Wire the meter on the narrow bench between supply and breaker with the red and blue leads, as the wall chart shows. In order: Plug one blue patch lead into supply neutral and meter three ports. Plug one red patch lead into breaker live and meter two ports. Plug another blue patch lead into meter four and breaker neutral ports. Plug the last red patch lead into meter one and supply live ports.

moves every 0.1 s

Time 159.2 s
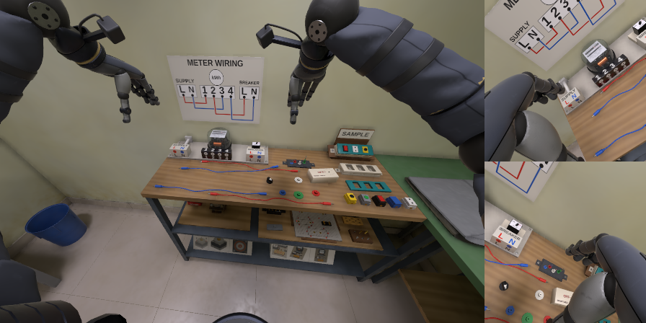C540 R532546359500600500519500598096t515488623i521606624m504606625r487607622l472604602e588530293 L428543356500600500481500402096t515512623i521394624m504394625r487393622l472396602e376544290

hold
B500500502
B500500508
B500500517
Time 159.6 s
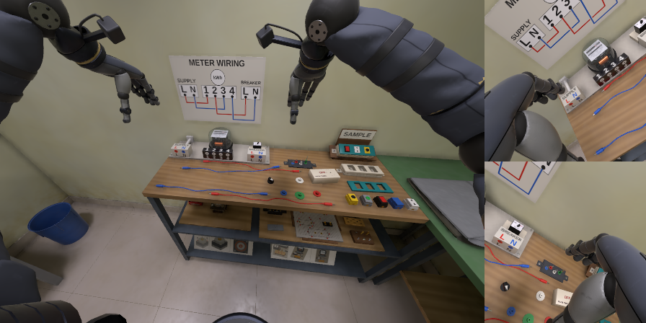C540 R532546359500600500519500598096t515488623i521606624m504606625r487607622l472604602e588530292 L428543356500600500481500402096t515512623i521394624m504394625r487393622l472396602e376544291

B500500526
R498500500 L498500499 B500500534
R498500500 B500500541
B500500548
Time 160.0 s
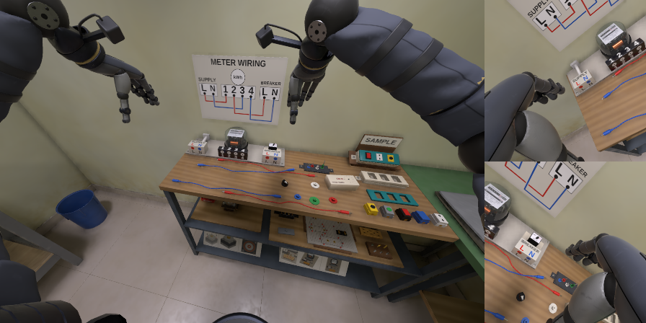C540 R532546360500600500519500598096t515488623i521606624m504606625r487607622l472604602e589530291 L428543356500600500481500402096t515512623i521394624m504394625r487393622l472396602e377544292

L499500499 B500500555
R499499500 B500500561
B500500566
B500500571
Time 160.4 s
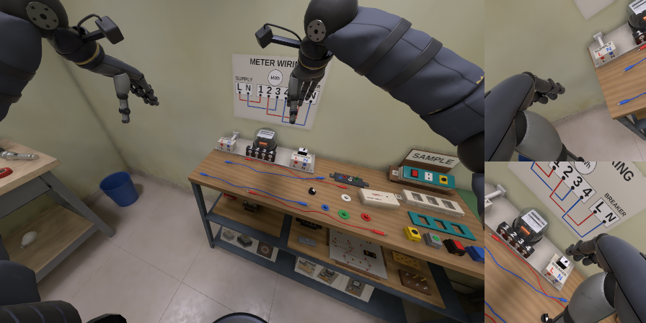C540 R532546360500600500519500598096t515488623i521606624m504606625r487607622l472604602e589530290 L428543356500600500481500402096t515512623i521394624m504394625r487393622l472396602e377544293

R499500499 B500500576
B500500579
L499499499 B500500581
B500500583
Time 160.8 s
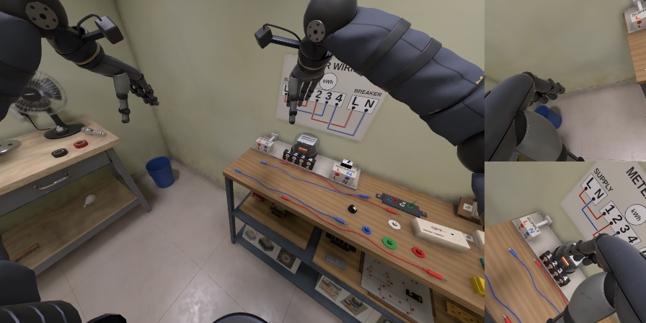C540 R531546360500600500519500598096t515488623i521606624m504606625r487607622l472604602e590530290 L427543356500600500481500402096t515512623i521394624m504394625r487393622l472396602e378544293

B500500584
B500500584
B500500583
B500500581
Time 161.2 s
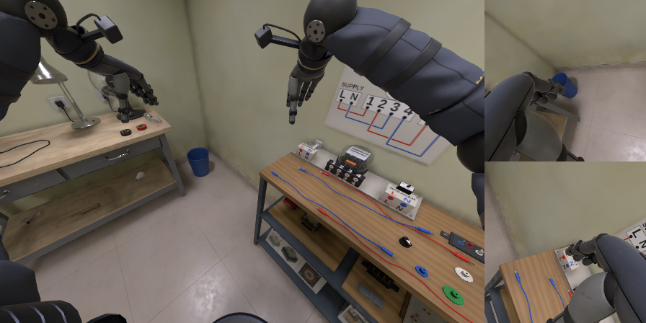C540 R531546360500600500519500598096t515488623i521606624m504606625r487607622l472604602e590530290 L427543356500600500481500402096t515512623i521394624m504394625r487393622l472396602e378544293

B500500578
B500500575
L501500500 B500500571
B500500566
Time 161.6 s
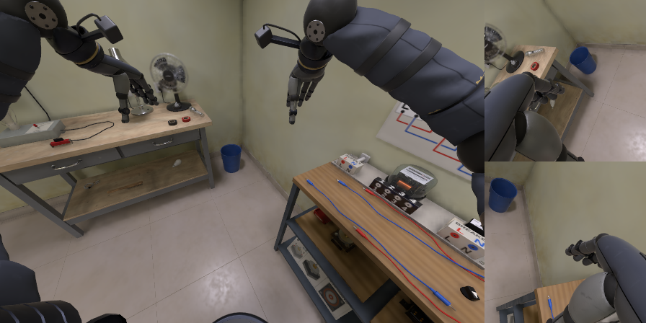C540 R531546360500600500519500598096t515488623i521606624m504606625r487607622l472604602e589530290 L427543356500600500481500402096t515512623i521394624m504394625r487393622l472396602e377544293

B500500561
B500500554
R502500500 B500500547
B500500540
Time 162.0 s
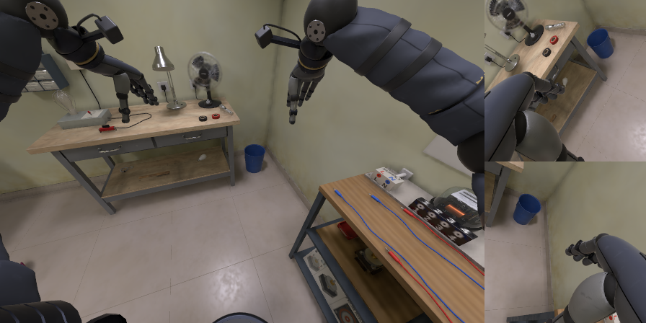C540 R532546360500600500519500598096t515488623i521606624m504606625r487607622l472604602e589530291 L427543356500600500481500402096t515512623i521394624m504394625r487393622l472396602e377544292

L502499500 B500500533
R501500499 B500500524
B500500516
R502500499 L502500500 B500500508
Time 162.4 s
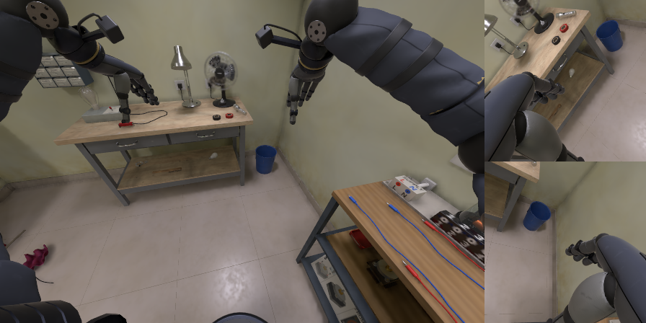C540 R532546359500600500519500598096t515488623i521606624m504606625r487607622l472604602e588530292 L428543356500600500481500402096t515512623i521394624m504394625r487393622l472396602e376544290

B505500502
B515500499
B528500499
B541500500
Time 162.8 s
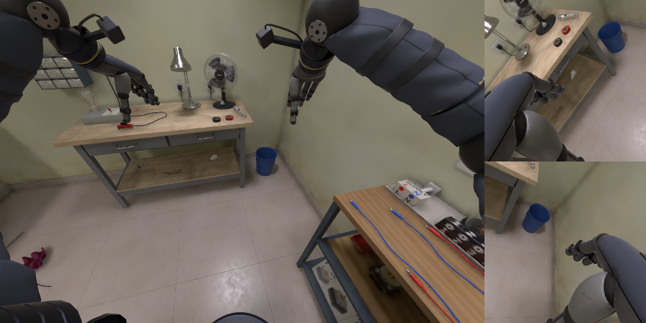C540 R532545360500600501519499598096t515488623i521606624m504606625r487607622l472604602e588531292 L428543356500600501481501402096t515512623i521394624m504394625r487393622l472396602e375544289

B552500500
B559500500
B562500500
B562500500
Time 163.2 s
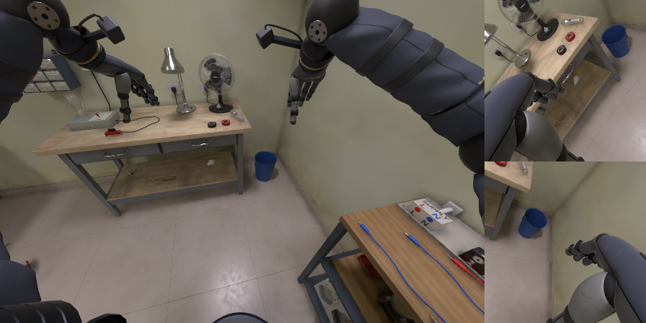C540 R532546359500600500519500598096t515488623i521606624m504606625r487607622l472604602e587530289 L428543356500600500481500402096t515512623i521394624m504394625r487393622l472396602e375544287

B558500500
B552500501
B543500501
B531500500
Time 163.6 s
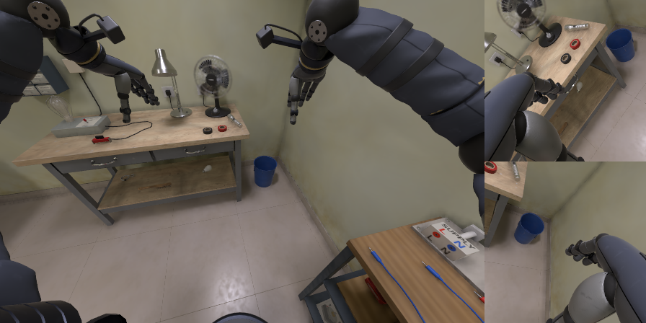C540 R532546359500600500519500598096t515488623i521606624m504606625r487607622l472604602e587530290 L428543356500600500481500402096t515512623i521394624m504394625r487393622l472396602e375544288

B518500500
B506500499
B500500493
B499500484
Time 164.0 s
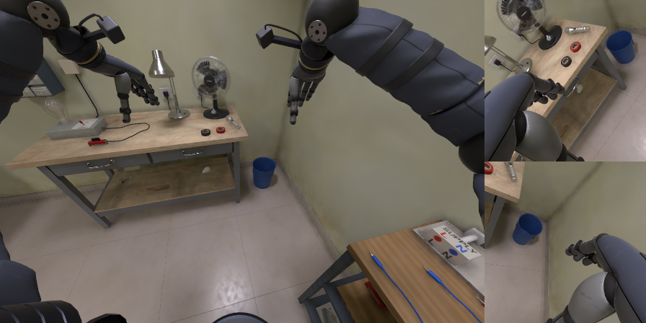C540 R532546359500600500519500598096t515488623i521606624m504606625r487607622l472604602e588530294 L428543356500600500481500402096t515512623i521394624m504394625r487393622l472396602e375544290

B500500475
R503501503 L503501503 B500500466
R503501502 B500500458
B500500451
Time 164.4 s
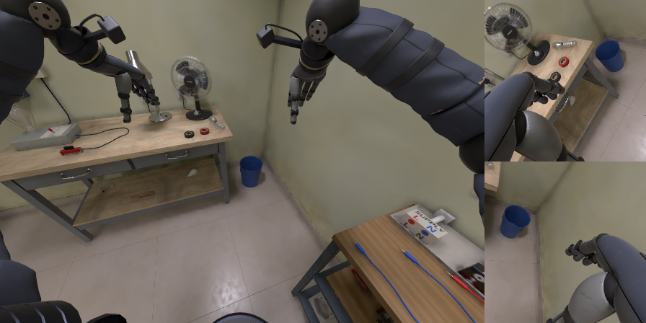C540 R532546359500600500519500598096t515488623i521606624m504606625r487607622l472604602e587530294 L428543356500600500481500402096t515512623i521394624m504394625r487393622l472396602e374544288

R501499497 B500500445
L501499499 B500500438
R501500500 B500500432
L502500501 B500500427
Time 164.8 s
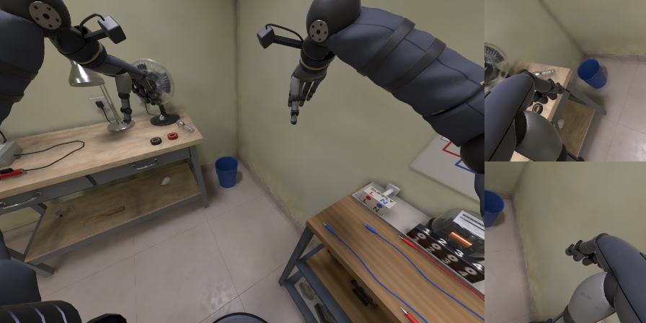C540 R532546359500600500519500598096t515488623i521606624m504606625r487607622l472604602e586530295 L428543356500600500481500402096t515512623i521394624m504394625r487393622l472396602e374544287

B500500424
R501500499 B500500421
B500500418
B500500417
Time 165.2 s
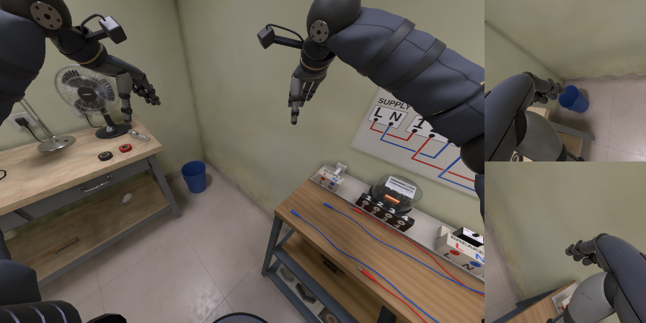C540 R533546359500600500519500598096t515488623i521606624m504606625r487607622l472604602e586531295 L429543356500600500481500402096t515512623i521394624m504394625r487393622l472396602e374544287

B500500417
B500500417
B500500419
B500500422
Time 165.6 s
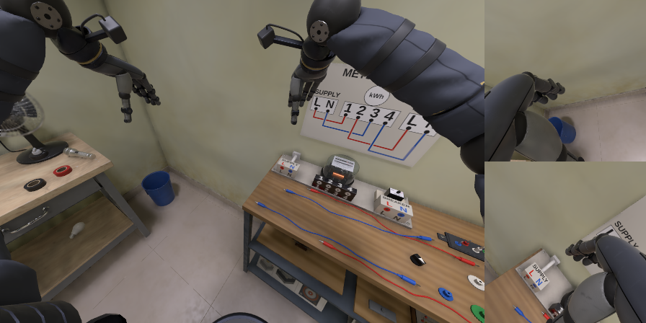C540 R533546359500600500519500598096t515488623i521606624m504606625r487607622l472604602e586531295 L428543356500600500481500402096t515512623i521394624m504394625r487393622l472396602e374544287

B500500425
B500500429
B500500435
B500500441
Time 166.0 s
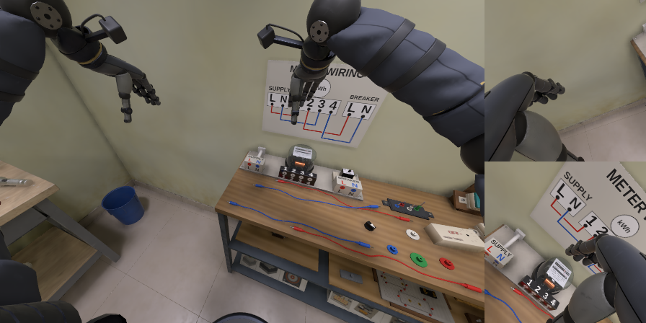C540 R532546359500600500519500598096t515488623i521606624m504606625r487607622l472604602e587531294 L428543356500600500481500402096t515512623i521394624m504394625r487393622l472396602e374544288

B500500448
R499499500 L499500499 B500500455
B500500463
B500500471
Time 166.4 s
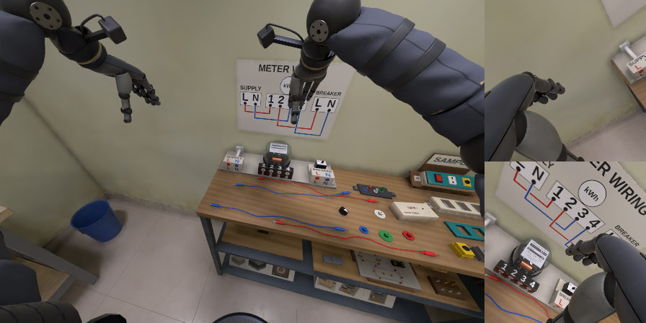C540 R532546359500600500519500598096t515488623i521606624m504606625r487607622l472604602e587530293 L428543356500600500481500402096t515512623i521394624m504394625r487393622l472396602e375544289

R498500500 L498500499 B500500479
B500500488
hold
hold
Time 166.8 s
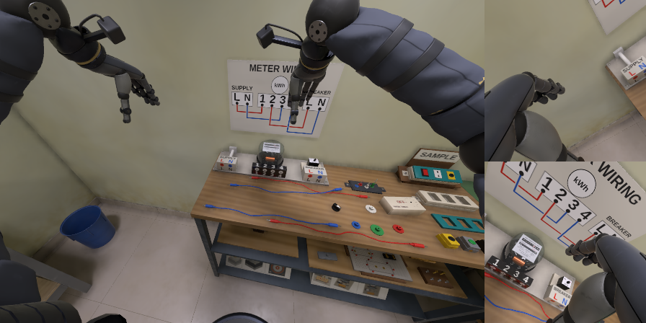C540 R532546360500600500519500598096t515488623i521606624m504606625r487607622l472604602e588530292 L428543356500600500481500402096t515512623i521394624m504394625r487393622l472396602e376544290

hold
hold
hold
hold
Li499500500m500513500r500505501
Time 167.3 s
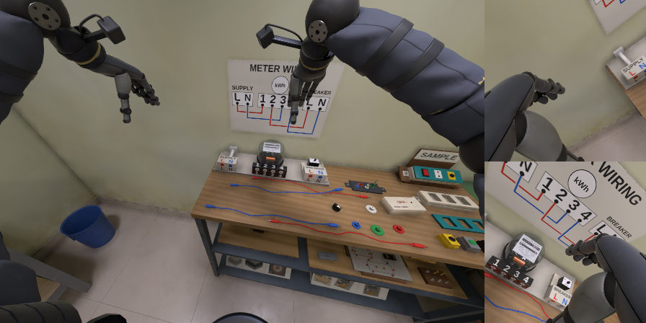C540 R532546360500600500519500598096t515488623i521606624m504606625r487607622l472604602e588530292 L428543356500600500481500402096t515512623i521394624m504394625r487393622l472396602e376544290

Li497500500m500539491r500528499l501515506
Li495500500m501557468r501560478l505546502
Li495500500m502548453r502560452l507564478
Lm502524459r504536447l506549454
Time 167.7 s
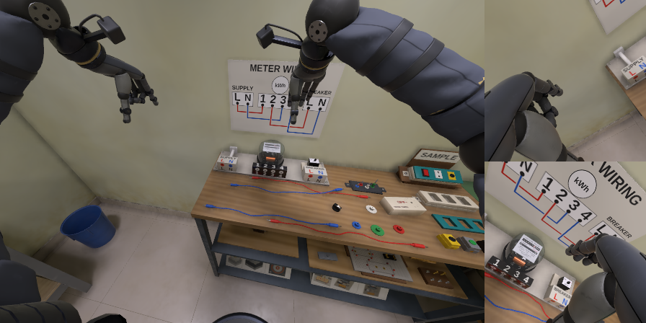C540 R532546360500600500519500598096t515488623i521606624m504606625r487607622l472604602e588530292 L428543356500600500481500402072t515512623i516395624m505454588r490458589l477453595e376544290

Lm501506478l503521458
Ll500500478
Ll500499493
Lm500500499r500500499l500499497
Rm500498500 Ll501500497
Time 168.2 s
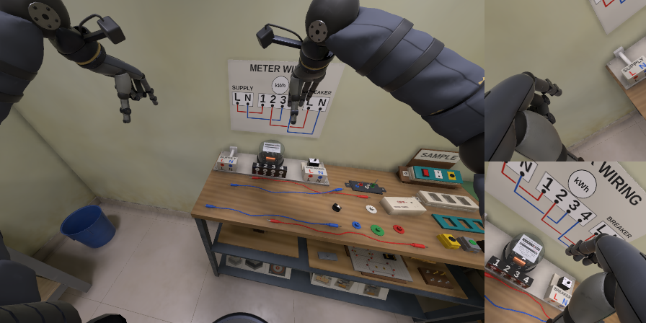C540 R532546360500600500519500598096t515488623i521606624m504606625r487607622l472604602e588530292 L428543356500600500481500402072t515512623i515395624m506456575r490460567l478461561e376544290

Ri498500500m500481499r500489501l500498501
Ri496500500m500456485r500458494l502476507
Ri495500500m502444462r502436467l506446496
Rm502457456r503447447l507438468
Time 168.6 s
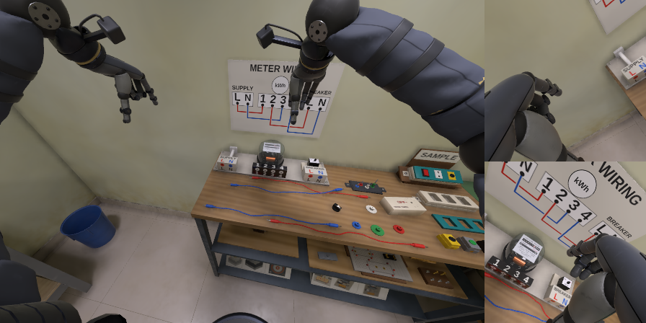C540 R532546360500600500519500598081t515488623i518606624m504563611r488565615l474579609e588530292 L428543356500600500481500402072t515512623i515395624m506456574r490460566l479461559e376544290

Ri498500500m502481467r502475453l504461454
Rl501488464
Rm500499493l501500483
Rm500500496r500501497l501500495
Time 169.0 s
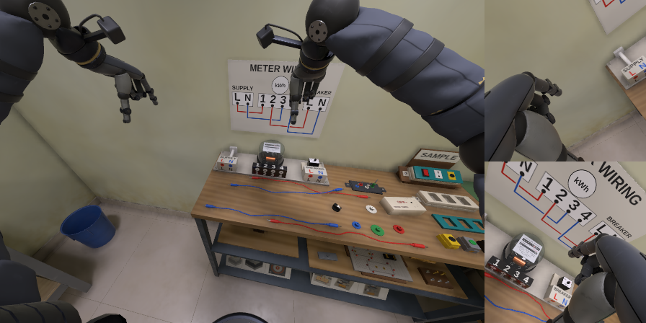C540 R532546360500600500519500598072t515488623i516605624m506544577r490540568l478539563e588530292 L428543356500600500481500402072t515512623i515395624m506456574r490460566l479461559e376544290

Rr500500498l501499497
R500504500l500500498e500505500 L500504500e500505500
R500512500e500513500 L500512500e500512500
R500520500e500520500 L500520500e500519500
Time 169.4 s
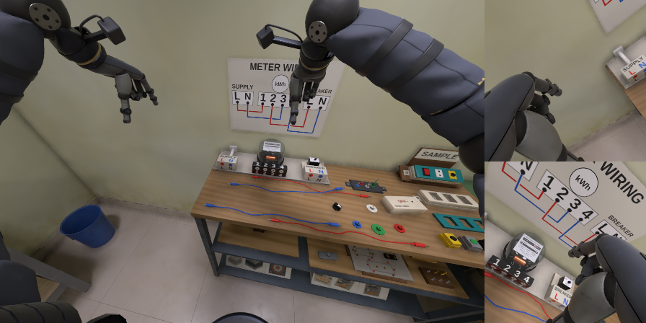C540 R532546360500600500519500598072t515488623i516605624m506544575r490540566l478539560e588531293 L428543356500600500481500402072t515512623i515395624m506456574r490460566l479461559e375544290

R500524500e501522500 L500523500e499523499
R500523500e501521500 L500523500e499522499
R500517500e500518500 L500517500e500519500
R500509499e499512500 L500509499e501512501
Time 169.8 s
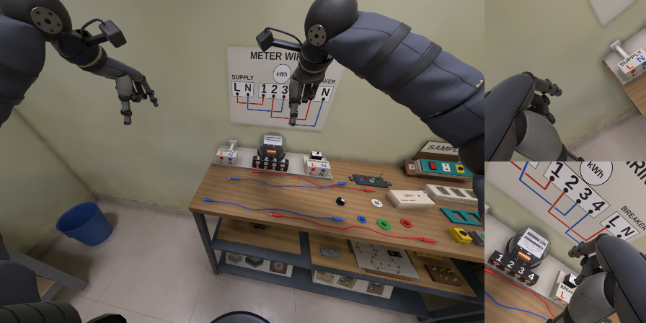C540 R532547360500600500519500598072t515488623i516605624m506544575r490540566l478539560e588531293 L428544356500600500481500402072t515512623i515395624m506456574r490460566l479461559e375544290

hold
hold
hold
L500501500
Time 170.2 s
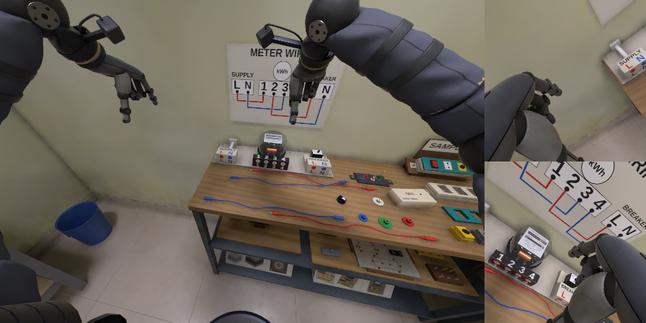C540 R532546359500600500519500598072t515488623i516605624m506544575r490540566l478539560e588531293 L428543356500600500481500402072t515512623i515395624m506456574r490460566l479461559e376544290

hold
hold
R500501500500500501500
R497502500500499503500
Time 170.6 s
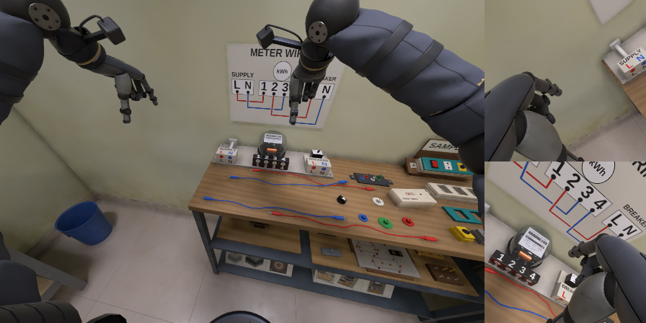C540 R532546360499600500519500598072t515488623i516605624m506544575r490540566l478539560e588531293 L428543356500600500481500402072t515512623i515395624m506456574r490460566l479461559e376544290

R493504499499498505500e502501499
R489505498498497508500e503501499
R484506497497497512500e504504499
R480508496496497516500e506507499
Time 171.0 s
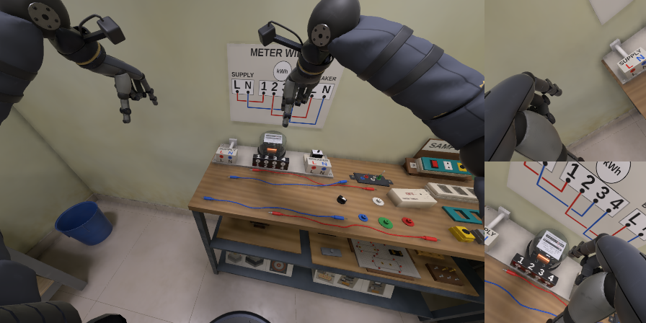C540 R525548358485599496514506599072t515488623i516605624m506544575r490540566l478539560e589532292 L428543356500600500481500402072t515512623i515395624m506456574r490460566l479461559e376544290

R477508494496496519500e508507498
R474506492495496522500e510508497
R471504489493497525500e509509498
R469500487490498529500e510510497
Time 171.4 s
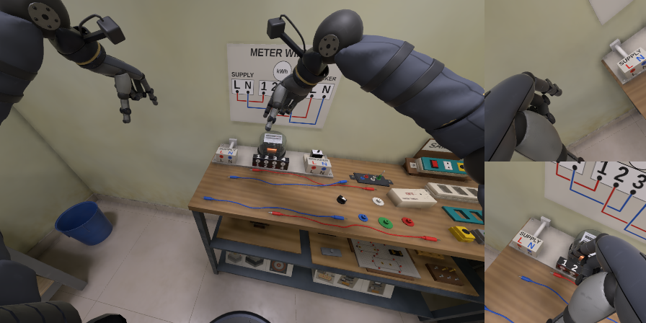C540 R512550354453587486505518598072t515488623i516605624m506544575r490540566l478539560e593535291 L428543356500600500481500402072t515512623i515395624m506456574r490460566l479461559e376544290

R468495485488499532500e511511496
R469489485486501535500e512514496
R473481485484502537500e513514495
R478474487481504540500e514515494
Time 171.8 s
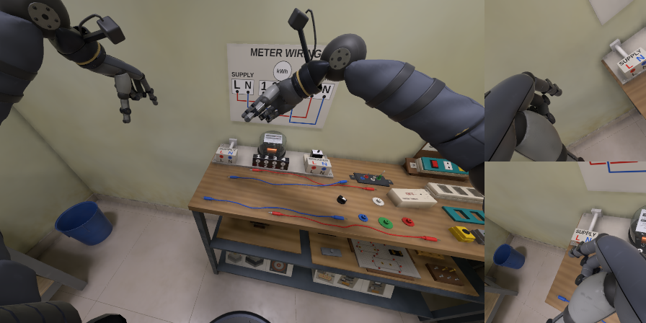C540 R498543347417548472492539592072t515488623i516605624m506544575r490540566l478539560e598540290 L428543356500600500481500402072t515512623i515395624m506456574r490460566l479461559e376544290

R485467491478506542500e514515493
R493463497475508543500e514515492
R504461505471510544500e514517492
R515462514468512545500e514516491
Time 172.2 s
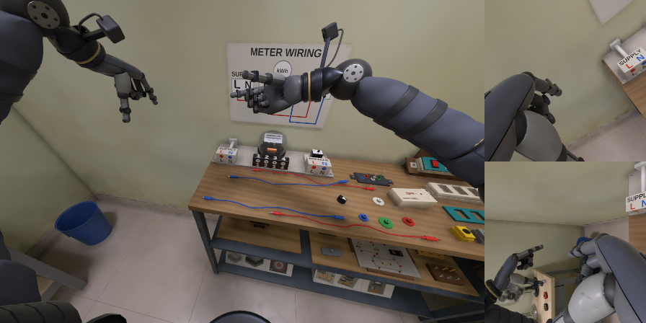C540 R496524348405478480470560574072t515488623i516605624m506544575r490540566l478539560e604546286 L428543356500600500481500402072t515512623i515395624m506456574r490460566l479461559e376544290

R527467522466514545500e515515489
R538476530464515544500e514516489
R548487538462516544500e514517488
R556501542460518544500
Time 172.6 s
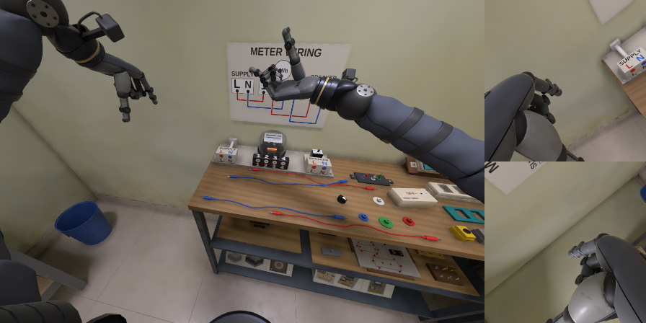C540 R515513363439426527442566548072t515488623i516605624m506544575r490540566l478539560e610552282 L428543356500600500481500402072t515512623i515395624m506456574r490460566l479461559e376544290

R564515543458520543500
R571527542459521542500
R578534539460522543500e512514486
R582539532461524543500e509513489
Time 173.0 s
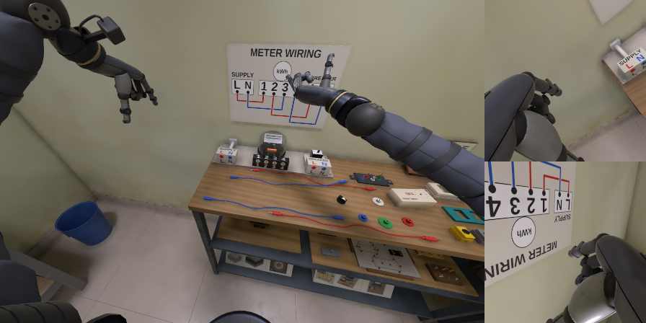C540 R549526383503441581418545536072t515488623i516605624m506544575r490540566l478539560e615559276 L428543356500600500481500402072t515512623i515395624m506456574r490460566l479461559e376544290

R583543523463525543500e509512488
R580545512465526542500e508509489
R573547501467525541500e507507490
R563550491469524539500e506508491
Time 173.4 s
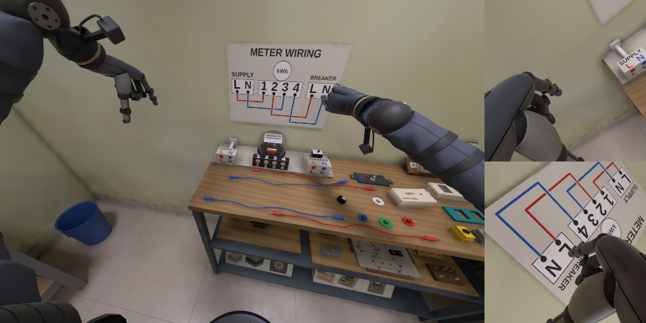C540 R583549387553505585416514552072t515488623i516605624m506544575r490540566l478539560e619562271 L428543356500600500481500402072t515512623i515395624m506456574r490460566l479461559e376544290

R551550483470522537500e505507492
R538548478471520535500e504506493
R527544476474518533500
R518539475476516530500
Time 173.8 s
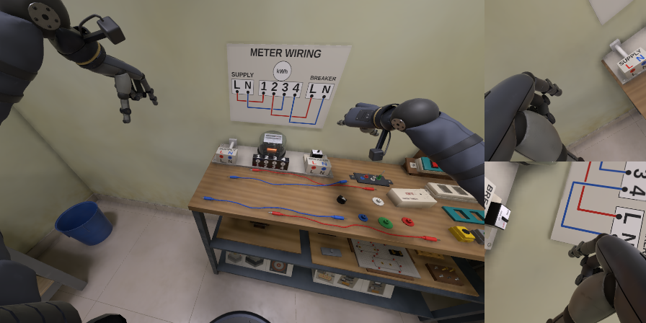C540 R599572376555564554430500571072t515488623i516605624m506544575r490540566l478539560e621566267 L428543356500600500481500402072t515512623i515395624m506456574r490460566l479461559e376544290

R512533476479514528500 L500500500
R507528478481512525500
R503523481483510522500
R500517484486509518500
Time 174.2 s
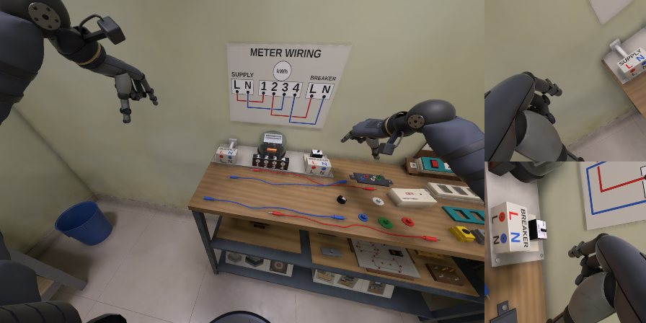C540 R600584366533591525444498583072t515488623i516605624m506544575r490540566l478539560e622567265 L428543356500600500481500402072t515512623i515395624m506456574r490460566l479461559e375544290

R499513486489507515500
R499510489491506512500
R500507492493504509500
R499504495496502506500
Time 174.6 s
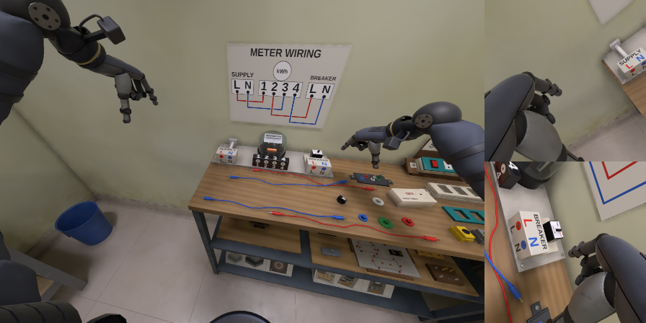C540 R599588361519597512450500587072t515488623i516605624m506544575r490540566l478539560e622568265 L428543356500600500481500402072t515512623i515395624m506456574r490460566l479461559e376544290

R500502497498501503500
hold
hold
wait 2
R500501500500502499500t500503501i500497501 L506504501500500501500t500497501i500508502
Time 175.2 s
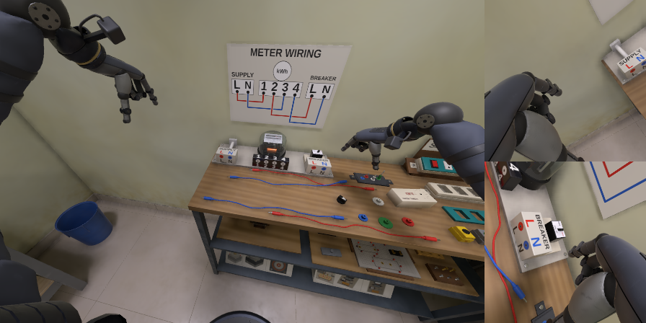C540 R599589361518598510451500587072t515488623i516605624m506544575r490540566l478539560e622569264 L428543356500600500481500402072t515512623i515395624m506456574r490460566l479461559e376544290

R501502501500503499500t500511501i499489501 L512508503500499502500t500489502i500517500
R503504502500505498500t500511501 L518512504500499503500t500489501i500516497
R504505502500507498500t500512500i500487498 L523515505501499504500t500488500i500512492
R504506502501507498500t500509496i500487489 L527518506501498505500t500491497i501512483
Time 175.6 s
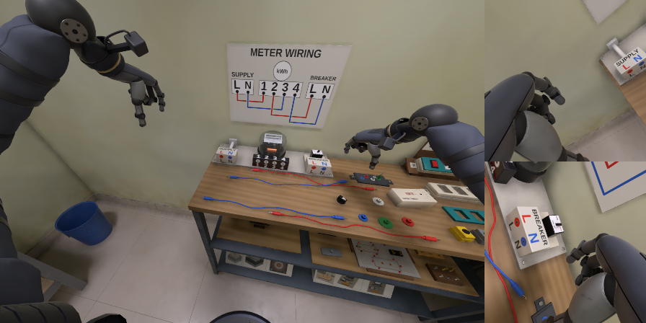C540 R600590361521597509458501591054t515499624i515593625m506544575r490540566l478539560e622569264 L435548358496600500482500402051t515500625i515413621m506456574r490460566l479461559e378544294

R504506502501508498500t500511491i501485483 L528520507501498505500t500490492i501511486
R505507502501508498500t501513483i501489485 L529521507501498505500t500487484i501510491
R504507502500508497500i501490492 L529522507500498505500t500490485i501510498
R504507502500508497500t500511490i501490498 L528522506500499505500t501490489i502512500
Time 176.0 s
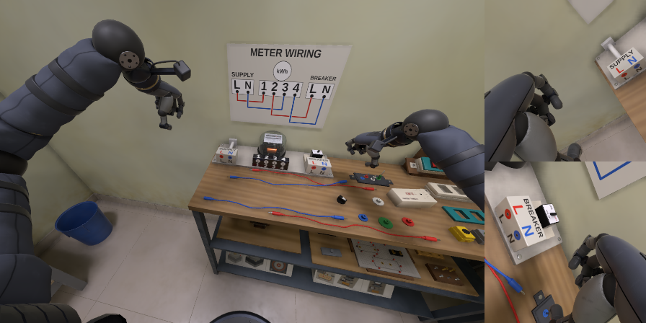C540 R603593362525597507469501595030t517515610i516576608m506544575r490540566l478539560e622570264 L447557361488599501485499401029t516485611i516427608m506456574r490460566l479461559e386545302

R504507502501508498500t500510497i501488500 L528523506501499505500t501490496i501505500e518500516
R504507502501508498500t501510499i501495500 L528523506501498504500t501490499i500505500
R504507502500508498500t501509500i500495500 L527522506501498504500t501490500
R503508502500508498500t501507500i500497500 L526524506501499505500t501494500i500501500
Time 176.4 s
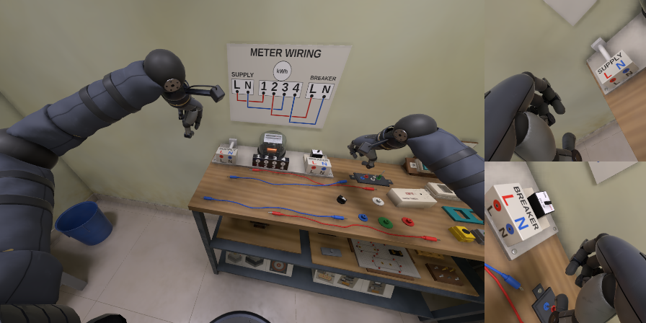C540 R605596363529596505480501598014t517526607i517566608m506544575r490540566l478539560e621571265 L459567364481598501488499401014t517474607i517435608m506456574r490460566l479461559e394546310

R503508502500507497500t500497499i501496499m500500499 L526525506501499505500t500500499i501506498m500500499r500500499
R503508502501507497500t500501497i502491496m500500497r500501498l501500498 L525526506501498504500i500501500m500500501r499500500
R504508501501507498500t500501500i500499500m501500500r500501500l501500500 L524526506501498504500t500499500
R504509501500507498500t500503501m500500501 L523528505500499504500t501496499i501503499m500500499r500500499
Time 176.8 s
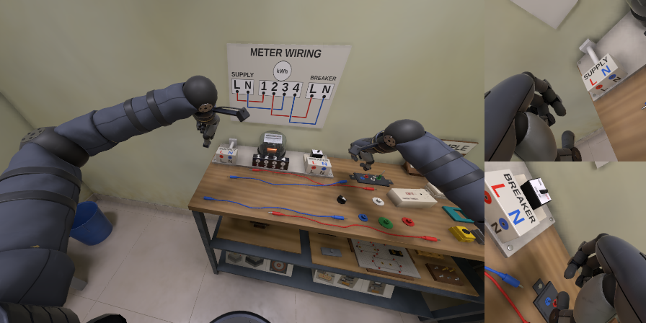C540 R606599364532595502491501600008t517528605i519559606m506544573r490540565l479539559e620572266 L469578366474597502490499400011t517473606i518437608m506457574r490460566l479461559e404549316

R503509502500507498500t500500501i499502502r500500501l500500501 L522529505500499504500t501489496i502510495m500500497r500500497l500500498
R502510502500507498500t500501500i499502500 L521530505501499504500t500499499i500501499m500500499r501500500l500500501e522508510
R502510501501506498500i500501500 L519530504501499504500t500501501i499496502m500500501r500500501l500500501e522508509
R503510501501506498500 L518531503501499503500m500500502e519512508
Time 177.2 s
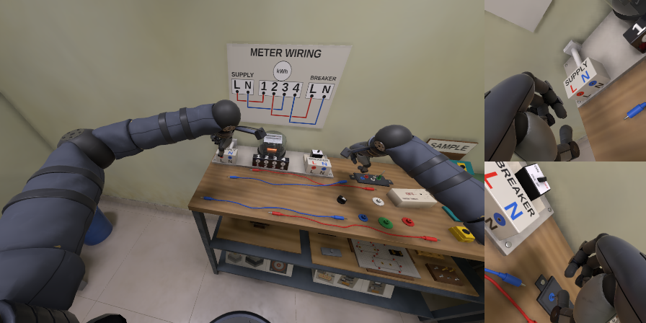C540 R607604364535594499501501600009t517530606i518563608m506544574r490540566l479539560e619574267 L478591368468595502492499400005t518468605i518440606m506457573r490460565l479461559e414553320

R503510501500505498500 L516532503501499503500e518512506
R502510501500505499500 L515533504501499503500
R501511501500504499500 L514532504501499502500
R501510501500503499500 L511530502500499502500
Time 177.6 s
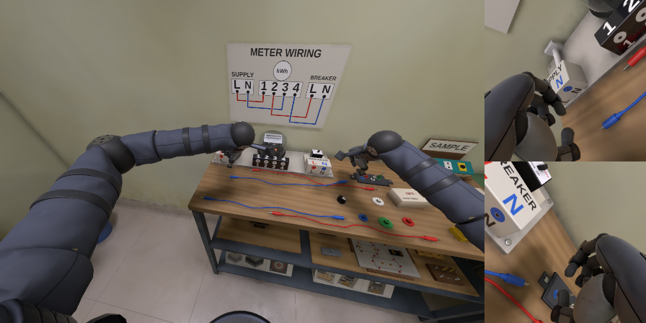C540 R609608365537593497509500600008t517530606i518563608m506544574r490540566l479539560e618576268 L485605370464593502494500400008t518470606i518437608m506457574r490460566l478461560e422558323

R501508500500503499500 L508526501
R501506500 L505521501
R501504500 L503515501501500500500
L501507500
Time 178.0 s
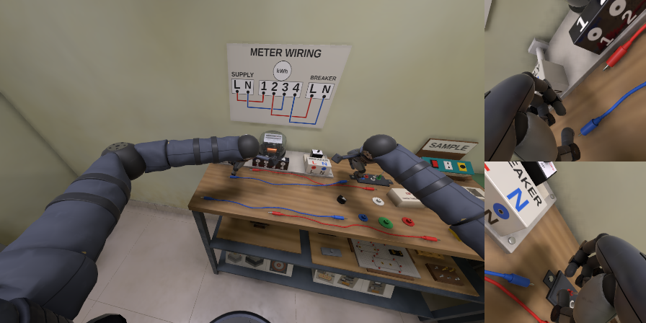C540 R609611365537593496511500599008t517530606i518563608m506544574r490540566l479539560e617577269 L487614371463593502494500400008t518470606i518437608m506457574r490460566l478461560e425563323

hold
R500500499500501500500
hold
hold
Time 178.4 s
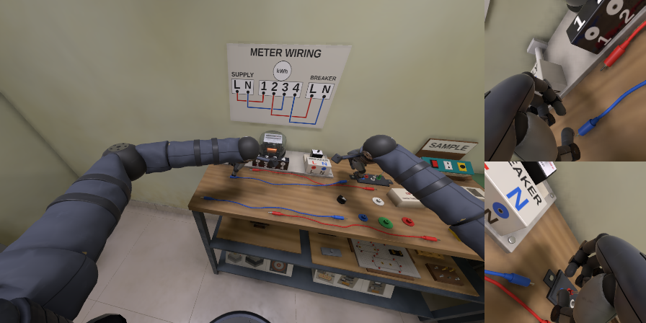C540 R609611365537593495512500599008t517530606i518563608m506544574r490540566l479539560e617577269 L487614371463593502494500400008t518470606i518437608m506457574r490460566l478461560e425564323

R497517500500498500500 L500503499
R495532499500496500500 L500505499
R496532498 L500507499500501501500
R498522499 L500506500
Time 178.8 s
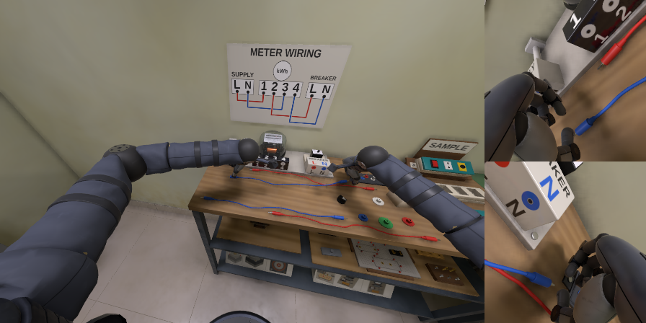C540 R608621364537593496509501600008t517530606i518563608m506544574r490540566l479539560e617581267 L487616370463593503494500400008t518470606i518437608m506457574r490460566l478461560e425565323

R496512499e500502499 L500506499
R494505499 L499506499
R492501499 L499506499
R490501498 L499507499500501500500
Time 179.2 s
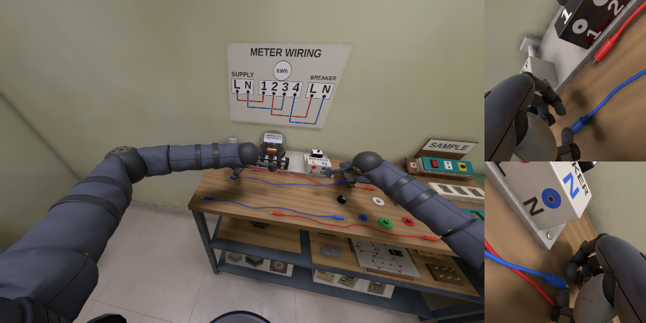C540 R606624364537593497509500600008t517530606i518563608m506544574r490540566l479539560e616582267 L487619370462593503493500400008t518470606i518437608m506457574r490460566l478461560e425566323

R489500497 L500511499
R489500498 L500515499e500505499
R492502499 L500514500e502502500
R495504499 L500511500e502503500
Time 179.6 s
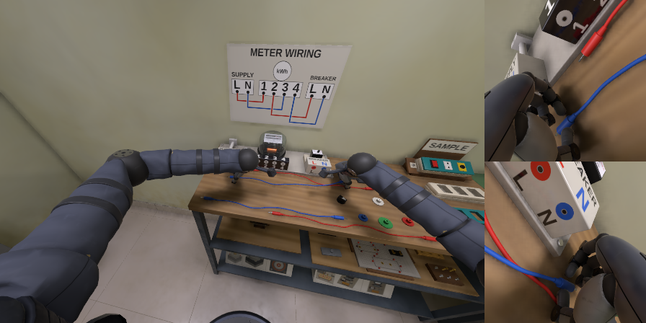C540 R602625363537593497509500600008t517530606i518563608m506544574r490540566l479539560e616583268 L487624370462593503492500400008t518470606i518437608m506457574r490460566l478461560e426568323

R497504499
L500504499
Rt501500501 L500504500499500500500
hold
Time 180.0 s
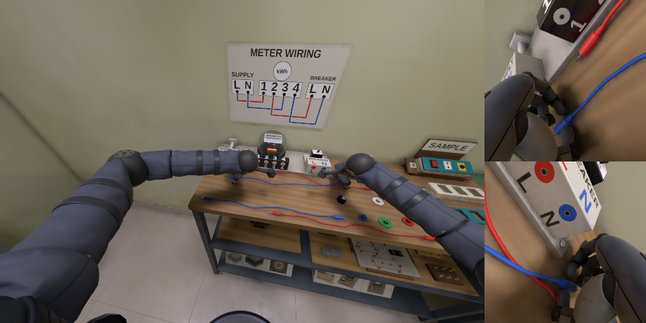C540 R601625364537593497509500600008t517530606i518563607m506544574r490540566l479539560e616583268 L487625370463593503493501400008t518470606i518437607m506457574r490460566l478461560e426568323

Rt501504501i500497501 Lt500496501i500503501
Rt501505500i500496501 Lt500495500i500504500
R500504500
R500505500i501495500 L500505500i500504501
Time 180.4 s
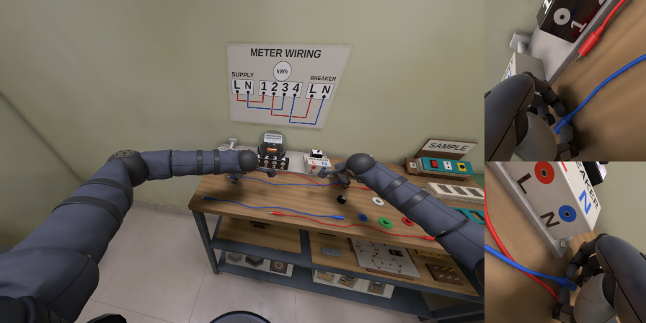C540 R601625364537593497509500600003t517534607i518561608m506544574r490540566l479539560e616583268 L487625370463593503493500400002t517466606i518439607m506457574r490460566l478461560e426568323

Ri501495500 Li500504501
Rt501498500i500499500 Lt500503500
Rt501502498i500496498m500500499r500500499l500500499 Lt500500499i500502499l501500499
Rt501506497i501493497m500500497r500500497l501500497 Lt501496497i501504497m500500497r500500497l501500497
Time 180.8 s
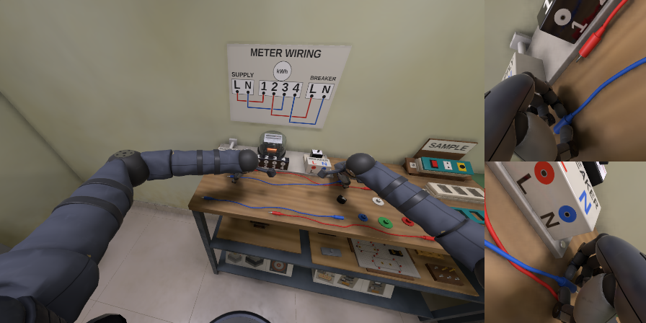C540 R601625364537593497509500600002t517534606i518559607m506544574r490540566l479539560e616583268 L487625371463593503493501400003t517467606i518441607m506457574r490460566l479461560e426568323

Rt502509496i502491496 Lt501492496i501507496
Rm500500497r500500497 Lm500500497r500500497
R500504499m500500497r500500497l501500497 L500503499t501493498i501507498m500500497r500500497l501500497
R500503499t501508496m500500497 L500502499m500500497
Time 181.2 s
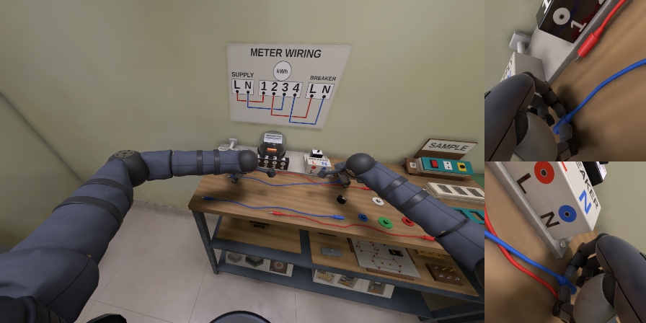C540 R601625364537593497509499600000t518535605i519558607m506544570r490540562l479539556e616583268 L487625371463593503493501400001t518465605i519442606m506457570r490460562l479461556e426568323

R500502499i501491496m500500497r500500497 L500501499m500500497r500500497
Rm500500497r500501497l500500498 L500501499t501493497i502508497m500500497r500500497l500500498
R500500500 L500499499
R500496500t501509496m500500497r500501497l500501498 L500496499t500492496i501509496m500500497r500499497l500500498
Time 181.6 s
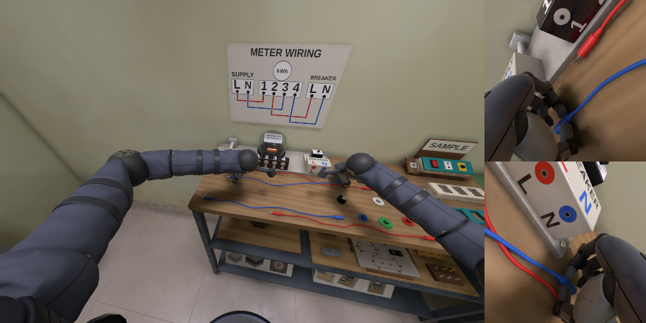C540 R601625363537593497509500600000t518535606i519558608m506544567r490541559l479539553e616583268 L487625370463593503493500400000t518464606i519442607m506456567r490460559l479461554e426568323

R500491500t501507497i502492496m500500497 L500491500
R500481500t501505498i501495497r500501498 L500481500t500494497i500506497m500500497l500499498
R500472499t500504499i500496498m500501498l500501499 L500472499t501497499i501504498m500499498r499499499l500499499
R499461499500498500500r499501499 L501461499500502500500r499498499
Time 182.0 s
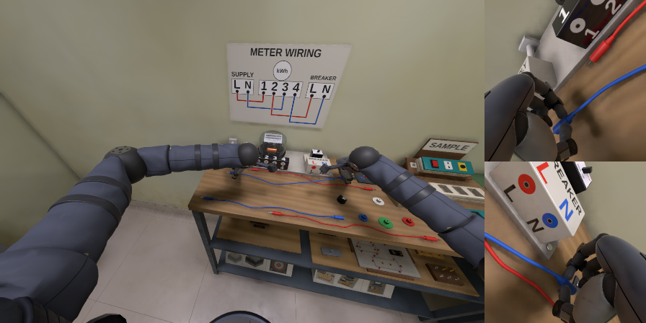C540 R601617363537593497509500600000t518535606i519557608m506544564r490541557l479540552e616580268 L487617370462593503493500400000t517465606i518442607m506456564r490459557l479460552e425565323

R497453499500496500500m500501500r499501499 L502453499500504500500l500499500e495476501
R495452493500492500500l500501500 L501452493500510500500e489475499
R491457484500487500500 L498457483499515500500e480478496
R487466471499487501500t501504498i501495498r500501500e508492492 L493467470499514500500e475484493
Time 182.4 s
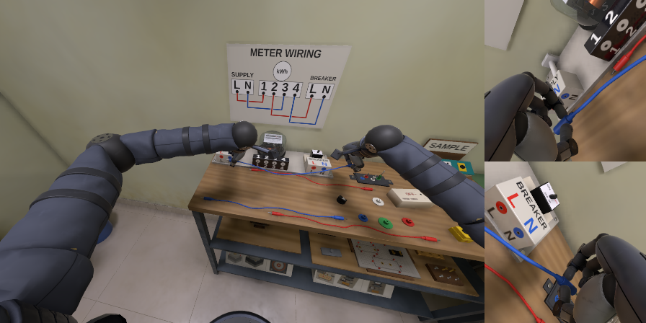C540 R599601361538593500499500600001t518535606i518558608m506545563r490542556l478541551e619573267 L487601368463593507482500402001t518465606i519442607m506455563r490458556l478459552e420556322

R483475461499489501500t501505497i501494497e517491477 L490475459499512499500e473488492
R480483457500490501500t501506497i502493496e518488474 L487482455499512499500t500496498i501505498r500499500l500499500
R477486459499489501500t501507496m500500499 L487486458499513500500t500495497i501506497
R473491477498485501500t501508496i502492495l500500499 L489491474499517500500t500494497i501507497r500499499
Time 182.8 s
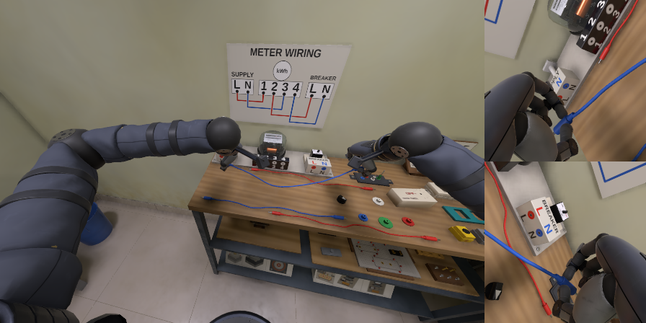C540 R590589344536593507480500598001t518535606i519557608m506545563r490543556l478542552e626569258 L483589349466593514461500408001t518465606i519443608m506455563r490457557l478458552e408551319

R470495497499482501500t501509496i501491495r500500499 L491494493498520500500t500493497i501507496
R467498510499481501500 L492498506498522499500t500492496i501508495
R464500513499481501500t500506497i500493496 L492500511498522499500t501491496l501500499
R461503514499480501500t500503499i500496498 L493504513499522499500i502509495
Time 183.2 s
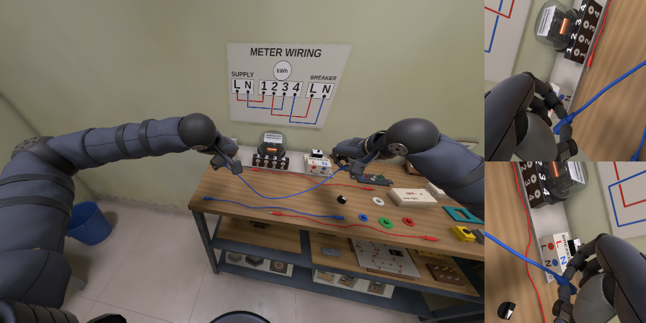C540 R576588345532593515454501589000t518536606i519557608m506545562r490543556l478542551e623570262 L479588349472594522434498425001t517465606i518443608m506455563r490457556l478458551e397552312

R458508514499480501500 L495507516499522499500
R457514515499481501500t500504498i501495497m500500501l501500501 L496513520499523499500
R457518516499481502500i501496498 L496518523499523499500e489507491
R457521516499480502500 L497522524499522499500
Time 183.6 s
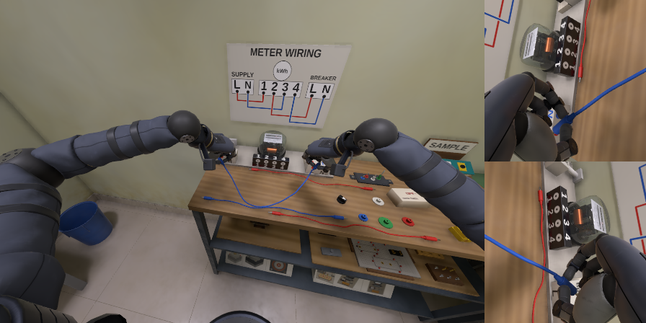C540 R557593352525594522430502571001t518535606i518557608m506545563r490543556l478542551e616573272 L478593358482594528413498451000t518465606i519443608m506455563r490457556l478458551e390556307

R457524516500480501500t500505498i501494497 L498524524499522499500
R459526517500481501500t501506497i501493496 L500526525499523499500
R461527518500481501500t501507497m500500499 L501527526500523499500
R466527518500481501500t501508496i502492495 L502527524500522499500
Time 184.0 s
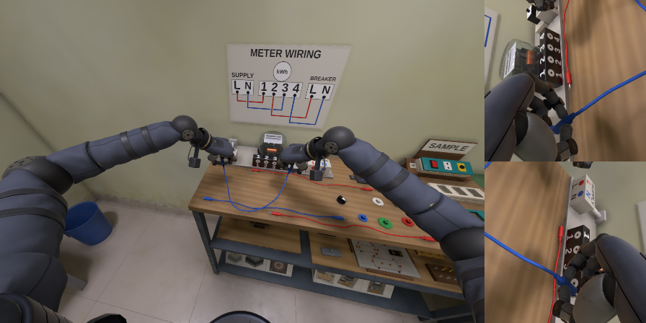C540 R539604359517595528412502548001t518535606i518557608m506545563r490543556l478542551e605579281 L478604369493595531402498482000t518465606i519443608m506455563r490457556l478458551e392562308

R472526517500481502500t501509495i502491494 L504525521500522499500
R481521517500483502500i502491495 L505521519500520499500
R489516518500485501500 L504516517500517499500
R495510516500489500500 L503511514500512500500
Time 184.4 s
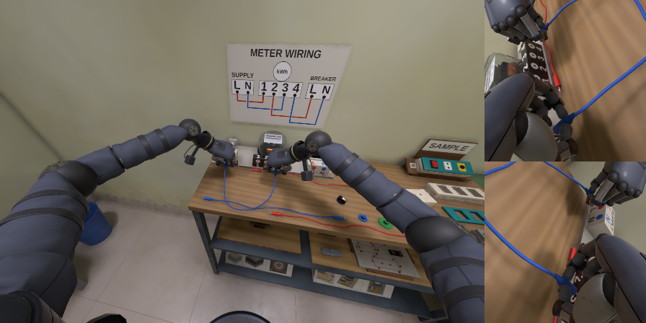C540 R529614367508595530403500524001t518535606i519557608m506545562r490543556l478542551e595583287 L480614377503595531401500511000t518465606i519443608m506455563r490457556l478458551e399568312

R498506513500494500500 L502507510500508500500
R500503507t501508496i501492495 L502503505t501492497i501508496
R500500502501499500500t500505498i500494497l500500499 Lt500495498i500505497m500499499
Rt500504499i500495498 Lt500496499m500499500
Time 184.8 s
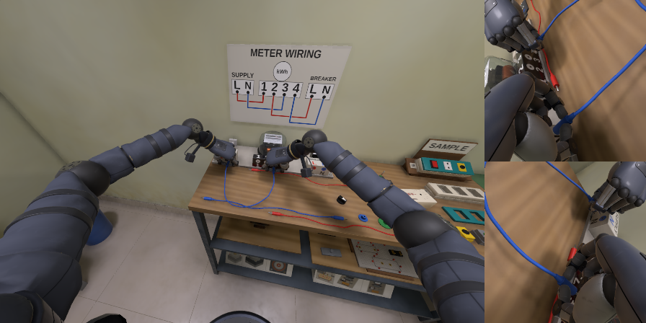C540 R529616371506595530402500518001t518535606i519557608m506545562r490543556l478542551e592583289 L481616380506595530402500518001t518465606i519443608m506455563r490457556l478458551e403570314

Rm500500501l501500500 Ll500500501
R500500500r500500501l500500501 Lm500500501r500500501
Ri501495497
hold
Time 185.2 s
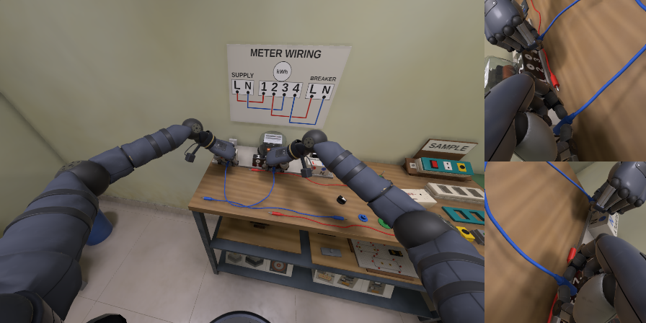C540 R529616371506595531402500518001t518535607i518557608m506545563r490543557l478542551e592583289 L481616380506595530402500518001t517465607i518443608m506455563r490457557l478458552e403570314

R501499502499500501500 L500499502
R503498505497501501500 L500498505499501500500
R503498507497501500500 L500498507
R502500507 L501499506
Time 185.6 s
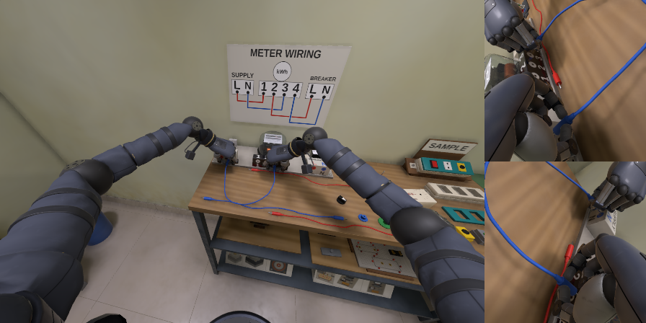C540 R530615373506596528402500519001t518535607i518557608m506545563r490543557l478542552e590581290 L481615382506595529402500519001t517465607i518443608m506455563r490457557l478458552e405569315

R500501505 L502501504
R500501504 L502501503
R500500504503500500500 L502501503
R500499503507500499500 L501500503
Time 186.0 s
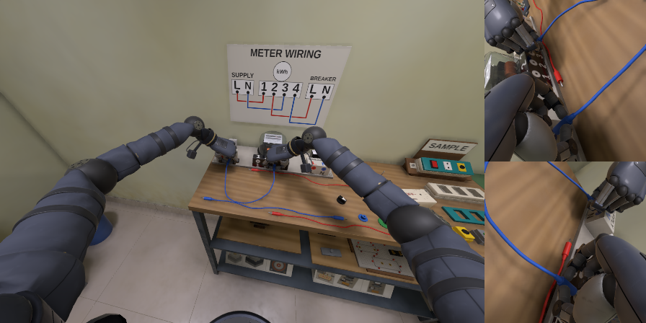C540 R530616375506595530402500519001t518535607i518557608m506545563r490543557l478542552e589581291 L482616384506595529402500519001t517465607i518443608m506455563r490457557l478458552e407570316

R501499502509501498500 L500499503501501500500
R502499503509501498500e510501495 L500498504
R502499503507500498500t500505498l501500500 Lt500495498e501495502
R501499502504500499500t500506497i501494496 L500500503t500494497i501506496r500500499
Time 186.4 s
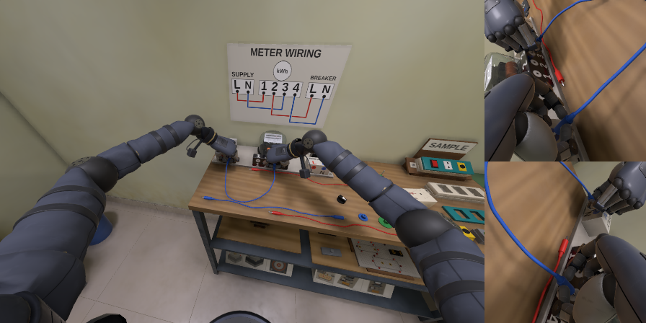C540 R530614376509591541402501520001t518535607i518557608m506545563r490543557l478542552e592582290 L482614385506595530402500520001t518465607i518443608m506455563r490457557l478458552e408569317

R501500502t500507497i501493496r500500499 Lt500493497i501507496
R502501502t501508496i502492495 Lt501492496i502508495m500500499l500500499
Rt501509496i502491495m500500499l500500499 Lt501491496i502509495
Rt501510495i502490494 Lt500490495i502510494
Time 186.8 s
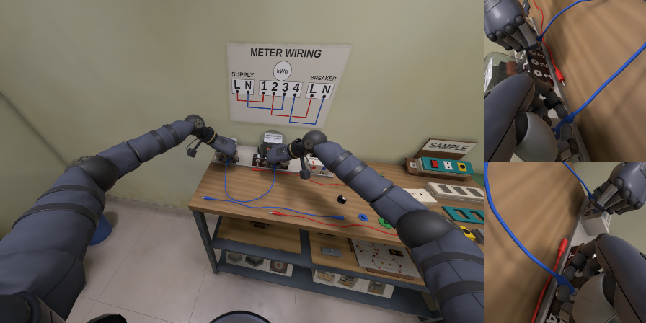C540 R530614376509591542402501520001t519535606i519557608m506545563r490543556l478542551e593582289 L482614385506595530402500520001t518465606i519443608m506455563r490457556l478458551e408568317

R503501505498500501500t501516491i503485490m501500500 L501501504t501485492i503515491m500500501l501500500
R505501509497500501500t501518489i503482488 L500501508t501482489i503517488m500500501
R505500511497500501500i504482488 L500501511
R506501511m499500500 L500501511
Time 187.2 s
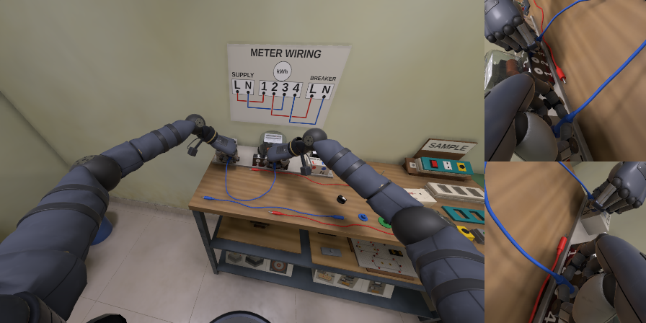C540 R531614378507592538402500519001t520536606i519558608m507545563r490543556l478542551e591581291 L482615387506595530402500521000t519464606i519443608m506455563r490457556l478458551e409568318

R506500511 L500500511m500500499
R507500511 L499500512
R508501510 L499500512
R508502510 L499501512
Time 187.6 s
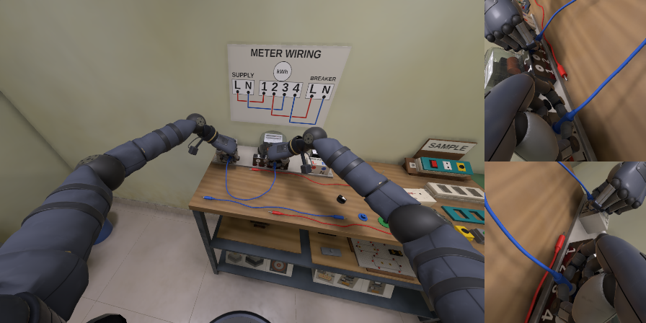C540 R531614380507592538402500518000t520536606i519558609m506545563r490543556l478542551e589581292 L482615389506595530402500521000t520463605i519442608m506455562r490457556l478458551e412569319

R507502510 L500500510
R505501509 L501500509
R503501505 L501499506
R502501501 L501499502
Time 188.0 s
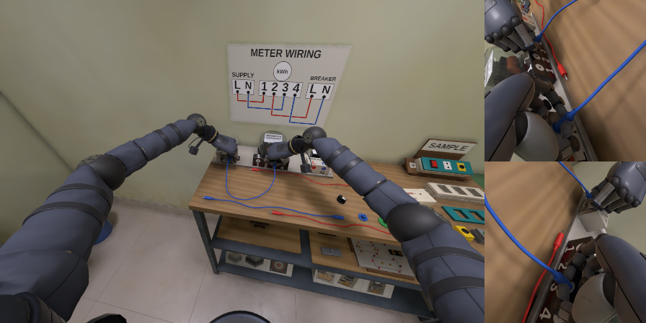C540 R531615381507592538402500519000t520536606i519558609m506545563r490543556l478542551e589580292 L482615389506595530402500521000t521463605i519442608m506455562r490457556l478458551e412569319

R501501498 L501499499
R499501496 L501499497
Ri504481486r500501500
Rt500515491i504482487 L500499499
Rt501516490i504481486 L500499500
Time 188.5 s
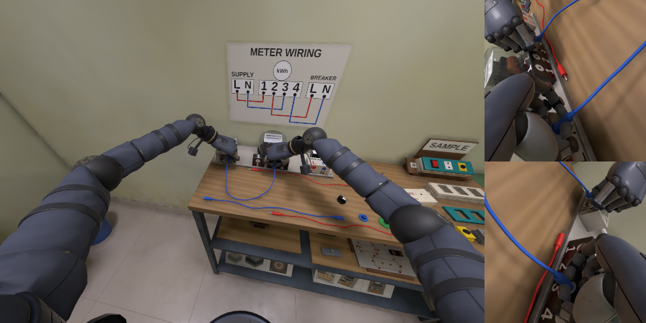C540 R531615379508592538402500520000t518537606i518558609m506545563r490543556l478542551e590581291 L482615387506595530402500520000t519463605i519442608m506455562r490457556l478458551e410568317

R500500499 Lt501484490i503517489
Lt501487493i502513492
Lt501486492i503515491
Rt501515491i504482487 Li503514491
Rt500507497i501491495 Lt500494497i501507497
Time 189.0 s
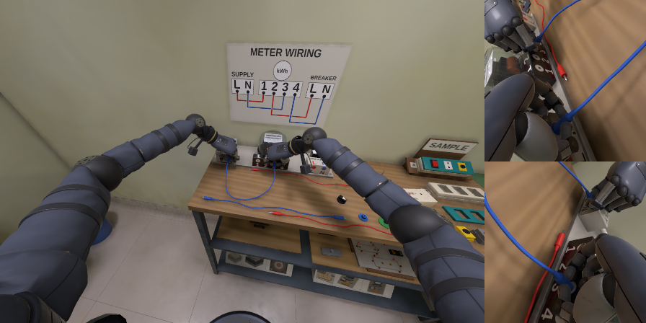C540 R531615379508592538402500520000t518536606i518558609m506545563r490543556l478542551e589581291 L482615387506595530402500520000t519463605i518442608m506455562r490457556l478458551e410569318

R500500500t500499500i500501500 L500498501t500501500i501500500
R500499501t500498500i500502500 Lt500502500i500498500
R500499501t500497500i500503500 L500499501t500503501i500497499
R502493501500504500500t500496500i500504499 L502493500500498500500t500504501i499496499
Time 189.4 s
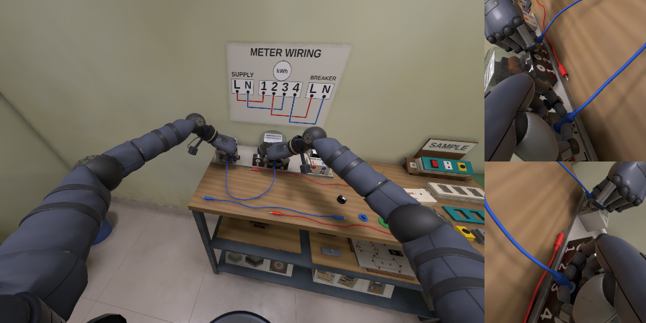C540 R531614380508592538402500520003t518534606i518560609m506545563r490543556l478542551e589580291 L482614388506595530402500520003t519466606i518440608m506455562r490457556l478458551e410568318

R505483499500508500500t500495501i500505499m500499504r500499502l500499501 L504483498500495500500t500504500
R514474496500511500500t500497500i500503499m500500506r500498506l501498506 L510473495501493501500t499502500i499497500m500501504r500501504l500501503
R524472493500512500500m500500506r500499504l500499504 L519466491501492501500t499501499m500502507
R536475490500514500500m500500506r500498506l500499503 L530467487500491500500t499501500i500499500m500501508r500502507l501502506
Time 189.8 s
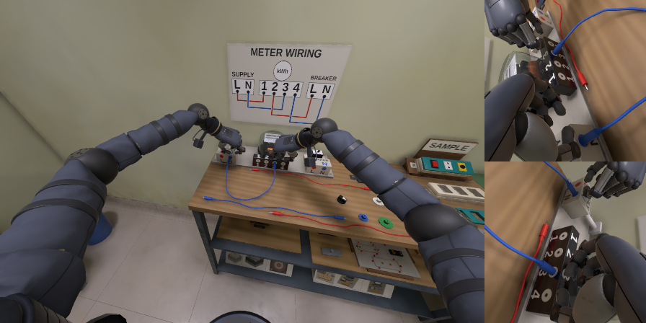C540 R539604378514592536407500536009t518531606i518564608m506545569r490542561l478540555e595577290 L488602386502595531400499509007t519469606i518436608m506456567r490458559l478459553e410563318

R546480487500517500500m500499505r500499505l501498503 L537474484500489500500t499501500m500501507l500501503e510481506
R553487486500518500500m500499504l501498503 L541483483501489500500m500500505r500500504l500500503e514483507
R555493485500517500500 L543491482501489500500r500500502l500500502e519487508
R555497485499516500500r500500501l500500501e530496472 L544497481501490500500r500500502e522491509
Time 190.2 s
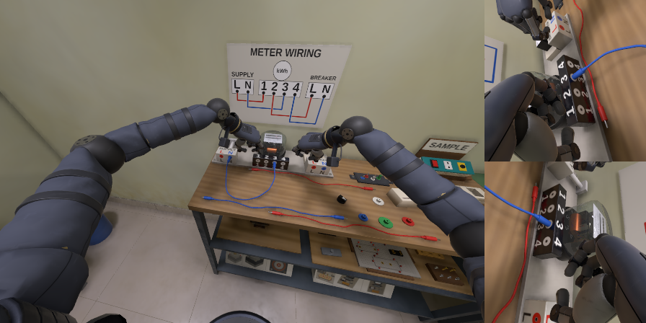C540 R562599372523592532419500559008t518531606i518564608m506543573r490541565l479538558e608575280 L505596378496595532400499493008t518469606i518436608m506457573r490459564l478460558e415556321

R555497485499516500500m500500501l500501501e528494471 L544497482501490500500e525491508
R555499484500517500500e525496471 L543499481501490500500m500500501r500500502l500500501e529491508
R556501484500517500500l500501501e522498472 L543500481501489500500e532492507
R556503485499518500500e519497473 L544502481501488500500e536493506
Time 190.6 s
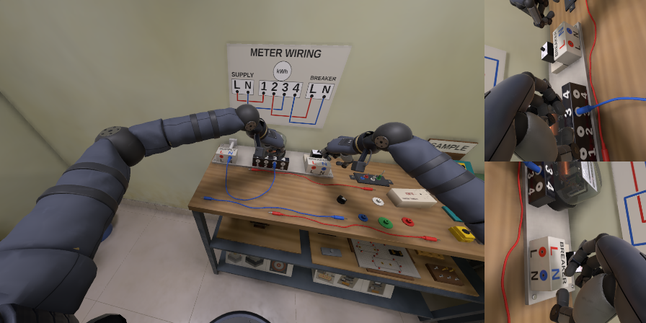C540 R586599365529592525436500577008t518531606i518564608m506543574r490540566l478539559e619573267 L524596370491594533403499477008t518469606i518436608m506457574r490459566l478460559e428553324

R555505485499520500500e517497474 L543505481501487500500l501501501
R550508486500523500500 L540507483501486500500r500501500
R545511488500524500500 L535509485501485500500
R537512490500525500500 L529510488502484500500
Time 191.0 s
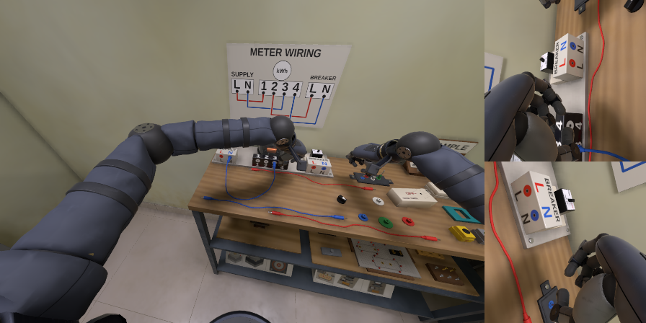C540 R608603359535593513466500594008t518531606i518564608m506543574r490540566l478539559e625573257 L540599363484594531410499457008t518469606i518436608m506457574r490460566l479461560e445552326

R531512491500525500500 L523511490502484500500
R525511493499525500500 L520510491501484500500
R522511494499525499500 L517510492501484500500
R517511495500523499500 L514509494501486500500e528501495
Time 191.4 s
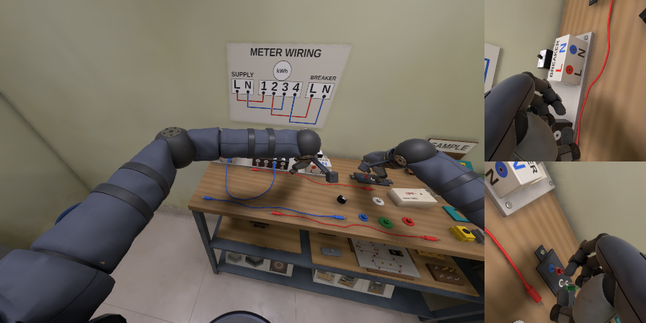C540 R618608355537593499503500600008t518531606i518564608m506543574r490540566l478539559e626574256 L548604360477593528422499437008t518469606i518436608m506457574r490460566l479461560e459553324

R513510496500521500500 L510509496501487500500e522501495
R508507497500516500500 L506507497501490500500e517504496
R504506498500511499500 L504506497501493501500e512506497
R502502500500507499500 L502502499501496500500e507506497
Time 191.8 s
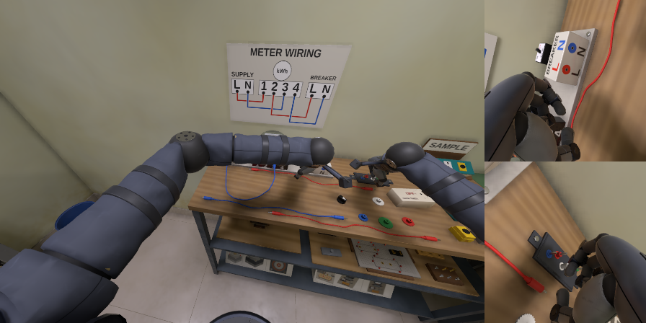C540 R622611354536593491524500597008t518531606i518564608m506543574r490540566l478539559e624576258 L551606358472593526432500427008t518469606i518436608m506457574r490460566l479461560e466555322

R501500500
L499500500500500500500
hold
R499501500
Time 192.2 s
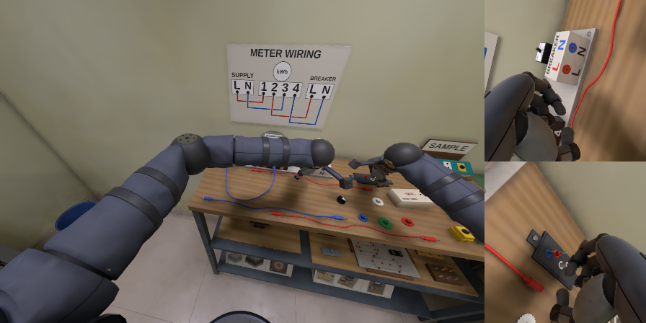C540 R622611354536593491526500597008t518531606i518564608m506543574r490540566l478539559e624576259 L551607358472593526432500427008t518469606i518436608m506457574r490460566l479461560e467556322

R498512500500496500500
R495528500499491501500
R495531500499492501500
R497524500500496500500
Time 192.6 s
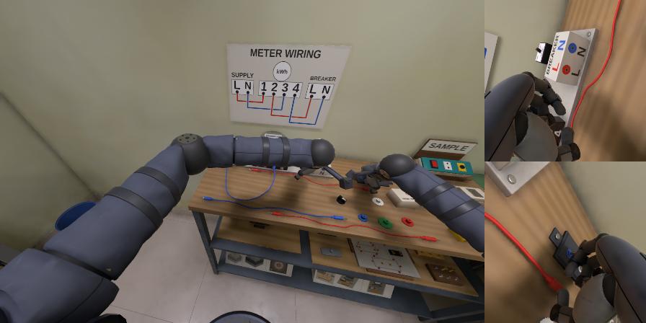C540 R620622354537593493517501599008t518531606i518564608m506543574r490540566l478539559e624579257 L551607358472593526432500427008t518469606i518436608m506457574r490460566l479461560e467556322

R499514499
R499506498
R499501497
R499500495
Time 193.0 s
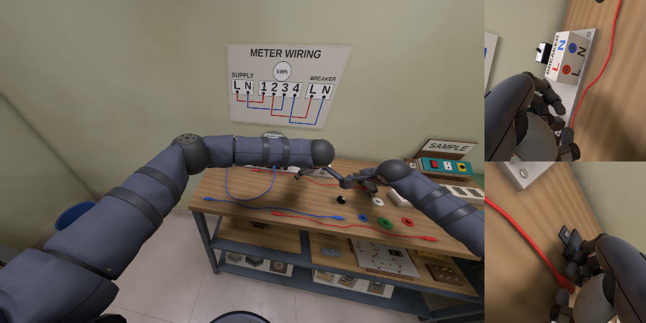C540 R620624353537593494516501599008t518531606i518564608m506543574r490540566l478539559e624581256 L551607358473593526432500427008t518469606i518436608m506457574r490460566l479461560e467556322

R499500493
R499500493
R499502495
R500506499
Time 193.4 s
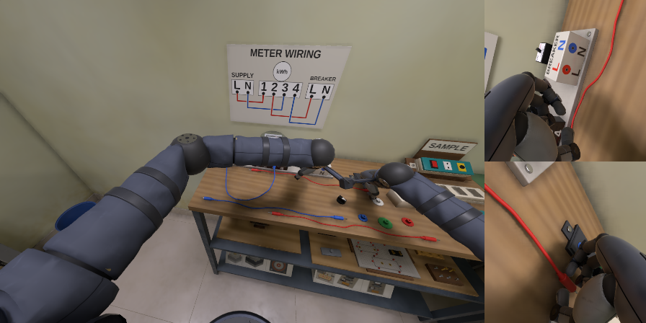C540 R620625351537593494516500599008t518531606i518564608m506543574r490540566l478539559e625581253 L551607358473593526432500427008t518469606i518436608m506457574r490460566l479461560e467556322

R500506501
hold
R499503500i499500501
hold
Rt499501500i499499501
Rt499505501i500496501
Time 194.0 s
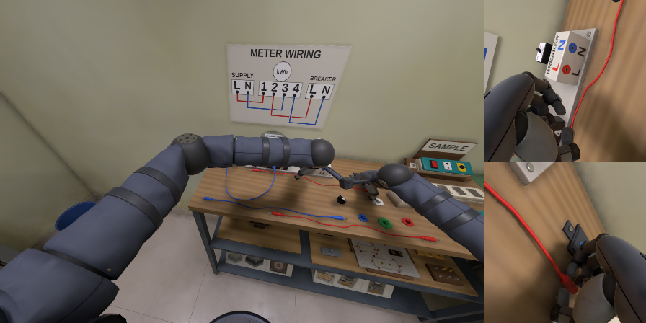C540 R620626351537593494516500599007t518531606i518563607m506543574r490540566l478539559e625581254 L551607358473593526432500427008t518469606i518436608m506457574r490460566l479461560e467556322

R500505501
R500505501t500504500i500496500
Ri501496501
R499504500i501496501
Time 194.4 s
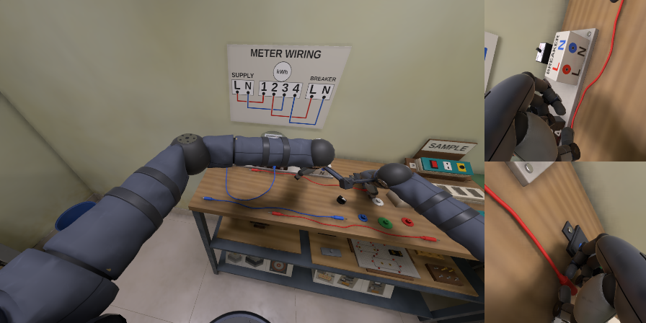C540 R620625352537593494516500599001t517535606i518560607m506543574r490540566l478539559e625581254 L551607358473593526432500427008t518469606i518436608m506457574r490460566l479461560e467556322

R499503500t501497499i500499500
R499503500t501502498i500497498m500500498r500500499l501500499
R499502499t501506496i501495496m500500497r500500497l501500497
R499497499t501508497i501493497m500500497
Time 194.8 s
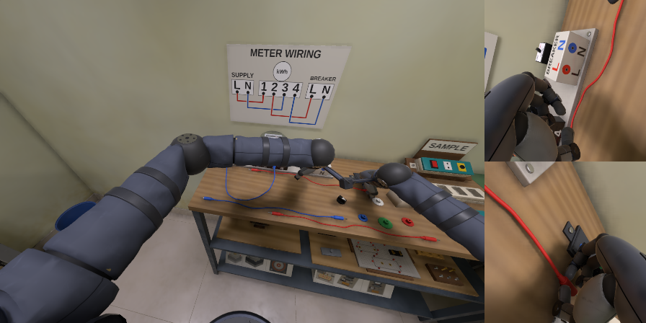C540 R620626351537593494516500599000t518535605i519558606m506543572r490540564l479539557e624581254 L551607358473593526432500427008t518469606i518436608m506457574r490460566l479461560e467556322

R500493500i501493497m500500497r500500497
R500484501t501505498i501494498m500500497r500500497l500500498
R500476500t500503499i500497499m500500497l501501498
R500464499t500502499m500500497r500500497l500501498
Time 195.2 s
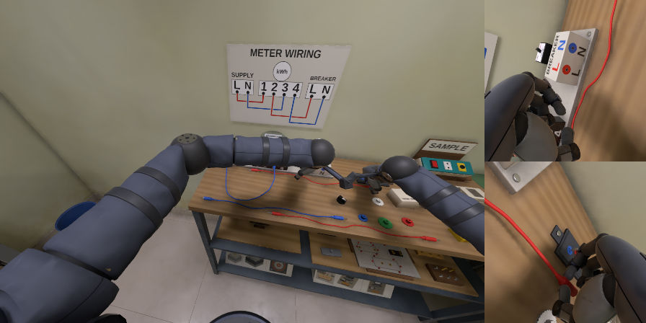C540 R620618351537593493516501599000t518535606i518558607m506543568r490540561l479540555e625579254 L551607358472593526432500427008t518469606i518436608m506457574r490460566l479461560e467556322

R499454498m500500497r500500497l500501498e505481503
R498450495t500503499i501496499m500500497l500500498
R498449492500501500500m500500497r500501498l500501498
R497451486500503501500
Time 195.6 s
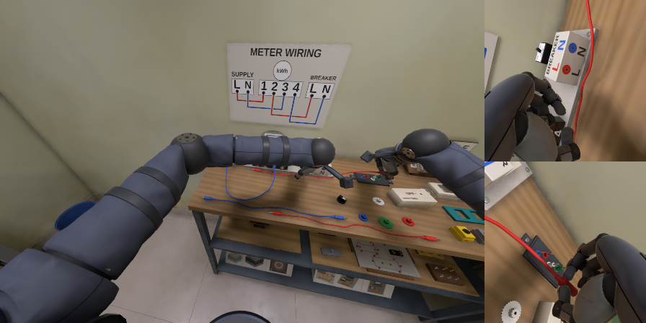C540 R619596349537593494517500599000t518535606i519557608m506543565r490541558l479541552e627571255 L551606358472593526432500427008t518469606i518436608m506457574r490460566l479461560e467556322

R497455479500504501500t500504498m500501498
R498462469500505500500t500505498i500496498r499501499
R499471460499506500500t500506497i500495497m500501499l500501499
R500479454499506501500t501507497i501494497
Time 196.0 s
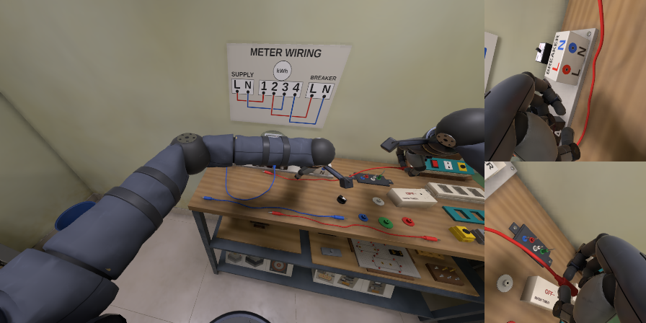C540 R618581334536593491524500597001t517535606i518557608m506545563r490542557l478542552e630565250 L551606358473593526432500427008t518469606i518436608m506457574r490460566l479461560e467556322

R502485451500506501500t501508496i501493496r500501499
R504492450500508501500t501509496i501492496
R506497449500509502500t501510495i502491495r500501499e510485454
R510501449499508502500e508483447
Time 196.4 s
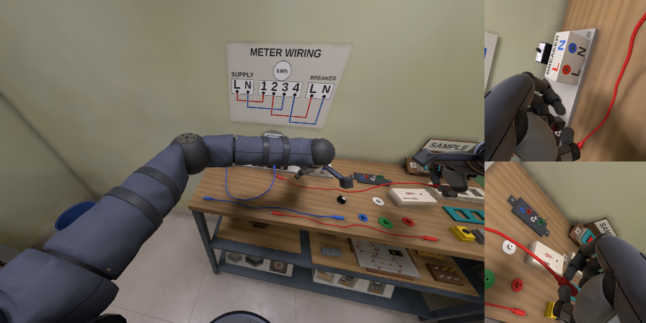C540 R620578313533594488535499594001t517535606i519557608m506545563r490543556l478542551e635561233 L551607358473593526432500427008t518469606i518436608m506457574r490460566l479461560e467556322

R514504450499506501500
R515506456499504501500
R515507464t501508497i501493496
R513507474500501501500t501504498i500495497m500501499
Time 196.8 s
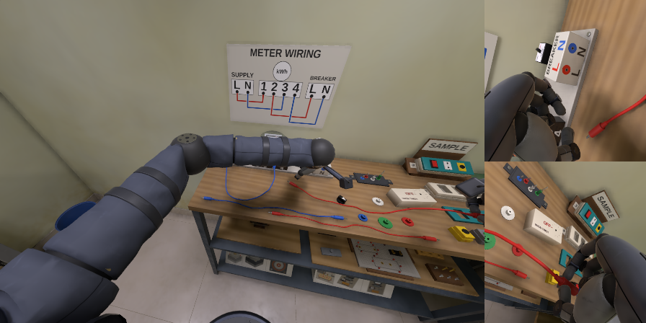C540 R627581295532594486539500592000t517536606i519557608m506545563r490543556l478542551e635553209 L551607358472593526432500427008t518469606i518436608m506457574r490460566l479461560e467556322

R510507483
R506505491m500500501
Ri501496498
Rl500499500
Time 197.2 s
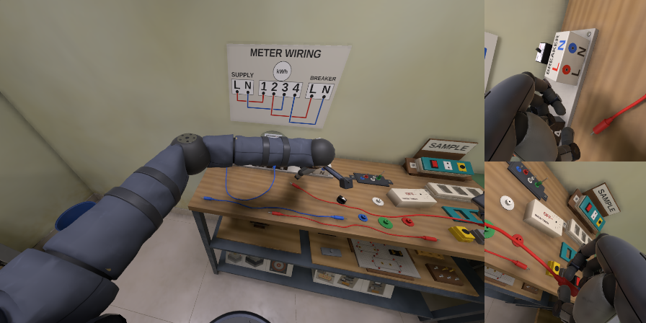C540 R629582292531594486540500592001t518535606i518557608m506545564r490543556l478542551e633549201 L551607358472593526432500427008t518469606i518436608m506457574r490460566l479461560e467556322

R500499500
hold
L500509499
L499521499e499521499
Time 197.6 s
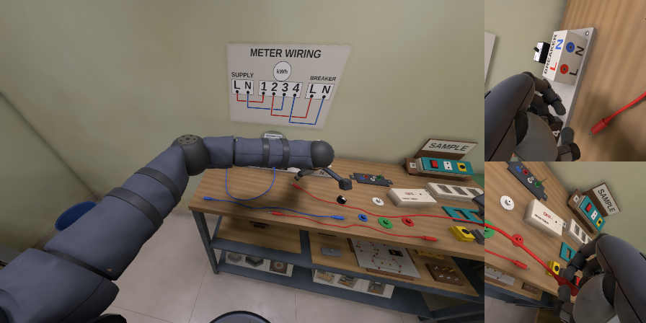C540 R629582292531594486540500592001t518535606i519557608m506545564r490543556l478541551e633549201 L551609358473593526432500427008t518469606i518436608m506457574r490460566l479461560e467557322

Re500501502 L499529499500501500500e499526499
L499531499
L499527499500501500500
L500521499e500515498
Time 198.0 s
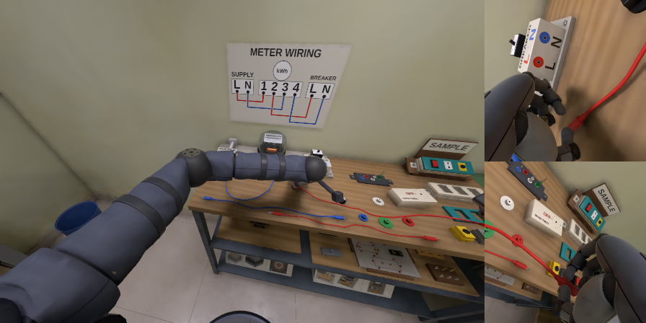C540 R629582292531594486540500592001t518535606i519557608m506545564r490543556l478541551e633549201 L551621358473593526431500428008t518469606i518436608m506457574r490460566l479461560e466566321

L499516499e500518497
L499512499e500516497
L499507501e500510498
L500503500e500505499
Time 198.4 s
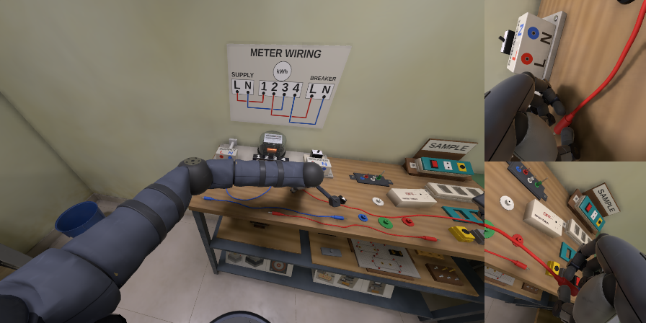C540 R629582292531594486540500592001t518535606i519557608m506545564r490543556l478541551e633549201 L551625358473593526431500428007t518469606i518437607m506457574r490460566l479461560e466572321

Le500501500
hold
Lt500499501i500501501
L500503500t500495501i500504501
L500504499
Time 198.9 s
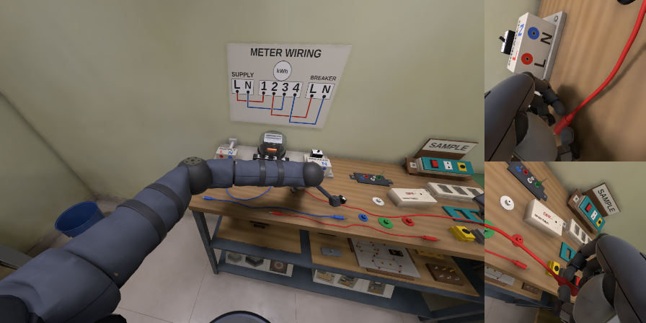C540 R629582292531594486540500592001t518535606i519557608m506545564r490543556l478541551e633549201 L551625358473593526431500428006t517468606i518437607m506457574r490460566l479461560e466572321

L500505499t500496500i500504501
L500504499i500504501
Li500504501
L500503499t500503500i500501500
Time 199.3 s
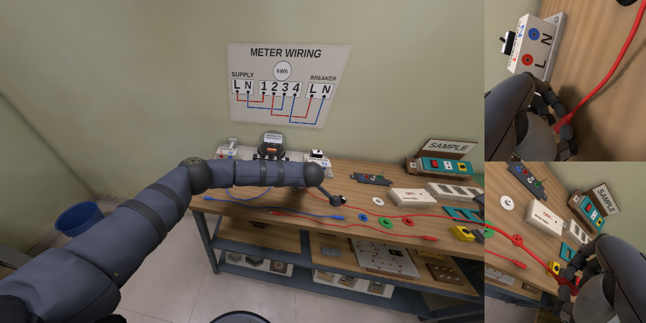C540 R629582292531594486540500592001t518535606i519557608m506545564r490543556l478541551e633549201 L551625358473593526431501428001t517465607i518441608m506457574r490460566l479461560e467572320

L499502499t501499498i501503498m500500498r500499498l500500499
L499501499t501494496i501506496m500500497r500500497l500500497
L499497499t501492496i501507496m500500497l501500497
L500492499i501507497m500500497r500500497
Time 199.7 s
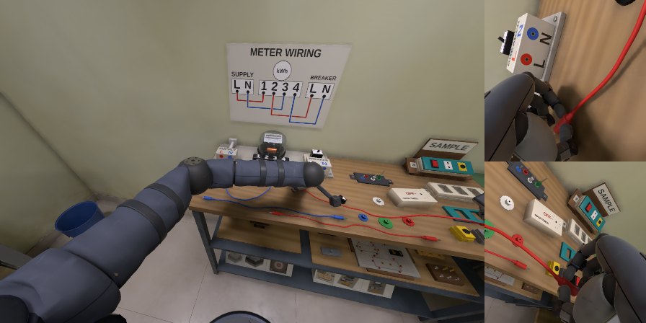C540 R629582292531594486540500592001t518535606i519557608m506545564r490543556l478541551e633549201 L551625357473593526431500428000t518465605i519442606m507457572r490460564l479461557e466572320

L500484500t501496499i501505499m500500497r500500497l501499497
L500476500t500498500i500503500m500500497
R499500500500499500500 L500464500500501500500t500498499m500500497r500500497
R498500499500497500500 L501455499500502500500m500500497r500500497l500500498
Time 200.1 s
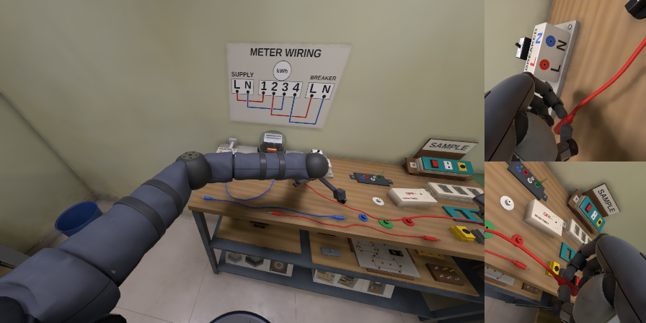C540 R629582292531594486539500592001t518535606i519557608m506545564r490543556l478541551e633549201 L551615357473593526430500428001t518465606i518442608m507457568r490460561l479460554e466567321

R496500498500491500500 L500450498500505498500t500496498i501504498m500500497l500500498e493474505
R494500497500484500500 L499451495500509497500e485474506
R487499498500479500500e493492481 L493457496500511496500m500499498r499499499l500499499
R479499500500478501500t501504499i501495497r500500501e495495485 L487466498500512496500
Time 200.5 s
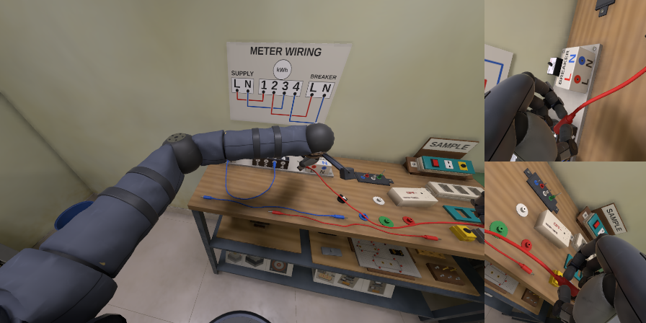C540 R626581291533594493519501598001t518535606i519557608m506545564r490543556l478541551e631546195 L550594356480593529423503437001t517465606i519443608m507456565r490460558l479460552e460556324

R475499503500478501500e497497492 L484477502500512495500t501495498i501505497m500499498r500499499l500499499
R472501506500478501500e499500499 L484489505500512495500r500499499l500499499
R470500511500477501500 L483495508500513496500i500505498
R467500514500477501500t500504498 L481498508500513496500t500496499i500504498r500499499
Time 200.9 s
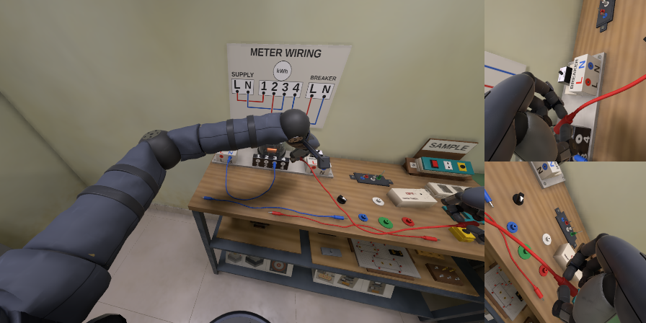C540 R614582294533594504486501599001t518535607i519557608m506545564r490543557l478541551e630546194 L544588358492594532413509452001t518465606i519443607m507455563r490459557l478458551e447556326

R466502522500478501500 L480501508500512495500r500498499
R466506530500479501500 L480504507500512495500
R468510537500480501500 L480508506500511496500
R471513541500481500500 L482511505500510497500
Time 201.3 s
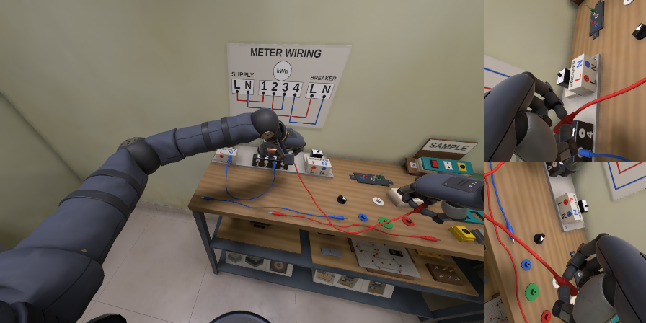C540 R600584306529595514455501589001t518535606i519557608m506545564r490543557l478541551e635553210 L536589361504594533406515468001t517465606i518443608m507455563r490457556l478458551e433561325

R473515542500482500500 L483513505500510497500
R475517543500484501500t501505498i501495497m500500499r500500499 L484513504500509496500
R477518543500485501500t501506497i501494496e494520549 L485514504500509496500
R478519543500485500500t501507497i501493496e491517547 L486515504500509497500
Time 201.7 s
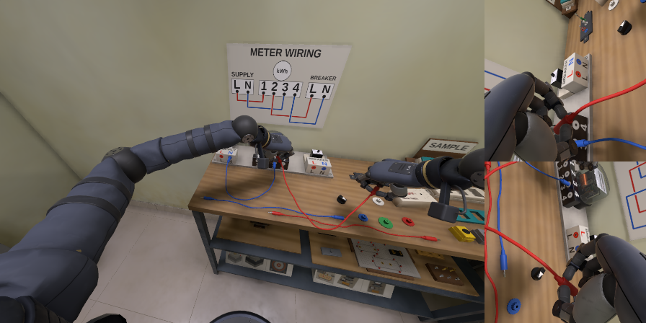C540 R589592325524595520434501575001t518535606i519557607m506545563r490543556l478541551e634564233 L529595363514594533404520482001t517465606i518443608m507455563r490457556l478458551e424567323

R478520542501484500500t501508496i501492495 L486516504500508497500
R479521542501484500500t501509496i501491495 L487518503500508497500
R480522542501484500500 L488518504500509497500
R480523541500484501500i502491495l500501500 L488519504500509497500
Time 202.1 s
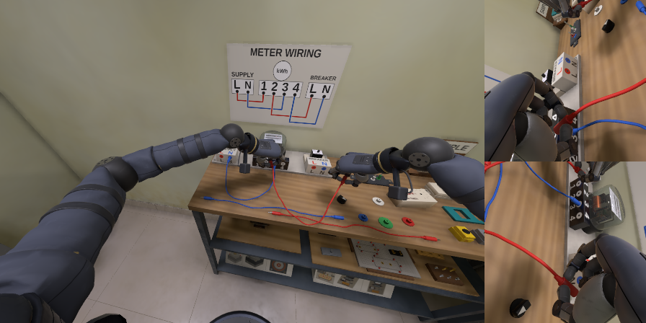C540 R579601344519595525418501558001t518535607i518557607m506545563r490543556l478541551e628571252 L524602364522593531403524495001t517465606i518443608m507455563r490457556l478458551e417572320

R480525538500482501500 L489521505500510497500
R481526535501480500500 L492523506500512496500
R485523529501481500500 L496520510500511496500
R490517523500483500500 L498516514501510496500i501505497
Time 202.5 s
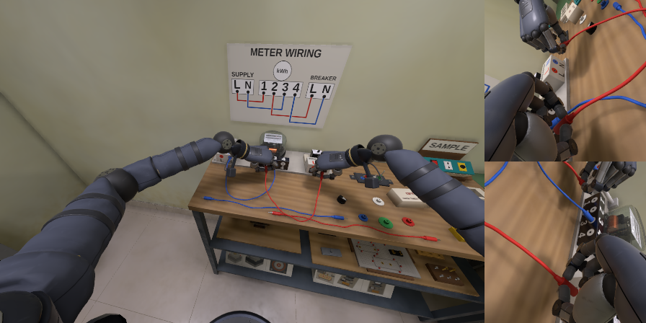C540 R571611359511595528406501533000t518535607i519557608m506545563r490543556l478542551e618578268 L521611367531591526405530510001t517465606i518443608m507455563r490457556l478458551e417580317

R495511516501487500500 L500511515501507497500i501504498
R497507509501491500500 L501508514500505498500i501505497
R499503504l501500500 L502504509i501504498
R499500501500498500500t500506497i500494496 L501501504
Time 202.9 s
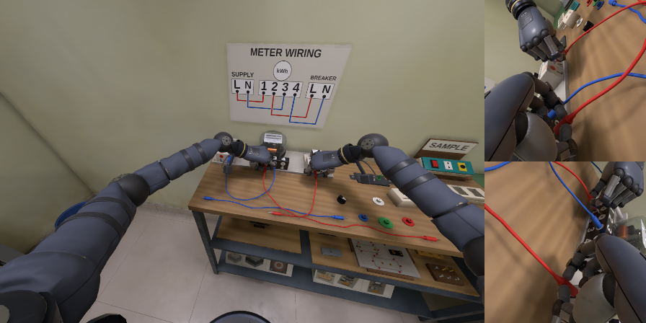C540 R569615364506595530402500519000t518535607i519557608m506545563r490543556l478542551e612579274 L521615373536590524407533517001t517465606i519443608m507455563r490457556l478458551e422584318

Rt500504498i500496497
R500500500i501496498 L500499500501500500500
hold
hold
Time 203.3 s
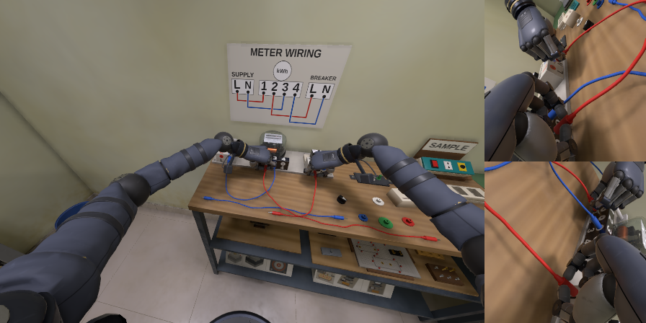C540 R569615364506595530402500518001t518535606i519557608m506545563r490543556l478542551e612579274 L521615373536590525407533518001t517465606i519443608m507455563r490457556l478458551e422584318

hold
R502499502497500501500 L499498503
R503499505495499501500 L498497506
R501499506 L500498507
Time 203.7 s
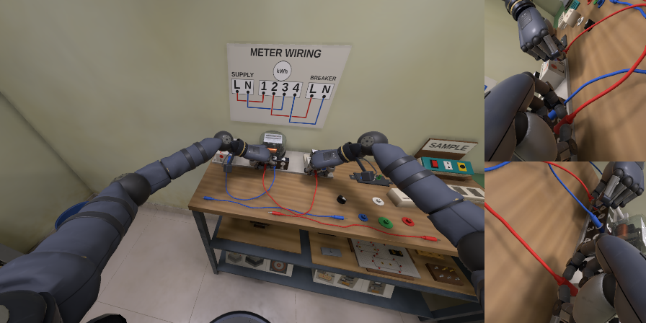C540 R570615365505596527402500518001t518535606i519557608m506545563r490543556l478542551e610578276 L521614374536590525407533518001t517465606i519443608m507455563r490457556l478458551e422583318

R500500505 L501500505
R500501504 L502500503
R499501503 L502501503
R500500503501500500500 L502501503503498500500
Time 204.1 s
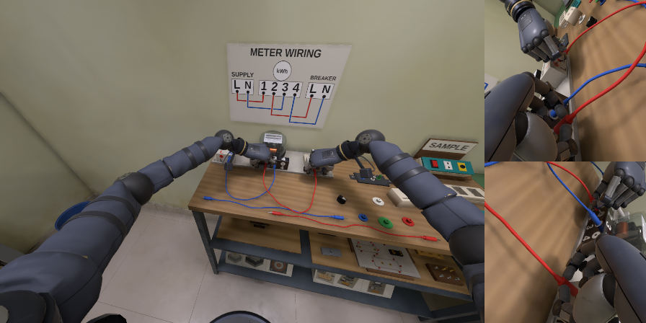C540 R569615367505596526402500517001t518535606i519557608m506545563r490543556l478542551e609578278 L522615376536590525407533518001t517465606i519443608m507455563r490457556l478458551e424583319

R501499503503500499500 L501500503507497499500
R502498503504500499500 L499499503508497498500e491499498
R502498503t500505498i500494497 L499499503507498498500
R501499503502500500500t500506497 Li501506497
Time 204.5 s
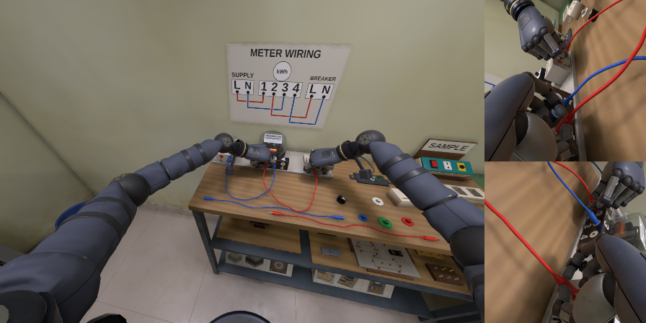C540 R570615368506595529401500517001t518535606i519558608m506545563r490543556l478542551e609578278 L522614378537586535407533517001t518465606i519443608m507455563r490457556l478458551e422584318

Rt500507497i501492496 L500501502502499500500t500494497i501506496
Rt500508496i502491495 Lt500493497i501507496
Rt500509496i502491494 Li501508495
Ri502490494 Lt500491496i501509495
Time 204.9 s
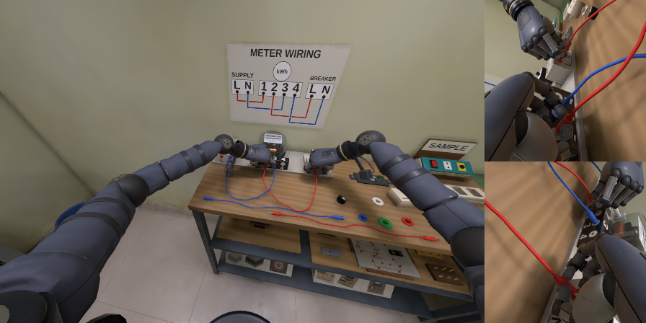C540 R570615368505595531401500517001t519535606i519558608m506545563r490543556l478542551e609579277 L522614378537585537407533517001t518465606i519443607m507455563r490457556l478458551e421584318

R501500503t500513494i502487492 L499500504499500500500t501487493i503512492
R503500507499500500500t501518490i503483488 L499500509497501501500t502482490i504517489
R503500510 L499500512497501501500
R503500511499500500500t501518489i501482487 L499500512
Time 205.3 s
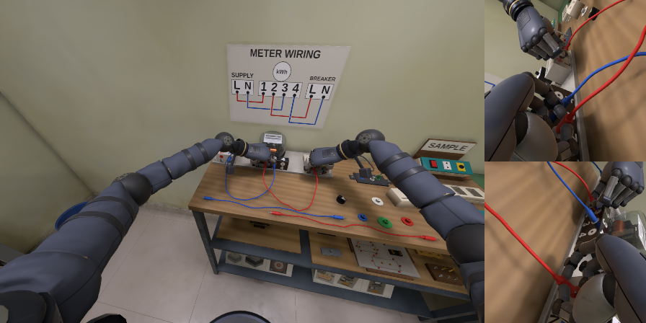C540 R570615370505595529401500517000t519536606i520558608m506545563r490543556l478542551e608578280 L522614379536587534407532518001t519465606i518443607m507455563r490457556l478458551e423583319

R504500511 L498500512
R505500511i503482487 L498500513t499483490i504518488
R506500510 L497500513
R506500510 L497501514
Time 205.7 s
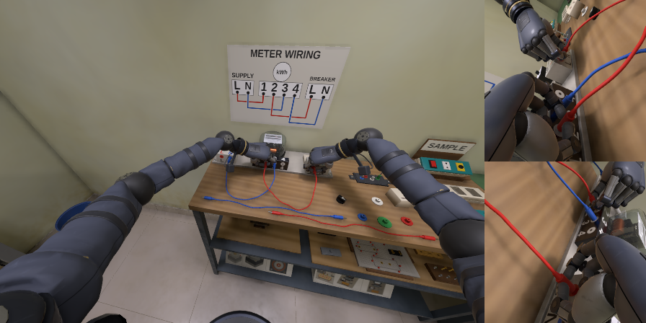C540 R571615372505596529401500516000t521537606i519558609m506545563r490543556l478542551e606578282 L522614381537587533407532519000t521464606i519442608m507455563r490457556l478458551e425583320

R505501510t499516491 L497502514t499483489i504517489
R504500509 L498501513
R503500508t499517490i504482488 L499501511
R502500505 L499500506
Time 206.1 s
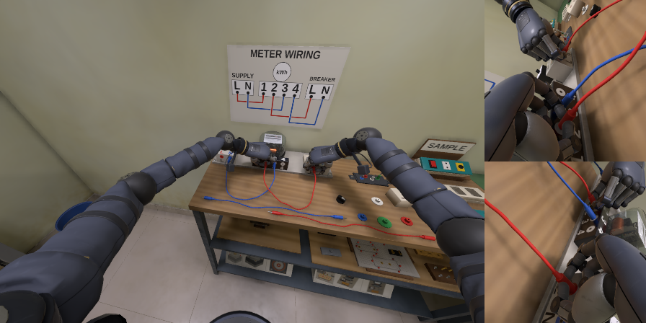C540 R571615373505596529401501516000t521537606i518558608m506545563r490543556l478542551e605578283 L523615382537587533407532519000t522463606i518442608m507455563r490457556l478458551e426584320

R501500501 L499500502
R500500499 L499500499
R500500498 L499500498
R500499500 L499500500
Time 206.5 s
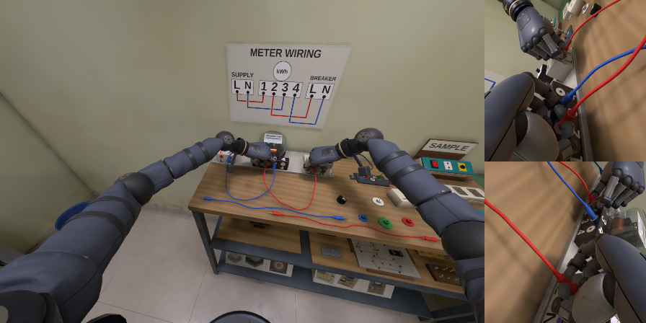C540 R571615371505595529401500517000t520538606i518558609m506545563r490543556l478542551e607578280 L522615380536587534407532518000t521463606i518442609m507455563r490457556l478458551e424583318

R500499501
R501499501t500512493i503486491m500500499r500501499 L500499501t498488493i503514491m500499499r499500499l500500499
Rt500514491i503484490 Lt499486492i504516490
Rt500516490i504482488 Lt499484490i504517488
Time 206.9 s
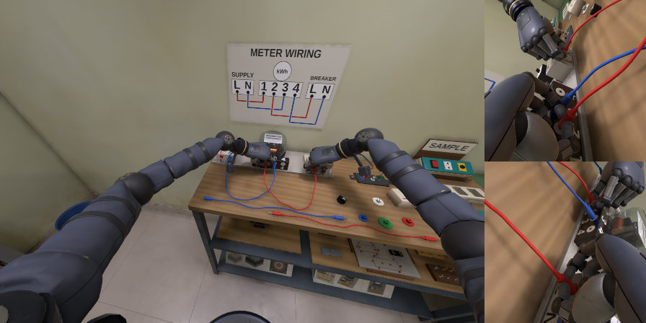C540 R571615371505596529401500517000t520538606i519558609m506545562r490543556l478542551e607578280 L523615380536587534407532518000t521463606i518442609m507455562r490457556l478458551e425583319

Rt500517489 Lt499483490i504518488
Rt500510494i501488493 Lt499490494i502512493
Rt500502499i500498499 Lt500498499i501502499
Rt501499500i501501500 Lt500501500i500499500
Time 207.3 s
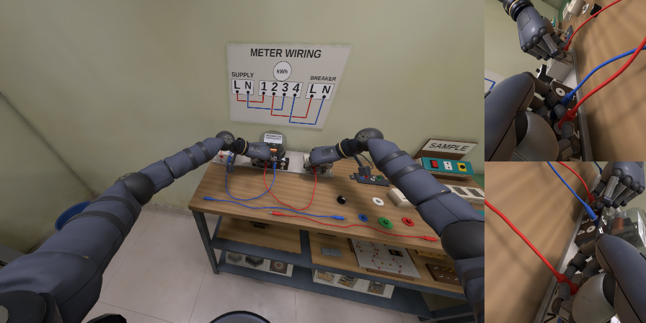C540 R571615371505596529401500517000t520537606i518558609m506545562r490544556l478542551e607578280 L523615380536587534407532518000t521463606i518442609m507454562r489457555l478458550e425583319

R501499501t500497501i500503500 L500499500t500503501i500497500
Rt500496501i501503500 L500500499499500500500t500504501i500496500
R500500501t500494501i500504499m500500502r500499501l500499501 L500502495t499505500i499495499m500501502r500501502l500501501
Rt499496501i500504499m500499506r500497503 L500502492t498505500m500502506r500501504l500501503
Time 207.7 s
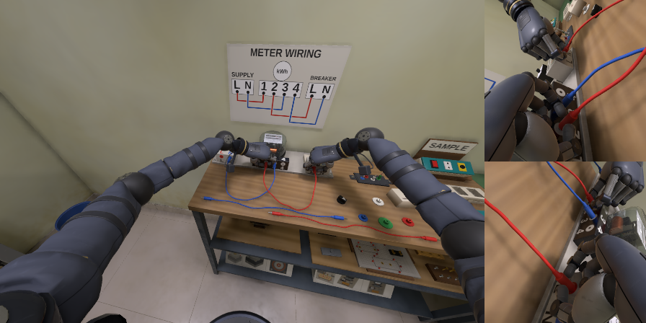C540 R571615371505596529401500517005t520533607i519562609m506545562r490543556l478542551e606578280 L522615380536587533407532517006t521467607i518438609m507455563r489457556l478458550e424583318

Rt498497500i499502499r500497507l501498505 L499502493t497502500m500502507l501502506
Rm500500506r500499504l500499504 L498501495m500501507r500501506l501500504
R499500500t498499499i499499500m500500506r500500503l501499506 Li500501500m500500506l501500502
Rm500500506r500500502 L500501499r500500504l500500502
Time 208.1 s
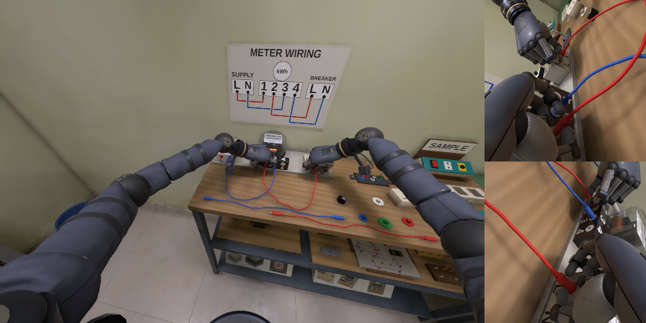C540 R571615371505596529401500517009t518530607i518564608m506544570r490541561l478540556e606578280 L522615377536587533407532517008t518470607i517436608m507457571r490459562l478460556e422584318

Rl501499503 Lm500500503r500500502
Rr500500502 Lr500500502
Rr500500502l500500501 Lt500495500i501505500r500501502l501501503
Rr500500502l500500501 L500499500
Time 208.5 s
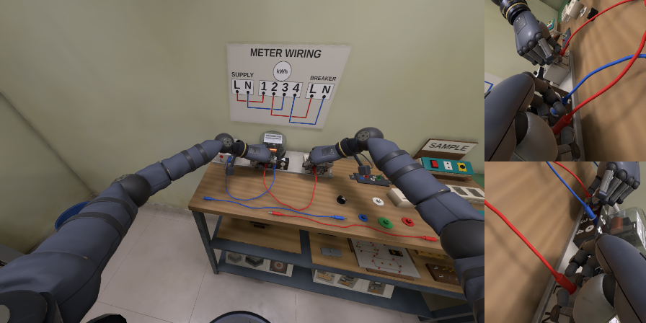C540 R571615371505596529401500517009t518530606i518564608m506544574r490541564l479539559e606578280 L522615377536587533407532517005t518468607i518439608m507457574r490460565l478461558e422584318

Rr500500502 Li501506500
L500499501i500506500
Lt500502499i500502499
Lt500494496i501508495m500500498r500500498l500500498
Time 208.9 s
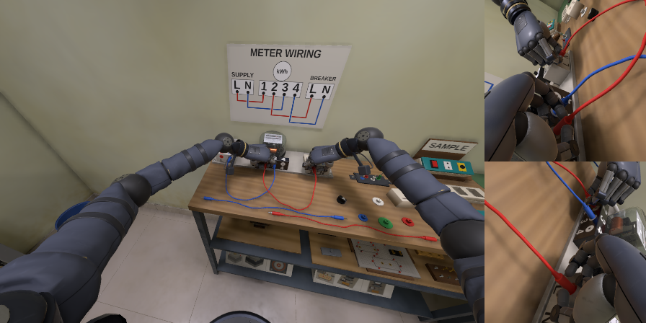C540 R571615371505596529401500517009t518530606i518564608m506544574r490541565l479539559e606578280 L522615378536587533407532517002t518467607i518443608m507457574r490460566l479461560e422584318

Lt501486491i503513490m500500497r500500497
Lt502483490i504515490m500500497l501500497
Lt502485491i503515490m500500497r500500497l501499497
Lt502483491i504517489m500500497r500500497
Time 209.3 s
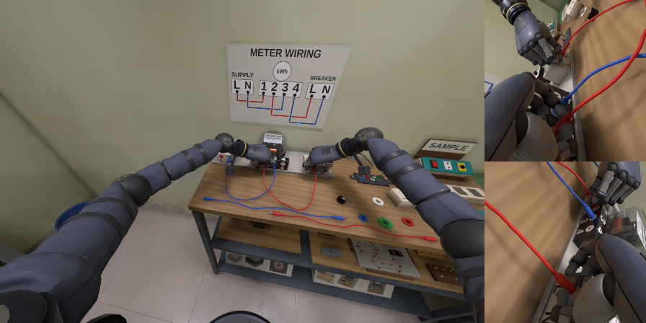C540 R571615371505596529401500517009t518530606i518564608m506544574r490541566l479539559e606578280 L522615378536587533407532517000t518464605i519443608m507457570r490460562l479461556e422584318

L500499501m500500497l501499498
L499499503m500500497r500499497l500500498
L499499506
L499499509m500500497r500499497l500500498
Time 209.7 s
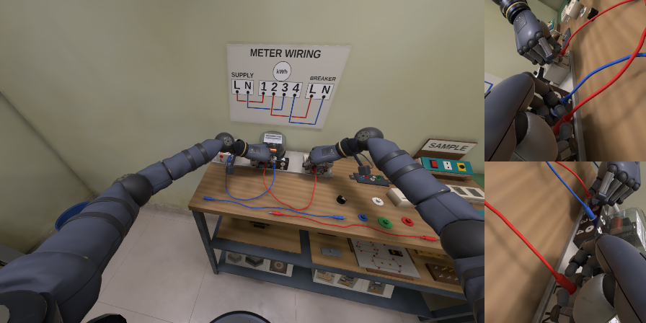C540 R571615372505596529401500517009t518530606i518564608m506544574r490541566l479539559e606578281 L522615378536587532407532518000t519464605i518443608m507457567r490459559l479460554e423584318

L499498510
L498498511
L498498511t500485491m500499498r500499498l500499499
L497499512
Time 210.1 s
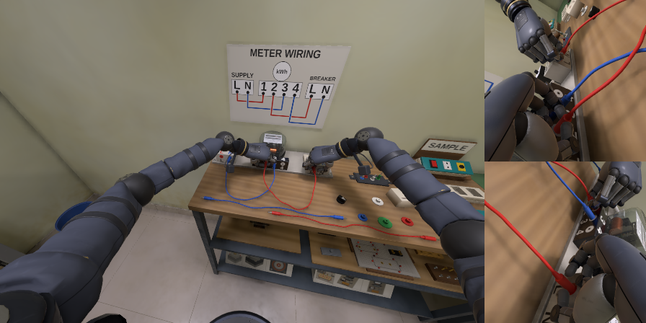C540 R571615372505595529401500517009t518530606i518564608m506544574r490541566l479539559e606578281 L522615380536587532407532518000t520464605i518443608m507456564r490459557l478459552e425584319

L497499510
L498499509i504518488m500499499r500499499l500499499
L499499509
L499498509
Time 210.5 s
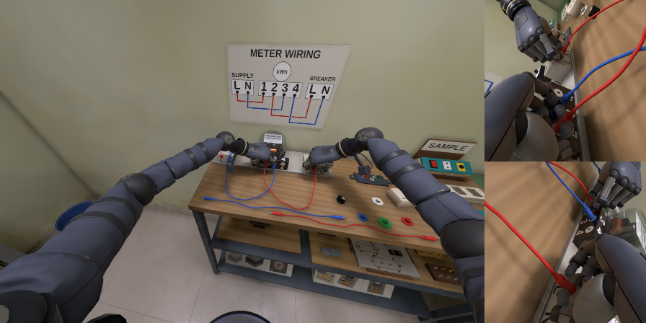C540 R571615372505595529401500517009t518530606i518564608m506544574r490541566l479539559e607578281 L523615381537587532407532518000t520464605i519443608m507455563r490458556l478458551e426584319

L499498507
L499498504
L498499501
L498499498
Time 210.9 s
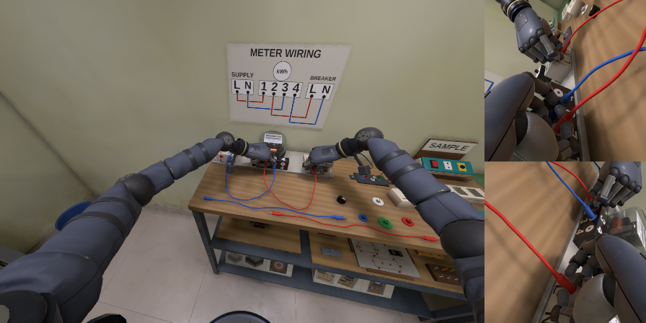C540 R571615371505596529401500517009t518530606i518564608m506544574r490541566l479539559e606578280 L522615380536587533407532518000t520464605i519443608m507455563r490457556l478458551e424584318

R500500500 L500499498500500500500
L500499500
hold
hold
hold
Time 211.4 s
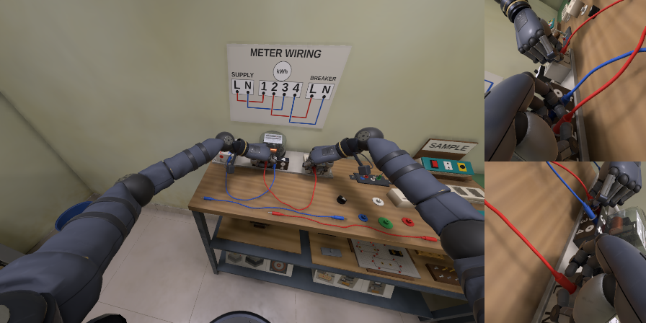C540 R571615371505596529401500517009t518530606i518564608m506544574r490541566l479539559e606578280 L522615379536587533407532518000t519464605i519443608m507455563r490457556l478458551e424584318

Lt501488493i503514491
Lt500496498i501505498
R500499500 Lt500501500i500499500
Lt500502500i500498500
L499500501t500503501i500497500
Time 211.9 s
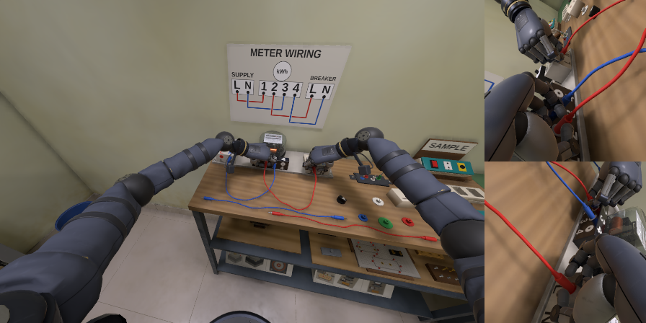C540 R571615371505596529401500517009t518530606i518564608m506544574r490541566l479539559e606578280 L522615380536587533407532518003t519466606i518441609m507455563r490457556l478458551e424584318

Lt500504501i500496500
Lt499505501i499494499m500501505r500500503l501502502
Lt499502500i499496499m500501506r500501504l501503503
Lm500500506r500502507l500501504
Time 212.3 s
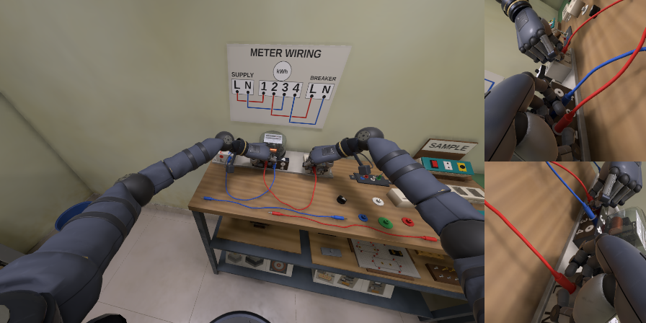C540 R571615371505596529401500517009t518530606i518564608m506544574r490541566l479539559e606578280 L522615380536587533407532518009t518470606i518436608m507456568r490458559l479461553e424584318

Lm499500506r500501504l500501503
Lt499500500i500501500m499500505r500500504l500500502
Lm500501504r500500502l500500502
R500498501500501500500 L500497500m500500502r500500502l501500502e498494502
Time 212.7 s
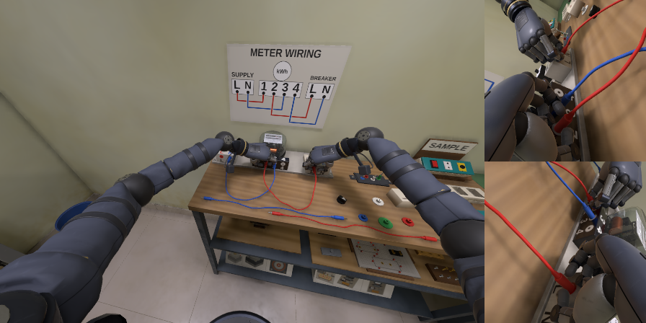C540 R571615372505596529401500517009t518530606i518564608m506544574r490541566l479539559e606577280 L522615380536587533407532518008t518470606i518436608m506456573r490459564l478461556e424584318

R500490500500504500500e505493498 L499490499499497500500r500500502e494490502
R500483497500507500500 L496483498499492501500m500500501r500500502l500500502
R502485488501512499500 L487481491498487503500l500500502
R502492479501517499500 L477482484498483504500r500501501
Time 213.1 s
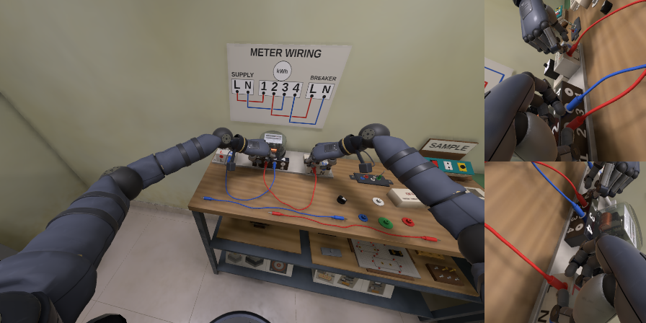C540 R572609368510595529405501531009t518530606i518564608m506544574r490541566l479539559e610575277 L518608377529589536405530504008t517470606i518436608m506457574r490459566l478461559e419578318

R504495470501520499500 L467487477498480504500
R504496465501521499500 L461491472497479503500
R503496462501521500500 L457494471496479503500
R503497461500521500500 L456496471496479504500
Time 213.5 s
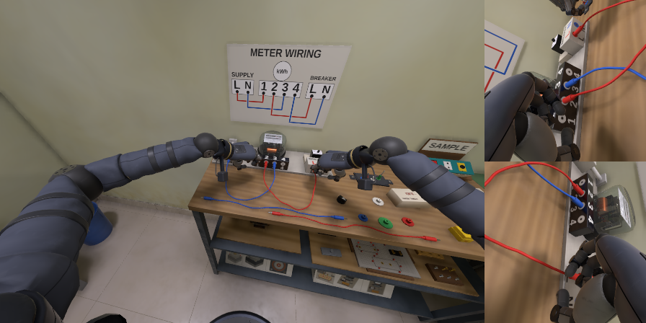C540 R574608353520595526419501558009t518530606i518564608m506544574r490541566l479539559e622575263 L501605366513591539407524473008t517470606i518436608m506457574r490460566l479461559e400571312

R504498461500522499500 L455498471496478504500
R504500462500522499500 L456501471496478504500
R504502465501522500500 L459504473496477505500
R503504469501523500500 L464506476496477505500
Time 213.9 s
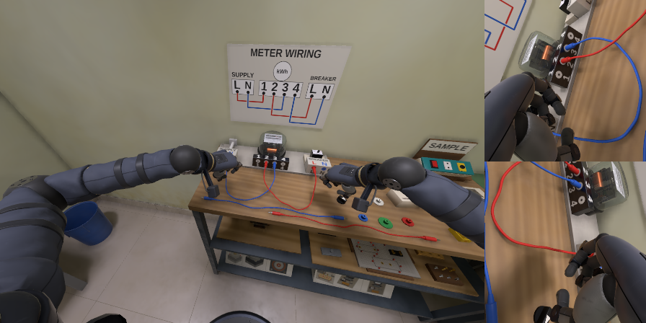C540 R576608337528594519442501582009t518530606i518564608m506544574r490541566l479539559e628573251 L482605354495593536419517443008t517470606i518436608m506457574r490460566l479461559e388571303

R503506474500524499500 L471508481496476505500
R503507479500523499500 L476509485496476505500
R502507484500523499500e498503504 L481510488496477505500
R502506486500523499500 L484509489496477505500
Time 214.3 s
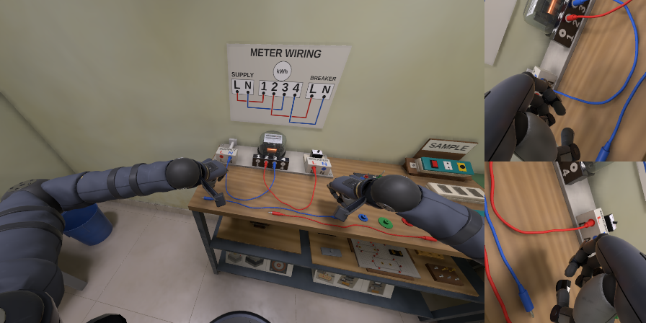C540 R577610328534594509473501596009t518530606i518564608m506544574r490541566l479539559e629575248 L471609347479594527442510419008t517470606i518436608m506457574r490460566l479461559e387572302

R501505488500523499500 L486509491496476506500
R501507490500523499500 L488509492496477506500
R500506492500521498500 L492509494496479505500
R500505494500518498500 L494508496496482504500e519504513
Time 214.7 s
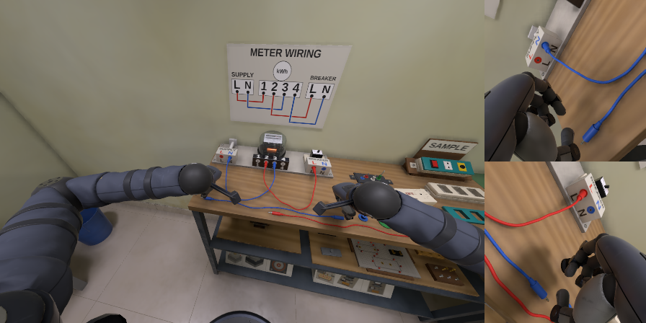C540 R578613324537593498505500600009t518530606i518564608m506544574r490541566l479539559e625578254 L466612343467593513471503404008t517470606i518436608m506457574r490460566l479461559e393575306

R500504496500514499500 L496506497497486503500
R500503498500509499500 L498504498498490503500
R500501499500505500500 L499502498499495502500
hold
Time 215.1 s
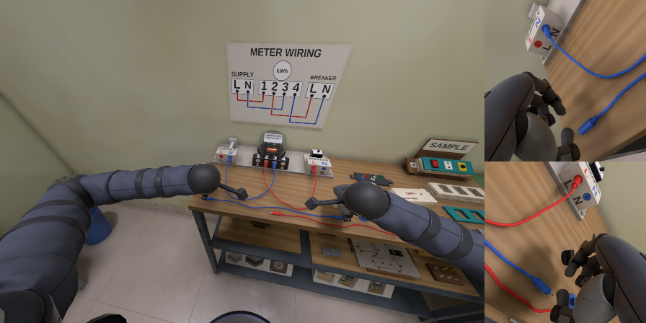C540 R578614323536593494518500598009t518530606i518564608m506544574r490541566l479539559e623581257 L465613342463593507483500402008t517470606i518436608m506457574r490460566l479461559e398576309

hold
hold
R499512499500499499500 L499512500
R499522499 L498523500
R499524499 L498524500
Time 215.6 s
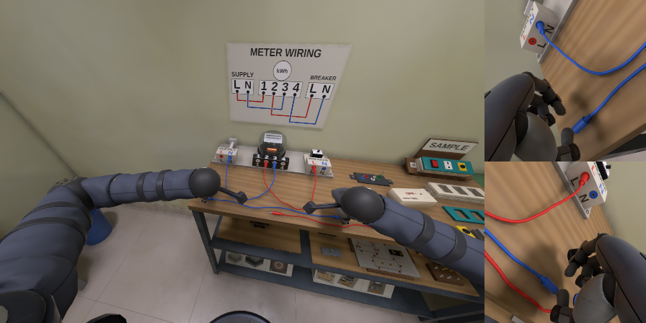C540 R578618322537593494517500599009t518530606i518564608m506544574r490541566l479539559e622583257 L464618342463593507483500402008t517470606i518436608m506457574r490460566l479461559e397578308

R499520500 L499519500
R500515500500500500500e500502498 L500515500
R500510500 L500511500
R501504500 L500506500
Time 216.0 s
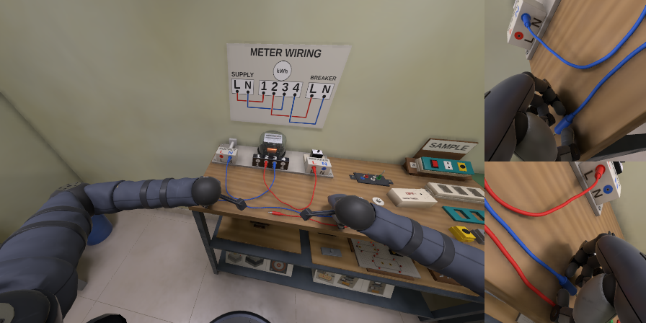C540 R577625323537593494517500599008t518530606i518563607m506544574r490541566l479539559e622584256 L464625342463593507483501401008t517470606i518437607m506457574r490460566l479461559e397581307

R500503499
hold
hold
R500504500t500505500i501496500 L500504499t500495500i500504501
hold
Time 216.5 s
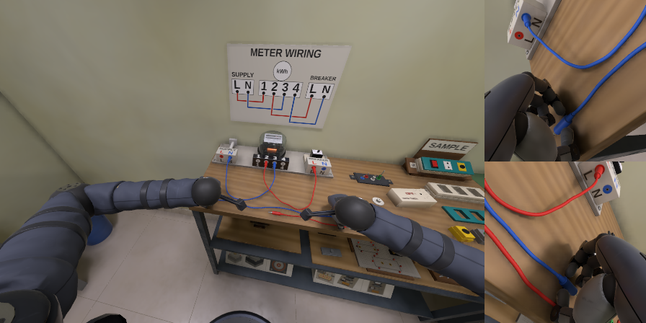C540 R578625323537593494517499599008t517531606i518563607m506544574r490541566l479539559e622584256 L464625343463593508483501401007t517469606i518437607m506457574r490460566l479461559e397581307

hold
Ri500496501 Li500504501
R500503499 L500503499i500504501
R500502499t500501500i500496501 L500502499t500502501
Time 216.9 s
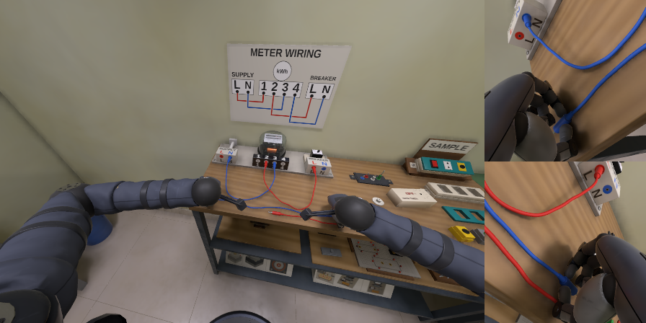C540 R578625323537593495517499599002t517535606i518559607m506544574r490541566l479539559e622585256 L464625343463593508483501401001t517465606i518440607m506457574r490460566l479461559e397581307

R500501499t501500500i500499500 L500502499t501501500i500501500
R500500499t501504498i501496498m500500498r500500498l500500498 L500500499t501497498i501503498m500500498r500500498l500500499
R500496499t501508496i501493496m500500497r500500497 L500497498t501492495i501506496m500500497r500500497l501500497
R500491499t501508496i501492496m500500497l501500497 L500491499m500500497
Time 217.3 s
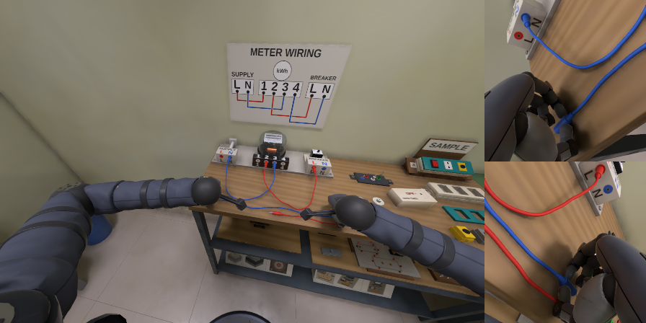C540 R577624322537593494517500599001t518535606i519558607m506544572r490541564l479539558e622584255 L464624342463593507483500402001t518465605i519442607m506457572r490460565l479461558e397581307

R499482500t501505498i501494498m500500497r500500497 L500481500t501495498i501505498m500500497r500500497
R499473500t500503499i500497499m500500497r500500497l501501497 L501473500499500500500t500497499i500503499m500500497r500500497l501500498e501486506
R498461500500498500500m500500497 L502462500499502500500m500500497l500500498e502480508
R498453500500496501500m500500497r500500497l500500498 L503453500499504501500m500500497r500500497l500500498
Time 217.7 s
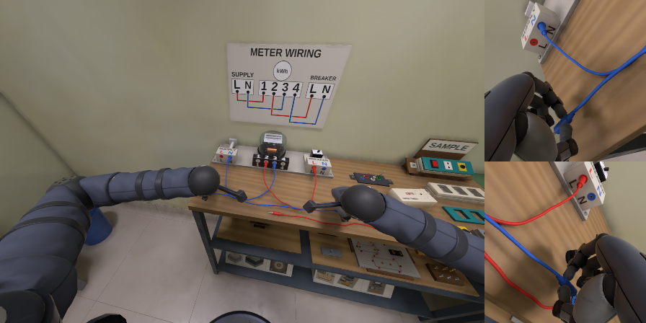C540 R577613322537593494516500599001t518535606i518558607m506544569r490541561l479540555e623580258 L465613342463593507481500402000t518465606i518442607m507457569r491460561l479461555e397576309

R498450500501490502500i501496498m500500497l500500498 L505449499498510502500m500500497r500500497l500500498
R498451500502484502500 L508451498497516503500e500469507
R500459500502480503500t501504498m500500497r499501498l500501498 L515459497497520503500m500500497r499499498l500499498e502466507
R502469500502478503500m500501498 L521468496497522503500e506473507
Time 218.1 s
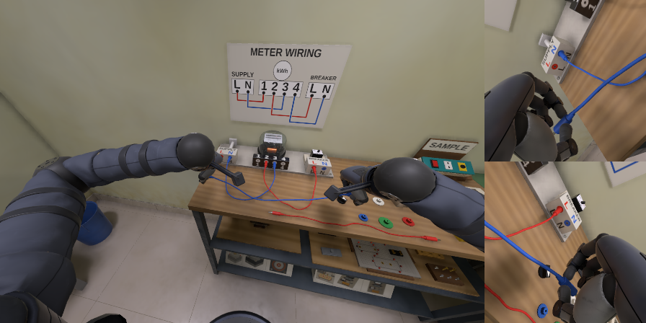C540 R576593323535594504495498600001t518535606i519558607m506544565r490541558l479540553e627571256 L469593342462592512461495408000t518465606i518442607m507456566r490460558l479460553e398563312

R503481502503478503500t501505498i501495498m500501498 L527481497496522503500e513487509
R504491504503478504500t500506497i501494497r500501499l500501499e512491470 L530491499496521503500m500499499r500498499l500499499e516495509
R504498507502478504500t500507497i501493497m500500499 L535498502496522503500i501504499
R504500511503479504500t501508496i501492496r500501499 L539500505496522502500
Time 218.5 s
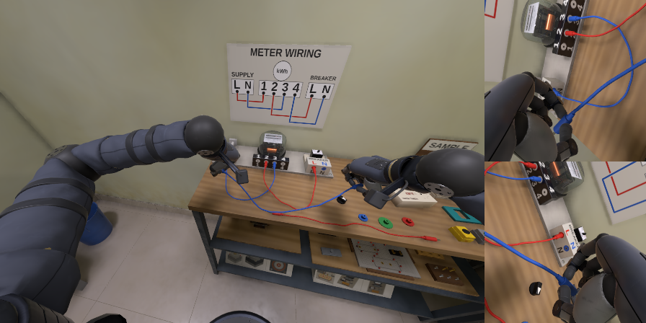C540 R577588325527595518463493592001t518535606i519558608m506545563r490542557l478541552e631568244 L481588341462591519434488426001t518465606i518442607m507456564r490458557l478459552e405560317

R504507516503479504500t501509495i501491495r500501499 L543506509496521502500t500496498i501505498r500499499l500499500
R504511521503479504500 L545511515497521503500t501495498i501505497
R504516525503480504500t501510495i502491495 L545516518497520503500t501494498i501506497m500499499
R503518526502481503500 L544518520497519502500t501493497i501507496
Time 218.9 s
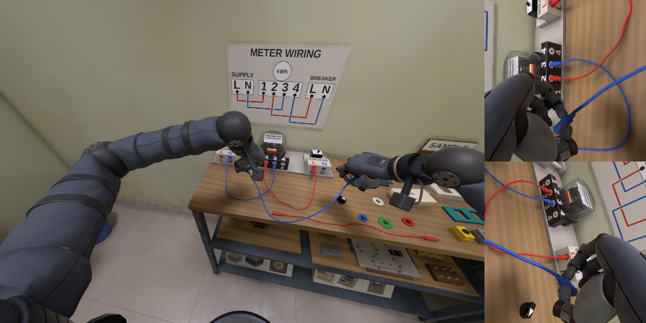C540 R578592334514595528437487576001t518535606i518557608m506545563r490543556l478542551e632569241 L501592347465590525415481451001t518465606i519442607m507455563r490457556l478458551e419561322

R503520527502481503500 L543520521497518501500t501492496i501508496l500500499
R503521527503482503500 L542522522498518501500t501491496
R502523527503482503500 L540524522498518502500i502509495
R501524528503481502500 L539525522497519502500
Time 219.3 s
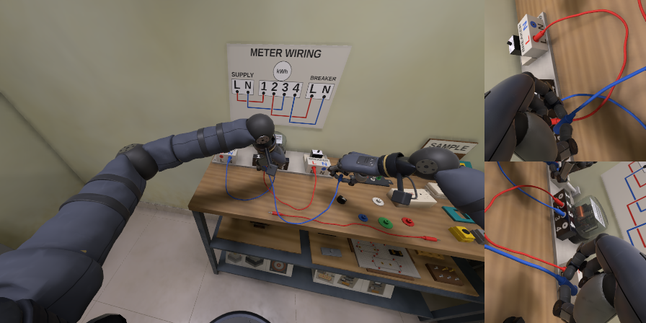C540 R579601346501594533419482556000t518536606i519557608m506545563r490543556l478542551e629576247 L519601357469590530406476476001t518464606i518442608m507455563r490457556l478458551e434565325

R500526528503481502500 L538527522497520502500
R500526526503480502500 L535527521497520502500
R500522523503481502500 L527523518498518502500
R500516519502484502500 L518518516498516502500
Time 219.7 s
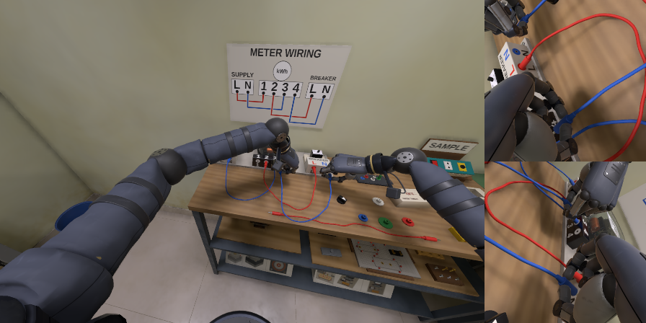C540 R578612357488593535408477530000t518536606i519557608m506545563r490543556l478542551e620583259 L534611366475591534404472505001t518464606i519442608m507455563r490457556l478458551e450568324

R499511515502489501500 L511513513499512501500
R499508511502492501500t501508496i501492495 L507508510499508500500
R500504506t501505498i501495497 L503504505
R500501502500499500500t501504499 L500501502500501500500t501494497i501506496
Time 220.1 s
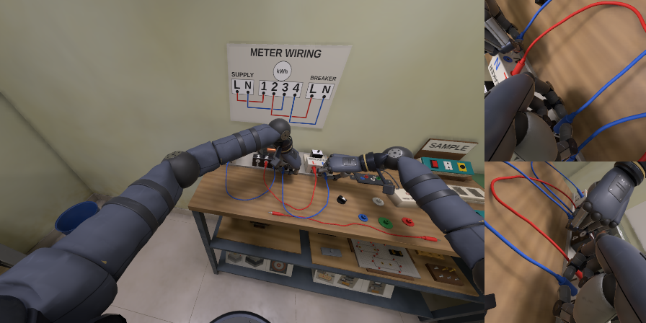C540 R578615362481592535405474518001t518536606i519557608m506545563r490543556l478542551e615585267 L538615370478591535406471518001t518464606i519442608m507455563r490457556l478458551e457569323

Rt501504498i501496498 Lt500497499i500504498
Ll501500501
L500500500m500501501
hold
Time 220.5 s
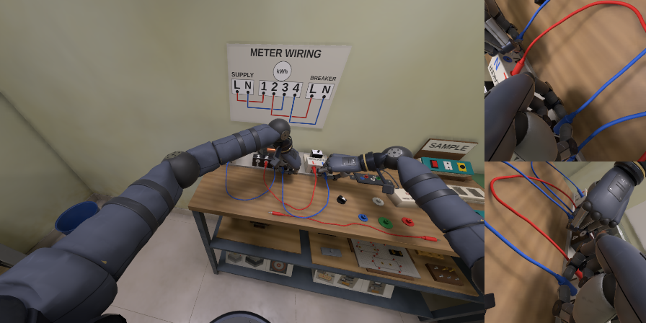C540 R578615362482592535405474518001t518535606i519557608m506545563r490543556l478542551e615585267 L538615370478591535406471518001t518465606i518442608m507455563r490457556l478458551e457569323

R501499501 L500499501
R503497503500499500500 L500497504
R503497505 L500497505
R502499505 L501499504
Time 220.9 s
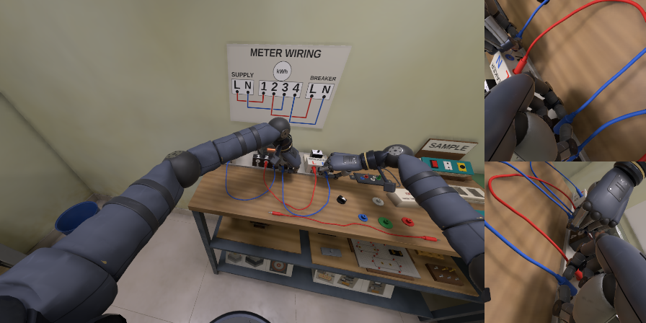C540 R579615364481592535405474517001t518535606i519557608m506545563r490543556l478542551e614584269 L538615372478591535406471518001t518465606i518442608m507456563r490457556l478458551e458569323

R500501504 L501500504
R499501504 L501501504
R499500504 L501501503502501500500
R500499503 L500501503505502499500
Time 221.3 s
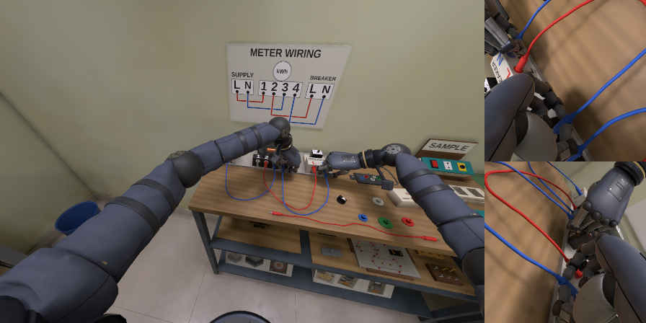C540 R579615365481592535405474517001t518535606i519557608m506545563r490543556l478542551e613584270 L538615373478591536406470518001t518465606i518442608m507456563r490457556l478458551e460569323

R501499503 L500500503508502498500e490499503
R501499503501499500500 L499499503508502498500
R501500503i500495497 L499499503506502499500t500495498i501505497
Rt500506498i500494497 Lt500494497i501506496
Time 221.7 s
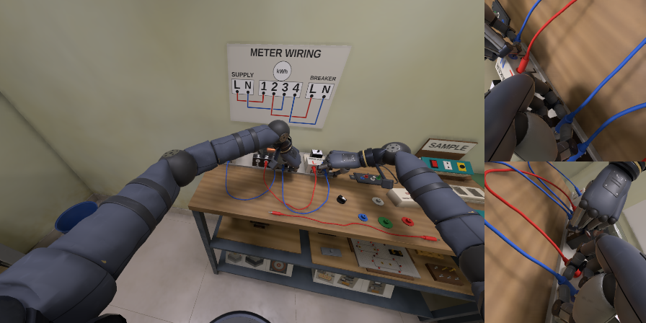C540 R579614366481592535405474516001t519535606i519557608m506545563r490543556l478542551e612584272 L539614375482587546406471518001t518465606i518442608m507456563r490457556l478458551e456569324

Rt500507497i501493496 Lt500493497i501507496m500499499
Li502508495
Rt500508496i502491495 Lt501491496i502509495
R501500504t501514493i503487492 L499500504t501486493i503513492m500500501
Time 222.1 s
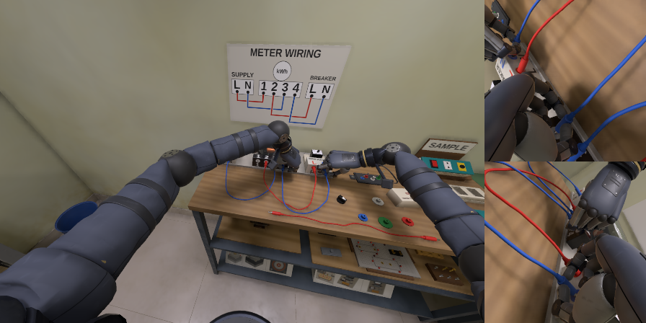C540 R579614367481592535405474516001t519535606i519557608m506545563r490543556l478542551e612584272 L538615375482587546406471518001t518465606i519442608m507455563r490457556l478458551e455569324

R503501507t501518490i503483489 L499500508498499501500t501482490i503517489
R504501510t501518489 L499500511497499501500t502482490
R504501510i504483488 L499500511m500500499
R505500510 L498500511i503518488
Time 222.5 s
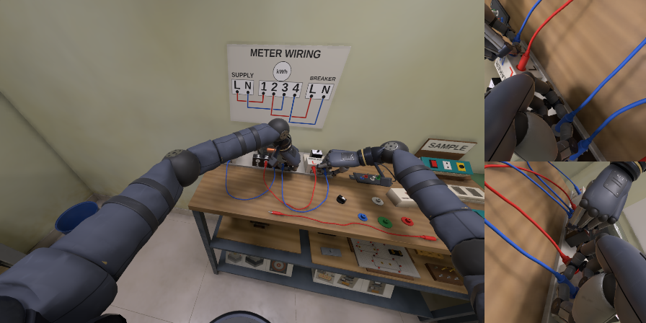C540 R580615369481592535405474515000t520537606i519558608m506545563r490543556l478542551e610583275 L539615377481588544406470519000t519464606i519442608m507455564r490457556l478458551e458568324

R505500510i503482488 L497500512t501483490i503518488
R506500510 L497500512
R506501510500502500500 L497501513
R505501510 L498502513
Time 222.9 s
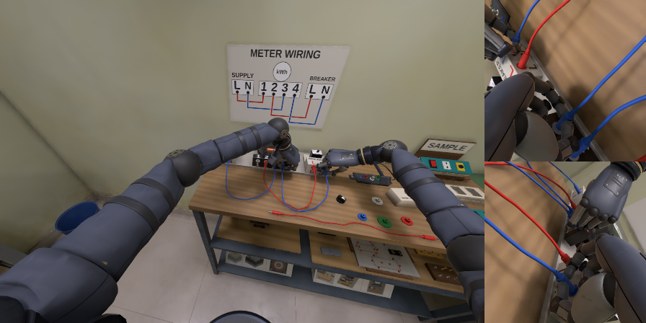C540 R580615371481592535405474515000t522537605i519558608m506545563r490543556l478542551e609583277 L539615378481588544406470519000t520462605i519441608m507455562r490457556l478458551e459568324

R503501510 L500501512
R502500506 L500500508
R501499502 L499500503
R500499499e506498495 L500500499
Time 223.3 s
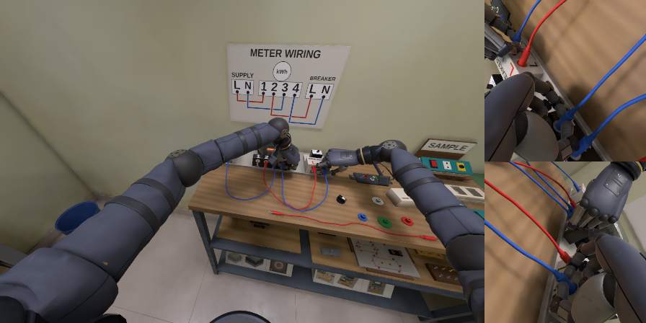C540 R580615370481592535405474516000t522537605i519558608m506545563r490543556l478542551e609583276 L539615378481588544406470519000t520462605i519441608m507455562r490457556l478458551e460568324

R499499497 L500500497
R499499497 L500499497
R500499499500500500500 L501499498t500488492i502514491r500499499l500500499
Rt500513492i503486491m500501499r500501499l500501499 L501499499t500492495i502510494m500500499
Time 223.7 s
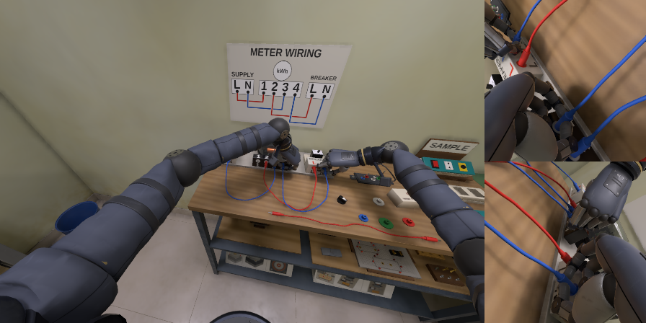C540 R580615369481592535405474516000t520537606i519558608m506545563r490543556l478542551e611582274 L539615377480588544406470518000t519462606i519442608m507455562r490457556l478458551e459568323

Rt499510494i502488493 Lt500494496i501509495
Rt500511493i503487492 Lt500491495i499510495
Rt500513492i503486491 Lt500489494i500511494m500500501
Rt499509495i502489494 Lt500492496i501508495
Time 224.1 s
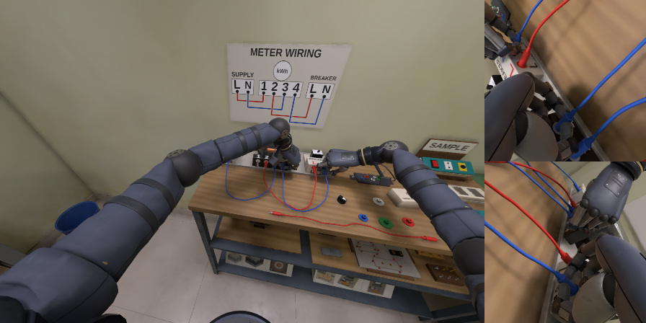C540 R580615369481592535405474516000t520537606i518558608m506546562r490543555l478543550e611582274 L539615377481588544406470518000t519464606i518442609m507455562r490456556l478458550e459568323

Rt500507496i502491495
hold
L500499499
hold
Lt500491495i501509495
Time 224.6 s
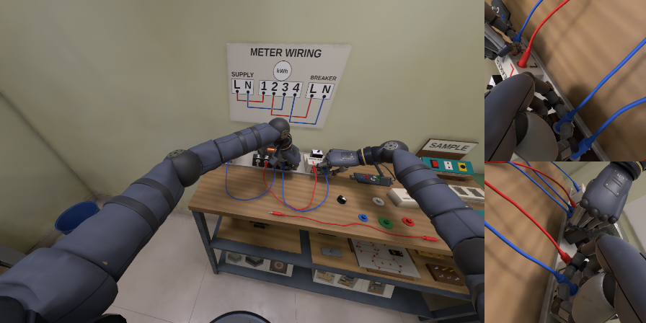C540 R580615369481592535405474516000t520537606i519558609m506546562r490543555l478543550e611582274 L539615377481588544406470518000t519464606i519442608m507455563r490456556l478458550e459568323

R500499500 L499499499t501489494i502511494
Lt501487493i502512493
Rt500506497i501493496 Lt500492496i501508496
Rt500502499i500498499 L500499499t500497499i499503499
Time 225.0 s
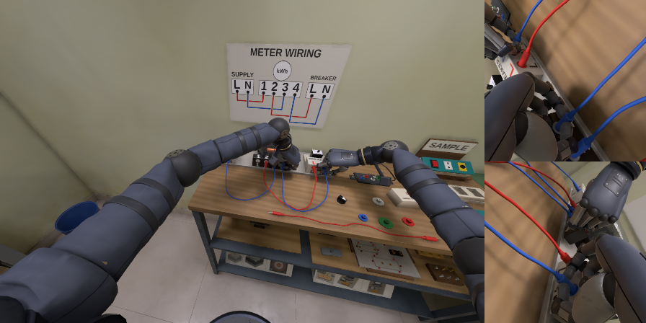C540 R580615369481592535405475516000t520537606i519558609m506546562r490543555l478543550e611582274 L539615377481588544406470518000t519463606i518442609m507455563r490456556l478458550e459568323

Rt500499500i500501500 Lt500501500i499499500
Rt500498500i500502500 L500499500t500503500i500498499
Rt500497500i500503500 Lt500504501i500497499
Rt500496500i500504500 Lt500505501i500496499
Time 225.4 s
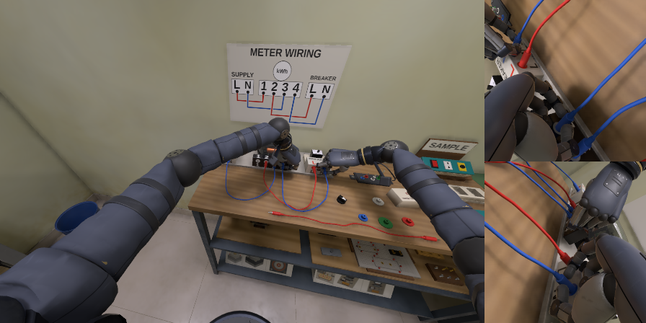C540 R580615369481592535405474516004t520534606i518561609m506546562r490543555l478543550e611582274 L539615377481588544406470518004t519467606i518439608m507455563r490456556l478458550e459568323

Lt500503500i499496500
Rt499498500i500503499m500499505r500499502l501498502 Li500497500m500501505r500501502l500501503
Rt498499500i499501499m500498507r500498506l501498505 Lt499501500i500499500m500501506r500502506
Rm500500507r500498504l501497505 Lt499501500m500500506r500504506l501502506
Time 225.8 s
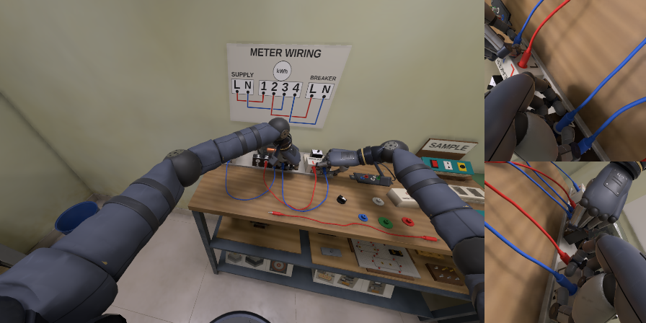C540 R580615369481592535405474516008t519531606i518564608m506544567r490542559l479541554e611582274 L539615377481588544406470518008t518469606i518436608m507456568r490458559l478459553e459568323

Rt498499501m500500506r500498506l500499505 Lm500500506r500502506l500501503
R500499500m500500505r500499505 L500499500m500501505r500500504l501502504
R500497500m500500502l500500503 L500497501500499500500m500501504r500499503l501501503
R501491499500504499500m500500502 L500490500500496499500r500500502
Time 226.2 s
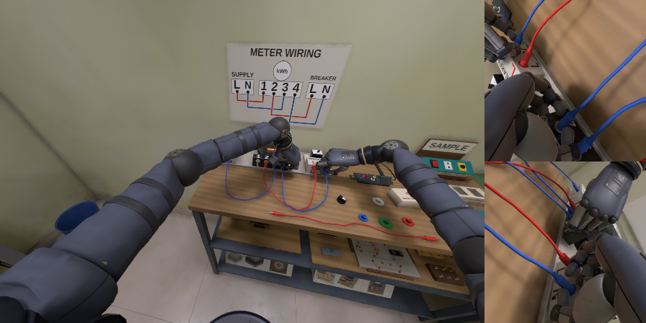C540 R580614369482592535405475517009t518531607i518564608m507544572r490540564l478540558e611582274 L539614377480588544406470517008t518470606i518436608m507457573r490459564l479461558e459568323

R503483496499508499500r500500502 L499484497501493498500r500500502l500500502
R511478487498511499500l500500501 L497485489501489498500m500500501r500501501
R520477478498514498500m500499501 L496490482501486497500
R528482469498517498500 L495495475502483497500
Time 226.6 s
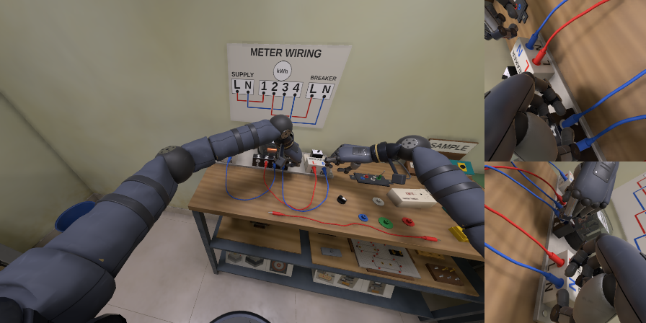C540 R587605363491593535409478535008t518530607i518564608m507544574r490540566l478539559e618580266 L537608372476588541403474499008t518470606i518436608m507457574r490460566l479461559e455566324

R532487463498518498500 L493496471502482497500
R535492461498517498500e528484448 L493497469502482497500e485498502
R536495460498517498500 L493497468501483497500
R536497460498516498500 L493497468501484497500
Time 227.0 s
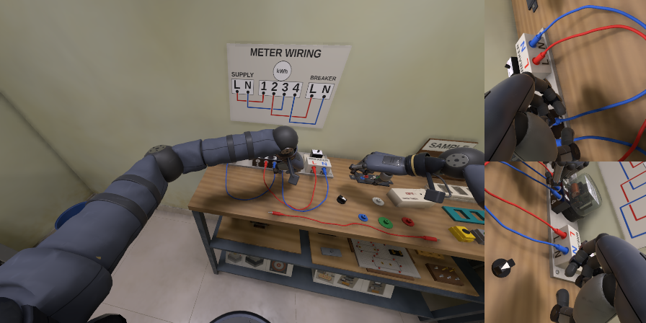C540 R602602346503594534421482558008t518530607i518564608m507543574r490540566l478539559e630573244 L534607358470588537406479474008t518470606i518436608m507457574r490460566l479461559e448566325

R536498460498516497500 L492498468501484497500
R536500460497517497500 L493499468501483497500
R535501460497517498500 L493501469502482498500
R535504461497519498500 L493503469502480497500
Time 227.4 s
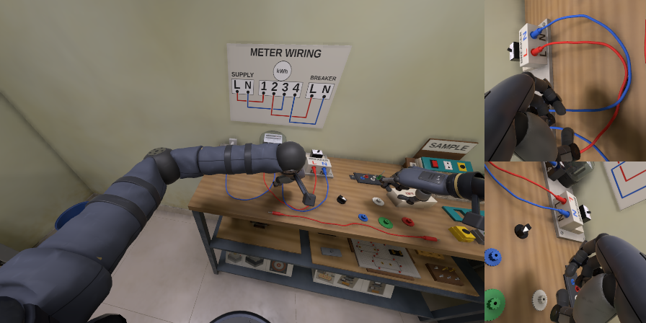C540 R618602329515595528438487577008t518530607i518564608m507543574r490540566l478539559e635563222 L531607345465588531415484450008t518470606i518436608m507457574r490460566l479461559e447568325

R534508463497521497500 L493504470502479497500
R529510467497522496500 L494506474502478496500
R524510473497523497500 L495507479502477496500e514504498
R520511478497523497500 L496507483502477496500e516495499
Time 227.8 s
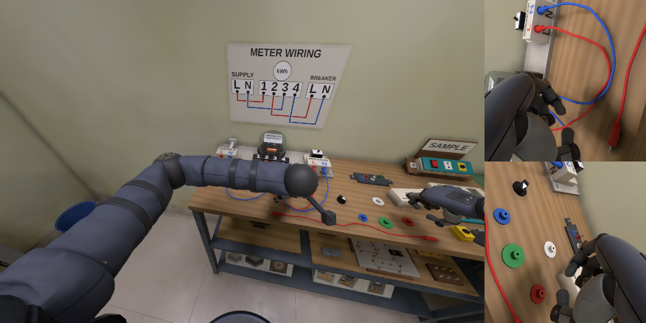C540 R631606315527595517466493594008t518530607i518564608m507543574r490540566l478539559e634552207 L528609334462590522435491424008t518470606i518436608m507457574r490460566l479461559e451571324

R517511482497523497500 L497506485502477497500e517487500
R514511484497524496500 L497506487502477497500e517484500
R512510486497523496500 L497506489502477496500e517486499
R510509490497521497500 L498506491502479496500e517488498
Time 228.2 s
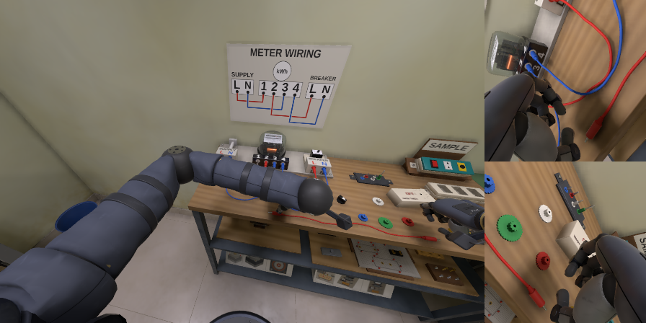C540 R637611308535594502499498600008t518530607i518564608m507543574r490540566l478539559e634549205 L527612328462592512464497407008t518470606i518436608m507457574r490460566l479461559e458565324

R507508493497518498500 L499505494502482497500e515489498
R504507495498514498500 L499504496501486498500e512492498
R502505497499510498500 L499502497501491498500e506495499
R501502498 L499501499500495499500
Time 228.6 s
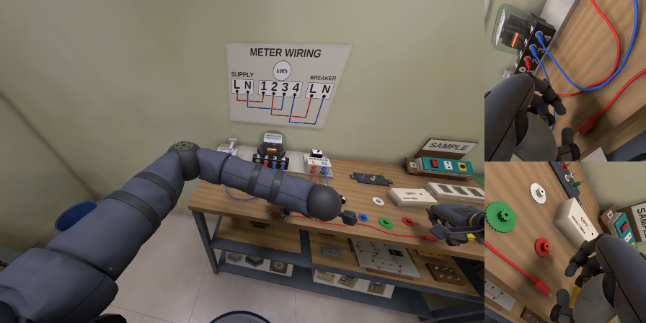C540 R639614305537593493518500598008t518530607i518564608m507543574r490540566l478539559e634552207 L526614326463593507481500402008t518470606i518436608m507457574r490460566l479461559e462562323

hold
hold
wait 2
R500500500500501500500
L500501500
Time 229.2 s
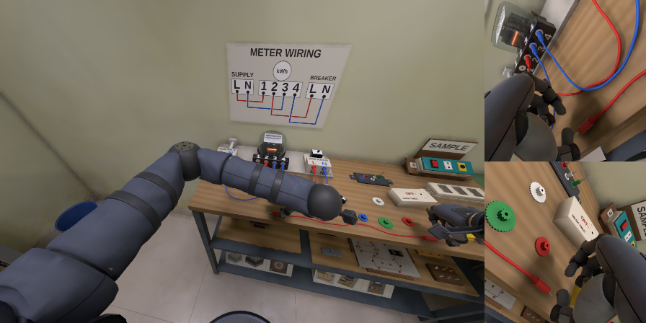C540 R639614305537593493518500598008t518530607i518564608m507543574r490540566l478539559e634552207 L527614326463593507482500402008t518470606i518436608m507457574r490460566l479461559e463562323

R500500500500500500500
L500500500
hold
hold
R498511500 L499511500e501497500
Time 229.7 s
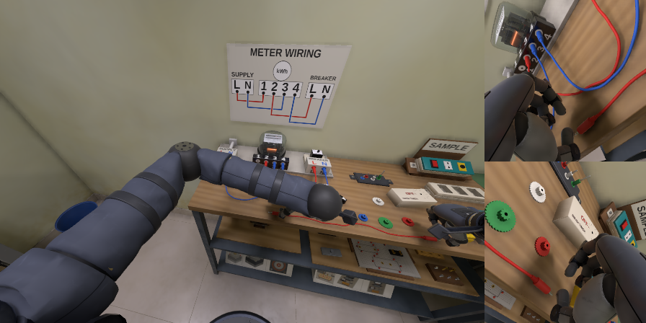C540 R639614305537593493518500598008t518530607i518564608m507543574r490540566l478539559e634552207 L527614326463593507482500402008t518470606i518436608m507457574r490460566l479461559e463562323

R498522500 L498521500501501500500e501496500
R498524500 L498523501e500501500
R499519500 L499519501500500500500
R499514500 L499515500
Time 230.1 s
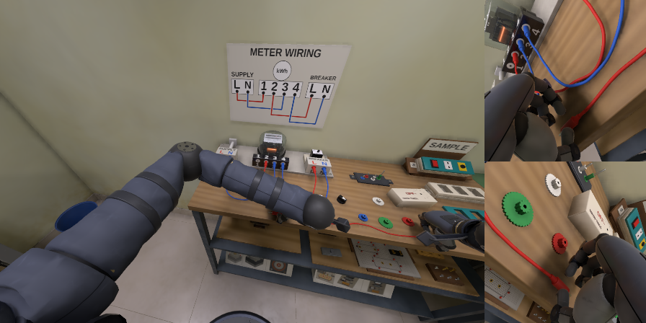C540 R638623305537593493518500598008t518530607i518564608m507543574r490540566l478539559e635555209 L526623326463593507481500402008t518470606i518436608m507457574r490460566l479461559e463562323

R499510500 L499510500
L500505500
R500502499 L500503499
hold
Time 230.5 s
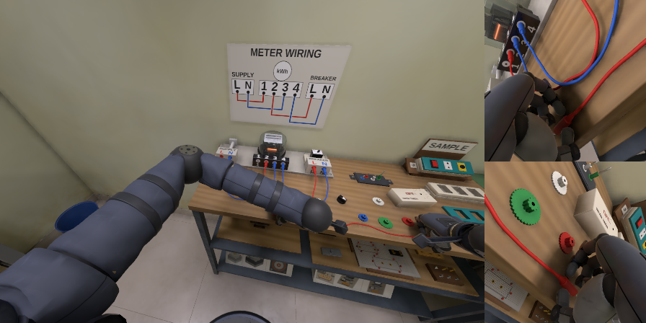C540 R639625305537593493518500598008t517531606i518564607m507543574r490540566l478539559e635555210 L526625327463593508481501402008t518470606i518436607m507457574r490460566l479461559e464564323

hold
R500503500t500505500i501495500 L500503500t500495500i500504500
R501503499 L500504500
R501503499
Ri500496501 L500503499i500504501
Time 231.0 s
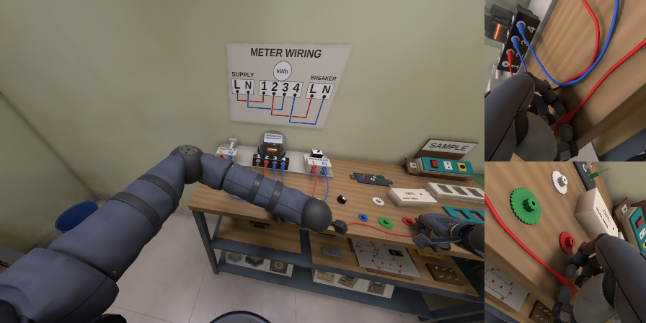C540 R639625305537593494518500598002t517535606i519560607m507543574r490540566l478539559e635555210 L526625327464593508481501402002t517465606i518439607m507457574r490460566l479461559e464564323

R500502500t500499500i499501501
R500501500t500499499i500498499m500500499r500500499l501500500 L500502499i500504501
R500500500t501503497i501495497m500500497r500500497l501500498 L500501499t500502500i500501500
R500498500t501507496i501493496 L500500499t501498498i501503498m500500498r500499498l500499499
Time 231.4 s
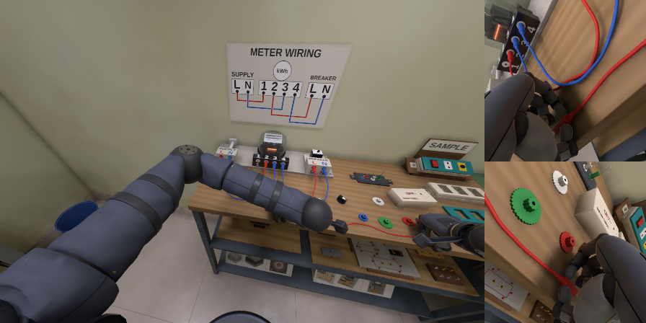C540 R638625305537593493518500598001t518535605i519558606m507543572r490540564l479540558e635555210 L526625327463593508481501402002t517466606i518441607m507457574r490460566l479461559e463564323

R500494500i501494497m500500497r500500497l501500497 L499496499t501494496i501506497m500500497r500500497l501500497
R500489500t501505499i501495499m500500497r500500497 L499490499t501492496i501506497m500500497
R498481500t500502500i500497500m500500497l500500498 L499480500t500495498i500505499m500500497r500500497l501499497e500476502
R494473501500499500500m500500497r500500497l500500498 L498472501500501500500t500497500i500502500m500500497r500500497l501499498e500468502
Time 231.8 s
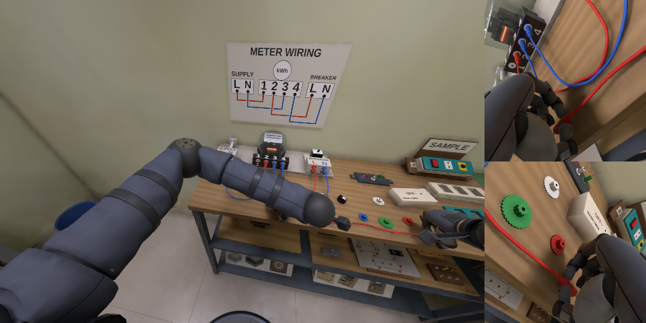C540 R638619305537593493518500598001t518535606i518557607m507543569r490540561l479540555e635554209 L526619326463593508481500402000t517465605i518442607m507457570r490460562l479460556e463559323

R487463504499496500500m500500497r500500497l500500498e500495498 L495463502500504499500t500497499i500503499m500500497l500500498e491461502
R480457508498494499500t500504498i501496498m500500497l500501498 L490458505500507499500m500500497r500500497l500500498e482457502
R470458512498492499500 L483459509501508499500t501496499i501504499m500500497l500500498e473464502
R464464515498491500500i501495498m500501498r499501498l500501498 L478464512500508499500m500500497r500499497l500499498e462475503
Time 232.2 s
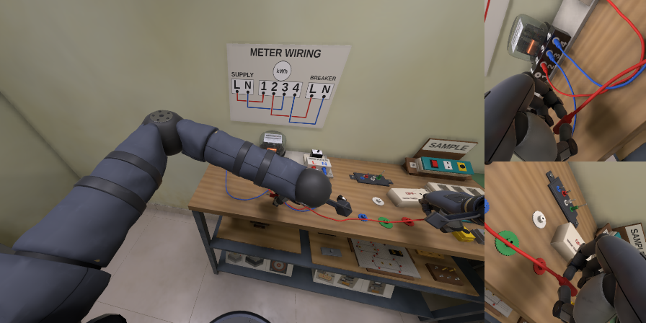C540 R628602309538592495508502600000t517535606i519557608m507543565r491540559l479540553e635555211 L521602329466593512471502404000t518464606i518442608m507456567r491460559l479460553e456543324

R459472518498491500500t501505498m500501498 L474471515500509498500e456483502
R456478520498490499500l500501498 L472477517500510498500t500496498i500504498m500499498r499499499l500499499e452487500
R453485521498490499500t500504499m500501499r500501499 L470485518501511498500e451492497
R451490521497489499500r500502499e494522550 L469490518501511498500r499499499l500499499e449499495
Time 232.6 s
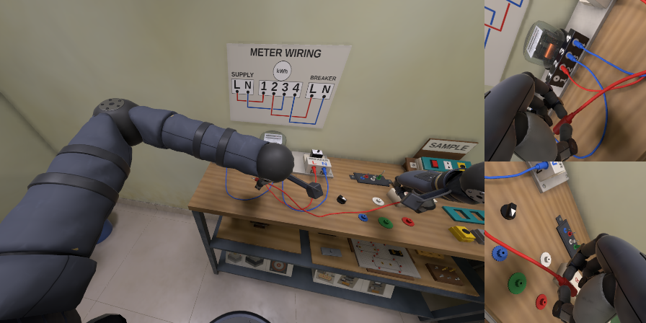C540 R609593318540592498494505600001t517535606i519557608m507545563r490541557l478542551e635564227 L509593337471594518457504410001t517464606i518442608m507456564r490459558l479459552e436537324

R451494521497488499500e490518551 L469494517500511498500m500499499e448509494
R451495522498488499500i501496498e487515550 L469496517500512498500r500499499e448510490
R450497521497488499500e484513550 L468497518501513498500r500499499e448507485
R450497521497487499500 L469496518501513498500i501505497
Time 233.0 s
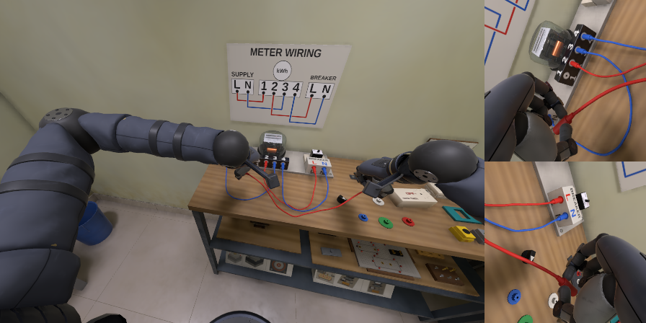C540 R587591327541591502475509596001t517535606i519557608m507545563r490543556l478542551e629571248 L496592344477594523441506419001t517464606i518442608m507455564r490458557l478458551e414541319

R451499522497486499500 L470497518501514497500t501495498
R452501524497485499500 L472500519501515497500t501494497i502506496m500500499
R453503525497484499500 L476503521501516497500t501493497i502507496
R454506527497483499500 L480506523501517496500t501492496i502508495r500499499
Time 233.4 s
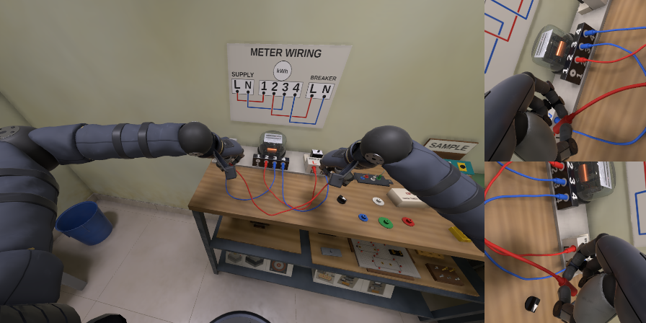C540 R567592338542590507454515588001t517535606i519557608m507545563r490543556l478542551e619574268 L485592353487595529424509435001t518464606i520442608m507455563r490458556l478458551e395545310

R455509527497482499500t501504498i500495497 L483509523501518496500t501491496i501509495
R455510527497483499500t501505498 L484511522501518497500
R456512527497483500500t501506497i501494496 L485513521501517497500
R456514527497484500500t501507497i502493496 L485514521501516497500
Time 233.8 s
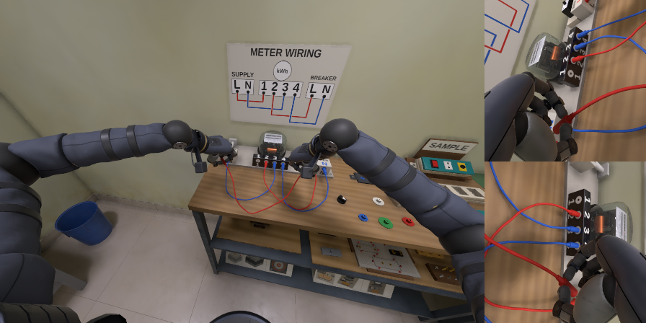C540 R547597350541590512434520572001t517535606i519557608m507545563r490543556l478542551e606576282 L479597363499595531411514457001t518464606i519442608m507455563r490457556l478458551e386550303

R456516526498484499500t501508496i502492495m500500499 L485515521501516497500
R456517526498484499500t501509496i502491495 L486516521501517497500
R457517526497483499500r500501499 L487517521501517497500
R458519526497483499500t501509496 L489518521502517497500
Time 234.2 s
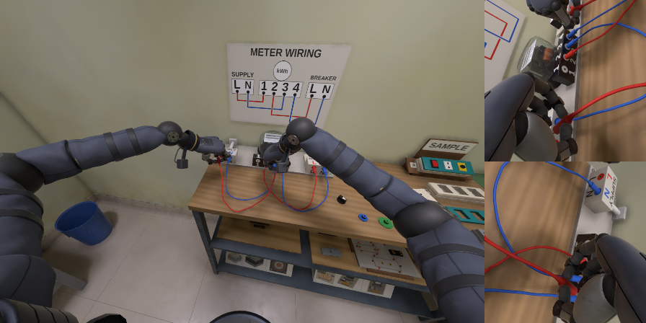C540 R528604361539590518419525553001t518535606i520557608m507545562r490543556l478542551e590577292 L473604372511594531404518479001t518464606i519442608m507455563r490457556l478458551e385555302

R459521526497481499500 L491520520502519496500
R462521525497480499500 L493521518502521496500
R472518521497482500500 L497518516502520496500e517520512
R483515517497484500500 L500514514501517497500
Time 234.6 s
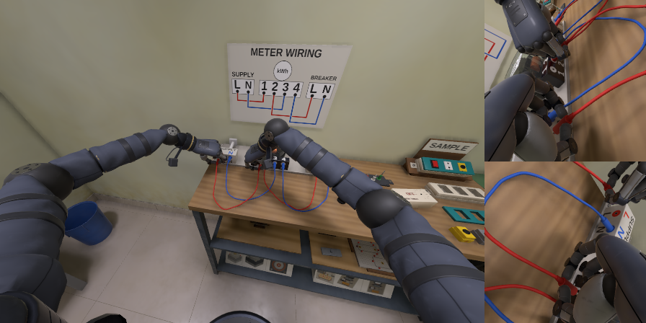C540 R514613371535591523408529528000t518535606i520557608m507545562r490543556l478542551e573576299 L471612380526592528403524507001t518464606i519442608m507455563r490457556l478458551e390565306

R493510513498488500500 L502509511501512498500
R497506509499492500500 L503507507501508499500t501493496i501508495
R499503504500496500500 L501503504501504500500t501494497i501507496
Rt501506498i499493496 Lt500497499i500504498
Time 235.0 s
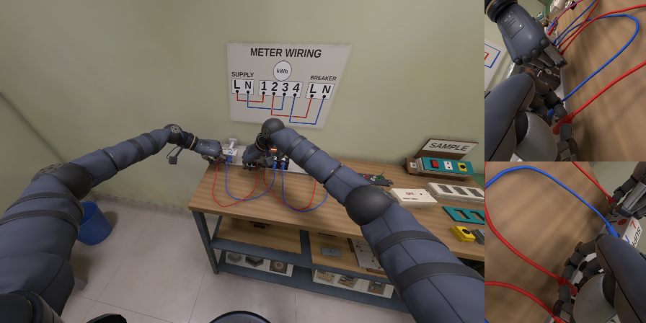C540 R512615374533591525406529518000t518535606i520557608m507545562r490543556l478542551e567576300 L472615382530592526405526518001t518464606i519442608m507455563r490457556l478458551e396568310

Rt501503499i499495497
L501499499500500500500
Rt501504498m500500501 L500500500m500500501r500500501
Rr500500501
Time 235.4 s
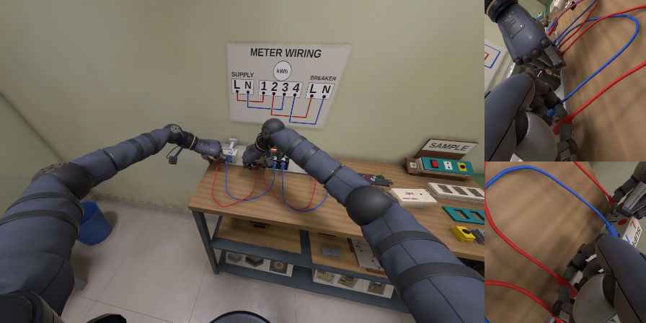C540 R512615374533591525406529518001t518535607i518557608m507545563r490543556l478542551e567576300 L472615383530592526405526518001t517465606i518442608m507455563r490457556l478458551e396568310

hold
R501500500
hold
hold
hold
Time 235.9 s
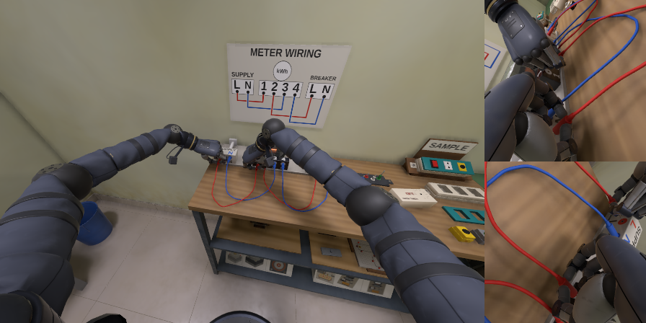C540 R512615374533591525406529518001t518535607i518557608m507545563r490543557l478542551e567576300 L472615383530592526405526518001t517465607i518442608m507455564r490457557l478458551e396568310

R500498503499498500500 L500499502500501500500
R500497505498497500500 L499498505499501500500
R500498505 L500499505
R500500504500499500500 L501500503
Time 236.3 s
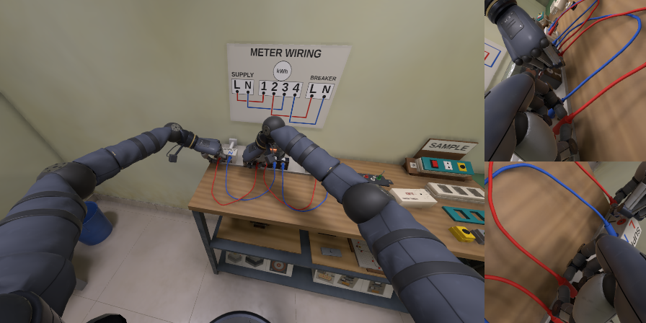C540 R512615376533591524406530515001t518535607i518557608m507545563r490543557l478542551e565574301 L472614384530592525405526518001t517465607i518442608m507455564r490457557l478458551e398568311

R501501504 L502500502
R500501504501499500500 L502500503
R501500503504498500500 L501500504
R501499503507497499500 L500500503501501500500
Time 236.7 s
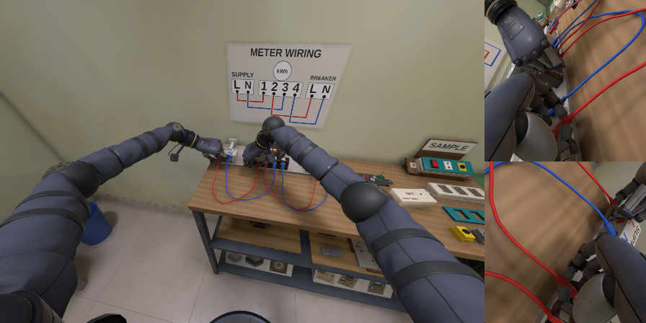C540 R512615378532591527405529514001t518535607i518557608m507545563r490543557l478542551e565574301 L472615385530592525405526518001t517465607i518442608m507455564r490457557l478458551e399569312

R502499502507497499500 L500499503
R502499502507497499500t499505498 L500499504t501496498i501505497
Ri501494496
R502500502t499507497i501493495r500500499e504497500 L501500502t500495498i501506497r500500499
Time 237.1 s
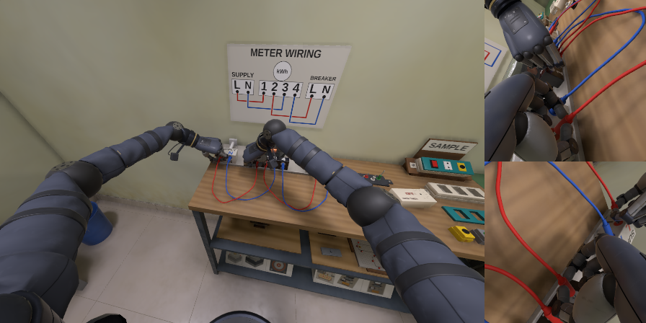C540 R513614379532587537405529513001t518535607i518557608m507545563r490543557l478542551e568576300 L472614386530592525405526520001t518465606i518442608m507455564r490457557l478458551e400569313

R502500502i502492495 Lt499494497i501507496m500500499
R502500502500500500500t500509496i502491495m500500499 Lt500493497
Lt500492496i502508495
Ri501490494 Lt500491496i502509495
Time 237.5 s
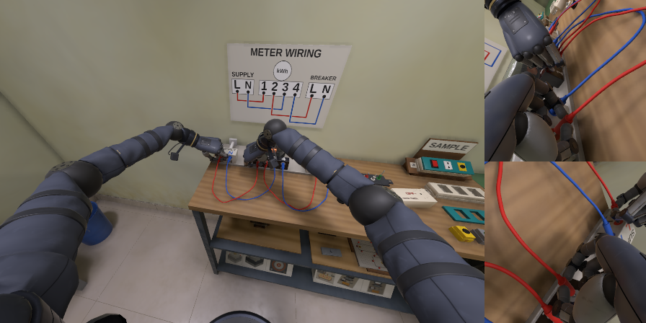C540 R513614379532587537405529512001t518535607i519557607m507545563r490543556l478542551e569575300 L472614386530592526405526520001t519465606i518442608m507455563r490457556l478458551e400569313

R501500503t500512494i502487492 L501500503t500488494i502512493
R502501507498501500500t501518490i504483488m500500501 L500501506t501482490i503516489
R504501511497502501500 L500501510
R505501511 L500501512i504517488
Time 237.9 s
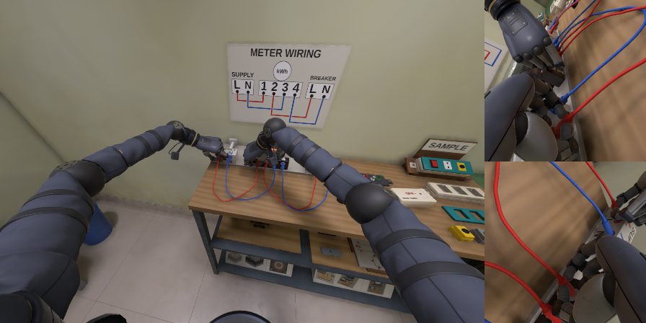C540 R513614381532588534405529512001t519535607i519557607m507545563r490543556l478542551e566574302 L472614388530592525405526520000t519464606i519442607m507455563r490457556l478458551e402569314

R506501511 L500500511
R508500511 L500500512
R508500511 L499500512
R508501511 L499501512t499483489i503517489
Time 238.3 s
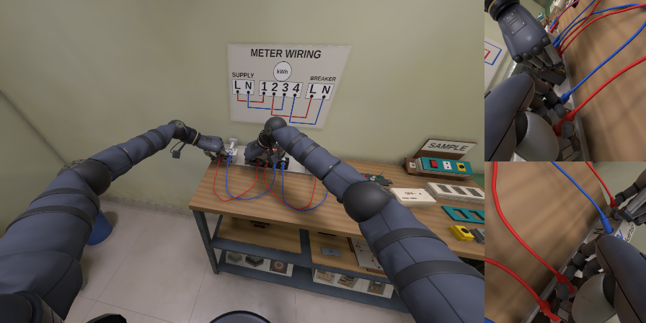C540 R514614383531589534405529512000t521537606i518558608m507545563r490543556l478542551e565573302 L473614390531592525406526521000t522463606i519442608m507455563r490457556l478458551e404569316

R507502510i504481487m500500499 L499502512
R506502509 L500501511
R505501509 L501501509
R504501505t499517489i503482488 L501500503
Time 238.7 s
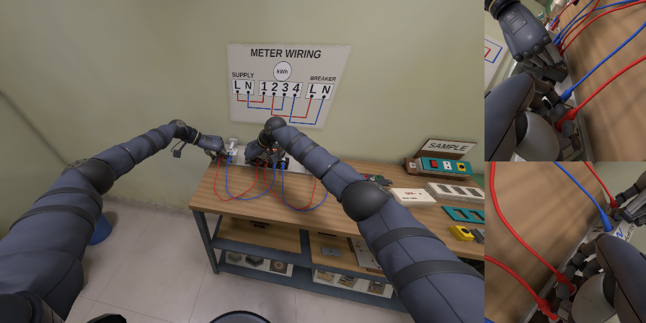C540 R514615383531589534405529512000t521537606i519558608m507545563r490543556l478542551e565573302 L473615391530592525405526520000t522463606i519442608m507455563r490457556l478458551e406569317

R502500501 L500500499
R501500499 L500500496e493495497
R499500497 L500500495
R499500498 L500499497t500485491i503516490l500500499
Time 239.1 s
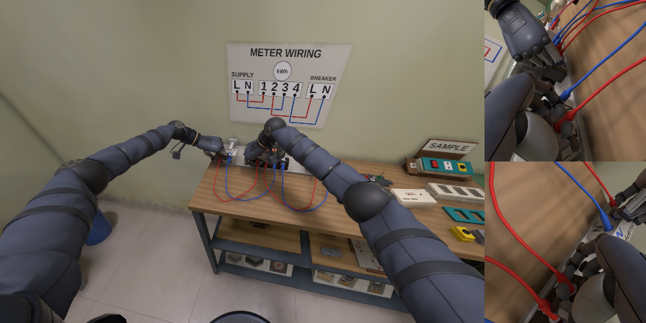C540 R514615382532588534405529513000t520537606i519558608m507545562r490543556l478542551e566574301 L473615389530592526405526519000t520463606i519442608m507455563r490457556l478458551e403569314

R500500500t499514491i502484490 Lt500484490i503517489
Rt499509495i501488494m500500499 L500498499500500500500
Rt499507496i501490495
Rt500509495i502489494
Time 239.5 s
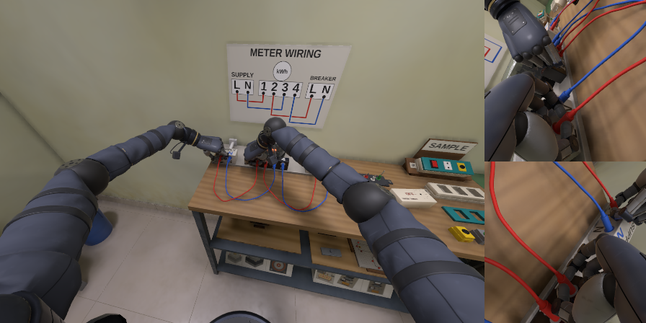C540 R513615382532589534405529513000t520536606i518557608m507545562r490543556l478542551e565574301 L473615389530592526405526519000t520462606i518442608m507455563r490457556l478458550e403569314

Rt500512493i503488492m500500501
Rt499508496i501491495m500500501 Lt501489494i503512493
Rt499502499i499498499m500500501 L500498500t500497499i500503499
Rt500499500i500501500m500500499 Lt500501500i499499500
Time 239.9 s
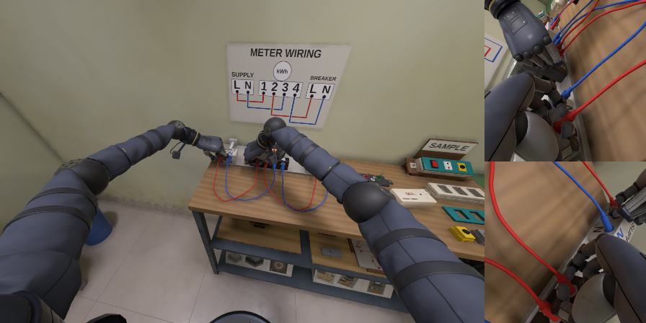C540 R513615382532589534405529513000t520536606i518557608m507545563r490543556l478542551e565574301 L472615390530592526405526519000t520463606i521442609m507455563r490457556l478458550e403569314

R501498501t500497501i500503500m500500499 Lt499502500i497497500
R501496501t500496500i500504500 L500496500t500504500i499496499
R501489500t499495500i499506499m500500501r500499501l500500501 L501489501t500505500i499494499m500500501r500500501l500500501
R502479497t498490500i498511499m500499506r500498503l500499504 L500479499t498510500i498490499m500501505r500502504l501503503
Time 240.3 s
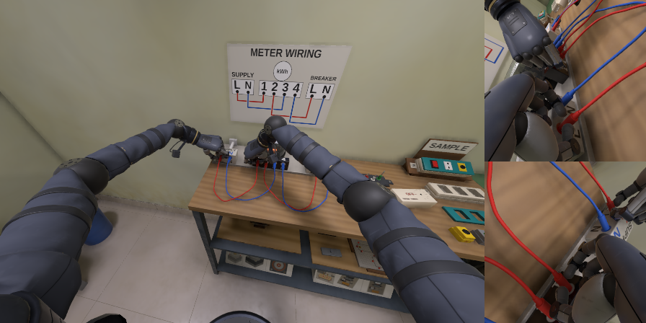C540 R514613382532589534405529513007t520532606i518562608m507545562r490543556l478542551e565573301 L473613390530592526405526519005t520467607i518437608m507455563r490457556l478458551e403568314

R504470493500501500500t498492500i499509499r500497504l500499503 L497470494500499500500t498509501m500502507r500501504l500501504
R506465487500502499500i499505500m500500506r500499506l501498505 L493465489500497500500t498507501m500502508r500502507l501501506
R508464479500504500500t499498500m499500506r500499504l500499503 L488463483500496500500t499503500i500499500m499500506l500500505
R512465471500505500500m499500506l500500503 L483465477500496500500t499501499m499500504r500500504e469481480
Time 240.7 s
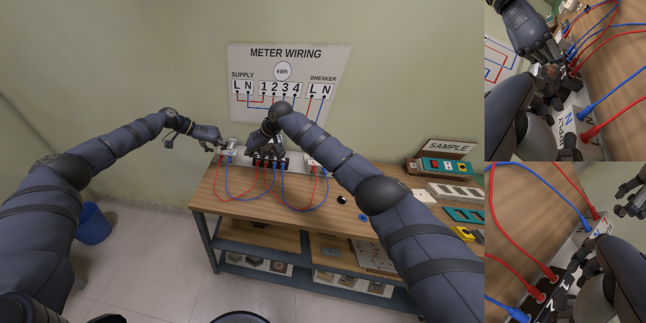C540 R516599377533588533406529516018t518524606i517570608m507544569r490541562l478540556e571568301 L470599385529592527405526516017t518476607i517429608m507457571r490460563l478460557e396562311

R516470465499505500500m500499505r500500502l500500502 L479471471500496500500m500500503r500500502l500501502
R517476463499505500500r500500502e532495490 L479476469500495500500r500500502
R516482465499505500500m500500501r500500502l501500502 L480482471499495500500m500500501l501500501
R514488469499504500500r500500502 L483487476499496500500l501500501
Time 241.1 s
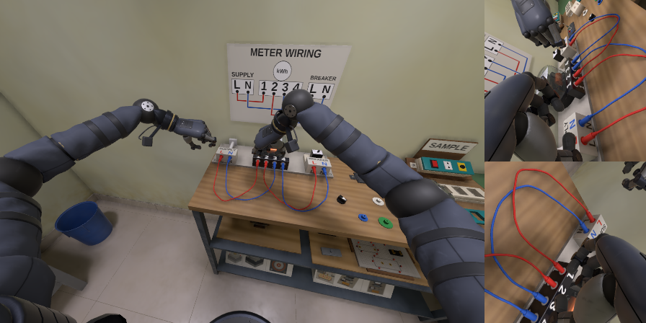C540 R523588362535588531407529523018t517524606i517570608m506543574r490540564l478540558e585566297 L461588373527592529404525509017t517476606i517430608m506457574r490460565l478461559e382556299

R510493477499503500500l500500501 L487493482500497500500
R507497485l500499501 L491496488
R504499493499501500500 L496498494
R501500498 L499500498499500500500
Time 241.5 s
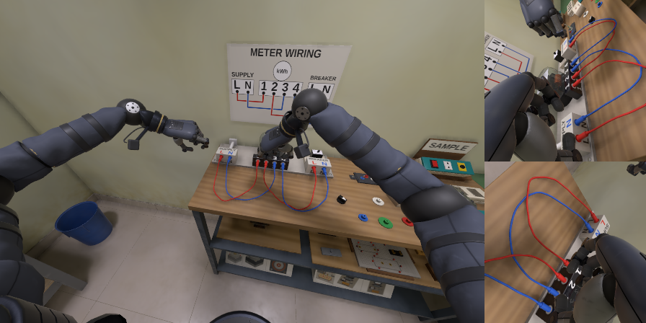C540 R526586354536589529408529526018t517524606i517570608m506544574r490540566l478539560e590567295 L457586367526592530403525506017t517476606i517430608m506457574r490460566l479461559e377555293

R500500500
L500500501
hold
hold
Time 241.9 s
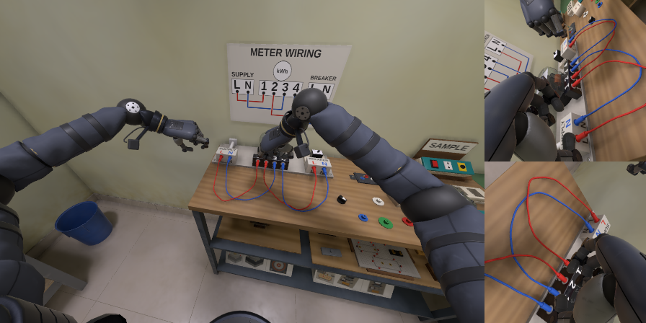C540 R526586354536589529408529526018t517524606i517570608m506544574r490540566l479539560e590567295 L457586367526592530403525506017t517476606i517430608m506457574r490460566l479461559e377555293

hold
hold
hold
hold
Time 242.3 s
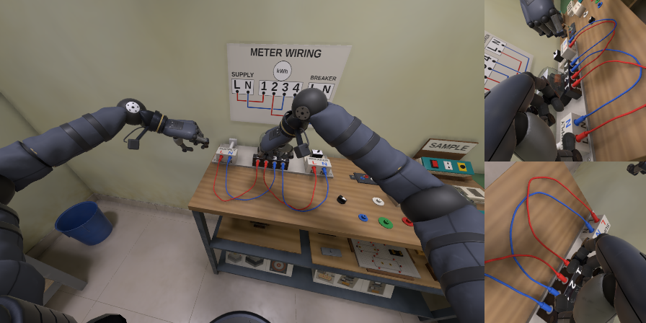C540 R526586354536589529408529526018t517524606i517570608m506544574r490540566l479539560e590567295 L457586367526592530403525506017t517476606i517430608m506457574r490460566l479461559e377555293

hold
hold
hold
hold
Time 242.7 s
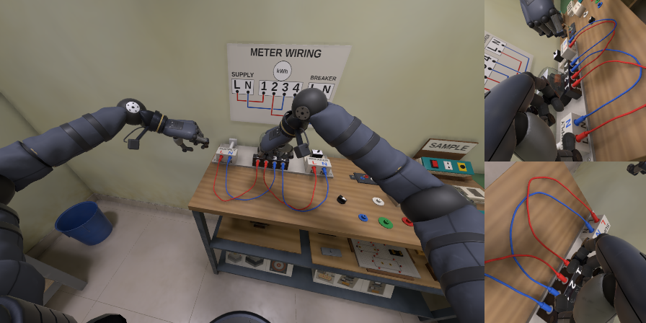C540 R526586354536589529408529526018t517524606i517570608m506544574r490540566l479539560e590567295 L457586367526592530403525506017t517476606i517430608m506457574r490460566l479461559e377555293

done
